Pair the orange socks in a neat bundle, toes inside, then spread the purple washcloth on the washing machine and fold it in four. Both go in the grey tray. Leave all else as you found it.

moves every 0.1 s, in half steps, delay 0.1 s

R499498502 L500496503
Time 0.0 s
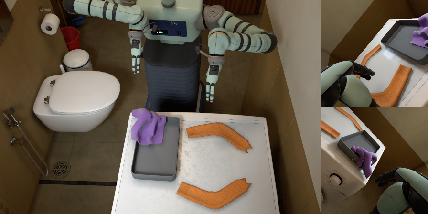C551 R464742506500600500483500401081t513490603i518589604m503590605e397690552 L538740462500600500517500599081t513510603i518411604m503410605e602727517

R499492504 L499490504e497492500
R501478506e502486504 L498476506e500472507
R500462507497500500500e503472507 L500460507497500500500e499452514
R500452507e503458512 L500450507e498442516
R501442506e507452515 L500442507e494438515
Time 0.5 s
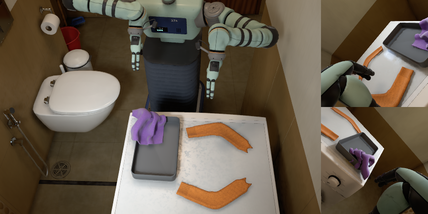C551 R464736507500600499483499401081t513490603i518589604m503590605e397687554 L538734462500600499517501599081t513510603i518411604m503410605e602721519

R499448504e505460511 L500448503e492448511
R497458500e503460510 L500456500e493454510
R498460499e505458511 L498458499e493452510
R500462500e506460509 L499462502e493456510
R499460502e506462509 L498460503e493458510
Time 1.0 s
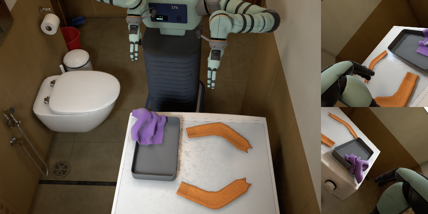C551 R465723507500600499483499401081t513490603i518589604m503590605e399673558 L538721463500600499517501599081t513510603i518411604m503410605e601705524

R499462502e504464508 L499462502e494460508
R499462502e505464506 L499462502e493462507
R499460502e504462508 L500460500e493460507
R499462502e505462506 L500462500e493458507
R498468499e506464505 L500468500500500500500e493462507
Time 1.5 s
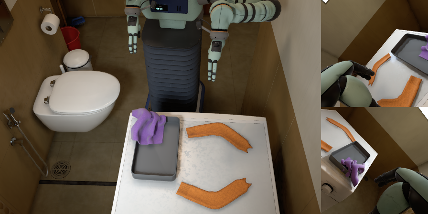C551 R465713507500600499483499401081t513490603i518589604m503590605e400662561 L538711462500600499517501599081t513510603i518411604m503410605e600692526

R498476499501500498500e506468502 L497478500e494468505
Le494486501
R500496500 L500498500500500500500
L500500500
hold
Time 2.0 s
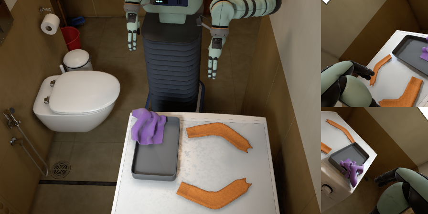C551 R465709506500600500483500401081t513490603i518589604m503590605e401656562 L538708462500600500517500599081t513510603i518411604m503410605e599686528

hold
hold
L493494503498502499500
L474498491496512499500e479516485
L449504475490526500500e462546470
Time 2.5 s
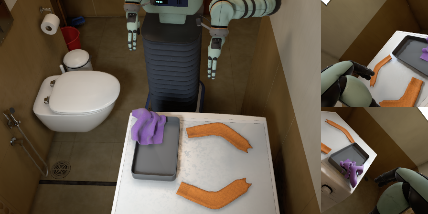C551 R465709506500600500483500401081t513490603i518589604m503590605e401656562 L537707461500600499519501598081t513510603i518411604m503410605e599686528

R497498500 L428512463484536501500e444572462
L417528455480540503500e428598463
R499494502 L422544451478538506500e418614473
L439572454483532507500e414634490
L462598458490524507500e414636507
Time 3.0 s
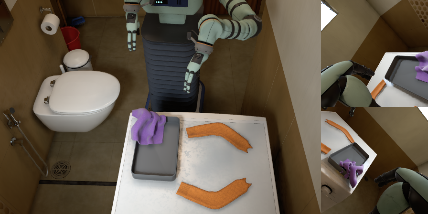C551 R464709506501600500483500401081t513490603i518589604m503590605e401656562 L517716449495599486550515585081t513510603i518411604m503410605e583707519

L482620467495514506500e419624523
L494624481500508503500e432604533
L500606493503504500500e448576531
L500570500501502498500e468546521
L500528503e486518509
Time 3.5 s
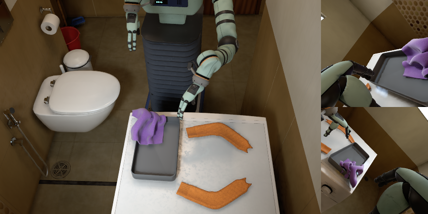C551 R464709506500600500483500401081t513490603i518589604m503590605e401656562 L513746442489599487559517579081t513510603i518411604m503410605e564736524

hold
hold
L500496503500500500500
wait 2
R504500501500500497500
R513504499501500491500
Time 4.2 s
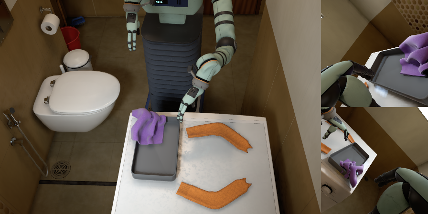C551 R464709506501600500483500401081t513490603i518589604m503590605e401656562 L513748442490599486559517579081t513510603i518411604m503410605e562739526

R522506496502500484500e503506492
R531510491503502475500e503506492
R543514489506504467500e505512486
R551516487508506459500e504518484
R558514488509508450500e503522482
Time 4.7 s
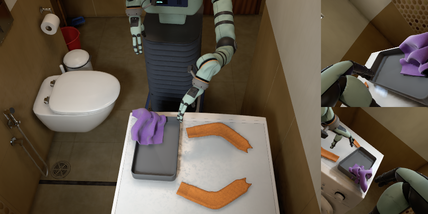C551 R472712504519598504482507402081t513490603i518589604m503590605e402658560 L513748442490599486559517579081t513510603i518411604m503410605e562739526

R567510486512510442500e502526480
R571504484515514434500e504528478
R573498481521518426500e504532478
R572488475527522418500e505536476
R567476469530526411500e505538476
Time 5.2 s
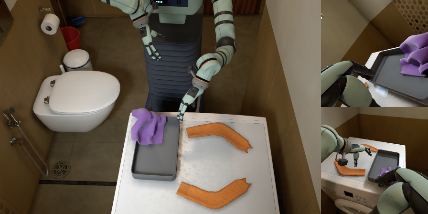C551 R492714499569572511481532407081t513490603i518589604m503590605e403664554 L513748442490599486559517579081t513510603i518411604m503410605e562739526

R557464462533530406500e504538478
R540456455537532401500e505544476
R520452445539532398500e505548476 Le497496500
R495452435540532393500e506550477
R470454429538534392500e509554477
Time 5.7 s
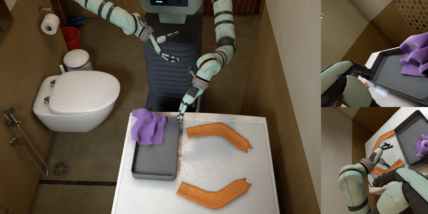C551 R507702487599489497505570428081t513490603i518589604m503590605e405674548 L513748442490598486559517579081t513510603i518411604m503410605e562739526

R448462428539532390500e507556480
R447480437566528375500e512574477
R476510461614512348500e515602476
R493520473630498330500e518612481
R472518467609508327500e527604487
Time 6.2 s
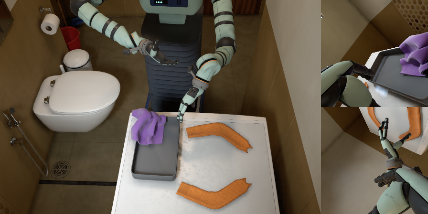C551 R496694467533427440573560467081t513490603i518589604m503590605e408692543 L513748442490599486559517579081t513510603i518411604m503410605e562739526

R439526461588528339500e530590492
R426550466577538351500e530582497
R427574482569544363500e532578501
R438590500565548379500e532572503
R452596515560548393500e531564508
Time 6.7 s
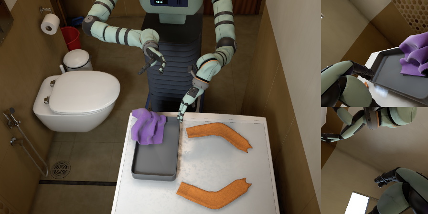C551 R479710457457519412574452453081t513490603i518589604m503590605e414715541 L513748442490599486559517579081t513510603i518411604m503410605e562739526

R465594529555548406500e529558508
R474586536550544423500e527550510
R482576539546540437500e525546510
R489562539540536448500e522536511
R493550537534530460500e519530508
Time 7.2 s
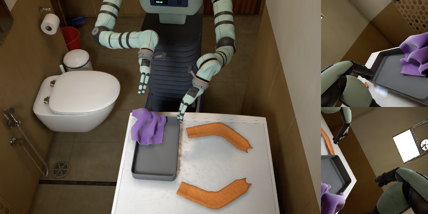C551 R470737465475587458500456410081t513490603i518589604m503590605e421731544 L513748442490598486559517579081t513510603i518411604m503410605e562739526

R497538532527524470500e514522508
R498526523521516478500e511516505
R498514516512510487500e508510503
R500506510506506495500e504504501
hold
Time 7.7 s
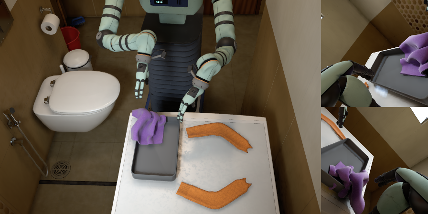C551 R470748473495598483473482406081t513490603i518589604m503590605e424737547 L513748442490599486559517579081t513510603i518411604m503410605e562739526

R499496502500500500500
hold
hold
R499496504
hold
B505498504
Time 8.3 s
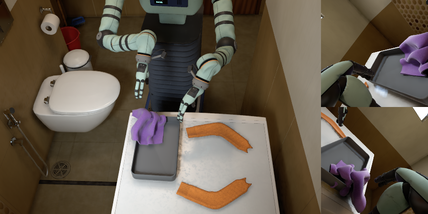C551 R470748474495599484472483406081t513490603i518589604m503590605e424737547 L513748442490599486559517579081t513510603i518411604m503410605e562739526

B513495513
B523491522
B533488531
B542485539
B548482546
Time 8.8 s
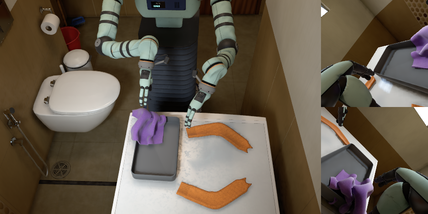C551 R475748461496598483479483404081t513490603i518589604m503590605e424737533 L521748433491598485552517583081t513510603i518411604m503410605e562739520

B554481551
B557480553
B559479555
B559480555
B557481553
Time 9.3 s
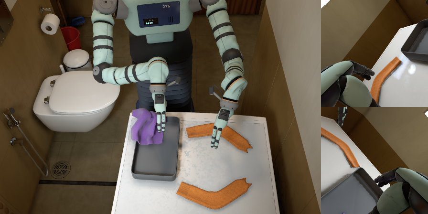C551 R492748429500599483499483402081t513490603i518589604m503590605e427737491 L543748410494599484535517592081t513510603i518411604m503410605e566739506

B553481550
B546483544
R500494507 B539486537
B530489528
B521492520
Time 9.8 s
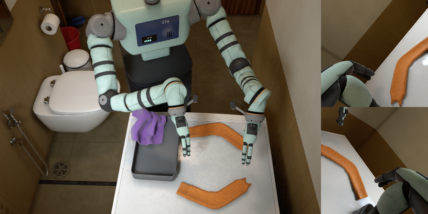C551 R511749404503599483516483403081t513490603i518589604m503590605e438738454 L565749395497599483519517597081t513510603i518411604m503410605e572739493

B510496510
hold
hold
hold
hold
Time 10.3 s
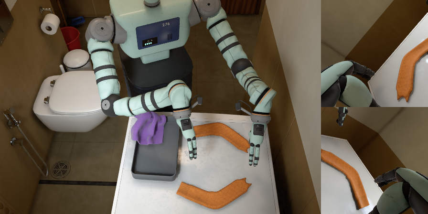C551 R515748403503598483518482403081t513490603i518589604m503590605e441738446 L568748395497598483516518597081t513510603i518411604m503410605e574739491

hold
hold
hold
hold
R493520473503504492500t500503501i500497501m500497500 L481518486503482507500t500497501i500503501m500503500
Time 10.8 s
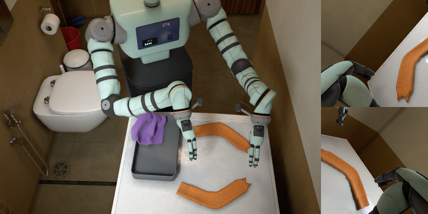C551 R515748402503599483518483403081t513490603i518589604m503590605e441737446 L568748394497599483516517597081t513510603i518411604m503410605e573739490

R489544440506508485500t500509501i500491501m500491500 L462544463504464515500t500492501i500509501m500509500
R485552428506508482500t500512501i500489501m500488500 L454552455504460518500t500488501i500511501m500512500
R485552428506508482500t500512500i500488500m500488500 L453552456503458517500t500488500i500512500m500512500
R487552429506508482500t500511500i500489500m500488500 L454552457500458517500t500489500i500511500m500512500e458486477
R487546436503508482500t500511500i500489500m500488500 L460546464498460516500t500489500i500511500m500512500e465480477
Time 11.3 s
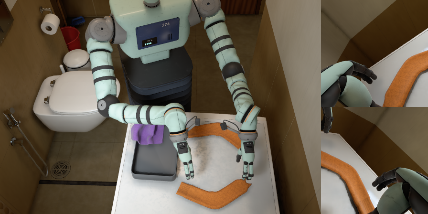C551 R513761385515598489509487401060t513503605i518575605m503576605e438737445 L558761383488598484482513597060t513497605i518425606m503424605e564739486

R492526463501504488500t500513500i500489500m500488500 L477528481497474510500t500487500i500511500m500512500
R497506490t500502500i500500499m500499500 L491508496t500498500i500500499m500501500
R499498502t500506499i500497499m500499499 Lt500494499i500503499m500501499
Rt500502500i500495500m500496500 Lt500498500i500505500m500504500
Rt500504500i500495500m500495500 Lt500496500i500505500m500505500
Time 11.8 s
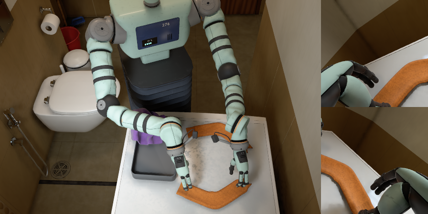C551 R512767378521597490506488401040t513514604i518566605m503567605e437737445 L554767379485597481466513593040t513486604i518434605m503433605e559737483

Rt500503500i500496500m500496500 Lt500497500i500504500m500504500
R499494502t500503500i500499500m500499500 L499494504t500497500i500501500m500501500
Rt500507499i500496500m500499500 Lt500493499i500504500m500501500
R499494504t499500500i500500501 L499494504t499500500i500500501
Rt500504500i500497500m500498500 Lt500496500i500503500m500502500
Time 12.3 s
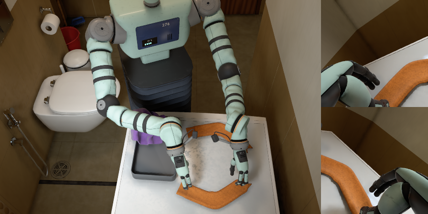C551 R512766378521597489506488401028t513520604i518560605m504562605e437737445 L554766379485597481466513593028t513480604i518440605m504438605e559737483

Rt500498500i500501500m500499500 Lt500502500i500499500m500501500
hold
R499508502500502500500 L498508503
R498530503 L496530505500504500500
R496542505498504499500 L498542506
R496540505 L498540506500504500500
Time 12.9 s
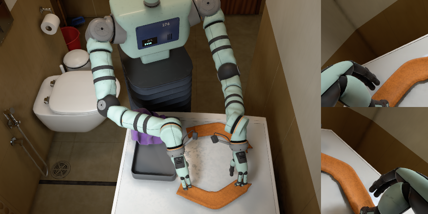C551 R512770378521597489505488401029t513518604i518560605m504561605e437738446 L554769379485597481467513594030t513482604i518440605m504440605e559738483

R498532503500502500500 L496530505
R498524503 L499522504
R498514503 L499514504
hold
hold
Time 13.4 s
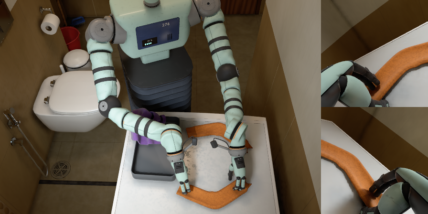C551 R511778379521597488503488401029t513518604i518560605m504561605e438741448 L553778380484597482469513594029t513482604i518440605m504440605e558740484

Rt500499501 Lt500501501
Rt500498501 Lt500502501
Rt500503501i500495500m500495500 Lt500497501i500505500m500505500
Rt500504500 Lt500496500
Rt500505500i500495500m500495500 Lt500495500i500505500m500505500
Rt500506500i500495500m500495500 Lt500495500i500505500m500505500
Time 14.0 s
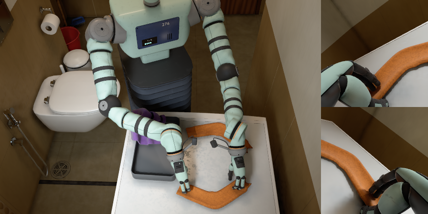C551 R511778379521597489503488401024t513520605i518557605m504557605e438741448 L553778380484597482469513594024t512480605i518443605m504443605e558740484

Ri500495500m500495500 Lt500496500i500505500m500505500
Rt499504500i500495500m500495500 Lt500496500i500505500m500505500
Rt499505500i500495500m500495500 Lt500495500i500506500m500505500
Rt499505500i500494500m500495500 Lt500495500i500506500m500505500
Rt500506500i500494500m500495500 Lt500495500i500506500m500505500
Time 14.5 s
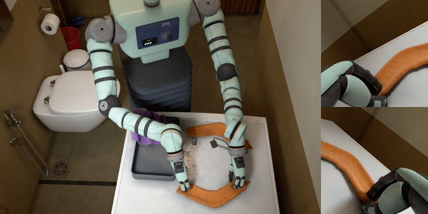C551 R511778379521597489503488401011t513527605i518550606m504550605e438741448 L553778380484597482469513594011t513474605i518450606m504450605e558740484

Rt500506500i500494500m500495500 Lt499495500i500506500m500505500
Rt500506500i500494499m500495500 Lt499495500i500506499m500505500
Rt500506499i500493498m500495500 Lt500495500i500506498m500504500
Rt500508499m500495500 Lt500494499i500505498m500504500
Rt500505499i500497499m500499500 L500500503t500492499m500504500
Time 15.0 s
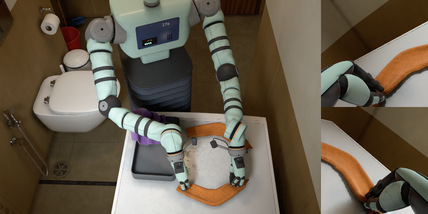C551 R511778379521597488503487401000t513532606i518544606m504544606e438741448 L553778380484597482469513594000t512469605i518457606m504457605e558740484

Rt500510497i499495498m500498499 Lt500495499i499501500m499500500
Rt501515495i498492497m500496498 Lt501490497i499504499m500501499
Rt501515495i498491497 Lt501486495i499508497m500503498
Lt501486495i499509497
hold
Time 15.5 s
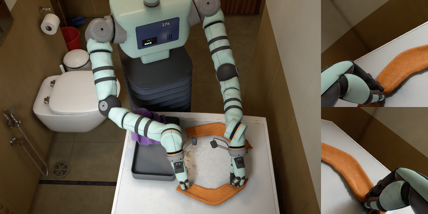C551 R511778379521597488503487401000t512532606i517544606m503543605e438741448 L553778380484597482469513594000t512467605i518457606m503458605e558740484

hold
R499472512504498501500e496488492 L503470512504506501500
R500444524507496500500e491482489 L508442523509514501500
R504430540507498500500t502516495i500491497e496486492 L511432533509520501500
R507430555508502503500 L511432543507524500500
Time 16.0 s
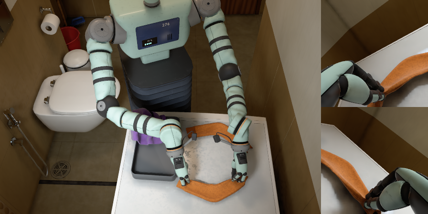C551 R511771382521597492505491401000t512532606i517543606m503542606e436739447 L554771383483598487476509597000t512467605i518458606m503459605e560739485

R513434571506504505500 L514434552507530497500
R518440582506506505500 L517438559505534496500
R519450590506506505500 L515450565505534496500
R520460596505506506500 L514460569508534496500
R521474601507508507500e546522525 L514474577509532494500
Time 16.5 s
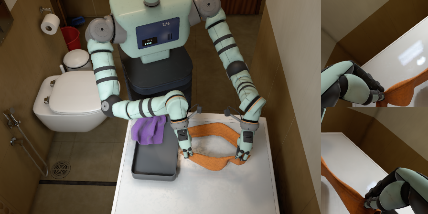C551 R515756403518598496501496400000t512532606i518543606m503542606e440742449 L558756398484599496504505600000t512466605i518458606m503459605e569742490

R521488604510508507500e542514520 L513486581507530493500
R520496606510508507500e537508517 L512496583507528493500
R517500606510508507500e537502514 L512500583509526491500
R521498601508506506500e521462481 L512500580509524491500
R523498598508504506500e504384429 L510502576507522493500
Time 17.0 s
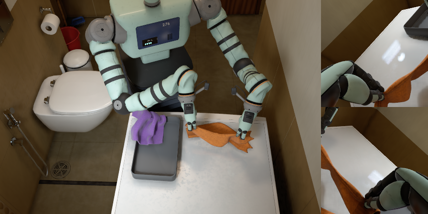C551 R520755431512599503493504400000t512532606i518543606m503542606e450746455 L562754420491599505530497595000t512466605i518458606m503458605e578747500

R508500565508506506500e497372429 L505500551506516495500
Re499434467 L502498521
R495496504
hold
hold
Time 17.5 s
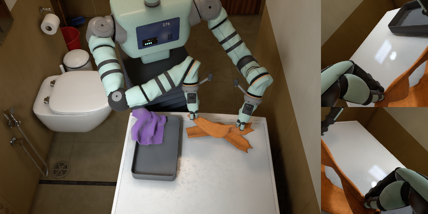C551 R522755442509599506490506401000t512532606i518543606m503543606e450726443 L564755428495599509538493592000t512466605i518458606m503458605e583749506

hold
L496496505
R496494505
hold
hold
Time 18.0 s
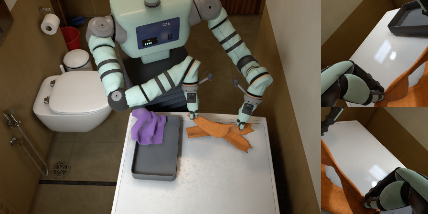C551 R522755442509599506490507401000t512532606i518543606m503543606e450726443 L564755429495599509538493592000t512466605i518458606m503458605e583749506

hold
hold
hold
hold
hold
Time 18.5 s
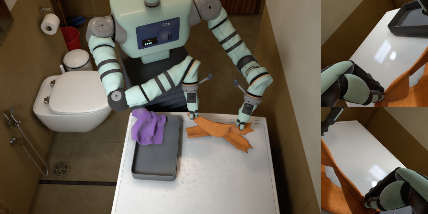C551 R522755442509599506490507401000t512532606i518543606m503543606e450725443 L564755429495599509538493592000t512466605i518458606m503458605e583749506

hold
hold
hold
hold
hold
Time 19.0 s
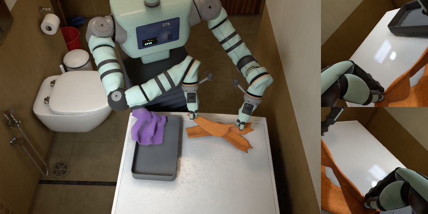C551 R522755442509599506490507401000t512532606i518543606m503543606e450725443 L564755429495599509538493592000t512466605i518458606m503458605e583749506

hold
hold
hold
hold
hold
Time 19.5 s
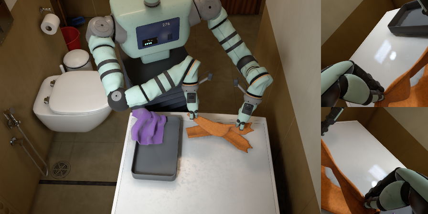C551 R522755442509599506490507401000t512532606i518543606m503543606e450725443 L564755429495599509538493592000t512466605i518458606m503458605e583749506

hold
hold
hold
hold
hold
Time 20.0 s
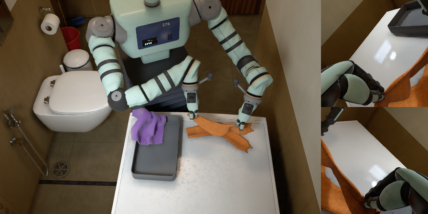C551 R522755442509599506490507401000t512533606i518543606m503543606e450725443 L564755429495599509538493592000t512466605i518458606m503458605e583749506

hold
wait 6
R510504537510498500500e512470494 L509502536508500496500
R523512568520496500500e526446491 L520510568517502490500
R523516574523494502500e528458498 L523518574521502488500
R520522561523494502500e520482502 L517524562521502488500
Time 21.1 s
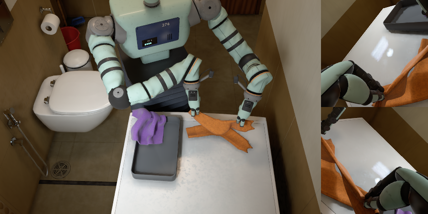C551 R524757450509599513492514401000t512533606i518543606m503543606e453719442 L566756436499599515538486591000t512466605i518458606m503458605e587749511

R507532527524492500500e500510503 L506532529521504488500
R495536494524492500500 L495536494521504488500
R485528462520494502500 L482526463517504490500
R478514445516494502500 L477514446511502491500
R478512442510494500500 L478510445507502493500
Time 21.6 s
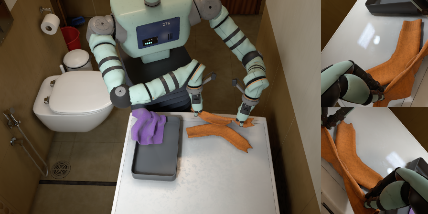C551 R526765454505594534497534406000t512533606i518543606m503543606e452722442 L567765441509594533538466586000t512466605i518458606m503458605e588746509

R479516448504496501500 L479514448502502494500
R483522456498498503500 L481522454495502496500
R485528462492498504500 L485526462490502500500
R487530471488498503500e493528510 L488528469487502501500
R489528477486500502500 L490526476484502501500
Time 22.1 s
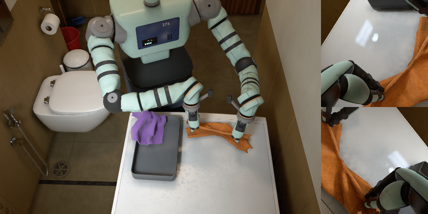C551 R521771440501593537500537407000t512533606i518543606m503543606e446727442 L563771427513593535539463585000t512466605i518458605m503458605e579745499

R494516488 L494516488
R497502498497500500500 L497504498
hold
hold
hold
hold
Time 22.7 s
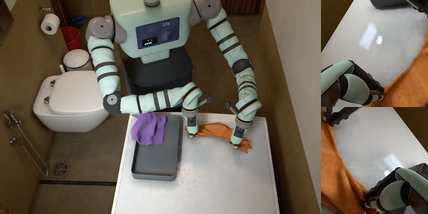C551 R520775436500595531500531405000t512533606i518543606m503543606e445730444 L561776423513595528540469586000t512466605i518458605m503458605e577747499

R499498502
R500498500
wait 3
R497496500497500500500t501512496i499494497m501498498 L497494500497500500500t502490496i499505498m501501499
R496494499496500499500t501499499i500506501m500509500 L496492499496500502500t501503499i500493501m500490501
R497492500496500499500t500484499i500519501m500517500 L498492499496500502500t501518500i500481502m500483501
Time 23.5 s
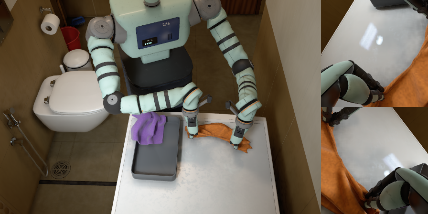C551 R520775436500595530500530405000t512533606i518544606m503543606e445730444 L561775423513595527540470587000t512466605i518458606m503458605e577747499

R497492498496500499500t500478499i500520500m500519500 L497492498496500502500t501523500i500478500m500480500
R496494492490500500500t500480499i500519498m500516499 L495494494492500504500i500481499m500484500
R493494485486500499500i500510498m500510499 L493494485486500505500m500489499
R488486479486500499500 L491486479485498507500m500494500
R486476475486500499500i500501500 L489474475486500505500
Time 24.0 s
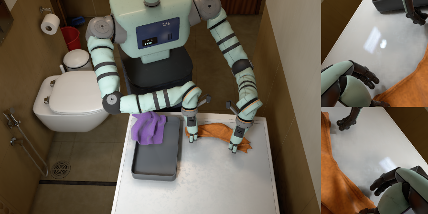C551 R519774433500597523500523403041t513512604i518566605m503565605e444730443 L561774420510597521540477589040t513488605i518434606m503435605e577748500

R487458473487500501500 L489458475489500505500
R484442478492496501500 L492446477493494503500
R465438497490472500500 L508456486497472500500
R439440516487446498500 L524474495500448500500e498498496
R421446527485430497500 L533488499500432500500
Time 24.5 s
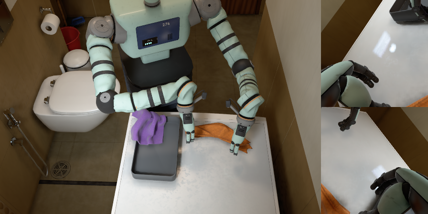C551 R514763427499599511509512401044t513511604i518567605m503567605e438724440 L560765413505599514532485594044t513489605i518432606m503432605e576744496

R412450533485422494500 L539496501500422500500
R411450535484420491500 L540498502501420498500
R411450532485420489500e351502546 L542500503501420498500
R411452532489418487500e351492563 L544502504501420498500
R417454529491424486500e365478571 L539502504500424500500
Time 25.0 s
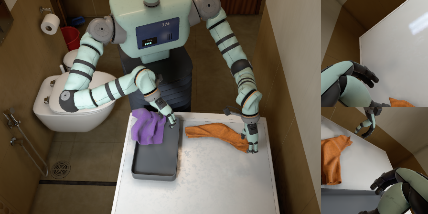C551 R491749434504600496572494431044t513511604i518567605m503567605e401724444 L570764413494599514463485592044t513489605i518432606m503432605e575746496

R450468518493452490500 L523498502501452498500
R483488507 L509498504
hold
L503500502498500499500
hold
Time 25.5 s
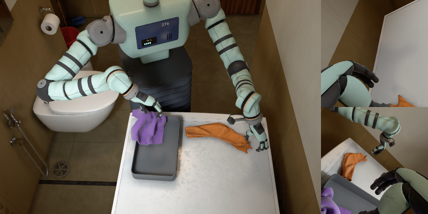C551 R480743438513599494592486462044t513511604i518567605m503567605e382721454 L576764413489599512433484573044t513489605i518432606m503432605e572745494

hold
L488518531500486500500
L480542552500472500500
L487550542500478500500
L494548523502490501500
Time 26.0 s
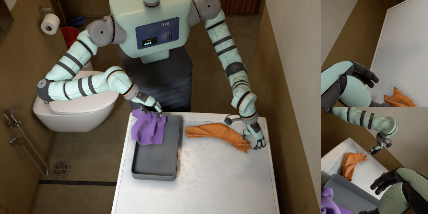C551 R480743438513599494591486462044t513511604i518567605m503567605e382721454 L573769418489599510426485565044t513489605i518432606m503432605e569751498

L499536509502496501500
L500522503
L500510503
hold
hold
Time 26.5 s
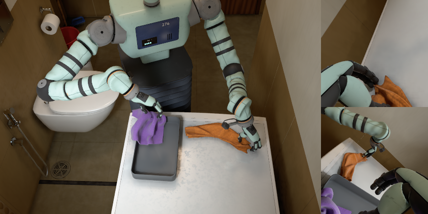C551 R480743438513599494591486462044t513511604i518567605m503567605e382721454 L573777421488599509423485561044t513489605i518433605m503432605e568755502

hold
Lm501500500
Lt500495500i500503500m500503500
Lt500494500i500505500m500505500
Lm500505500
Lt500495500i500505500m500505500
Lt500496500i500505500m500505500
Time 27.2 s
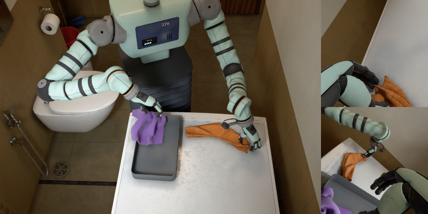C551 R480743438513599494591486462044t513511604i518567605m503567605e382721454 L573778421488599509423485562036t513484605i518435605m503437605e568755502

Lt500496500i500505500m500505500
Lt500496500i500505500m500505500
Lt500496500i500505500m500505500
Lt500495500i500505500m500505500
Lt500495500i500505500m500505500
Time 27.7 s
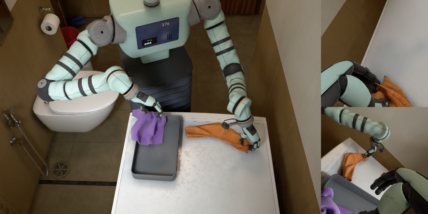C551 R480743438513599494591486462044t513511604i518567605m503567605e382721454 L573778421488599509423485561024t513479605i518441605m503444605e568755502

Lt500495500i500505500m500505500
Lt500495500i500505500m500505500
Lt500495500i500505500m500505500
Lt500494500i500505500m500506500
Lt500494500i500505500m500506500
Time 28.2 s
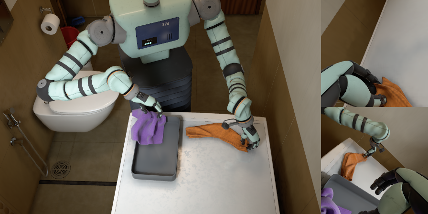C551 R480743438513599494591486462044t513511604i518567605m503567605e382721454 L573778421488599510423484562010t513472605i518449605m503451606e568755502

Lt500494500i500506500m500506500
Lt500493500i500506500m500506500
Lt500491499i500507499m500506499
Lt500494499i499508498
Lt500492498i499504499
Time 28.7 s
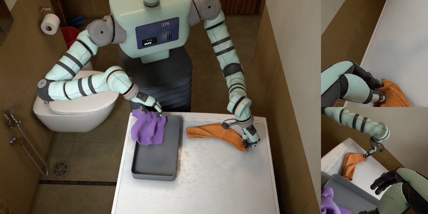C551 R480743438513599494591486462044t513511604i518567605m503567605e382721454 L572778421488599510423484562001t513469606i519454606m503457607e568755502

Lt500486496i499508497m501506497
Lt501481494i499510496m501507496
Li499511496
hold
Lm501507497
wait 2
L490476510491500491500
L480452518484500481500
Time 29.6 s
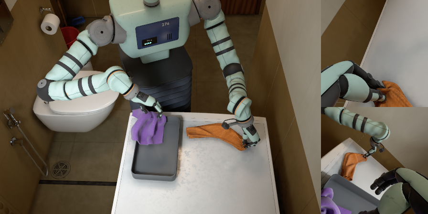C551 R480743438513599494591486462044t513511604i518567605m503567605e382721454 L572777421489599509423486562000t513469606i519457606m504459607e568755502

L466444530477500471500
L454452541469500461500
L447480546466500455500e506528546
L448510544466500458500e515524548
L462530532477500471500e512518538
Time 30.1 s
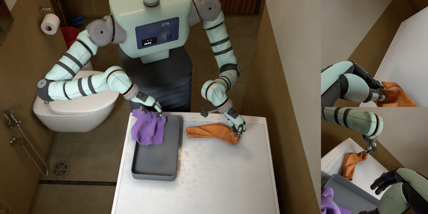C551 R480743438513599494591486462044t513511604i518567605m503567605e382721454 L562768429522596483425528560000t513468606i519456606m504459607e567762510

L480538518488500486500
L491524509495500494500
hold
L500500503
hold
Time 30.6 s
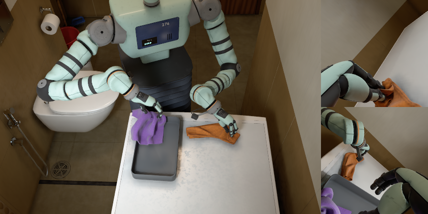C551 R480743438513599494591486462044t513511604i518567605m503567605e382721454 L558774432532591474429541557000t513468606i519456606m504459607e568765516

L500498503
L500496503502500504500t500488497i498505498m500502498
L498496503504500505500t500500498i499494500m500492499
L498496503504500505500t500508498i499489499m500488498
L498496506504500505500t500510498i500488499m500486499
L493496510507500507500t500510499i499490499m500489499
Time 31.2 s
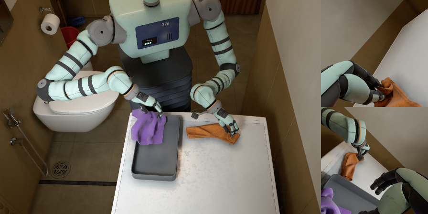C551 R480743438513599494591486462044t513511604i518567605m503567605e382721454 L558774432529593476428538558004t513468605i518451606m504452606e567765516

L486496512509500511500t500505500i500497500m500496500
L483492517511500513500
L478486521512500514500
L476472520509500511500i500501500m500501500
L484458516506500509500e460502484
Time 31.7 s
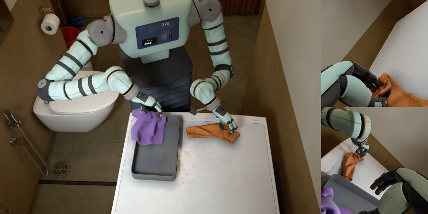C551 R480743438513599494591486462044t513511604i518567605m503567605e382721454 L554773436519597485424524561021t513478605i518444605m504444605e560768517

L508452496509500511500e472490467
L537456472516498519500e480474449
L564476452527498531500
L574496445534500542500
L548502463523500529500
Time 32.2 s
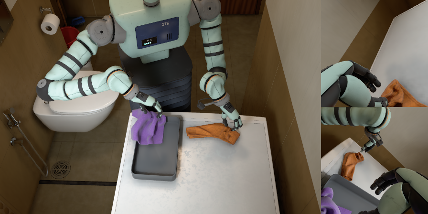C551 R480743438513599494591486462044t513511604i518567605m503567605e382721454 L559763432501600499421501562021t513478605i518444605m504444605e552763506

L515498489507500510500
hold
hold
L500496503498500499500
L502498501
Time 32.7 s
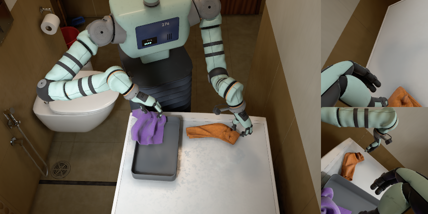C551 R480743438513599494591486462044t513511604i518567605m503567605e382721454 L564764428488599510423484561021t513478605i518444605m504444605e552759499

Li500499500m500499500
L495516506502494501500t500506500i500494500m500494500
L488546513502486504500t500507500i500493500m500493500
L488556513500486503500
L494548508499492502500e518514520
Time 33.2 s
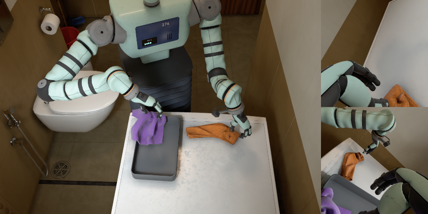C551 R480743438513599494591486462044t513511604i518567605m503567605e382721454 L563769428486599510420483557029t513482605i518440605m504440605e551760501

L500534503
L502522501
L500512503
L500504503500500500500
hold
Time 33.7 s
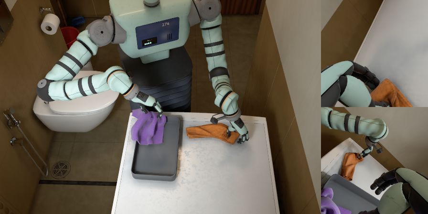C551 R480743438513599494591486462044t513511604i518567605m503567605e382721454 L562778429485598509418483554035t513485605i518437605m504437605e554763505

hold
hold
Lt500498500i500501500m500501500
Lt500494500i500504500m500505500
hold
Li500505500m500505500
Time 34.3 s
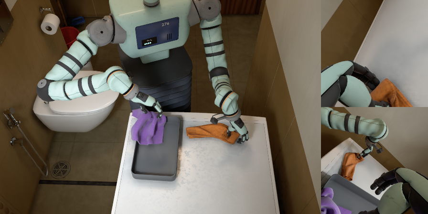C551 R480743438513599494591486462044t513511604i518567605m503567605e382721454 L562778429485598509418483554032t512484605i518439605m504440605e554763505

Lt501499500i500504500m500505500
Li500504500m500505500
Li500505500m500505500
Lm500505500
Li500505500m500505500
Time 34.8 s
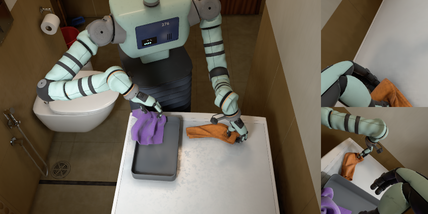C551 R480743438513599494591486462044t513511604i518567605m503567605e382721454 L562778429485598510418482554025t512484605i518446605m504447605e554763505

Li500505500m500505500
Li500505500m500505500
Li500505500m500505500
Li500505500m500505500
Li500506500m500505500
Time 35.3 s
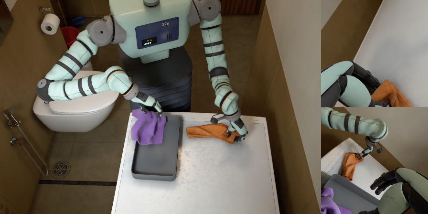C551 R480743438513599494591486462044t513511604i518567605m503567605e382721454 L562778429485598510418482554018t512484605i518453606m504455606e554763505

Li500506500m500506500
Li500507499m500506500
Lt501493499i499503499m500501499
Lt501488498i499505498m500502498
Lt501484497i499506497m500503497
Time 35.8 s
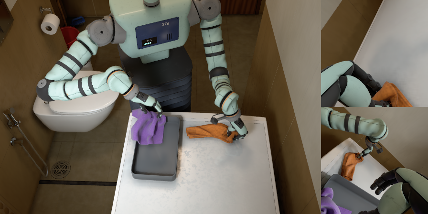C551 R480743438513599494591486462044t513511604i518567605m503567605e382721454 L562778429485598510418482554011t512484605i518460605m503460606e554763505

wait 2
Li500504498m501503499
Lt502486497
hold
L495484506496498495500m500503499
L486462512491496486500
L473446517486492478500t501486498
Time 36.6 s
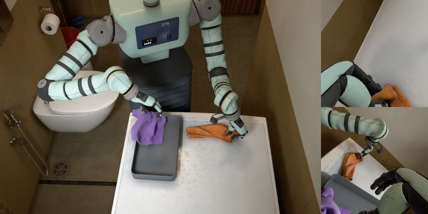C551 R480743438513599494591486462044t513511604i518567605m503567605e382721454 L561776429486599509417484554005t512481604i518464603m504462605e553763505

L464438523484490471500m500504499
L455450529480488463500t501486497
L448472531479486458500t502485497i498504498e485514521
L449500530479486458500
L454524526481488462500
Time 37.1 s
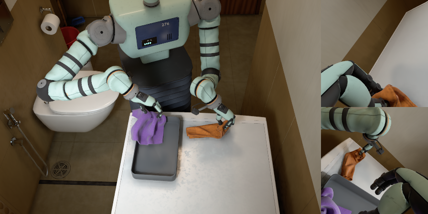C551 R480743438513599494591486462044t513511604i518567605m503567605e382721454 L552764435516598492413518545004t512480605i518464603m503463606e545766508

L465538522487490473500
L478540514494494488500
L490526507498498496500
hold
L502500504
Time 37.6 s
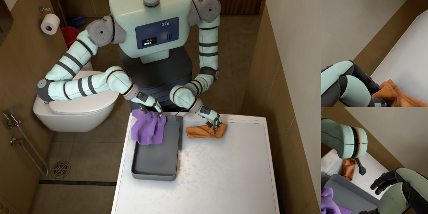C551 R480743438513599494591486462044t513511604i518567605m503567605e382721454 L544773439538591484416541536004t511479605i516463603m503463606e543770515

hold
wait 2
L502498501
L503498500
hold
hold
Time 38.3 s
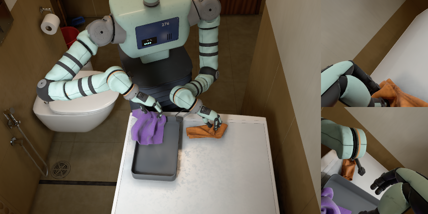C551 R480743438513599494591486462044t513511604i518567605m503567605e382721454 L544773439537591484416541536004t511479605i516463604m503463606e543770515

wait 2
L500498503502500501500
L500496503502500504500t502489498i501501500m500499499
L498496503501500506500t502495499i502489502m500487501
L496496502501500506500t501501500i501480502m500483501
L492498504505500511500t501504500i500480501m501482500
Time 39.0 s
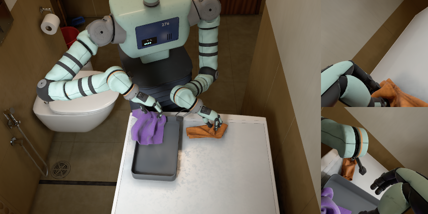C551 R480743438513599494591486462044t513511604i518567605m503567605e382721454 L544773439535592485415538536006t512477605i517459605m503459606e543770514

L484496506507500515500i500482499m501488499e486496492
L476488505507500517500i500493499e481492486
L475480507509500519500i500499499e471492486
L478464506507500515500e467488484
R503498502500498500500 L489450505503502507500e478486479
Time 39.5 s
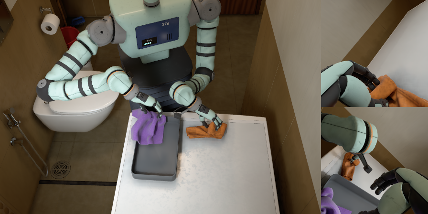C551 R480743438513599494591486462044t513511604i518567605m503567605e382721454 L538771440522597491411524538029t512481605i518439605m504440605e537769513

R512500504500496500500 L525446503499510502500e524490480
R525506503500492500500 L560452502498522499500e569496486
R538510502500488500500 L588460501498532496500e605498502
R543514502500488500500 L600470505496540495500e636490517
R545516503500486500500 L601472506496544495500e661474530
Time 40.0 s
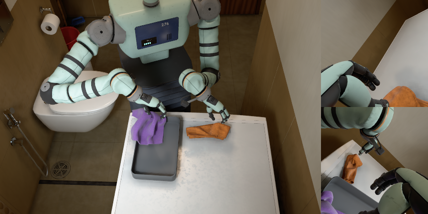C551 R485745438513599496594486468044t513511604i518567605m503567605e386724452 L548759440518598488417522552029t512481605i518440605m504440605e548767510

R548520502498484499500 L597474508498544496500e667454541
R555526503498482499500 L593476508498542499500e656438553
R560532502501480498500 L589480507500542503500e635430565
R568540502501476498500 L584482506505540504500e609432568
R575546502498474499500 L580484506506540505500
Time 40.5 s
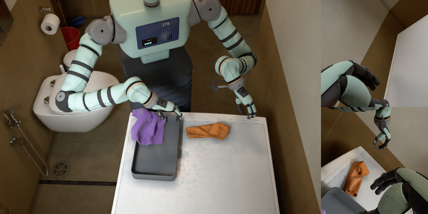C551 R499752438514599498598486483044t513511604i518567605m503567605e400731448 L574753441514597480446524580029t513481605i517440605m504440605e590754523

R579550500498474499500 L575488505506540505500
R576550500500474497500 L570488506506536505500
R546530501500484497500 L542490503505520504500
R514508501 L513494502502506501500
R497498500498500499500
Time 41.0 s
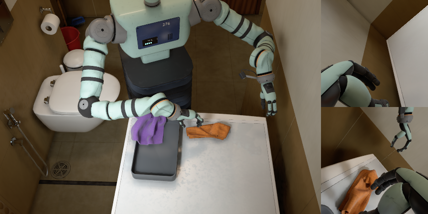C551 R519765438515599502599485505044t513511604i518567605m503567605e418739446 L592751442505598483473517595029t513481605i517440605m504440605e605741537

hold
hold
hold
hold
L497498500
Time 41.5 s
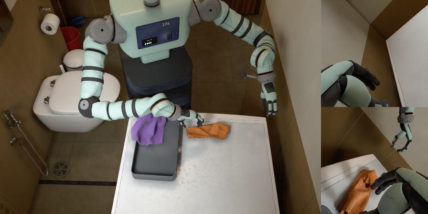C551 R519765438515599501599485505044t513511604i518567605m503567605e418739446 L592750442505598483474517595029t513481605i517440605m504440605e605741537

hold
hold
hold
R498522503500502503500t500502500i500498500m500498500
R498544503499502504500t500505500i500497500m500499500
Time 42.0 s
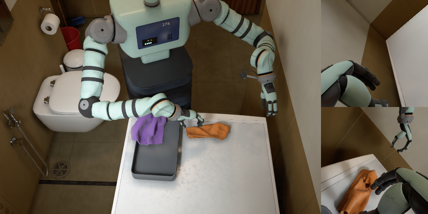C551 R519766438515599501599485505044t513511604i518567605m503567605e418739446 L592751442505598483474517595029t513481605i517440605m504440605e605741537

R498546503499502504500t500502500i500499500m500499500
R496540502499504504500t500504500i500498500m500499500
R496532502t500499500i499500500
R498524503t500499500
R499512502i500501500
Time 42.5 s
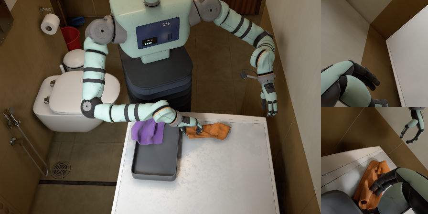C551 R518778438511599501599489503039t513514604i517565605m503565605e419744450 L592751442505598483474517595029t513481605i517440605m504440605e605741537

hold
hold
R499504502500500500500
Rt500499501
L497496500
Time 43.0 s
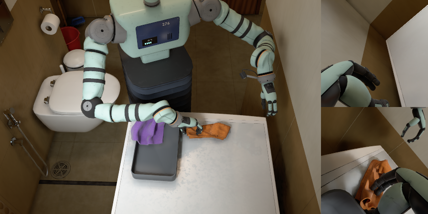C551 R518778439511599500599489503039t513514604i518566605m503565605e419744450 L592751442505598483474517595029t513481605i517440605m504440605e604741537

Rt500498501
Rt500502500i500497500m500497500
Rt500504500i500495500m500496500
Rm500496500
Rt500505500i500495500m500496500
Ri500495500m500496500
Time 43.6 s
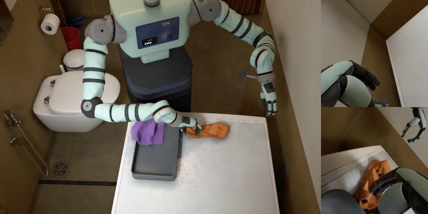C551 R518778439510599500599490503034t512515604i518561605m503561605e419744450 L592750442505598483474517595029t513481605i517440605m504440605e604741536

R500504500m500496500
Rt501500500i500495500m500496500
Ri500495500m500496500
Ri500495500m500496500
Ri500495500m500496500
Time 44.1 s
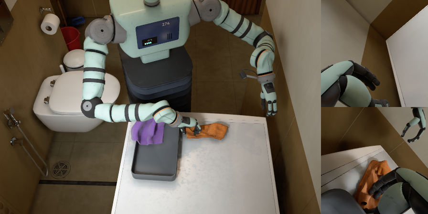C551 R518778438510599500599490503028t513514604i518554605m503555605e419744450 L592751442505598483474517595029t513481605i517440605m504440605e604741536

Rt500501500i500495500m500496500
Ri500495500m500496500
Ri500494500m500496500
Ri500494500m500496500
Ri500494499m500496500
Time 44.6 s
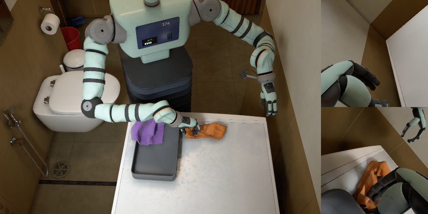C551 R518778438511599500599489503021t513514604i518547606m503549605e419744450 L592751442505598483474517595029t513481605i517440605m504440605e605741536

Ri500493499m500496500
Ri500494498m500496500
Ri500495499m500496500
Rm500496500
Rm500496500
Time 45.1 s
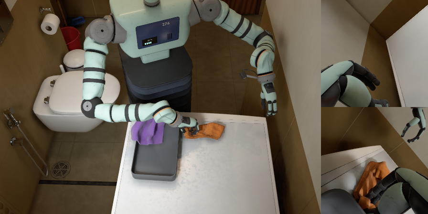C551 R518778438511599500599489503014t513514604i518540605m503543605e419744450 L592751442505598483474517595029t513481605i517440605m504440605e605741536

Rm500496500
Rt500507500i500498499m501500500
Rt500512499i499495498m500499499
Rt500515498i499494498m500499499
Rt500514498m500497499
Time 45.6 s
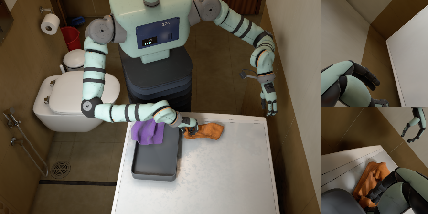C551 R518778438511599500599489503006t513519604i518536603m504540604e419744450 L592750442505598483474517595029t513481605i517440605m504440605e605741536

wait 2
Rt501510498m500498500
Rm500497500
R502498501500500500500
R510478503500500503500t501511498
R522454501501502508500
R532438501501502513500m500497499e551458470
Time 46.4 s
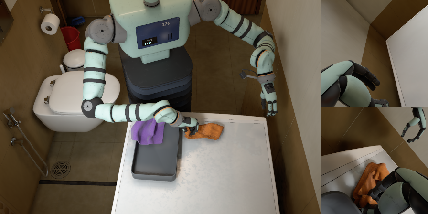C551 R519777438510600501599490503002t513522604i518537604m503537605e421743449 L592751442505598483474517595029t513481605i517440605m504440605e605741537

R540438502498502516500t500511497
R550450502499502519500
R559468500499502522500
R559494500499504522500
R550516502499504519500
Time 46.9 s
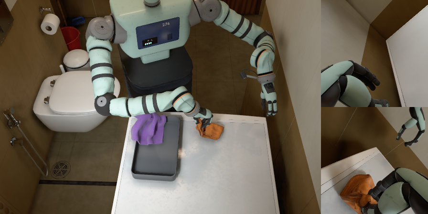C551 R531764438493600500600507501001t513523605i518537604m503537605e439729442 L592751442505598483473517595029t513481605i517440605m504440605e605741537

R533528502499502512500
R517532500499500504500
R504520501
hold
hold
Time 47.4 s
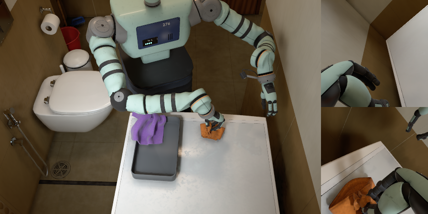C551 R540770438482598501598518499001t513523604i518537604m503537605e452728444 L592751442505598483474517595029t513481605i517440605m504440605e605741536

hold
R500496500m501498499 Lt500503500i500497500m499497500
R502496501t500507498i499501500m500504500 Lt500508500i500491500m499491500
R502496501500500497500t500501500i500512502m500513501 Lt500512500i500488500m500488500
R503496502t500498500i500519501m500516500
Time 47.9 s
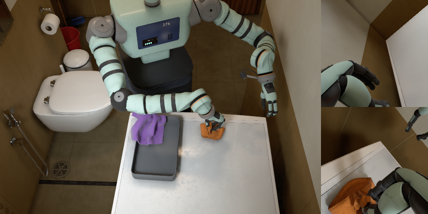C551 R540770438483598500598517499002t513524604i518538604m503538605e452728445 L592751442505598483473517595035t512484605i518437605m503437605e605741537

R509496501499500494500t500496500i499518500m501518500
R516496502500500493500i499511500m501511500 Lm500498500
R523494502500500493500
R527488500499500492500m500501500
R529474501500500493500
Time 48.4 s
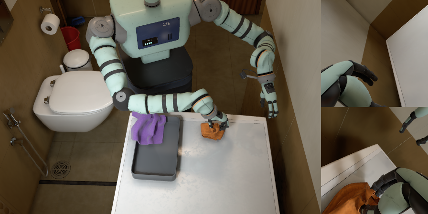C551 R545770438488599501599512499024t513521604i517558605m504558606e455728446 L592751442505598483474517595053t512494605i518428605m504428605e605741537

R523460502501502496500i500499500
R494448498498502496500
R459444495
R425456488501504498500t500501500
R404472483501506498500
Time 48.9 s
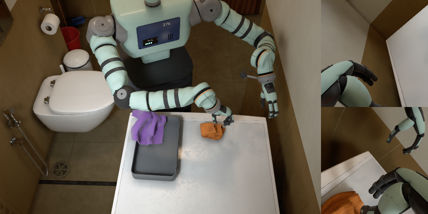C551 R546759437492600500600508498025t513520604i517557605m504558605e454724444 L592751442505598483474517595053t512494605i518428605m504428605e605741536

R395480481500506500500
R394480480502506501500
R394480480502508501500
R395482481502508501500
R394482480502506501500e407496509
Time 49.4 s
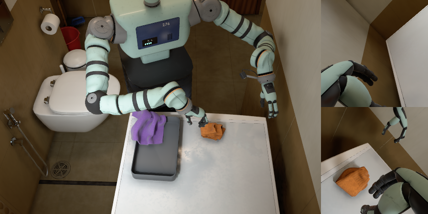C551 R519753432494600500599506492024t513521604i517557605m504558605e427723439 L592751442505598483474517595053t512494605i518428605m504428605e605741537

R395480478502506501500
R394482480502508501500 L496498502
R394484480500508500500 L490498503500502500500
R396486480500506500500 L481498506498504499500
R396492480501506498500 L470500508498506499500
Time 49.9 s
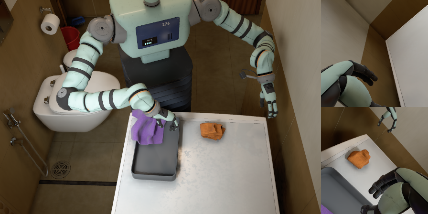C551 R491749425494600501599506485024t513521604i517557605m504558605e401720443 L591751442505598483474517595053t512494605i518428605m504428605e604741537

R395498478501508498500e417492546 L453504511497510500500
R393502477500508497500e424494551 L441506514497512500500
R395506478500508497500 L431506517497514500500
R396508477500508497500 L423508518497516500500
R396510477498508496500 L423510518497518500500
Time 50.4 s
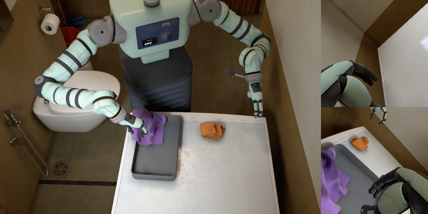C551 R463749419498600501597502478024t513521604i517557605m504558605e378717457 L577752445503598480484520597053t512494605i518428605m504428605e602745537

R396510477498508496500 L421510517497518500500
R398510478501508496500 L420508519497518500500
R398510478501508496500 L420508519497518500500e472528487
R398510478498508496500e472492542 L423510518497518500500
R406508479497508498500e479500536 L428508517497516500500
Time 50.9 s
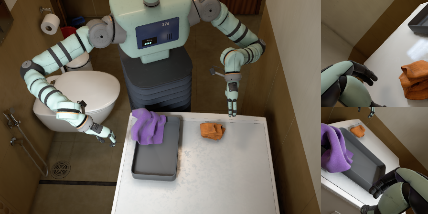C551 R434752411503600500596497471024t513521604i517557605m504558605e364712472 L555756449500597477500523597053t512494605i518428605m504428605e597751534

R444504489498504499500 L456504510499510502500
R484498498 L486500505499504502500
R502498501
hold
R502496504
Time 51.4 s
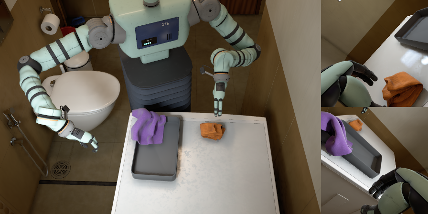C551 R421754408505600499594495467024t513521604i517557605m504558605e361712477 L545757451498597475507525597053t512494605i518428605m504428605e593755533

hold
L500496503
hold
hold
L482522484490492500500
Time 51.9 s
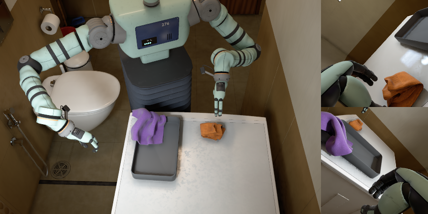C551 R421754408505600499594495467024t513521604i517557605m504558605e360712477 L545757451498597475507525597053t512494605i518428605m504428605e593755533

L463548469480486500500
L468558472484490501500
L486558482493496500500
L497550490
L501538498497500500500
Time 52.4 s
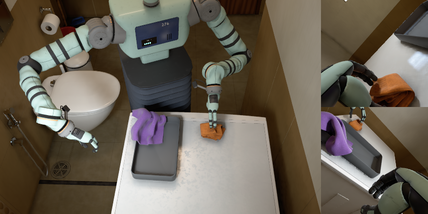C551 R421754408505600499594495467024t513521604i517557605m504558605e361712477 L539771444500594466501534594054t512494605i518428605m504427605e584763535

L502528501
L500522503
L500512503
hold
Lt501503500
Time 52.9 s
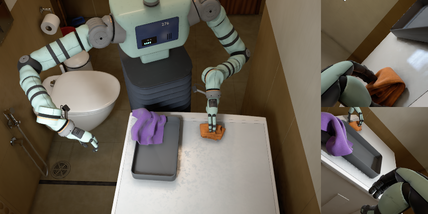C551 R421754408505600498594495467024t513521604i517557605m504558605e361712477 L539776444500594465501535594051t512492604i518428605m504427605e583764538

hold
Lt501498500i500503500m500503500
Lt501495500i500506500m500505500
Lm500505500
Lt501495500i500505500m500505500
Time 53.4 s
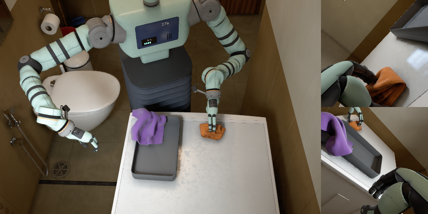C551 R421754408505600499594495467024t513521604i517557605m504558605e361712477 L539776444500594466501534594046t512490604i517431605m504430605e583764538

Lt500496500i500505500m500505500
Lt500497500i500505500m500505500
Lt500497500i500505500m500505500
Lt500497501i500505500m500505500
Lt500497501i500505500m500505500
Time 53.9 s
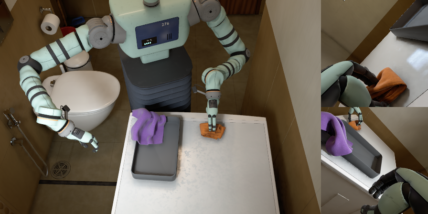C551 R421754408505600499594495467024t513521604i517557605m504558605e361712477 L539777444500594466501534594034t512484604i517438605m504437605e583764538

Lt500497500i500505500m500505500
Lt500496500i500505500m500506500
Lt500495500i500505500m500506500
Li500505500m500506500
Lt500495500i500506500m500506499
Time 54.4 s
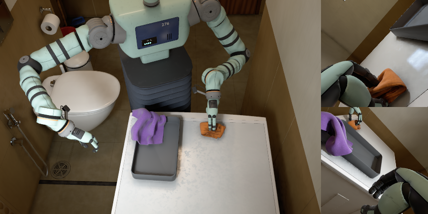C551 R421754408505600499594495467024t513521604i517557605m504558605e361712477 L539777444500594465501535594023t513479605i517444606m504443606e583764538

Lt500495500i500506500m500507499
Lt500495500i500507500
Lt500495499i500508499m500506499
Lt500494499i500509499m500506499
Lt500494499i500506499m500506499
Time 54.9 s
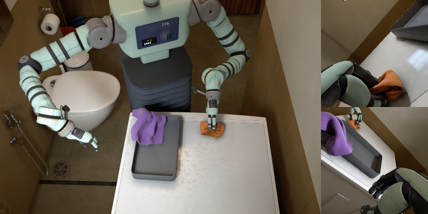C551 R421754408505600499594495467024t513521604i517557605m504558605e361712477 L539776444500594465501535594013t513474605i518449606m504448606e583764538

Li500504499m500506500
Lt500498499i500506498m500502499
Lt500493498i500510497m500503498
Lt500489497i499512496m500505497
Lt501486496i499513496
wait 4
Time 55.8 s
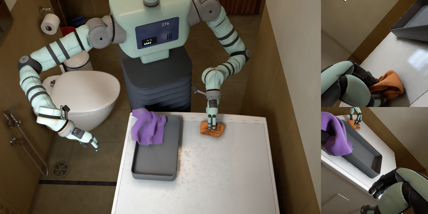C551 R421754408505600499594495467024t513521604i517557605m504558605e361712477 L539776444500594465501535594008t513473605i519452607m503451605e583764538

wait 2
L498480496
L493458490e498492464
L481444482499500502500m500504499
L469438478497500500500
L457436471496502499500
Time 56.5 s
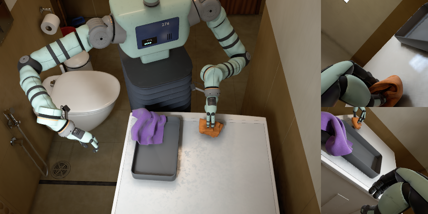C551 R421754408505600499594495467024t513521604i517557605m504558605e361712477 L536768441499594465500535594007t513473605i519454606m503452605e582764532

L447434467493502500500
L444432465493500500500i498511496
L446436466493500500500
L467460481
L491484496
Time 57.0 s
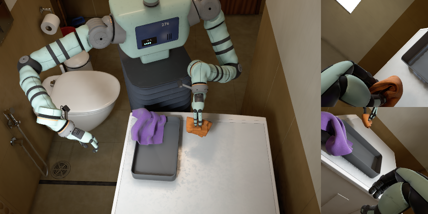C551 R421754408505600499594495467024t513521604i517557605m504558605e361711477 L522751431500591460501540591007t513473605i518454606m503452605e569763513

hold
hold
hold
hold
hold
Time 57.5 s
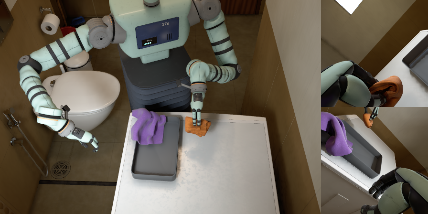C551 R421754408505600499594495467024t513521604i517557605m504558605e360711477 L522750431500591459501541591007t513473605i518454606m503452605e568762511

L500498503
hold
L481498486e491492481
L448496460499502502500e467482454
L428496443e454474440
L421496438500502500500e467454429
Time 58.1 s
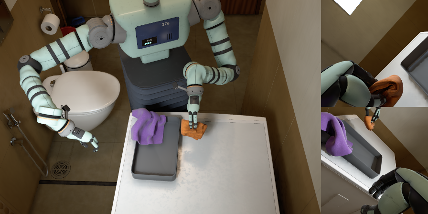C551 R421753408505600499594495467024t513521604i517557605m504558605e360711477 L516750426499591459502541591007t513473605i518454606m503452605e564760506

L420496440e483432421
L422496441e479424423
L424496441499502502500e460436436
L426494442e439450451
L433502447e437460464
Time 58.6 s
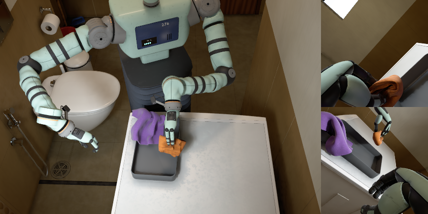C551 R421754408505600499594495467024t513521604i517557605m504558605e360711477 L494751408499591460503540591007t513473605i518454606m503452605e555744487

L442516454
L460534466
L481550479497502500500
L494558491499502502500
L500556500502502501500
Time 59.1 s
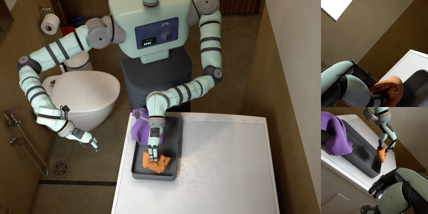C551 R421754408505600499594495467024t513521604i517557605m504558605e360711477 L481758396499591459503541591007t513473605i518454606m503452605e541738481

L501548508504500501500
L502540514504500501500e499510504
L502534518506500499500
L503528520507500500500
L502518514t501487496
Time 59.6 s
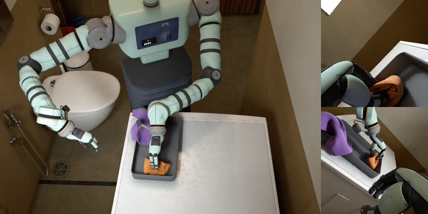C551 R421754408505600499594495467024t513521604i517557605m504558605e360711477 L481772398499593463504537593007t513473605i518454606m503452605e541742484

L503508507503500500500
hold
hold
hold
L502498504t501488496i499510496
Lt500496499i500501499m500497500
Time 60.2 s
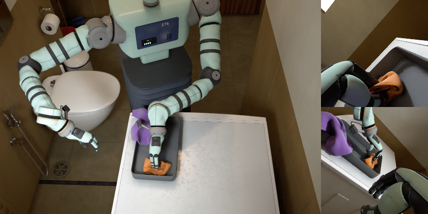C551 R421754408505600499594495467024t513521604i517557605m504558605e360711477 L481775400499594465504535594007t513473605i518454606m503452605e541743484

L501498506t500507500i500488500m500487500
L501498506t500514500i500480499m500484500
L503496507t500515500m500484500
L501492508i499486498
L503484512t500504500m500497500
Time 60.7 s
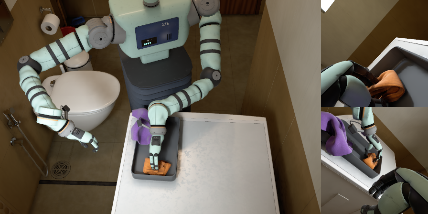C551 R421754408505600499594495467024t513521604i517557605m504558605e360711477 L481775401499594465504535594034t513484605i518437606m503437605e541744485

L503472517i500499500
L501454516t500499500i500503501
L502438511e503484490
L503430512503498500500i500502500
L508430520506496499500
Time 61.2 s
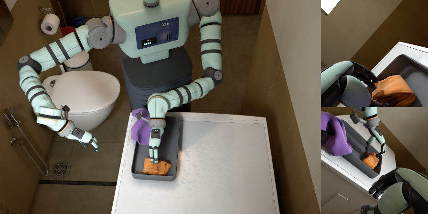C551 R421754408505600499594495467024t513521604i517557605m504558605e360711477 L481765404499594465504535594041t513487605i517434606m503434605e543744485

L513448544512492501500
L520468568519488501500e499514509
L526486588524484500500e509512509
L528496591526484499500e510512510
L518498557518490498500e504506505
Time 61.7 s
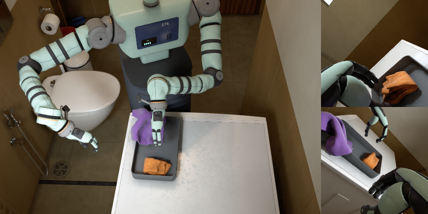C551 R421754408505600499594495467024t513521604i517557605m504558605e360711477 L485754418500598478495522597040t513487605i518434605m503434605e544745486

L506500522e497500500
L501498506503498500500e497498498
hold
hold
hold
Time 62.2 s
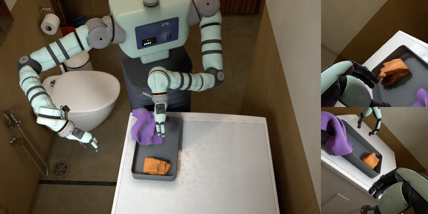C551 R421754408505600499594495467024t513521604i517557605m504558605e361711477 L487754426501599486490514599040t513487605i517434605m503434605e544747487

hold
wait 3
L501526506506464502500e465506504
L501554508514426505500e435504505
L499562509515414506500e427498502
L500560507513418507500e434492502
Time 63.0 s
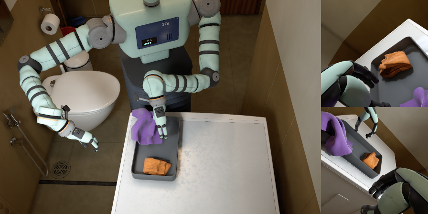C551 R421754408505600499594495467024t513521604i517557605m504558605e360711477 L487761426502600492464508593040t513487605i518434605m503434605e538747488

L501558506509442504500e464488496
L501552506503468502500e494482488
L505540504e509486487
L503524502e510488490
L502510504502500501500e505492494
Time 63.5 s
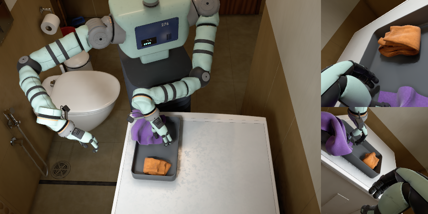C551 R421754408505600499594495467024t513521604i517557605m504558605e360711477 L487776427500600499426501567040t513487605i518434605m503434605e530745486

hold
L500502503500500500500
L502502501t499501500
Lt500498500i500503500m500503500
Lt500496500i500505500m500505500
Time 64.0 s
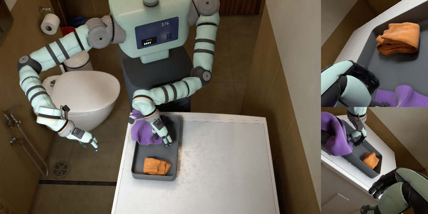C551 R421754408505600499594495467024t513521604i517557605m504558605e361711477 L487777427499600500426500567039t512486604i518434605m503434605e531744486

L502502504m500505500
Li500505500m500505500
Lt500496500i500505500m500505500
Lt500495500i500505500m500505500
Li500505500m500505500
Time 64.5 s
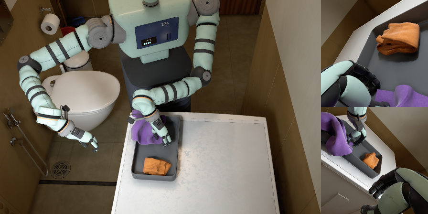C551 R421754408505600499594495467024t513521604i517557605m504558605e361711477 L487777427499600500426499567031t512485604i517441605m503441605e531744486

Lt500498500i500505500m500505500
Lt500499500i500505500m500505500
Li500505500m500505500
Li500505500m500505500
Lt500499500i500505500m500505500
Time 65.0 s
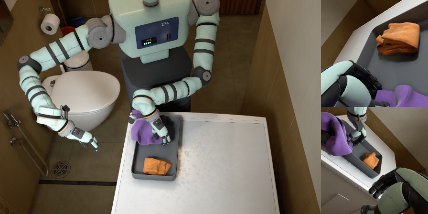C551 R421754408505600499594495467024t513521604i517557605m504558605e361711477 L487777427499600500426499567024t512485605i517449605m503449605e531744486

Li500505500m500506500
Li500506500m500506500
Li500506500m500506500
Li500506499m500506500
Lt500496500i500503499m500502499
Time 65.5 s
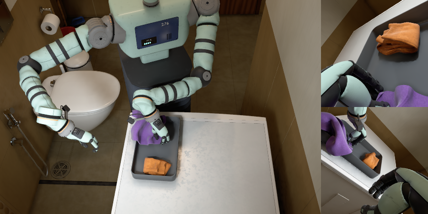C551 R421754408505600499594495467024t513521604i517557605m504558605e361711477 L487777427499600500426499567016t512485605i518456606m503457606e531744486

Lt501482497i499509496m501505497
Lt503470491i498515492m501508495
Lt504462486i498518489m501510494
Lt504466486i498515490m501509495
hold
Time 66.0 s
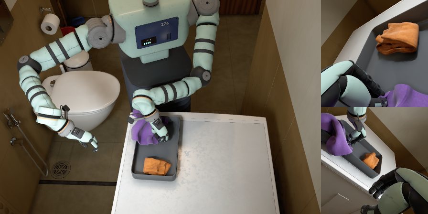C551 R421754408505600499594495467024t513521604i517557605m504558605e361711477 L486777428499600500426499567000t513478604i517466602m504465602e531744486

hold
Lt504466485m501507496
hold
Rt500497500i500503500m500503500 L504496501
R504498501t500494500i500506500m500506500 L504472501t504466484i497517489e504486488
R512496501 L503444502497504498500e511470478
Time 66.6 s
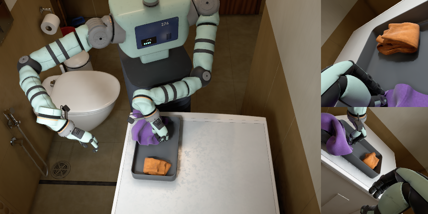C551 R421754408505600499594495467026t513520604i517559605m504559605e361712477 L487776428499600500426499567000t513476604i517465603m504466603e531744486

R526494501500496500500 L503426507495510494500e515464476
R544492500500492503500 L502418511491516491500t504466484e520456472
R567490499500490503500 L502414514488524489500e534440463
R587488496500486503500 L504410515485530487500e545416458
R601490494500484503500 L507410517481536486500e550406462
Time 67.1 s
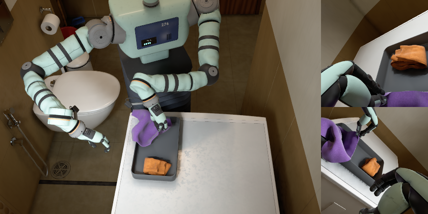C551 R433753407503600500596497474035t513516604i517563605m504564605e365714471 L487756429506599491438511577000t513475604i517464603m504466603e537733478

R607490495500484503500 L507412517479538485500e547410472
R602498502500486503500 L507422517481534489500e540422482
R595508509499488502500 L506434516484528491500e533434489
R585522519499490502500 L502452514487520493500e521454495
R575534527 L500468510492512497500e514472498
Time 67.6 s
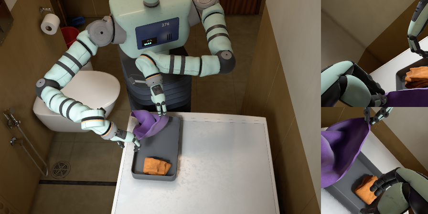C551 R460754407500600501599500487035t513516604i517563605m504564605e381720455 L489736432511595470465532588000t514475604i517464603m504466603e550710472

R564544534498498499500 L501482506e506482499
R553548536 L500492503500502500500e503486500
R532528523 L500496503e503492500
R512508511
hold
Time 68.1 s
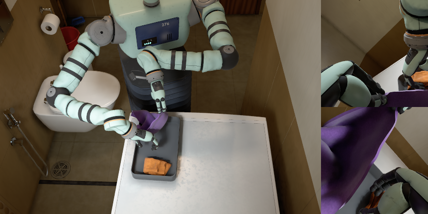C551 R474764414500600500599500489035t513516604i517563605m504564605e389729452 L489733432511594468469534589000t514475604i517464603m504466603e552704471

hold
hold
hold
hold
hold
R500526503
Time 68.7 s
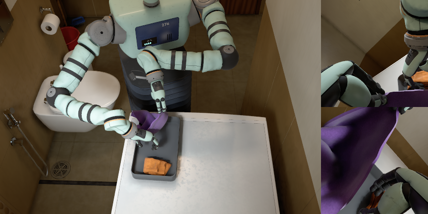C551 R474764414500600500599500489035t513516604i517563605m504564605e389729452 L489733432511594468469534589000t514475604i517464603m504466603e552704471

R500556503
R502556501
R502544501
R500532503 L502488504498502499500
R502520504 L502476504e503476500
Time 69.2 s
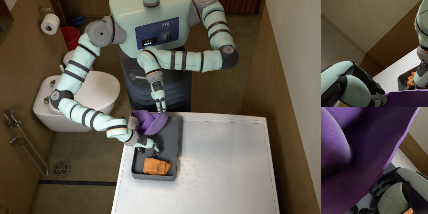C551 R474777414500600501599500489035t513516604i517563605m504564605e390735455 L489733432511594468470534589000t514475604i517464603m504466603e552704471

R500510503 L502462504496504499500e507454500
L503450502496506499500
Ri501502500 L503444502497508498500
Rt500500501 L504444501497508498500
L504442501496508499500
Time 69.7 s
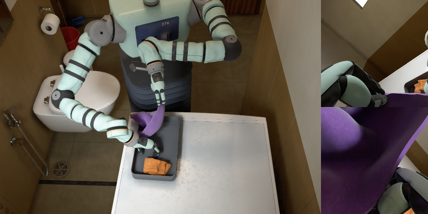C551 R474778414501600500599499489035t513515604i517563605m504563605e391736455 L489721432510593464475537589000t514475604i517464603m504466603e553695471

Ri501502501m500502501 L503444502496506499500
L503444502496506499500e506482502
L502444501496508499500
Rt500499500 L502442501496508499500
L504442501496506499500
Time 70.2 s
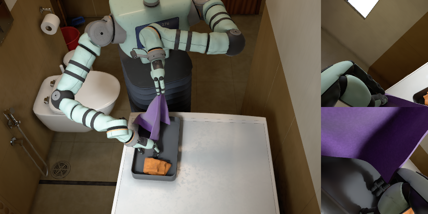C551 R474778414500600500599500489035t513516605i518563605m504563605e391736455 L490706432508591460482541589000t514475604i517464603m504466603e556688472

Ri500502500m499502500 L503444502496506499500
L503444502496508499500e505488504
L504444501496508499500e503494502
R500510503t500498501 L504444501494506501500
L503444502493506500500
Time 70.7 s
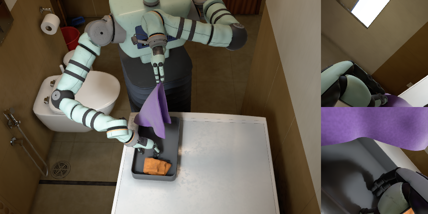C551 R474778414500600500599500489036t513516604i518563605m503564605e391736455 L490691432506590456488545589000t514475604i517464603m504467603e557683474

L503446502494506498500
Rm500501501 L503466502
L503484502500502500500
Ri500502501m501501501
hold
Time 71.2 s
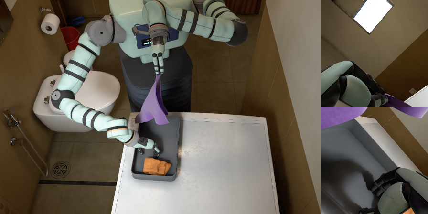C551 R474778414500600500599500489036t513516605i518564605m503564605e391736455 L490683432505588453491547588000t514475604i517464603m504467603e557679475

hold
Rt500497500
hold
hold
Rt500497500m500501500
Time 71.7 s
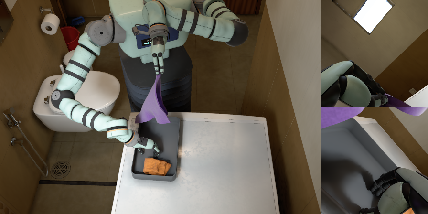C551 R474778414500600500599500489036t513515605i518563606m503564605e391736455 L490683432505588453491547588000t514475604i517464603m504467603e557679475

hold
Ri499503500
hold
Rm501500500
Ri500503500
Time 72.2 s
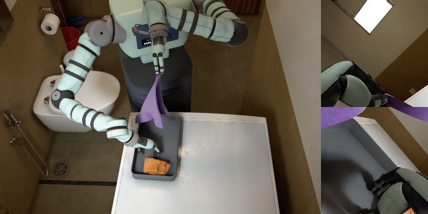C551 R474778414501600500599499489036t512515604i517563605m503564605e391736455 L490683432505588453491547588000t514475604i517464603m504467603e557679475

Rt501497500
Rm500500501
hold
hold
hold
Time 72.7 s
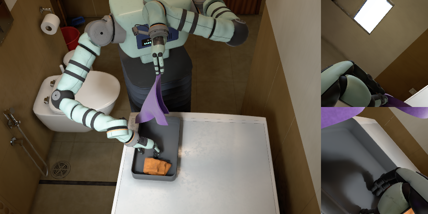C551 R474778414501600500599499489036t512515604i518563605m504564605e391736455 L490683432505588453491547588000t514475604i517464603m504467603e557679475

Rm499500500
hold
hold
Rt501498501i500504500
hold
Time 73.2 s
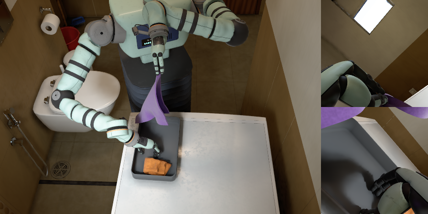C551 R474778414501600500599499489036t512515604i517563605m503564605e391736455 L490683432505588453491547588000t514475604i517464603m504467603e557679475

Rm499499501
hold
Rt501501500i500499500m500499500
Rt501507499i500495500m500498500
Rt501510498i500493499
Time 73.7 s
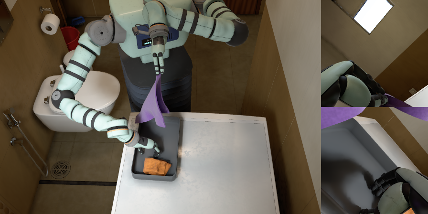C551 R474778414500600500599500489038t512515604i517566605m503564605e391736455 L490683432505588453491547588000t514475604i517464603m504467603e557679475

hold
Rm500497500
Rt501507499i500498500
Rt501503500
Rt500501500i500501501m500498500
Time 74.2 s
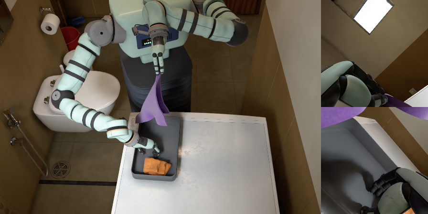C551 R474778414501600500599499489030t513519603i517560604m503564605e391736455 L490683432505588453491547588000t514475604i517464603m504467603e557679475

Rt500500501
hold
Rt500499500i500502500m500499500
Rt500498500i500502500
hold
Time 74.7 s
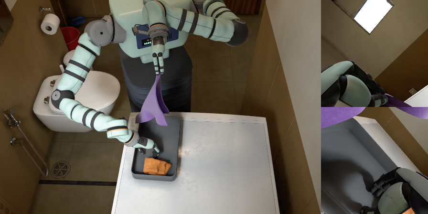C551 R474778414500600500599500489029t513520604i517560605m503563605e391736455 L490683432505588453491547588000t514475604i517464603m504467603e557679475

Rt500497501i500503501 L500492503
L494482505500502500500
L487472508500506500500
L485466511500508500500
L485464511500508500500e484494498
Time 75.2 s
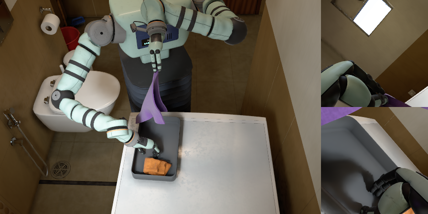C551 R474778414500600500599500489029t513520604i517560605m503563605e391736455 L488679433503588453494547588000t515475604i517464603m504467602e556677475

L485462511500506500500
Rt500496501 L485462511500506500500
L482464512500508500500
L483472510500508500500
L491484506
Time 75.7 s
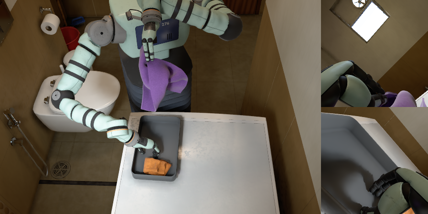C551 R474778414500600500599500489030t513519604i517560605m503563605e391736455 L483670436500588453499547588000t515475604i517464603m504467602e551673475

hold
hold
hold
hold
hold
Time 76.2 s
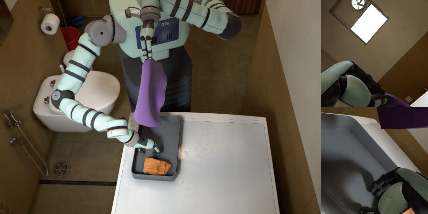C551 R474778414500600500599500489030t513519604i517560605m503563605e391736455 L482669436500588453500547588000t515475604i517464603m504467602e550672475

hold
L502496501
hold
hold
hold
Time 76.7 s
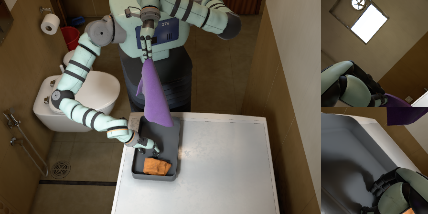C551 R474778414500600500599500489030t513519604i517560605m503563605e391736455 L482669436500588453500547588000t515475604i517464603m504467602e550672475

hold
hold
hold
hold
hold
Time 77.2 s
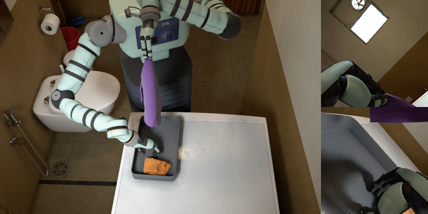C551 R474778414500600500599500489030t513519604i517560605m503563605e391736455 L482669436500588453500547588000t515475604i517464603m504467602e550672475

hold
hold
hold
hold
hold
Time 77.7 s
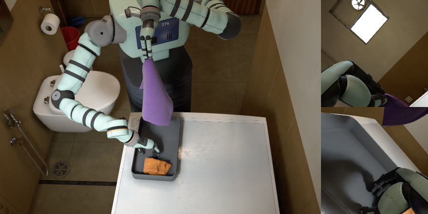C551 R474778414500600500599500489030t513519604i517560605m503563605e391736455 L482669436500588453500547588000t515475604i517464603m504467602e550672475

hold
hold
hold
hold
hold
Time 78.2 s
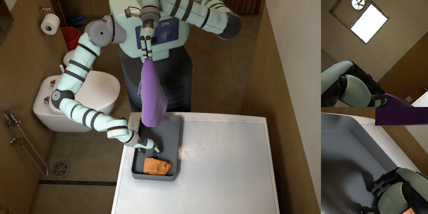C551 R474778414500600500599500489030t513519604i517560605m503563605e391736455 L482669436500588453500547588000t515475604i517464603m504467602e550672475

hold
hold
hold
hold
hold
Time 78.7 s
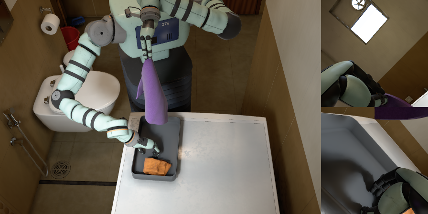C551 R474778414500600500599500489030t513519604i517560605m503563605e391736455 L482669436500588453500547588000t515475604i517464603m504467602e550672475

hold
hold
hold
hold
hold
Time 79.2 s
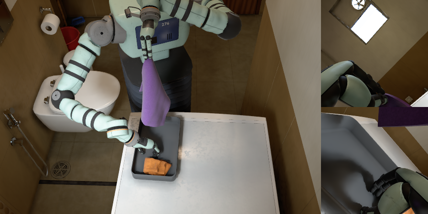C551 R474778414500600500599500489030t513519604i517560605m503563605e391736455 L482669436500588453500547588000t515475604i517464603m504467602e550672475

hold
hold
hold
hold
R499486502 L540504489498504506500
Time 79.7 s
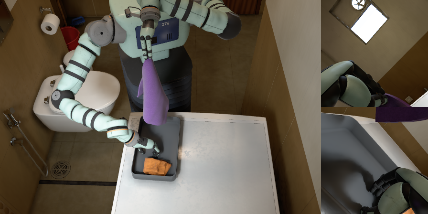C551 R474778414500600500599500489030t513519604i517560605m503563605e391736455 L482669436500588453500547588000t515475604i517464603m504467602e550672475

R499464502t500496501i500504501m500502501 L575512478497508510500
R504448501t500494500i500506500m500505501 L592516475496510512500e577586499
R505444504t500492500i500507500m500507500 L592514478496510512500e568590505
R501442506i500506500m500506500 L587514479498510513500e562582513
R499446504503502500500 L582514478499510512500
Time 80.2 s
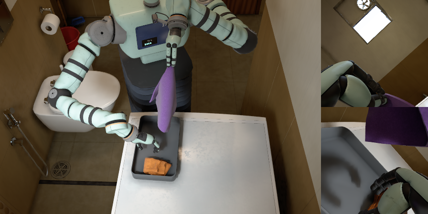C551 R474767414500600500599500489045t512511605i517568606m503568605e389731453 L502673430487587452503549587000t515475604i517464603m504467602e566688475

R504448501506508499500 L582516475497508510500
R513452499510516497500 L580520474499508509500
R518458498515526493500 L579526476497506508500
R523462499519534491500 L575530478498506506500
R527466500521540488500 L572532478498504506500
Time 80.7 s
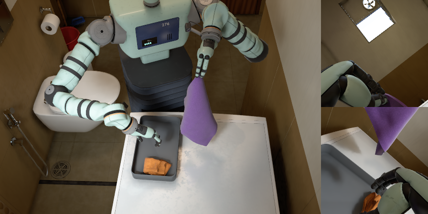C551 R477755414504599509596499473049t512509605i518570606m503571605e389724450 L524679423475584452505551586000t514475604i517464603m504467602e581707483

R528468498523544485500 L568534477498504506500e519558528
R528468498523546482500 L565534478499504504500e515554528
R530470499521548478500e504510501 L561536480499504504500e513546527
R533476502519552474500 L554538483499502504500e511544525
R536482501519556470500 L542540486e506540522
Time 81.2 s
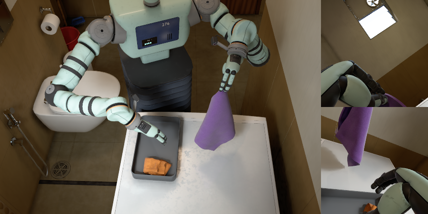C551 R486747414528593523575494434049t512508605i517570606m503571605e391722449 L542689416469582452506552585000t514475604i517464603m504467602e588722491

R538488502518562464500 L526544491499502502500e500540520
R542494503514566461500e519564518 L514546498e496540519
R547498507507568456500e542598528 L506548502e494540518
R546498508503566455500 L500546503e493536517
R528496505501544471500 L499528502
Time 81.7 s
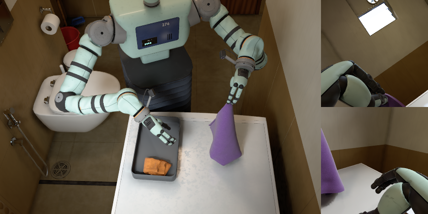C551 R499744414569573505521488403050t512508605i517570606m503571605e395737453 L547703414468582452507553585000t514475604i517464603m504467602e588733497

hold
R502500501498504499500
hold
hold
L500498503
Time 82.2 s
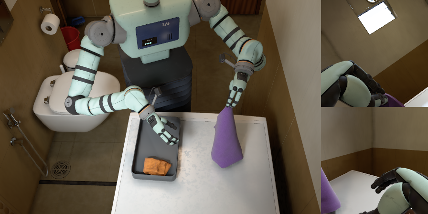C551 R502744413575566496506486401050t512508605i517570606m503571605e401747457 L547705414468582452507552585000t514475604i517464603m504467602e588736499

hold
hold
hold
hold
hold
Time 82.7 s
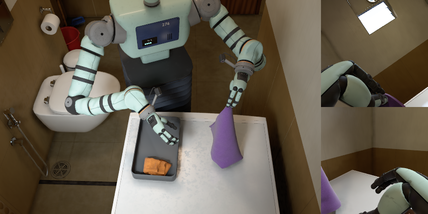C551 R502744413574567496506486401050t512508605i517570606m503571605e401747457 L547705414468582452507552585000t514475604i517464603m504467602e588736499

hold
hold
hold
hold
hold
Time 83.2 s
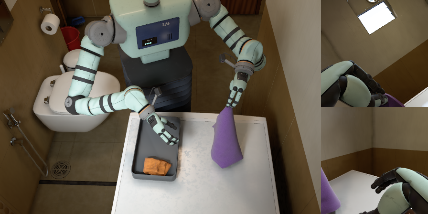C551 R502744413574567496506486401050t512508605i517570606m503571605e401747457 L547705414468582452507552585000t514475604i517464603m504467602e588736499

hold
hold
hold
hold
hold
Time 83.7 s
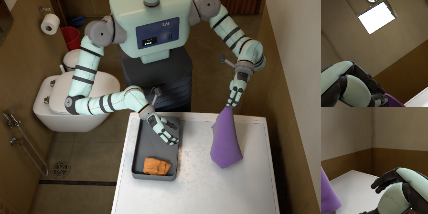C551 R502744413574567496506486401050t512508605i517570606m503571605e401747457 L547705414468582452507552585000t514475604i517464603m504467602e588736499

hold
hold
hold
hold
hold
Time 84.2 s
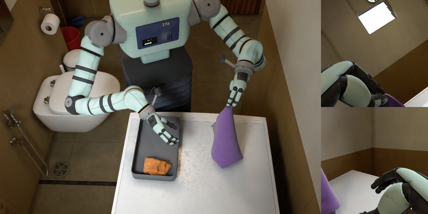C551 R502744413574567496506486401050t512508605i517570606m503571605e401747457 L547705414468582452507552585000t514475604i517464603m504467602e588736499

hold
R499494504500504497500t500505500i500496500m500495500 L499496502511482505500
R498492506501510496500 L499496502521466512500
R497490508500512497500t500501500i500499500m500499500 L500496503521460515500
R497490508500510497500t500506499i500498499m500499499 L500496503521458515500
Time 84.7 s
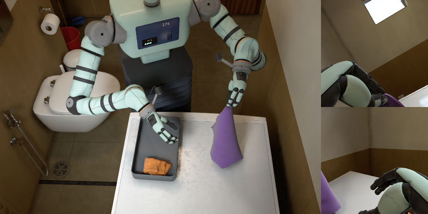C551 R501743414575565492501487401042t512512605i517567606m503567605e402748458 L547706414470584455489544589000t514475604i517464603m504467602e587733497

R496490505500510497500t500501500i500498500m500499500 L502496501520458520500
R498490506500512497500t500503500i500497500m500498500 L502496501519458521500e477484474
R498490506499512494500t500499500i500499500 L502498501516456522500
R498492506499512494500 L500498503512456524500
R498492506500512497500i500501500 L500498503510456524500
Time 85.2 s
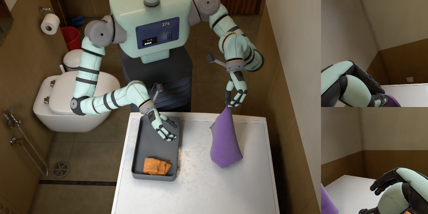C551 R501741415577562484490487401039t512514604i517565605m503566605e405752460 L548706414471586458447522582000t514475604i517464603m504467602e583728490

R498490506500510497500 L500498503508458523500
L500496503504474515500
L499496504501490506500
hold
hold
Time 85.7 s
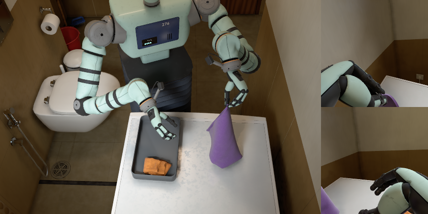C551 R500740415577561480485487402040t512513604i517566605m503566605e407754461 L548706414469584454426509567000t513475604i517464603m504466603e579727487

hold
R499496502500502500500 L499496502
hold
hold
hold
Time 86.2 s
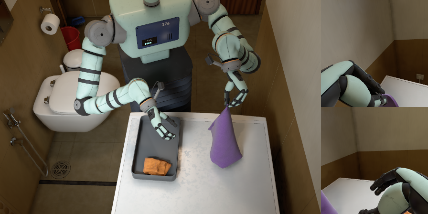C551 R500740415576561479484487402040t512513604i517566605m503566605e407754461 L548706414469584454426509567000t513475604i517464603m504466603e578727487

hold
hold
hold
hold
hold
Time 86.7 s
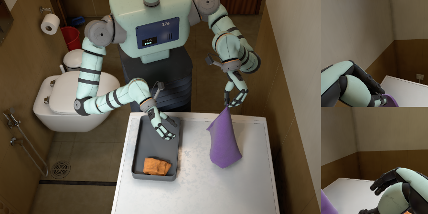C551 R500740415576561479484487402040t512513604i517566605m503566605e408754461 L548706414469584454426509567000t513475604i517464603m504466603e578727487

hold
hold
hold
hold
hold
hold
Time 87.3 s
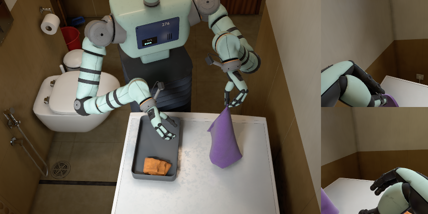C551 R500740415576561479484487402040t512513604i517566605m503566605e408754461 L548706414469584454426509567000t513475604i517464603m504466603e578727487

hold
hold
hold
hold
R541492512502520501500t500501500i500499500
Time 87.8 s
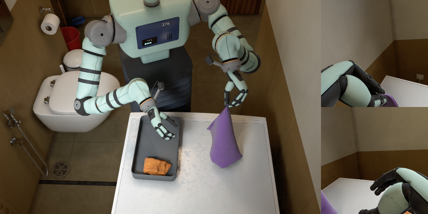C551 R500740415576561479484487402040t512513604i517566605m503566605e408754461 L548706414469584454426509567000t513475604i517464603m504466603e578727487

R579488520503542502500t501507499i500495499m500498499
R594486523503548502500t500502500i500498500m500499500e676524516
R591488524503544502500t501508499i500495499m500497499e662504525
R579492520503538502500t500498501i500501501m500499501e634492530
R567498516502530501500i500501500e603482525
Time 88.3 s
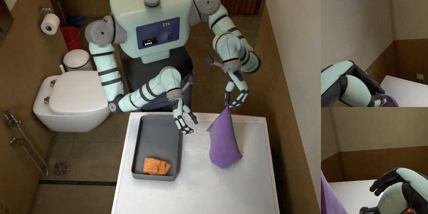C551 R520738418564564457451490413031t513519604i517561605m503563605e442759465 L549706414469584454426509567000t513475604i517464603m504466603e578727486

R555504510500520500500e567476509
R548510505500512500500e542474493
R542514500500510500500e528472485
R534518500500506500500e519476484
R522524504500502500500e504484484
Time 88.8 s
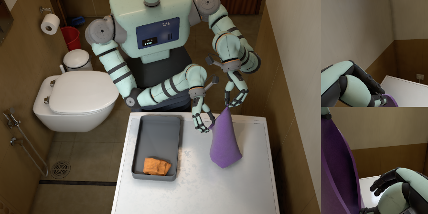C551 R535742420555564447438490422035t513516605i517563605m503563606e460753467 L548706414469584454426509567000t513475604i517464603m504466603e578727486

R510528507500502500500e495490486
R501532508
R499534512
R499536512
R499536512
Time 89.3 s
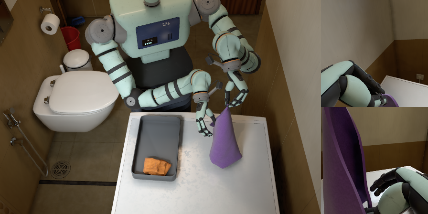C551 R537751421555564446437489423035t513516605i517563605m503563606e460752466 L548706414469584454426509567000t513475604i517464603m504466603e579727487

R497536510
R497534510e493516513
R497518508e497512510
R498504503 L498496503
hold
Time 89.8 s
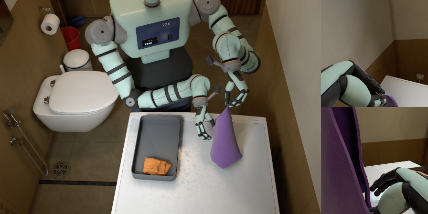C551 R537760423555564446437489423035t513516605i517563605m503563606e458756469 L548706414469584454426509567000t513475604i517464603m504466603e578727486

hold
hold
hold
hold
R497494500
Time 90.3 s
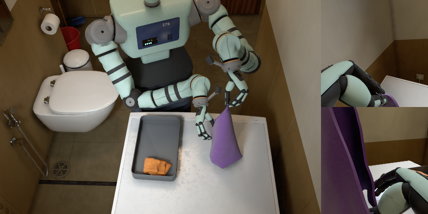C551 R537760423555564446437489423035t513516605i517563605m503563606e458756469 L548706414469584454426509567000t513475604i517464603m504466603e579727486

hold
hold
hold
hold
Rt500502500m500499500
Rt500506500i500496501m500494500
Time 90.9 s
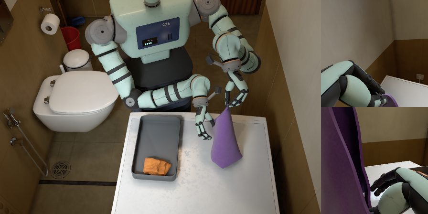C551 R537759423555564446437490423035t513516605i517563605m503563606e458756469 L548706414469584454426509567000t513475604i517464603m504466603e579727486

hold
Rt500506500i500495500m500494500
Rt500505500i500493500m500494500
Rt500505500i500493500m500494500
Rt500505500i500494500m500494500
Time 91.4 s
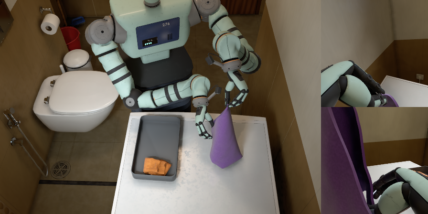C551 R537759423555564446437490423021t513523605i517557606m503556606e458756469 L548706414469584454426509567000t513475604i517464603m504466603e579727486

Rt500505499i500493499m500494499
Rt500505499i500493499m500494499
Rt500505500i500494500m500494500
Ri500496500m500495500
Rt500503500i500495500m500495500
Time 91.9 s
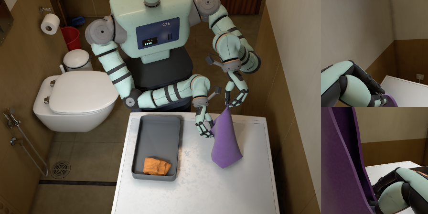C551 R537759423555564446437490423004t513530604i517547605m503547605e458756469 L548706414469584454426509567000t513475604i517464603m504466603e579727486

Rt500505500i500494500m500494500
Rt500506500i500494499m500494500
Rt500507499i500493498
Rt500509497m501496498
Rt501516495i499489496m501493496
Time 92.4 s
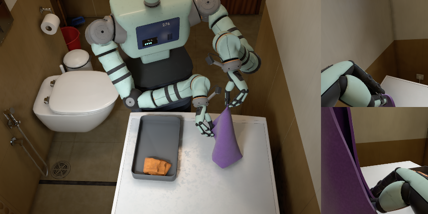C551 R537759423555564446437490423000t513530606i518544606m503542607e458756469 L548706414469584454426509567000t513475604i517464603m504466603e579727486

Rt501522492i498486494m501491495
Ri498486494
Rt501521492
Ri499486494
hold
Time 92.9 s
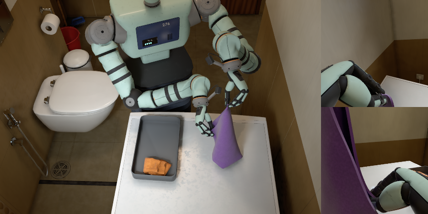C551 R537759423555564446437489423000t513532606i515543606m503540606e458756469 L548706414469584454426509567000t513475604i517464603m504466603e579727486

hold
hold
Rt500522492
hold
R488484476501488516500 L514494481501512488500
R475466442503474537500t500522491 L539490449500526473500
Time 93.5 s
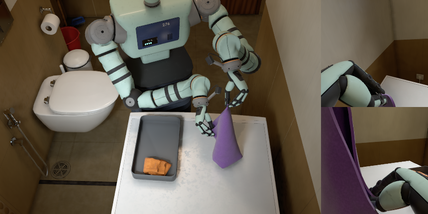C551 R537759423555564446437490423000t515532606i520542606m504540606e458756469 L548706414469584454426509567000t513475604i517464603m504466603e579727486

R469456423503468547500 L551492433497532463500
R467450422499468549500e464430423 L553496433494532464500
R469444426496470546500e465422428 L552500439490530466500
R470440432491474543500e470422439 L551506446487528466500
R473440434489476539500 L546512449486526468500
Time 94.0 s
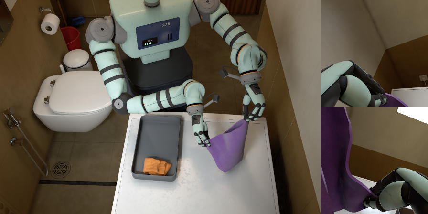C551 R530749404537584459469469410000t515533606i520542606m504540606e450741451 L562706397484590459453529583000t514475604i517464603m504466603e584720487

R479438433488478538500 L542516449484526471500
R482436433484480536500 L536518450483524473500
R485434435481482533500 L533522450481522474500
R491434434478484531500 L528524451479520475500
R495436435476484530500e502430484 L523522450478520476500
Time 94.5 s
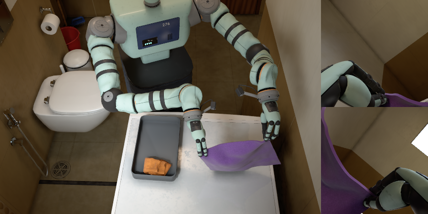C551 R524733385514587452501451413000t515533606i520542606m504540606e445721440 L574711383497587450484549586000t514474604i518464603m504466603e586719489

R501438437473484527500e505434489 L519520450475522480500
R502438435470486525500e512444494 L516518450474520481500
R503456455478490516500 L512512467481512486500
R499480484 L505504486
hold
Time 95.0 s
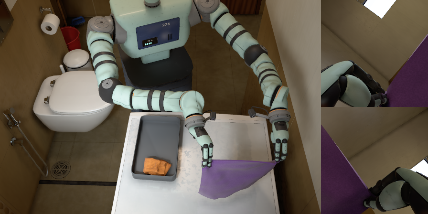C551 R525717367501575434525436427000t514533606i520542606m504540606e447705437 L579717369502575434508565575000t515474604i518464603m504466603e583718486

hold
hold
hold
hold
hold
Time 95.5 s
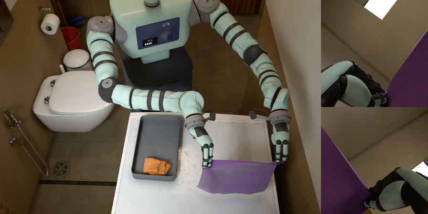C551 R525717367502575434526435428000t514533606i520542606m504540606e446705437 L580717368502575433508566574000t515474604i518463603m504466603e583718486

R498524506 L497522508
R498548513 L498548516
R497550528 L498552530
R496542546502498501500 L496542546503500500500
R497536566504498501500e483530503 L497534566
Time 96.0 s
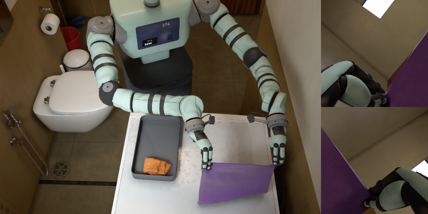C551 R525725370502575434526435428000t514533606i520542606m504540606e446711438 L580725371502575433508566575000t515474604i518463603m504466603e584724489

R494530580504500501500e486532505 L495530583506502499500
R495538585506500502500e490542510 L496538588507502500500
R496548584507500500500e495550514 L498550585507502500500
R496558578509500501500e498554516 L497560579508502499500
R497566576509500501500e499556519 L497566576508502499500
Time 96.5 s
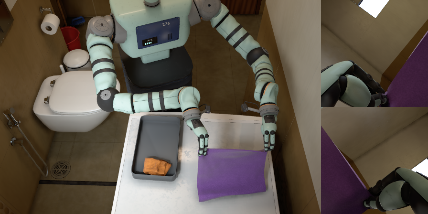C551 R524737390502578437527439426000t514533606i520542606m504539606e441722440 L579737392502578437508563578000t515474604i518464603m504466603e593738507

R496566574509500501500 L496566574508502499500
R496564574509498501500 L496564574508500499500
R496560574506498502500 L498560575507500500500
R496556571506500502500e503548530 L496558574507502500500
R495552568507500500500e503542530 L496554571507502500500
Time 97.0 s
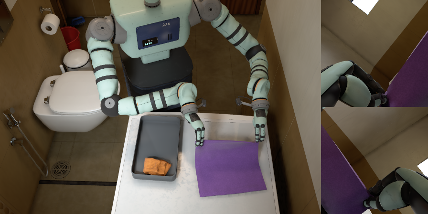C551 R523756411502582443529445422000t514533606i520542606m504539606e441738447 L578755412502582443509557582000t515474604i518464603m504466603e596749526

R495550568507500500500e502542531 L497552569507502500500
R495550568506500502500 L498550568508500499500
R497550566506498502500 L497548566508500499500
R497548566506498499500 L495548568507502500500
R496544564506500499500e504534532 L496546564506502499500
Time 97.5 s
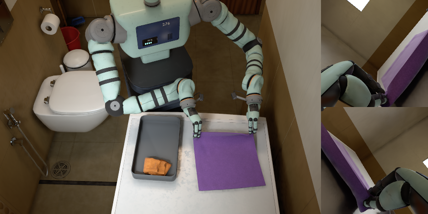C551 R523771430501585448530450419000t514533606i520542606m504539606e442751456 L578770431502585448509552585000t515474604i518464603m504466603e596754545

R496526539504500501500 L498528540
hold
hold
R498498499
L499502502
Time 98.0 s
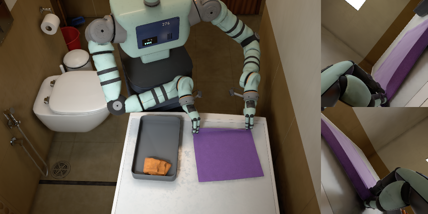C551 R522777438501587450530452417000t514533606i520542606m504539606e442756461 L578776440501587450510550586000t515474604i518464603m504466603e595755553

Rt500520492 Lt502468485i497518489m501506496
R498494503t499509496i498497498m500503499 L499500502t501480492i499506496m500495500
R498492503503500500500t499490499i499512501m499520501 L499498504t499501499i501484502m499481503
R498492503504500501500t498479499i499523500m500529501 L499496504500500500500t498515501i501473503m500466504
R498492503504498501500t499476499i498524499m500523499 L498494503t498519501i500470501m500471501
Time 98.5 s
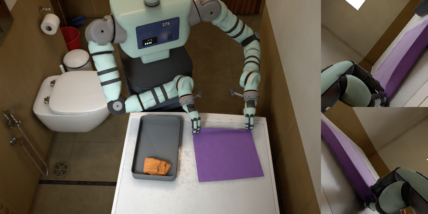C551 R522777439501588452530454417007t513530605i520548606m503550606e442756461 L578776440501587450510549586004t515472603i518456605m503455605e595755554

R496492505504498501500t500484499i498516498 L496492505t498520500m500483499
R496490505504500501500t500491500i499506499 L498492506t499518499i499492499
R498480506506500499500t500494500 L499484509502500501500t499516499m500499500
R500468507508498499500t500498500 L497472508t499513499
R499458504512498501500 L494458505500502503500
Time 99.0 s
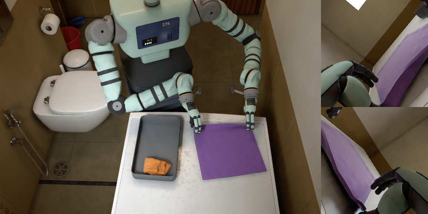C551 R522773440502590457531458414046t512509604i518568605m503568605e442756461 L578773442501587451509549587050t512495604i518432605m503432605e596754555

R498448496514498501500t500501500e513494499 L491448499t500496501
R495444479516500502500e513484489 L483444483502502501500t501492501
R495448469514500501500 L478448472t501492501
R498468479 L485468479503500500500
R497490493503500500500 Lt500497500
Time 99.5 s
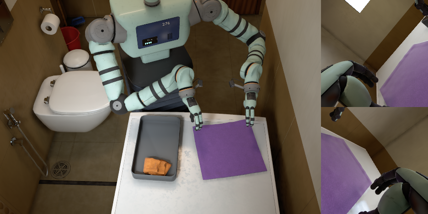C551 R522761436501595469532470410045t513510604i518568605m503568605e445754460 L575761438499588452510548587047t512491604i517432605m503432605e600749549

hold
R498496503
hold
hold
L496498499
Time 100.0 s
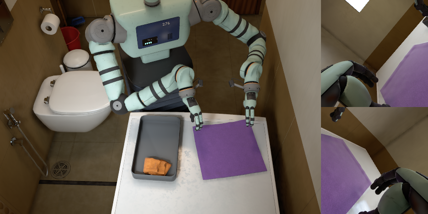C551 R522760436501595470532471410045t513510604i518568605m503568605e445754460 L574761438499588452510548587045t513489604i517432605m503432605e600749547

R497498500 L494498498
R497498500
hold
hold
R506502460507502500500 L504500464512496501500
R514506419514504501500e503454458 L509504425524492500500
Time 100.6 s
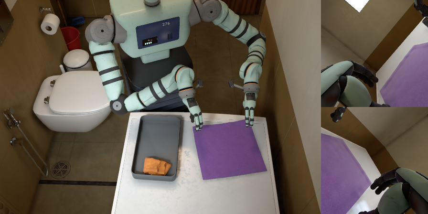C551 R522761435501595470532471410045t513510604i518568605m503568605e445754460 L574761437499588452510548587045t513489604i517432605m503432605e600749547

R515508400517506500500e507446456 L510506411530492499500
R515508400518506498500e512448462 L511506412530490499500
R516506406518506498500e521446468 L510504414527490500500
R515504407517508497500e529444474 L511504417527490500500
R515504407517508497500 L511504417529490501500
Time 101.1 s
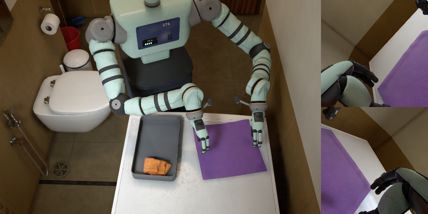C551 R527764411498599486527487405045t513510604i518568605m503568605e449740450 L578764415501597476502524597045t513489604i517432605m503432605e597742518

R515508410517506497500 L510506418528490503500
R512518425512504497500 L506516433522492501500
R509530447508504496500 L505528452516494499500
R503540472 L502540477
R499544494500500497500 L498546496501498498500
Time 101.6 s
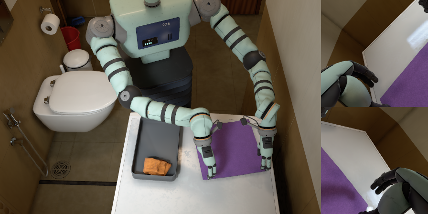C551 R532770389499600500521500402045t513510604i518568605m503568605e461727448 L581770396499600500494500600045t513489604i517432605m503432605e584731493

R498538503 L498538503
R498526503 L498526503
R496512502 L498514503
R496504502
hold
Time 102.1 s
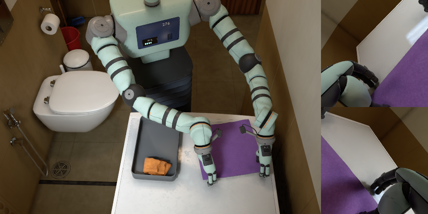C551 R532778388500600500521500402045t512510604i518568605m503568605e463729450 L581778395500600501493499600045t512489604i517432605m503432605e581733492

Lt501501501
Rt500503500i500497500m500498500 Lt501498501i500503500m500503500
Rt500505500i500495500m500495500 Lt501495501i500505500m500505500
Li500505500m500505500
Rt500505500i500495500m500496500 Li500505500m500505500
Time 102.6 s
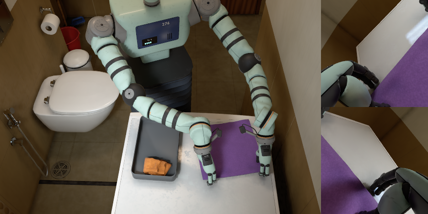C551 R532778388500600500521500402041t513511604i518565605m503565605e463729450 L581778395500600501493499600040t512488605i517435605m503435605e581733492

Ri500495500m500496500 Lt500495500i500505500m500505500
Rt500505500i500495500m500496500 L498504499t500494500i500505500m500505500
Ri500495500m500496500 Li500505500m500505500
Rt500505500i500495500m500496500 Lt501494499i500505500m500505500
Rt500505500i500495500m500496500 Lt501493499i500505500m500505500
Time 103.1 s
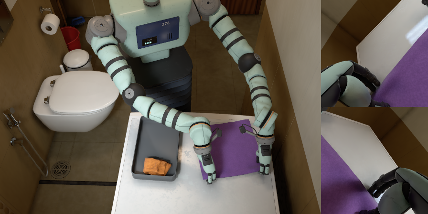C551 R532778389500600500521500402033t512513604i518557605m503559605e463729450 L581778395500600501493499600031t512486605i517443605m503443605e581733491

Rt500505500i500495500m500496500 Li500505500m500505500
Rt500506500i500495500m500496500 Lt501494500i500505500m500505500
Ri500495500m500496500 Li500505500m500505500
Rt501506500i500495500m500496500 Lt501495500i500505500m500505500
Rt501506500i500495500m500496500 Lt500494500i500505500m500506500
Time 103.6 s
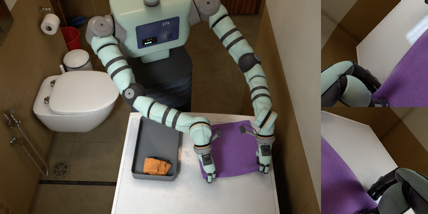C551 R532778389500600500521500402024t512515604i518550605m503553605e463729450 L581778395500600501493499600018t512481605i517450605m503450606e581733492

R497504500t501506500i500495500m500496500 Lt500493500i500506500m500506500
Rt501507500i500494500m500496500 Lt500493500i500506500m500506500
Rt500507500i500494499m500496500 Lt501492499i500506499m500506499
Rt500507500i500493498m500495500 Lt501497499i500507498m500506499
Rt500508499m500495500 Lt501492498i500504498m500502498
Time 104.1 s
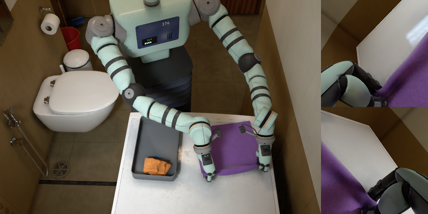C551 R532778389500600500521500402012t512520605i518542605m503547605e463729450 L581778395500600501493499600006t512477605i518458606m503458606e581733492

Rt501503499m500495500 Lt502486497i499507498m500503498
Rm500495500 Lt502480494i499509496m501504497
Rm500495500 Lt502480494m501505497
Rt501507499i499500500m500500499 Li499510496
Rt501514497i498496498m500499498
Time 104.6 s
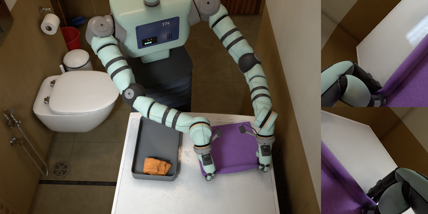C551 R532778388500600500521500402006t512521604i519540605m503540606e463729450 L581778395500600501493499600002t513474605i518460605m504459605e581733492

Rt502520495i498492496m501497497 Lm500505498
Ri499491496 Lt502480494i498510496m500506498
hold
Rt502517495m500496498 Li498510495
Ri498491496 Lt502480493i498511495m500507497
Rt502518495 Lt502480493
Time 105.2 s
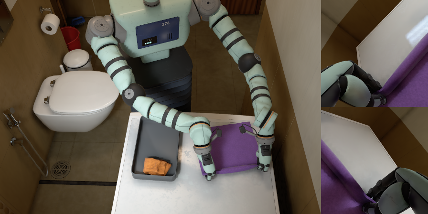C551 R532778388500600500521500402003t513525604i518540605m504540604e463729450 L581778395500600501493499600001t512473605i518460605m504460605e581733492

Ri499490495m500496498
Rm500495498
Rt503518494
R496500505 L501500506497500500500
R494482518493500500500 L499482519493500500500
R493462534487500498500 L497462535486500499500
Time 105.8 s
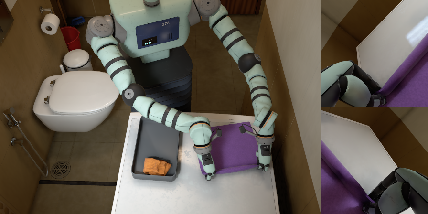C551 R532778389500600500521500402002t512525604i514541604m503539604e463729450 L581778395500600500493500600000t512473605i516460605m502461605e581734492

R491448550482500497500e456526493 L494450550481500499500
R488444561481500496500e461524496 L491444560481500499500
R488444565481500496500e469526502 L491442567480500500500
R488448568479502495500e479528509 L490446569480500500500
R489458571478502496500 L490458572478500499500
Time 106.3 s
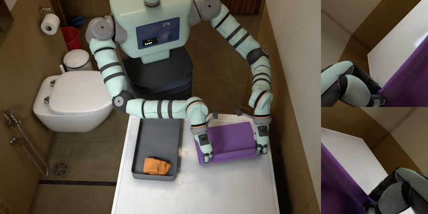C551 R530766401504599484521484404002t512526604i514541604m503540604e451737449 L580766408501599483493517598000t512473605i516459605m502461605e594740509

R489472573475500497500 L489472573476500500500
R489498573475500497500 L489498573476502500500
R489520573476500495500e485544528 L490520572477502498500
R489534566479500495500e484538526 L489534566477500498500
R490542559482500497500e486534527 L488540561481500499500
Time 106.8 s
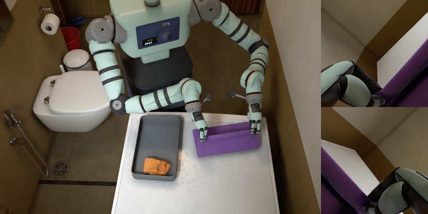C551 R528762420508592462520461410002t512526604i514541605m503540605e446748455 L577762427502592462494538592000t512473605i516459605m502461605e599747533

R490542552484502498500e490530527 L491542553484500498500
R492540546487502498500e492526524 L493540547486500499500
R493538537491500499500 L494536540490500500500
R493532530494500498500 L493532530493500500500i500513494
R496516516 L496518516
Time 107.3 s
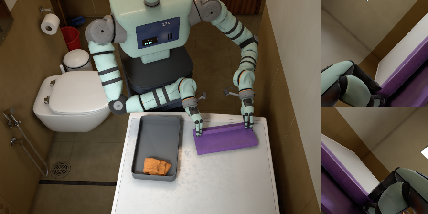C551 R526774433510586450518449416002t512526604i514541605m503540605e443757462 L575773440503586449494551586000t512473605i516459605m502461605e593757553

hold
R499498502
hold
hold
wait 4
R498496503502500501500t502517495i502489496m500496498 L499496502503500500500t502481494i498512495m502505497
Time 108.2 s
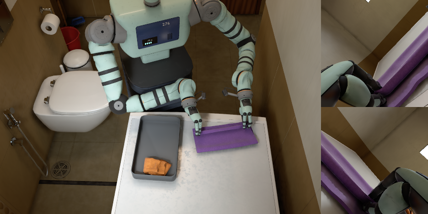C551 R526776435511585449518448417002t512526604i514541605m503540605e443758464 L575776442503585447494553585000t513473605i518459605m502461605e591759556

R498494503506500502500t502511497i502495498m500502499 L498494503506500499500t501488496i499504498m501499499
R496494505507500500500t501502499i502508500m500511500 L496492505507500500500t500499499i499491500m501489500
R495494506509500501500t500497500i502516501m500514501 L497492508510500500500t500505500i500484501m500484500
R496494512513500502500t500496500i502519501m501515501 L495494514514500501500t500507500i499485500m501485500
R496494519518500503500t500495500i501512499m500509500 L494494518519500501500
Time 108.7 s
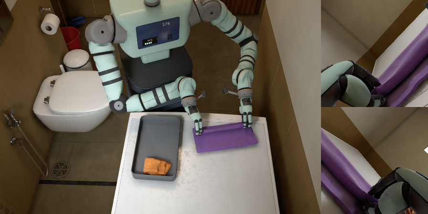C551 R526775436510589455518454413013t513525604i517550606m503551605e443759465 L575775443503589454494546588013t513474604i518448606m503449605e593757554

R494492525521500505500t500498500i500504499m500503500 L494492525522500501500t500503500i499497500m500497500
R493488530524500505500i500499499e513512519 L495488531522500501500
R495476531519500504500 L494474533i500501500
R495458528513500502500 L489458532
R493438513509500501500 L485444524493500500500
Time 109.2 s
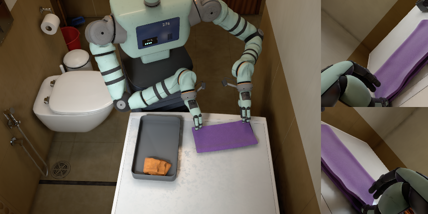C551 R525772444506596472520472406022t513522604i518557605m503557605e446762470 L574772451502594467494533594023t513478605i517443606m503443605e599751554

R492430497506500502500 L483438513487500501500
R495454494i500500501 L486458505491500499500
hold
hold
hold
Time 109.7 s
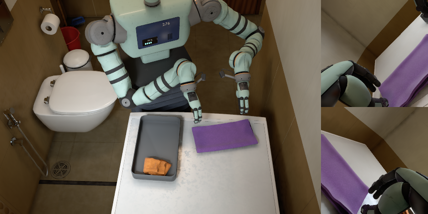C551 R524761444505597477521476405022t513522604i518557606m503557605e452763475 L571762453503592462494539592023t513479605i517443606m503443605e600749556

R462480485502482501500t500497500i500502500m500503500e452492463 L500492493506474505500t500502500i500498500m500497500
R426464466504462501500t500493500i500506500m500507500e405484434 L503490482514448508500t500508500i500492500m500492500
R410458457504454501500e384474431 L500488476516438509500t500511500i500489500m500489500
R410460457504452501500e380464441 L502490477515434511500
R413462460505452504500e375456454 L506494477513434512500
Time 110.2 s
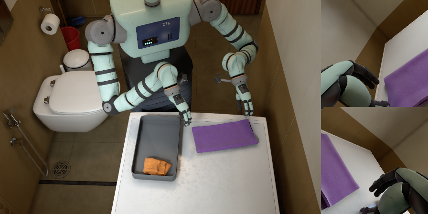C551 R509755437510598481546478414034t513516604i518562606m503563605e436760464 L572761449509596472458529586039t513486605i517435606m503435605e592758543

R412466461505452504500e375454469 L510498475512434514500
R412472461505452504500e378456488 L510502473511432515500
R410478460505452504500e389460504 L511508468508430516500
R410482457505450504500e405464513 L512512467504430518500
R412486459502450504500e423468514 L512520467503432517500
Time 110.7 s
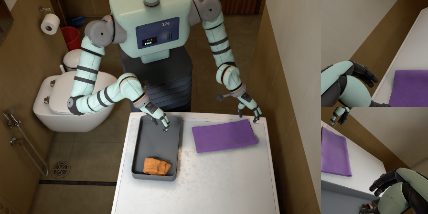C551 R486748425513599491580484442036t513515604i518563606m503563605e403748457 L576763442505599487411510545045t513490605i517432606m503432605e565767519

R426488466502460504500e447474511 L511528471502442514500
R446490476502470501500 L510536480499456512500
R472492487502484501500 L506546492498476506500
R492494497 L503550500499492502500
L503542502
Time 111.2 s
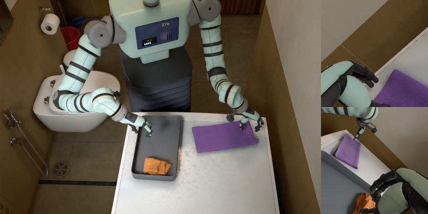C551 R471746418513599496593486467036t513515604i518563606m503563605e390742460 L577773436499599489400500507045t513490605i517432606m503432605e552765508

R500496503500500500500 L500530503
L500514503
hold
hold
Lt499501500
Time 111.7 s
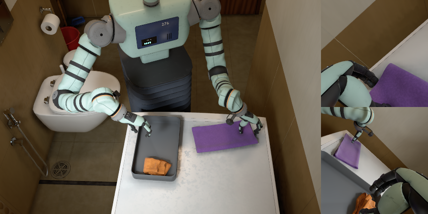C551 R470746418513599496593486467036t513515604i518563606m503563605e390742460 L577778436499599488400499506045t513489604i517432606m503432605e554766511

hold
hold
R503498502
R506496502 Lt499501501
R506496502
hold
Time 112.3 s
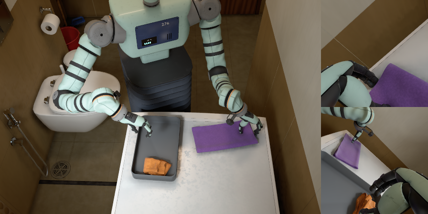C551 R471746418513599496593486467036t513515604i518563606m503563605e390742460 L578778436498599488400499507045t513490604i517432606m503432605e554766511

hold
Lt499500500i500501500m500501500
Lt500496500i500505500m500505500
hold
Lt500496500i500505500m500505500
Lt500495500i500506500m500505500
Li500506500m500505500
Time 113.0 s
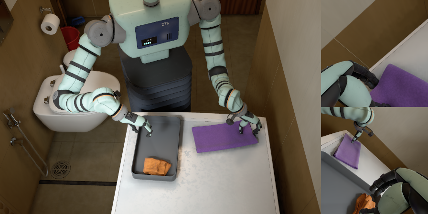C551 R471746418513599496593486467036t513515604i518563606m503563605e390742460 L577778436498599488400499507039t513489605i517437606m503437605e554766511

Li500506500m500505500
Lt500495500i500507500m500505500
Li500507500m500505500
Lt500494500i500507500m500506500
Li500507500m500506500
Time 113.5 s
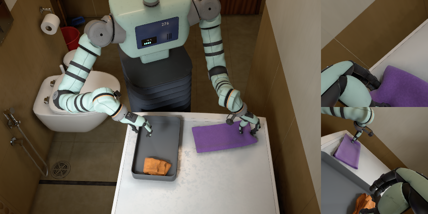C551 R471746418513599496593486467036t513515604i518563606m503563605e390742460 L577778436498599488400499507030t513488605i517446606m503444606e554766511

Lt500498500i500507500m500506500
Li500508500m500506500
Li500508499m500506500
Li500508498m500506500
Lm500506499
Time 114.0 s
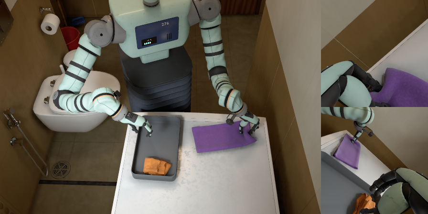C551 R471746418513599496593486467036t513515604i518563606m503563605e390742460 L577778436498599488400499507021t513488605i518457606m503453606e554766511

Lm500506499
Lt500494500m500501500
Lt500486498i500504498m501502498
Lt501480496i499508496m501505497
Lt501477495i498509495m501506497
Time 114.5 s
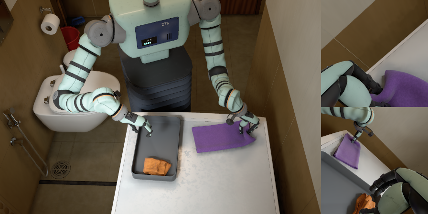C551 R471746418513599496593486467036t513515604i518563606m503563605e390742460 L577778436498599488400499507013t513487605i517464603m503459605e554766511

Li499507497
Lm500504499
Lt501481496m500504499
Lt501480496m500504499
hold
Lm500504498
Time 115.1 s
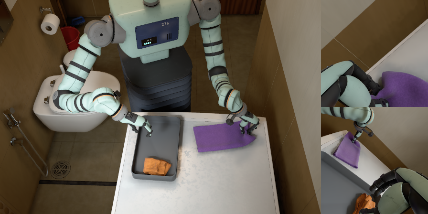C551 R471746418513599496593486467036t513515604i518563606m503563605e390742460 L577778436498599488400499507005t513481604i517464603m505463604e554766511

L502504501
L490488500500500493500
L474468499498500489500t501481495
L460454498498500486500m499505498e470494483
L450446498497500483500e468492479
L441444497497500483500e468488477
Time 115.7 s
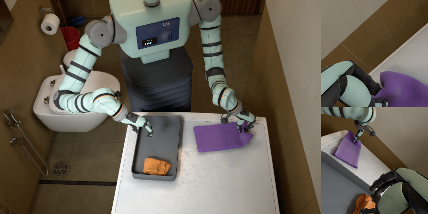C551 R471746418513599496593486467036t513515604i518563606m503563605e390742460 L573772435505599487400506506004t513480605i517463604m505463605e549766509

L438448497497500483500t501481495e469484475
L437454494496500482500e472484477
L435466495496500482500e472486480
L432490495497500480500e477492488
L432512495497500480500e478496496
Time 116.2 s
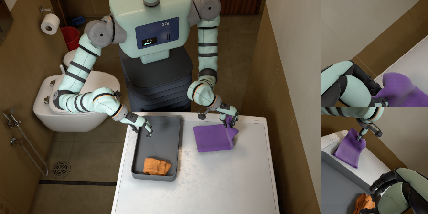C551 R471746418513599496593486467036t513515604i518563606m503563605e390742460 L555760433522596484403523506004t513479605i517462604m505463605e540763503

L436528496497502483500
L444536496497502483500
L451540497498500486500
L457538498497500490500e485496497
L464536499499502494500
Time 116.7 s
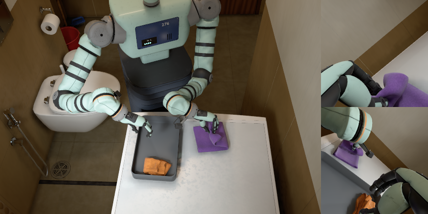C551 R471746418513599496593486467036t513515604i518563606m503563605e390742460 L539767431539590481409540506004t513479605i517462604m505463605e534762503

L471532499500502497500
L484518501498500499500
L496504502
L500500503
hold
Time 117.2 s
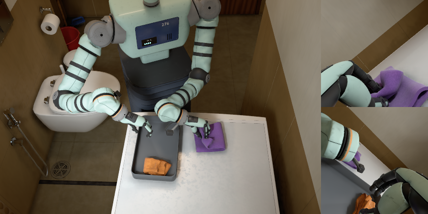C551 R471746418513599496593486467036t513515604i518563606m503563605e390742460 L533774430542589480410544505004t513479605i517462604m505463605e531762503

hold
L500498503500502503500t501485496i500505498m499501498
L499496502501504506500t500493498i501492501m499489500
L499494502501506506500t500499500i501484502m499479502
L499494502501506506500t499500500i500481501m499483501
L493494503502514514500t499502500i500482498m500488499e526500494
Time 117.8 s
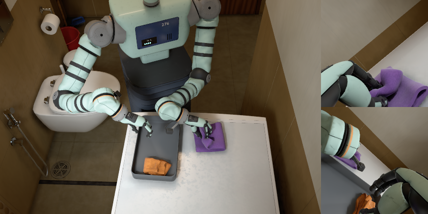C551 R471746418513599496593486467036t513515604i518563606m503563605e390742460 L532774430538590480409541509014t513477604i518453606m504448606e532762503

L486492502504524522500i500490498m500496498
L480482500505534524500t500501500i500498499m500499499
L474470499505540521500i500502500
L476454500504538515500t500498500i500498501m500499500
R502498504 L484440501504534508500t501492499i500501500m500501500
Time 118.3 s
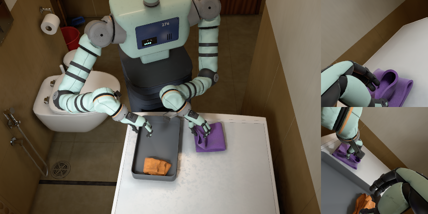C551 R471746418513599496593486467036t513515604i518563606m503563605e390742460 L526769430515596476410523536025t512479604i518442605m503442605e541762503

R506498505499498502500 L518444513504530501500t501487497i500504499m500503499
R515500506499496502500 L553454529506528495500t501485496i500508498m500505499
R523500506500496500500 L578464539506528492500t500506501i500500501m500500501
R524498508500496500500 L590472543507528490500m500498501
R524500508500494500500 L592474544508526489500
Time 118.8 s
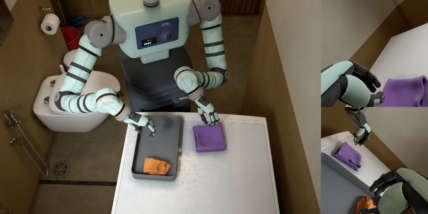C551 R474747419513599496594486470036t513515604i518563606m503563605e392742458 L537757436510597477425522562014t513470603i518444605m503444605e553763505

R527502507500492500500 L590474540507526487500e608480535
R537504510499490502500 L585478532504520491500e612468536
R551506512500488503500 L583482525505514494500e599462537
R564508514500486503500 L577486516505510496500e581462534
R577510516499482502500 L573490505506504499500e567462531
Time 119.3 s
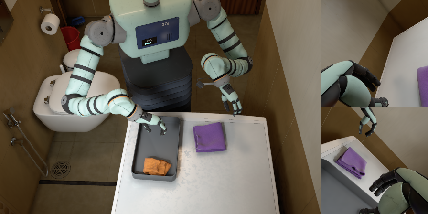C551 R485749421512599498597488479036t513515604i518563606m503563605e399743455 L560752444514597480441525577023t513478604i518442605m503442605e581757516

R589514517499478502500 L570492499504498501500e551466525
R595514519499478502500 L566494493503496502500
R598514521499478502500e592504485 L563498491505494504500
R600514522499476502500e596502490 L563496491505494504500
R598516521499476502500e595496495 L563496491503494502500
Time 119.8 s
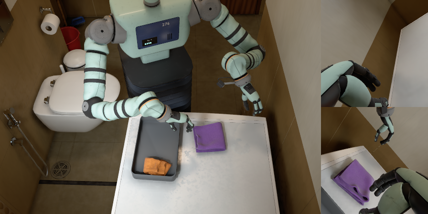C551 R511753426509600500600491499036t513515604i518563606m503563605e421744449 L579751443512598485439519576023t513478604i518442605m503442605e595749523

R594514521499478502500 L560496492503494502500
R561506514500486500500 L540496496
R520500507
hold
hold
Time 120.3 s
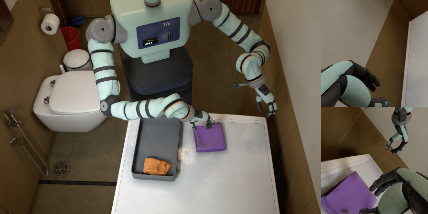C551 R527756430508600501599492513036t513515604i518563606m503563605e438742449 L590751442511599487436517575023t513478604i518442605m503442605e599744526

hold
hold
R497498500
R496498499
hold
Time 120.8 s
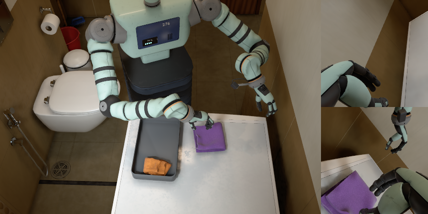C551 R527757429508600501599492512036t513515604i518563606m503563605e438742449 L590751442511599487436517575023t513478604i518442605m503442605e599745526

hold
hold
hold
R534512505499504504500
R571528507500508507500
R586534508499508509500e570472501
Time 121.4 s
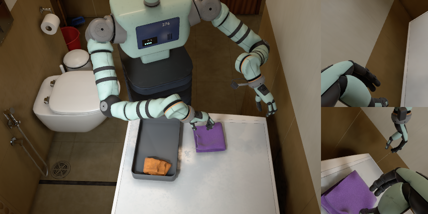C551 R529758429507600501599493511036t513515604i518563606m503563605e441742449 L589751442511599487436517575023t513478604i518442605m503442605e599745526

R581536507497508508500e563458494
R561540504496508505500e552472503
R539544504498506503500
R519546504
R506546502
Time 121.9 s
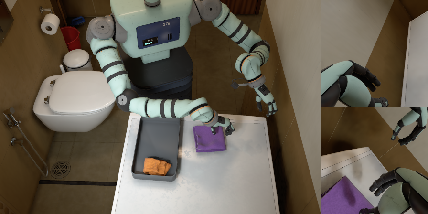C551 R548770431499600500600501505036t513515604i518563606m503563605e457736450 L590751442511599487436517575023t513478604i518442605m503442605e599745526

R499538502
R496526502
R497514500
hold
Rt502500501
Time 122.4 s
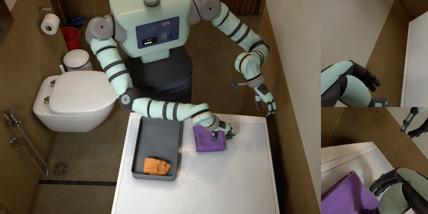C551 R549777431499600499600501504035t511515604i518563606m503563605e458738453 L589751442511599487436517575023t513478604i518442605m503442605e599744526

Rt502500501
R497512500500502503500t502502501i500496500m500497500
R499510502500502517500t501504501i500493500m500495500
R502508501499500532500t501504500m500495500
R502506501500500524500t501504500i500493499m500495500 L500496500
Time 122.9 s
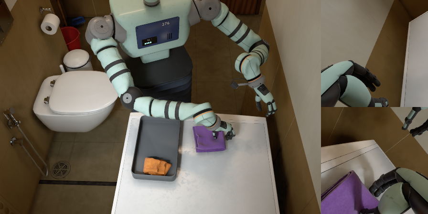C551 R549777431492600499600508504032t512516604i518560606m503561605e461735453 L589751442511599487436517575023t513478604i518442605m503442605e599745525

Rt501505500i500493500m500495500
Rt501500500i500494500m500495500
Rt501501500i500494500m500495500
Ri500493500m500495500
Ri500493499m500495500
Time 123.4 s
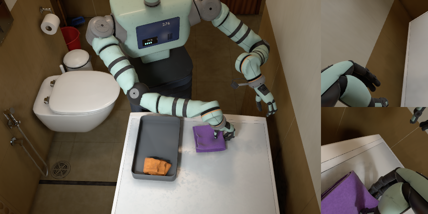C551 R549778431481598499598519504024t512516605i518551606m503554605e467731454 L590751442511599487436517575023t513478604i518442605m503442605e599744525

Ri500492499m500495500
Ri500492499m500495500
Rm500494500
Ri499493498m500494500
Rm500494500
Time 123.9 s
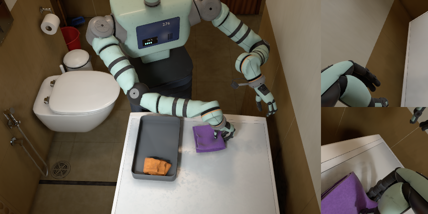C551 R550778431481598499598519504017t512515605i518543606m503546606e467731454 L590751442511599487436517575023t513478604i518442605m503442605e599744525

Rm500494499
Rt501509499i500496498m500498498
Rt501516498i499492497m501497498
Rt502522496i498489495m501496497
Rt501522495m501495497
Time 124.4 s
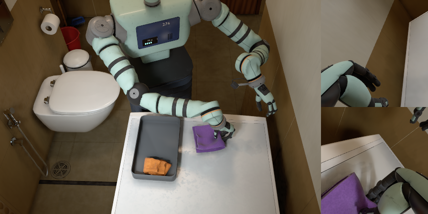C551 R549778431481598499598519504011t513516605i518538604m503541605e467731454 L590751442511599487436517575023t513478604i518442605m503442605e599744525

Rt501522494i498490495m500494497
hold
Rm500495498
Rm501495498
R497498500t502522495
R490472500500500497500m501495498
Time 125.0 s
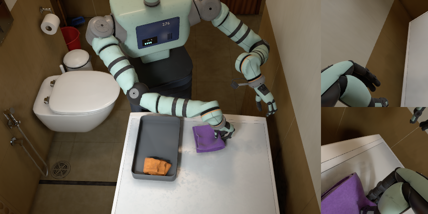C551 R549778431481598499598519504007t513518605i517537604m503539604e467731454 L590751442511599487436517575023t513478604i518442605m503442605e599744525

R484444501501500496500
R477428501m501494497
R472420502m501493497
R469414502500502500500t501521494
R462412502500504500500
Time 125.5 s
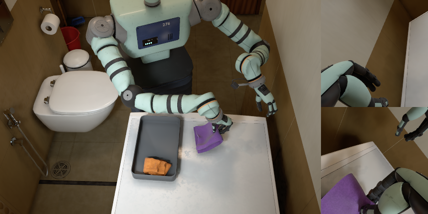C551 R545764430483599499599517503006t513520605i517538604m506539605e461728449 L590751442511599487436517575023t513478604i518442605m503442605e599744525

R454414502
R446420500502504501500
R433434501
R423450504500504503500
R412468506500504503500
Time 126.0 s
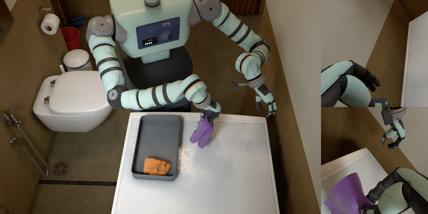C551 R532743430484599499599516500006t513520605i517538604m506538606e449721441 L590751442511599487436517575023t513478604i518442605m503442605e599744526

R402482506503504502500
R398490505503504502500
R398492505502504501500
R395494506502504501500e407506507
R395494506503504502500e408506515
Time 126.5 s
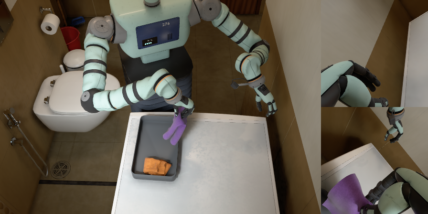C551 R507739431483599499599517496006t513520605i517538604m506538606e424720438 L590751442511599487436517575023t513478604i518442605m503442605e599744526

R397494507502504504500e407498519
R397494507500504503500e407494527
R397494507502504501500e405494535
R404494507502504501500e413490539
R439496506e450494525
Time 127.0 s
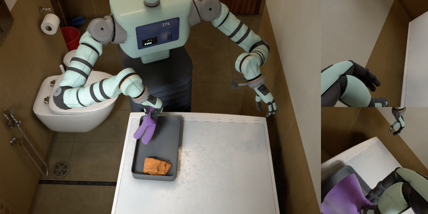C551 R478738432483599500598517492006t513520605i517538604m506538606e398720445 L590751442511599487436517575023t513478604i518442605m503442605e599744526

hold
hold
hold
hold
hold
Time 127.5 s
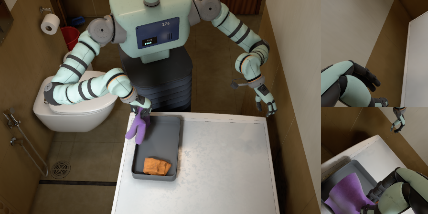C551 R471738433483598501598517491006t513520605i517538604m506538606e391719448 L590751441511599487436517575023t513478604i518442605m503442605e599744526

R495496504
hold
hold
hold
hold
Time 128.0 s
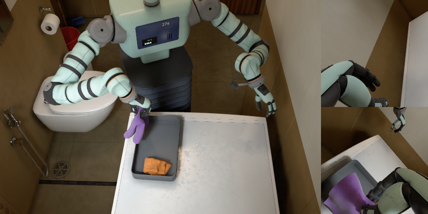C551 R470737433483598501598517491006t513520605i517538604m506538606e390719448 L589751442511599487436517575023t513478604i518442605m503442605e599744526

hold
hold
hold
hold
hold
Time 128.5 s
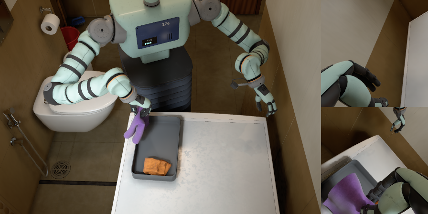C551 R470737433483598501598518491006t513520605i517538604m506538606e390719448 L589751442511599487436517575023t513478604i518442605m503442605e599744526

hold
hold
hold
hold
hold
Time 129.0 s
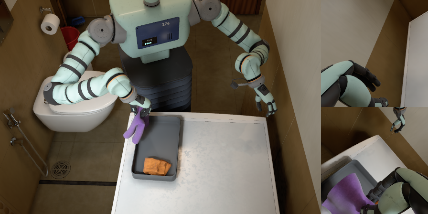C551 R471737433483598501598518491006t513520605i517538604m506538606e390719448 L589751442511599487436517575023t513478604i518442605m503442605e599744526

hold
hold
hold
hold
hold
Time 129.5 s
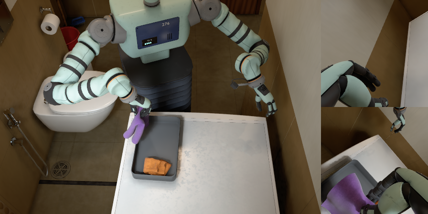C551 R471737433483598501598518491006t513520605i517538604m506538606e390719448 L590751442511599487436517575023t513478604i518442605m503442605e599744526

hold
hold
hold
hold
hold
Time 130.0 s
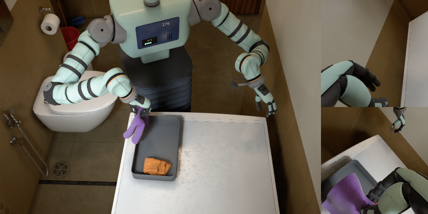C551 R470737433483598501598518491006t513520605i517538604m506538606e390719448 L590751442511599487436517575023t513478604i518442605m503442605e599744526

R526504499498500489500
R551514497498500479500
R548526498498500479500
R536534498498500482500
R522544501498500489500
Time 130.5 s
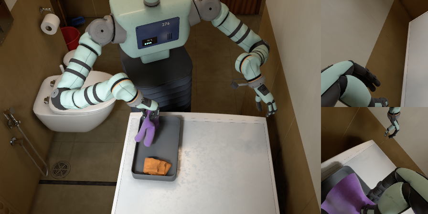C551 R480742432495600500600505491006t513520605i517538604m506539606e395727448 L590751441511599487436517575023t513478604i518442605m503442605e599744526

R509554501497500493500e509556526
R506556502e506558529
R507556500499502494500
R514552501499500492500
R522546501499500492500
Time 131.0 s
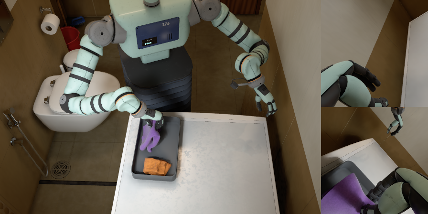C551 R484758432502600500600498491006t513520605i517538604m506539606e397742455 L589751442511599487436517575023t513478604i518442605m503442605e599745525

R526542499499500492500
R527538500498500489500
R527536500498500489500
R524534500498500489500e525538528
R524532500498500489500e525536528
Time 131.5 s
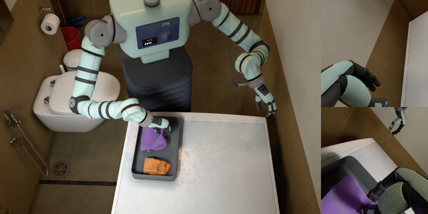C551 R491769431511599499599489492006t513521605i517539604m507539606e402753462 L590751442511599487436517575023t513478604i518442605m503442605e599745525

R523530499497500490500e522530524
R513518499
R503504502500502497500
R502502501
hold
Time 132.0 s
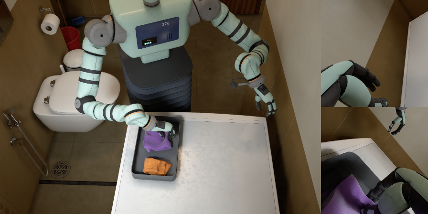C551 R495774431517599498598483491006t513521605i517539604m507539606e406759467 L589751442511599487436517575023t513478604i518442605m503442605e599745525

hold
R488472503501500508500
R475442504501500516500
R470426503502500518500
R468418507503500520500
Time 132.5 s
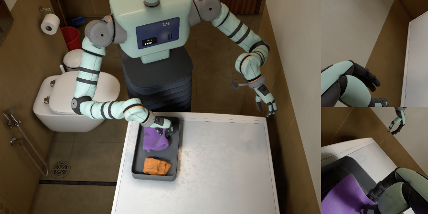C551 R492767431509600499599491491006t513521605i517538604m506539606e404754462 L590751441511599487436517575023t513478604i518442605m503442605e599745525

R465414507503500520500
R462414505502500521500e486416451
R457424506503498520500
R448440507504500518500
R440460508503500517500
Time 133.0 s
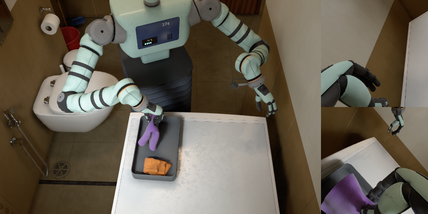C551 R481746432491600500599509491005t513520605i517538604m506539606e399733449 L590751442511599487436517575023t513478604i518442605m503442605e599744526

R437476509501500516500
R458488507
R483494503
hold
hold
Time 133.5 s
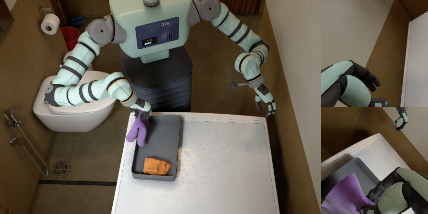C551 R470742433483599501598517491005t513520605i517537604m506538606e390723449 L589751442511599487436517575023t513478604i518442605m503442605e599744526

hold
hold
hold
hold
hold
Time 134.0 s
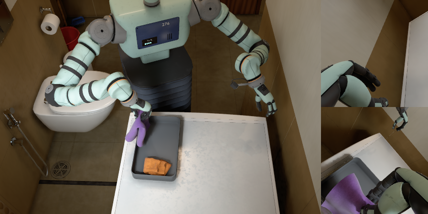C551 R470742433483598501598517491005t513520605i517537604m506538606e390723449 L589751442511599487436517575023t513478604i518442605m503442605e599744525

hold
hold
hold
hold
R499500502
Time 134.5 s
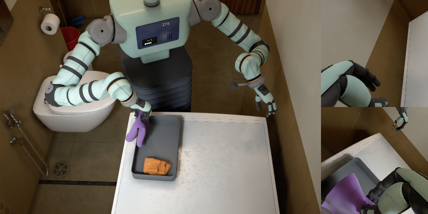C551 R471742433483598501598517491005t513520605i517537604m506538606e390723449 L590751442511599487436517575023t513478604i518442605m503442605e599744525

R496518502
R495536504e499536514
R503538502500500497500
R517532500499500494500
R531526498499500492500
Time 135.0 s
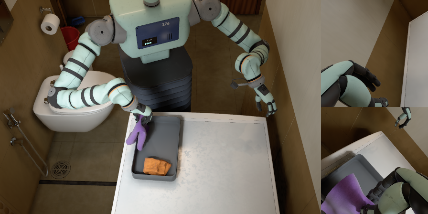C551 R471750433484599501598516491005t513520605i517537604m506538606e390729452 L589751442511599487436517575023t513478604i518442605m503442605e599745525

R541522498497500490500
R546524498497500488500
R544530497499500484500
R541532498498500482500e532558523
R540534499497500480500e532560528
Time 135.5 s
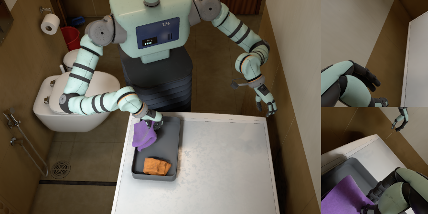C551 R483758432496600501599504491005t513520605i517538604m506539606e398740454 L590751442511599487436517575023t513478604i518442605m503442605e599744525

R534534500497500483500e528552530
R528536498496500485500
R524536500498500486500
R522536501499500487500
R520536500497500488500
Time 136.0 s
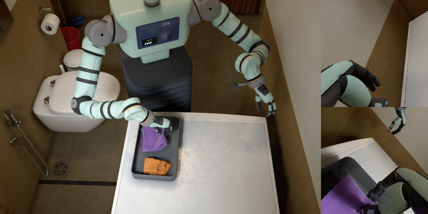C551 R492769431510599499599490491005t513521605i517538604m506539606e404754462 L590751442511599487436517575023t513478604i518442605m503442605e599744526

R516534499498500489500
R509518501499500492500
hold
hold
hold
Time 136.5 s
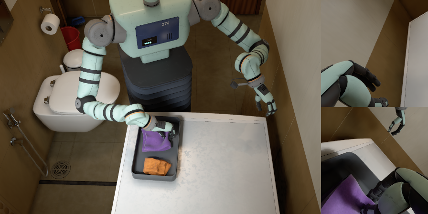C551 R495774431517599498598483491005t513521605i517538604m507539606e407759467 L589751442511599487436517575023t513478604i518442605m503442605e599744525

R502502501
hold
R499502502t501515496i500496498m497498497
R497502500t501508499i500508501m497509499
R496500502t500503499i500515501m499514499
R496498502t500503500i499515500m499513499
R496494502i499511499m499510499
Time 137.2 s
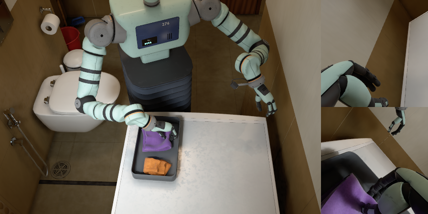C551 R495774431517599498598483491014t512523604i518549606m504550605e406759467 L589751442511599487436517575023t513478604i518442605m503442605e599744525

R496486502i500505500m499504500
R496470502i501500500m500500501
R492456501i500498500m500499500e497486483
R482446502500502500500i500498500
R467442501500506503500m500499500
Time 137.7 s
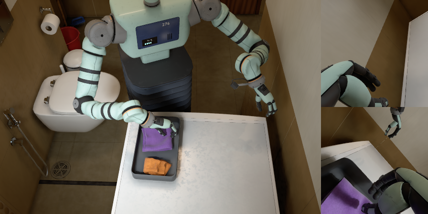C551 R493768431517599498598483491018t513524605i518555605m503555605e405757465 L590751442511599487436517575023t513478604i518442605m503442605e599745525

R445444497500508503500
R425448495502512504500
R410450495502514504500e431460507
R404452493501514506500e429458516
R404452493503516507500e429452520
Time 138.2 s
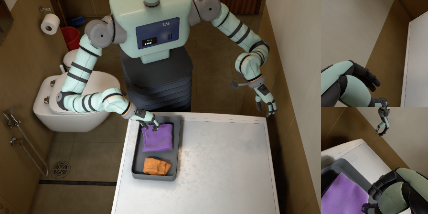C551 R475753429514599497597486481018t513524605i518555605m503555605e391747463 L589751442511599487436517575023t513478604i518442605m503442605e599745525

R404452493503516507500e431446524
R404452493503516507500e433446528
R413456494501514506500e445454529
R448472497e468470517
R483488500502502501500e490488503
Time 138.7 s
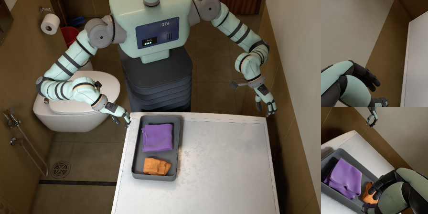C551 R450741427508600496594491468018t513524605i518555605m503554605e372734471 L589751442511599487436517575023t513478604i518442605m503442605e599745525

hold
R502498501
hold
hold
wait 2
R502498501
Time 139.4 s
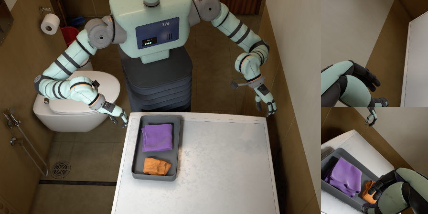C551 R450741426508600497594491467018t513524605i518555605m503554605e371732471 L589751442511599487436517575023t513478604i518442605m503442605e599745525

hold
hold
hold
hold
hold
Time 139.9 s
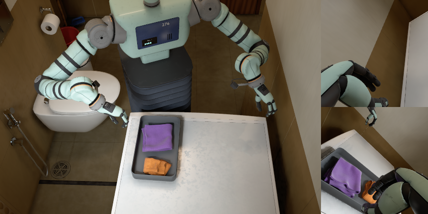C551 R450741426508600497594491467018t513524605i518555605m503554605e371732471 L589751442511599487436517575023t513478604i518442605m503442605e599745525

hold
hold
hold
hold
hold
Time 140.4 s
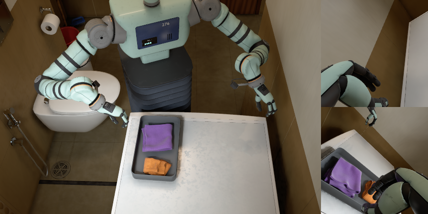C551 R450741426508600497594491467018t513524605i518555605m503554605e371732471 L589751442511599487436517575023t513478604i518442605m503442605e599745525

done
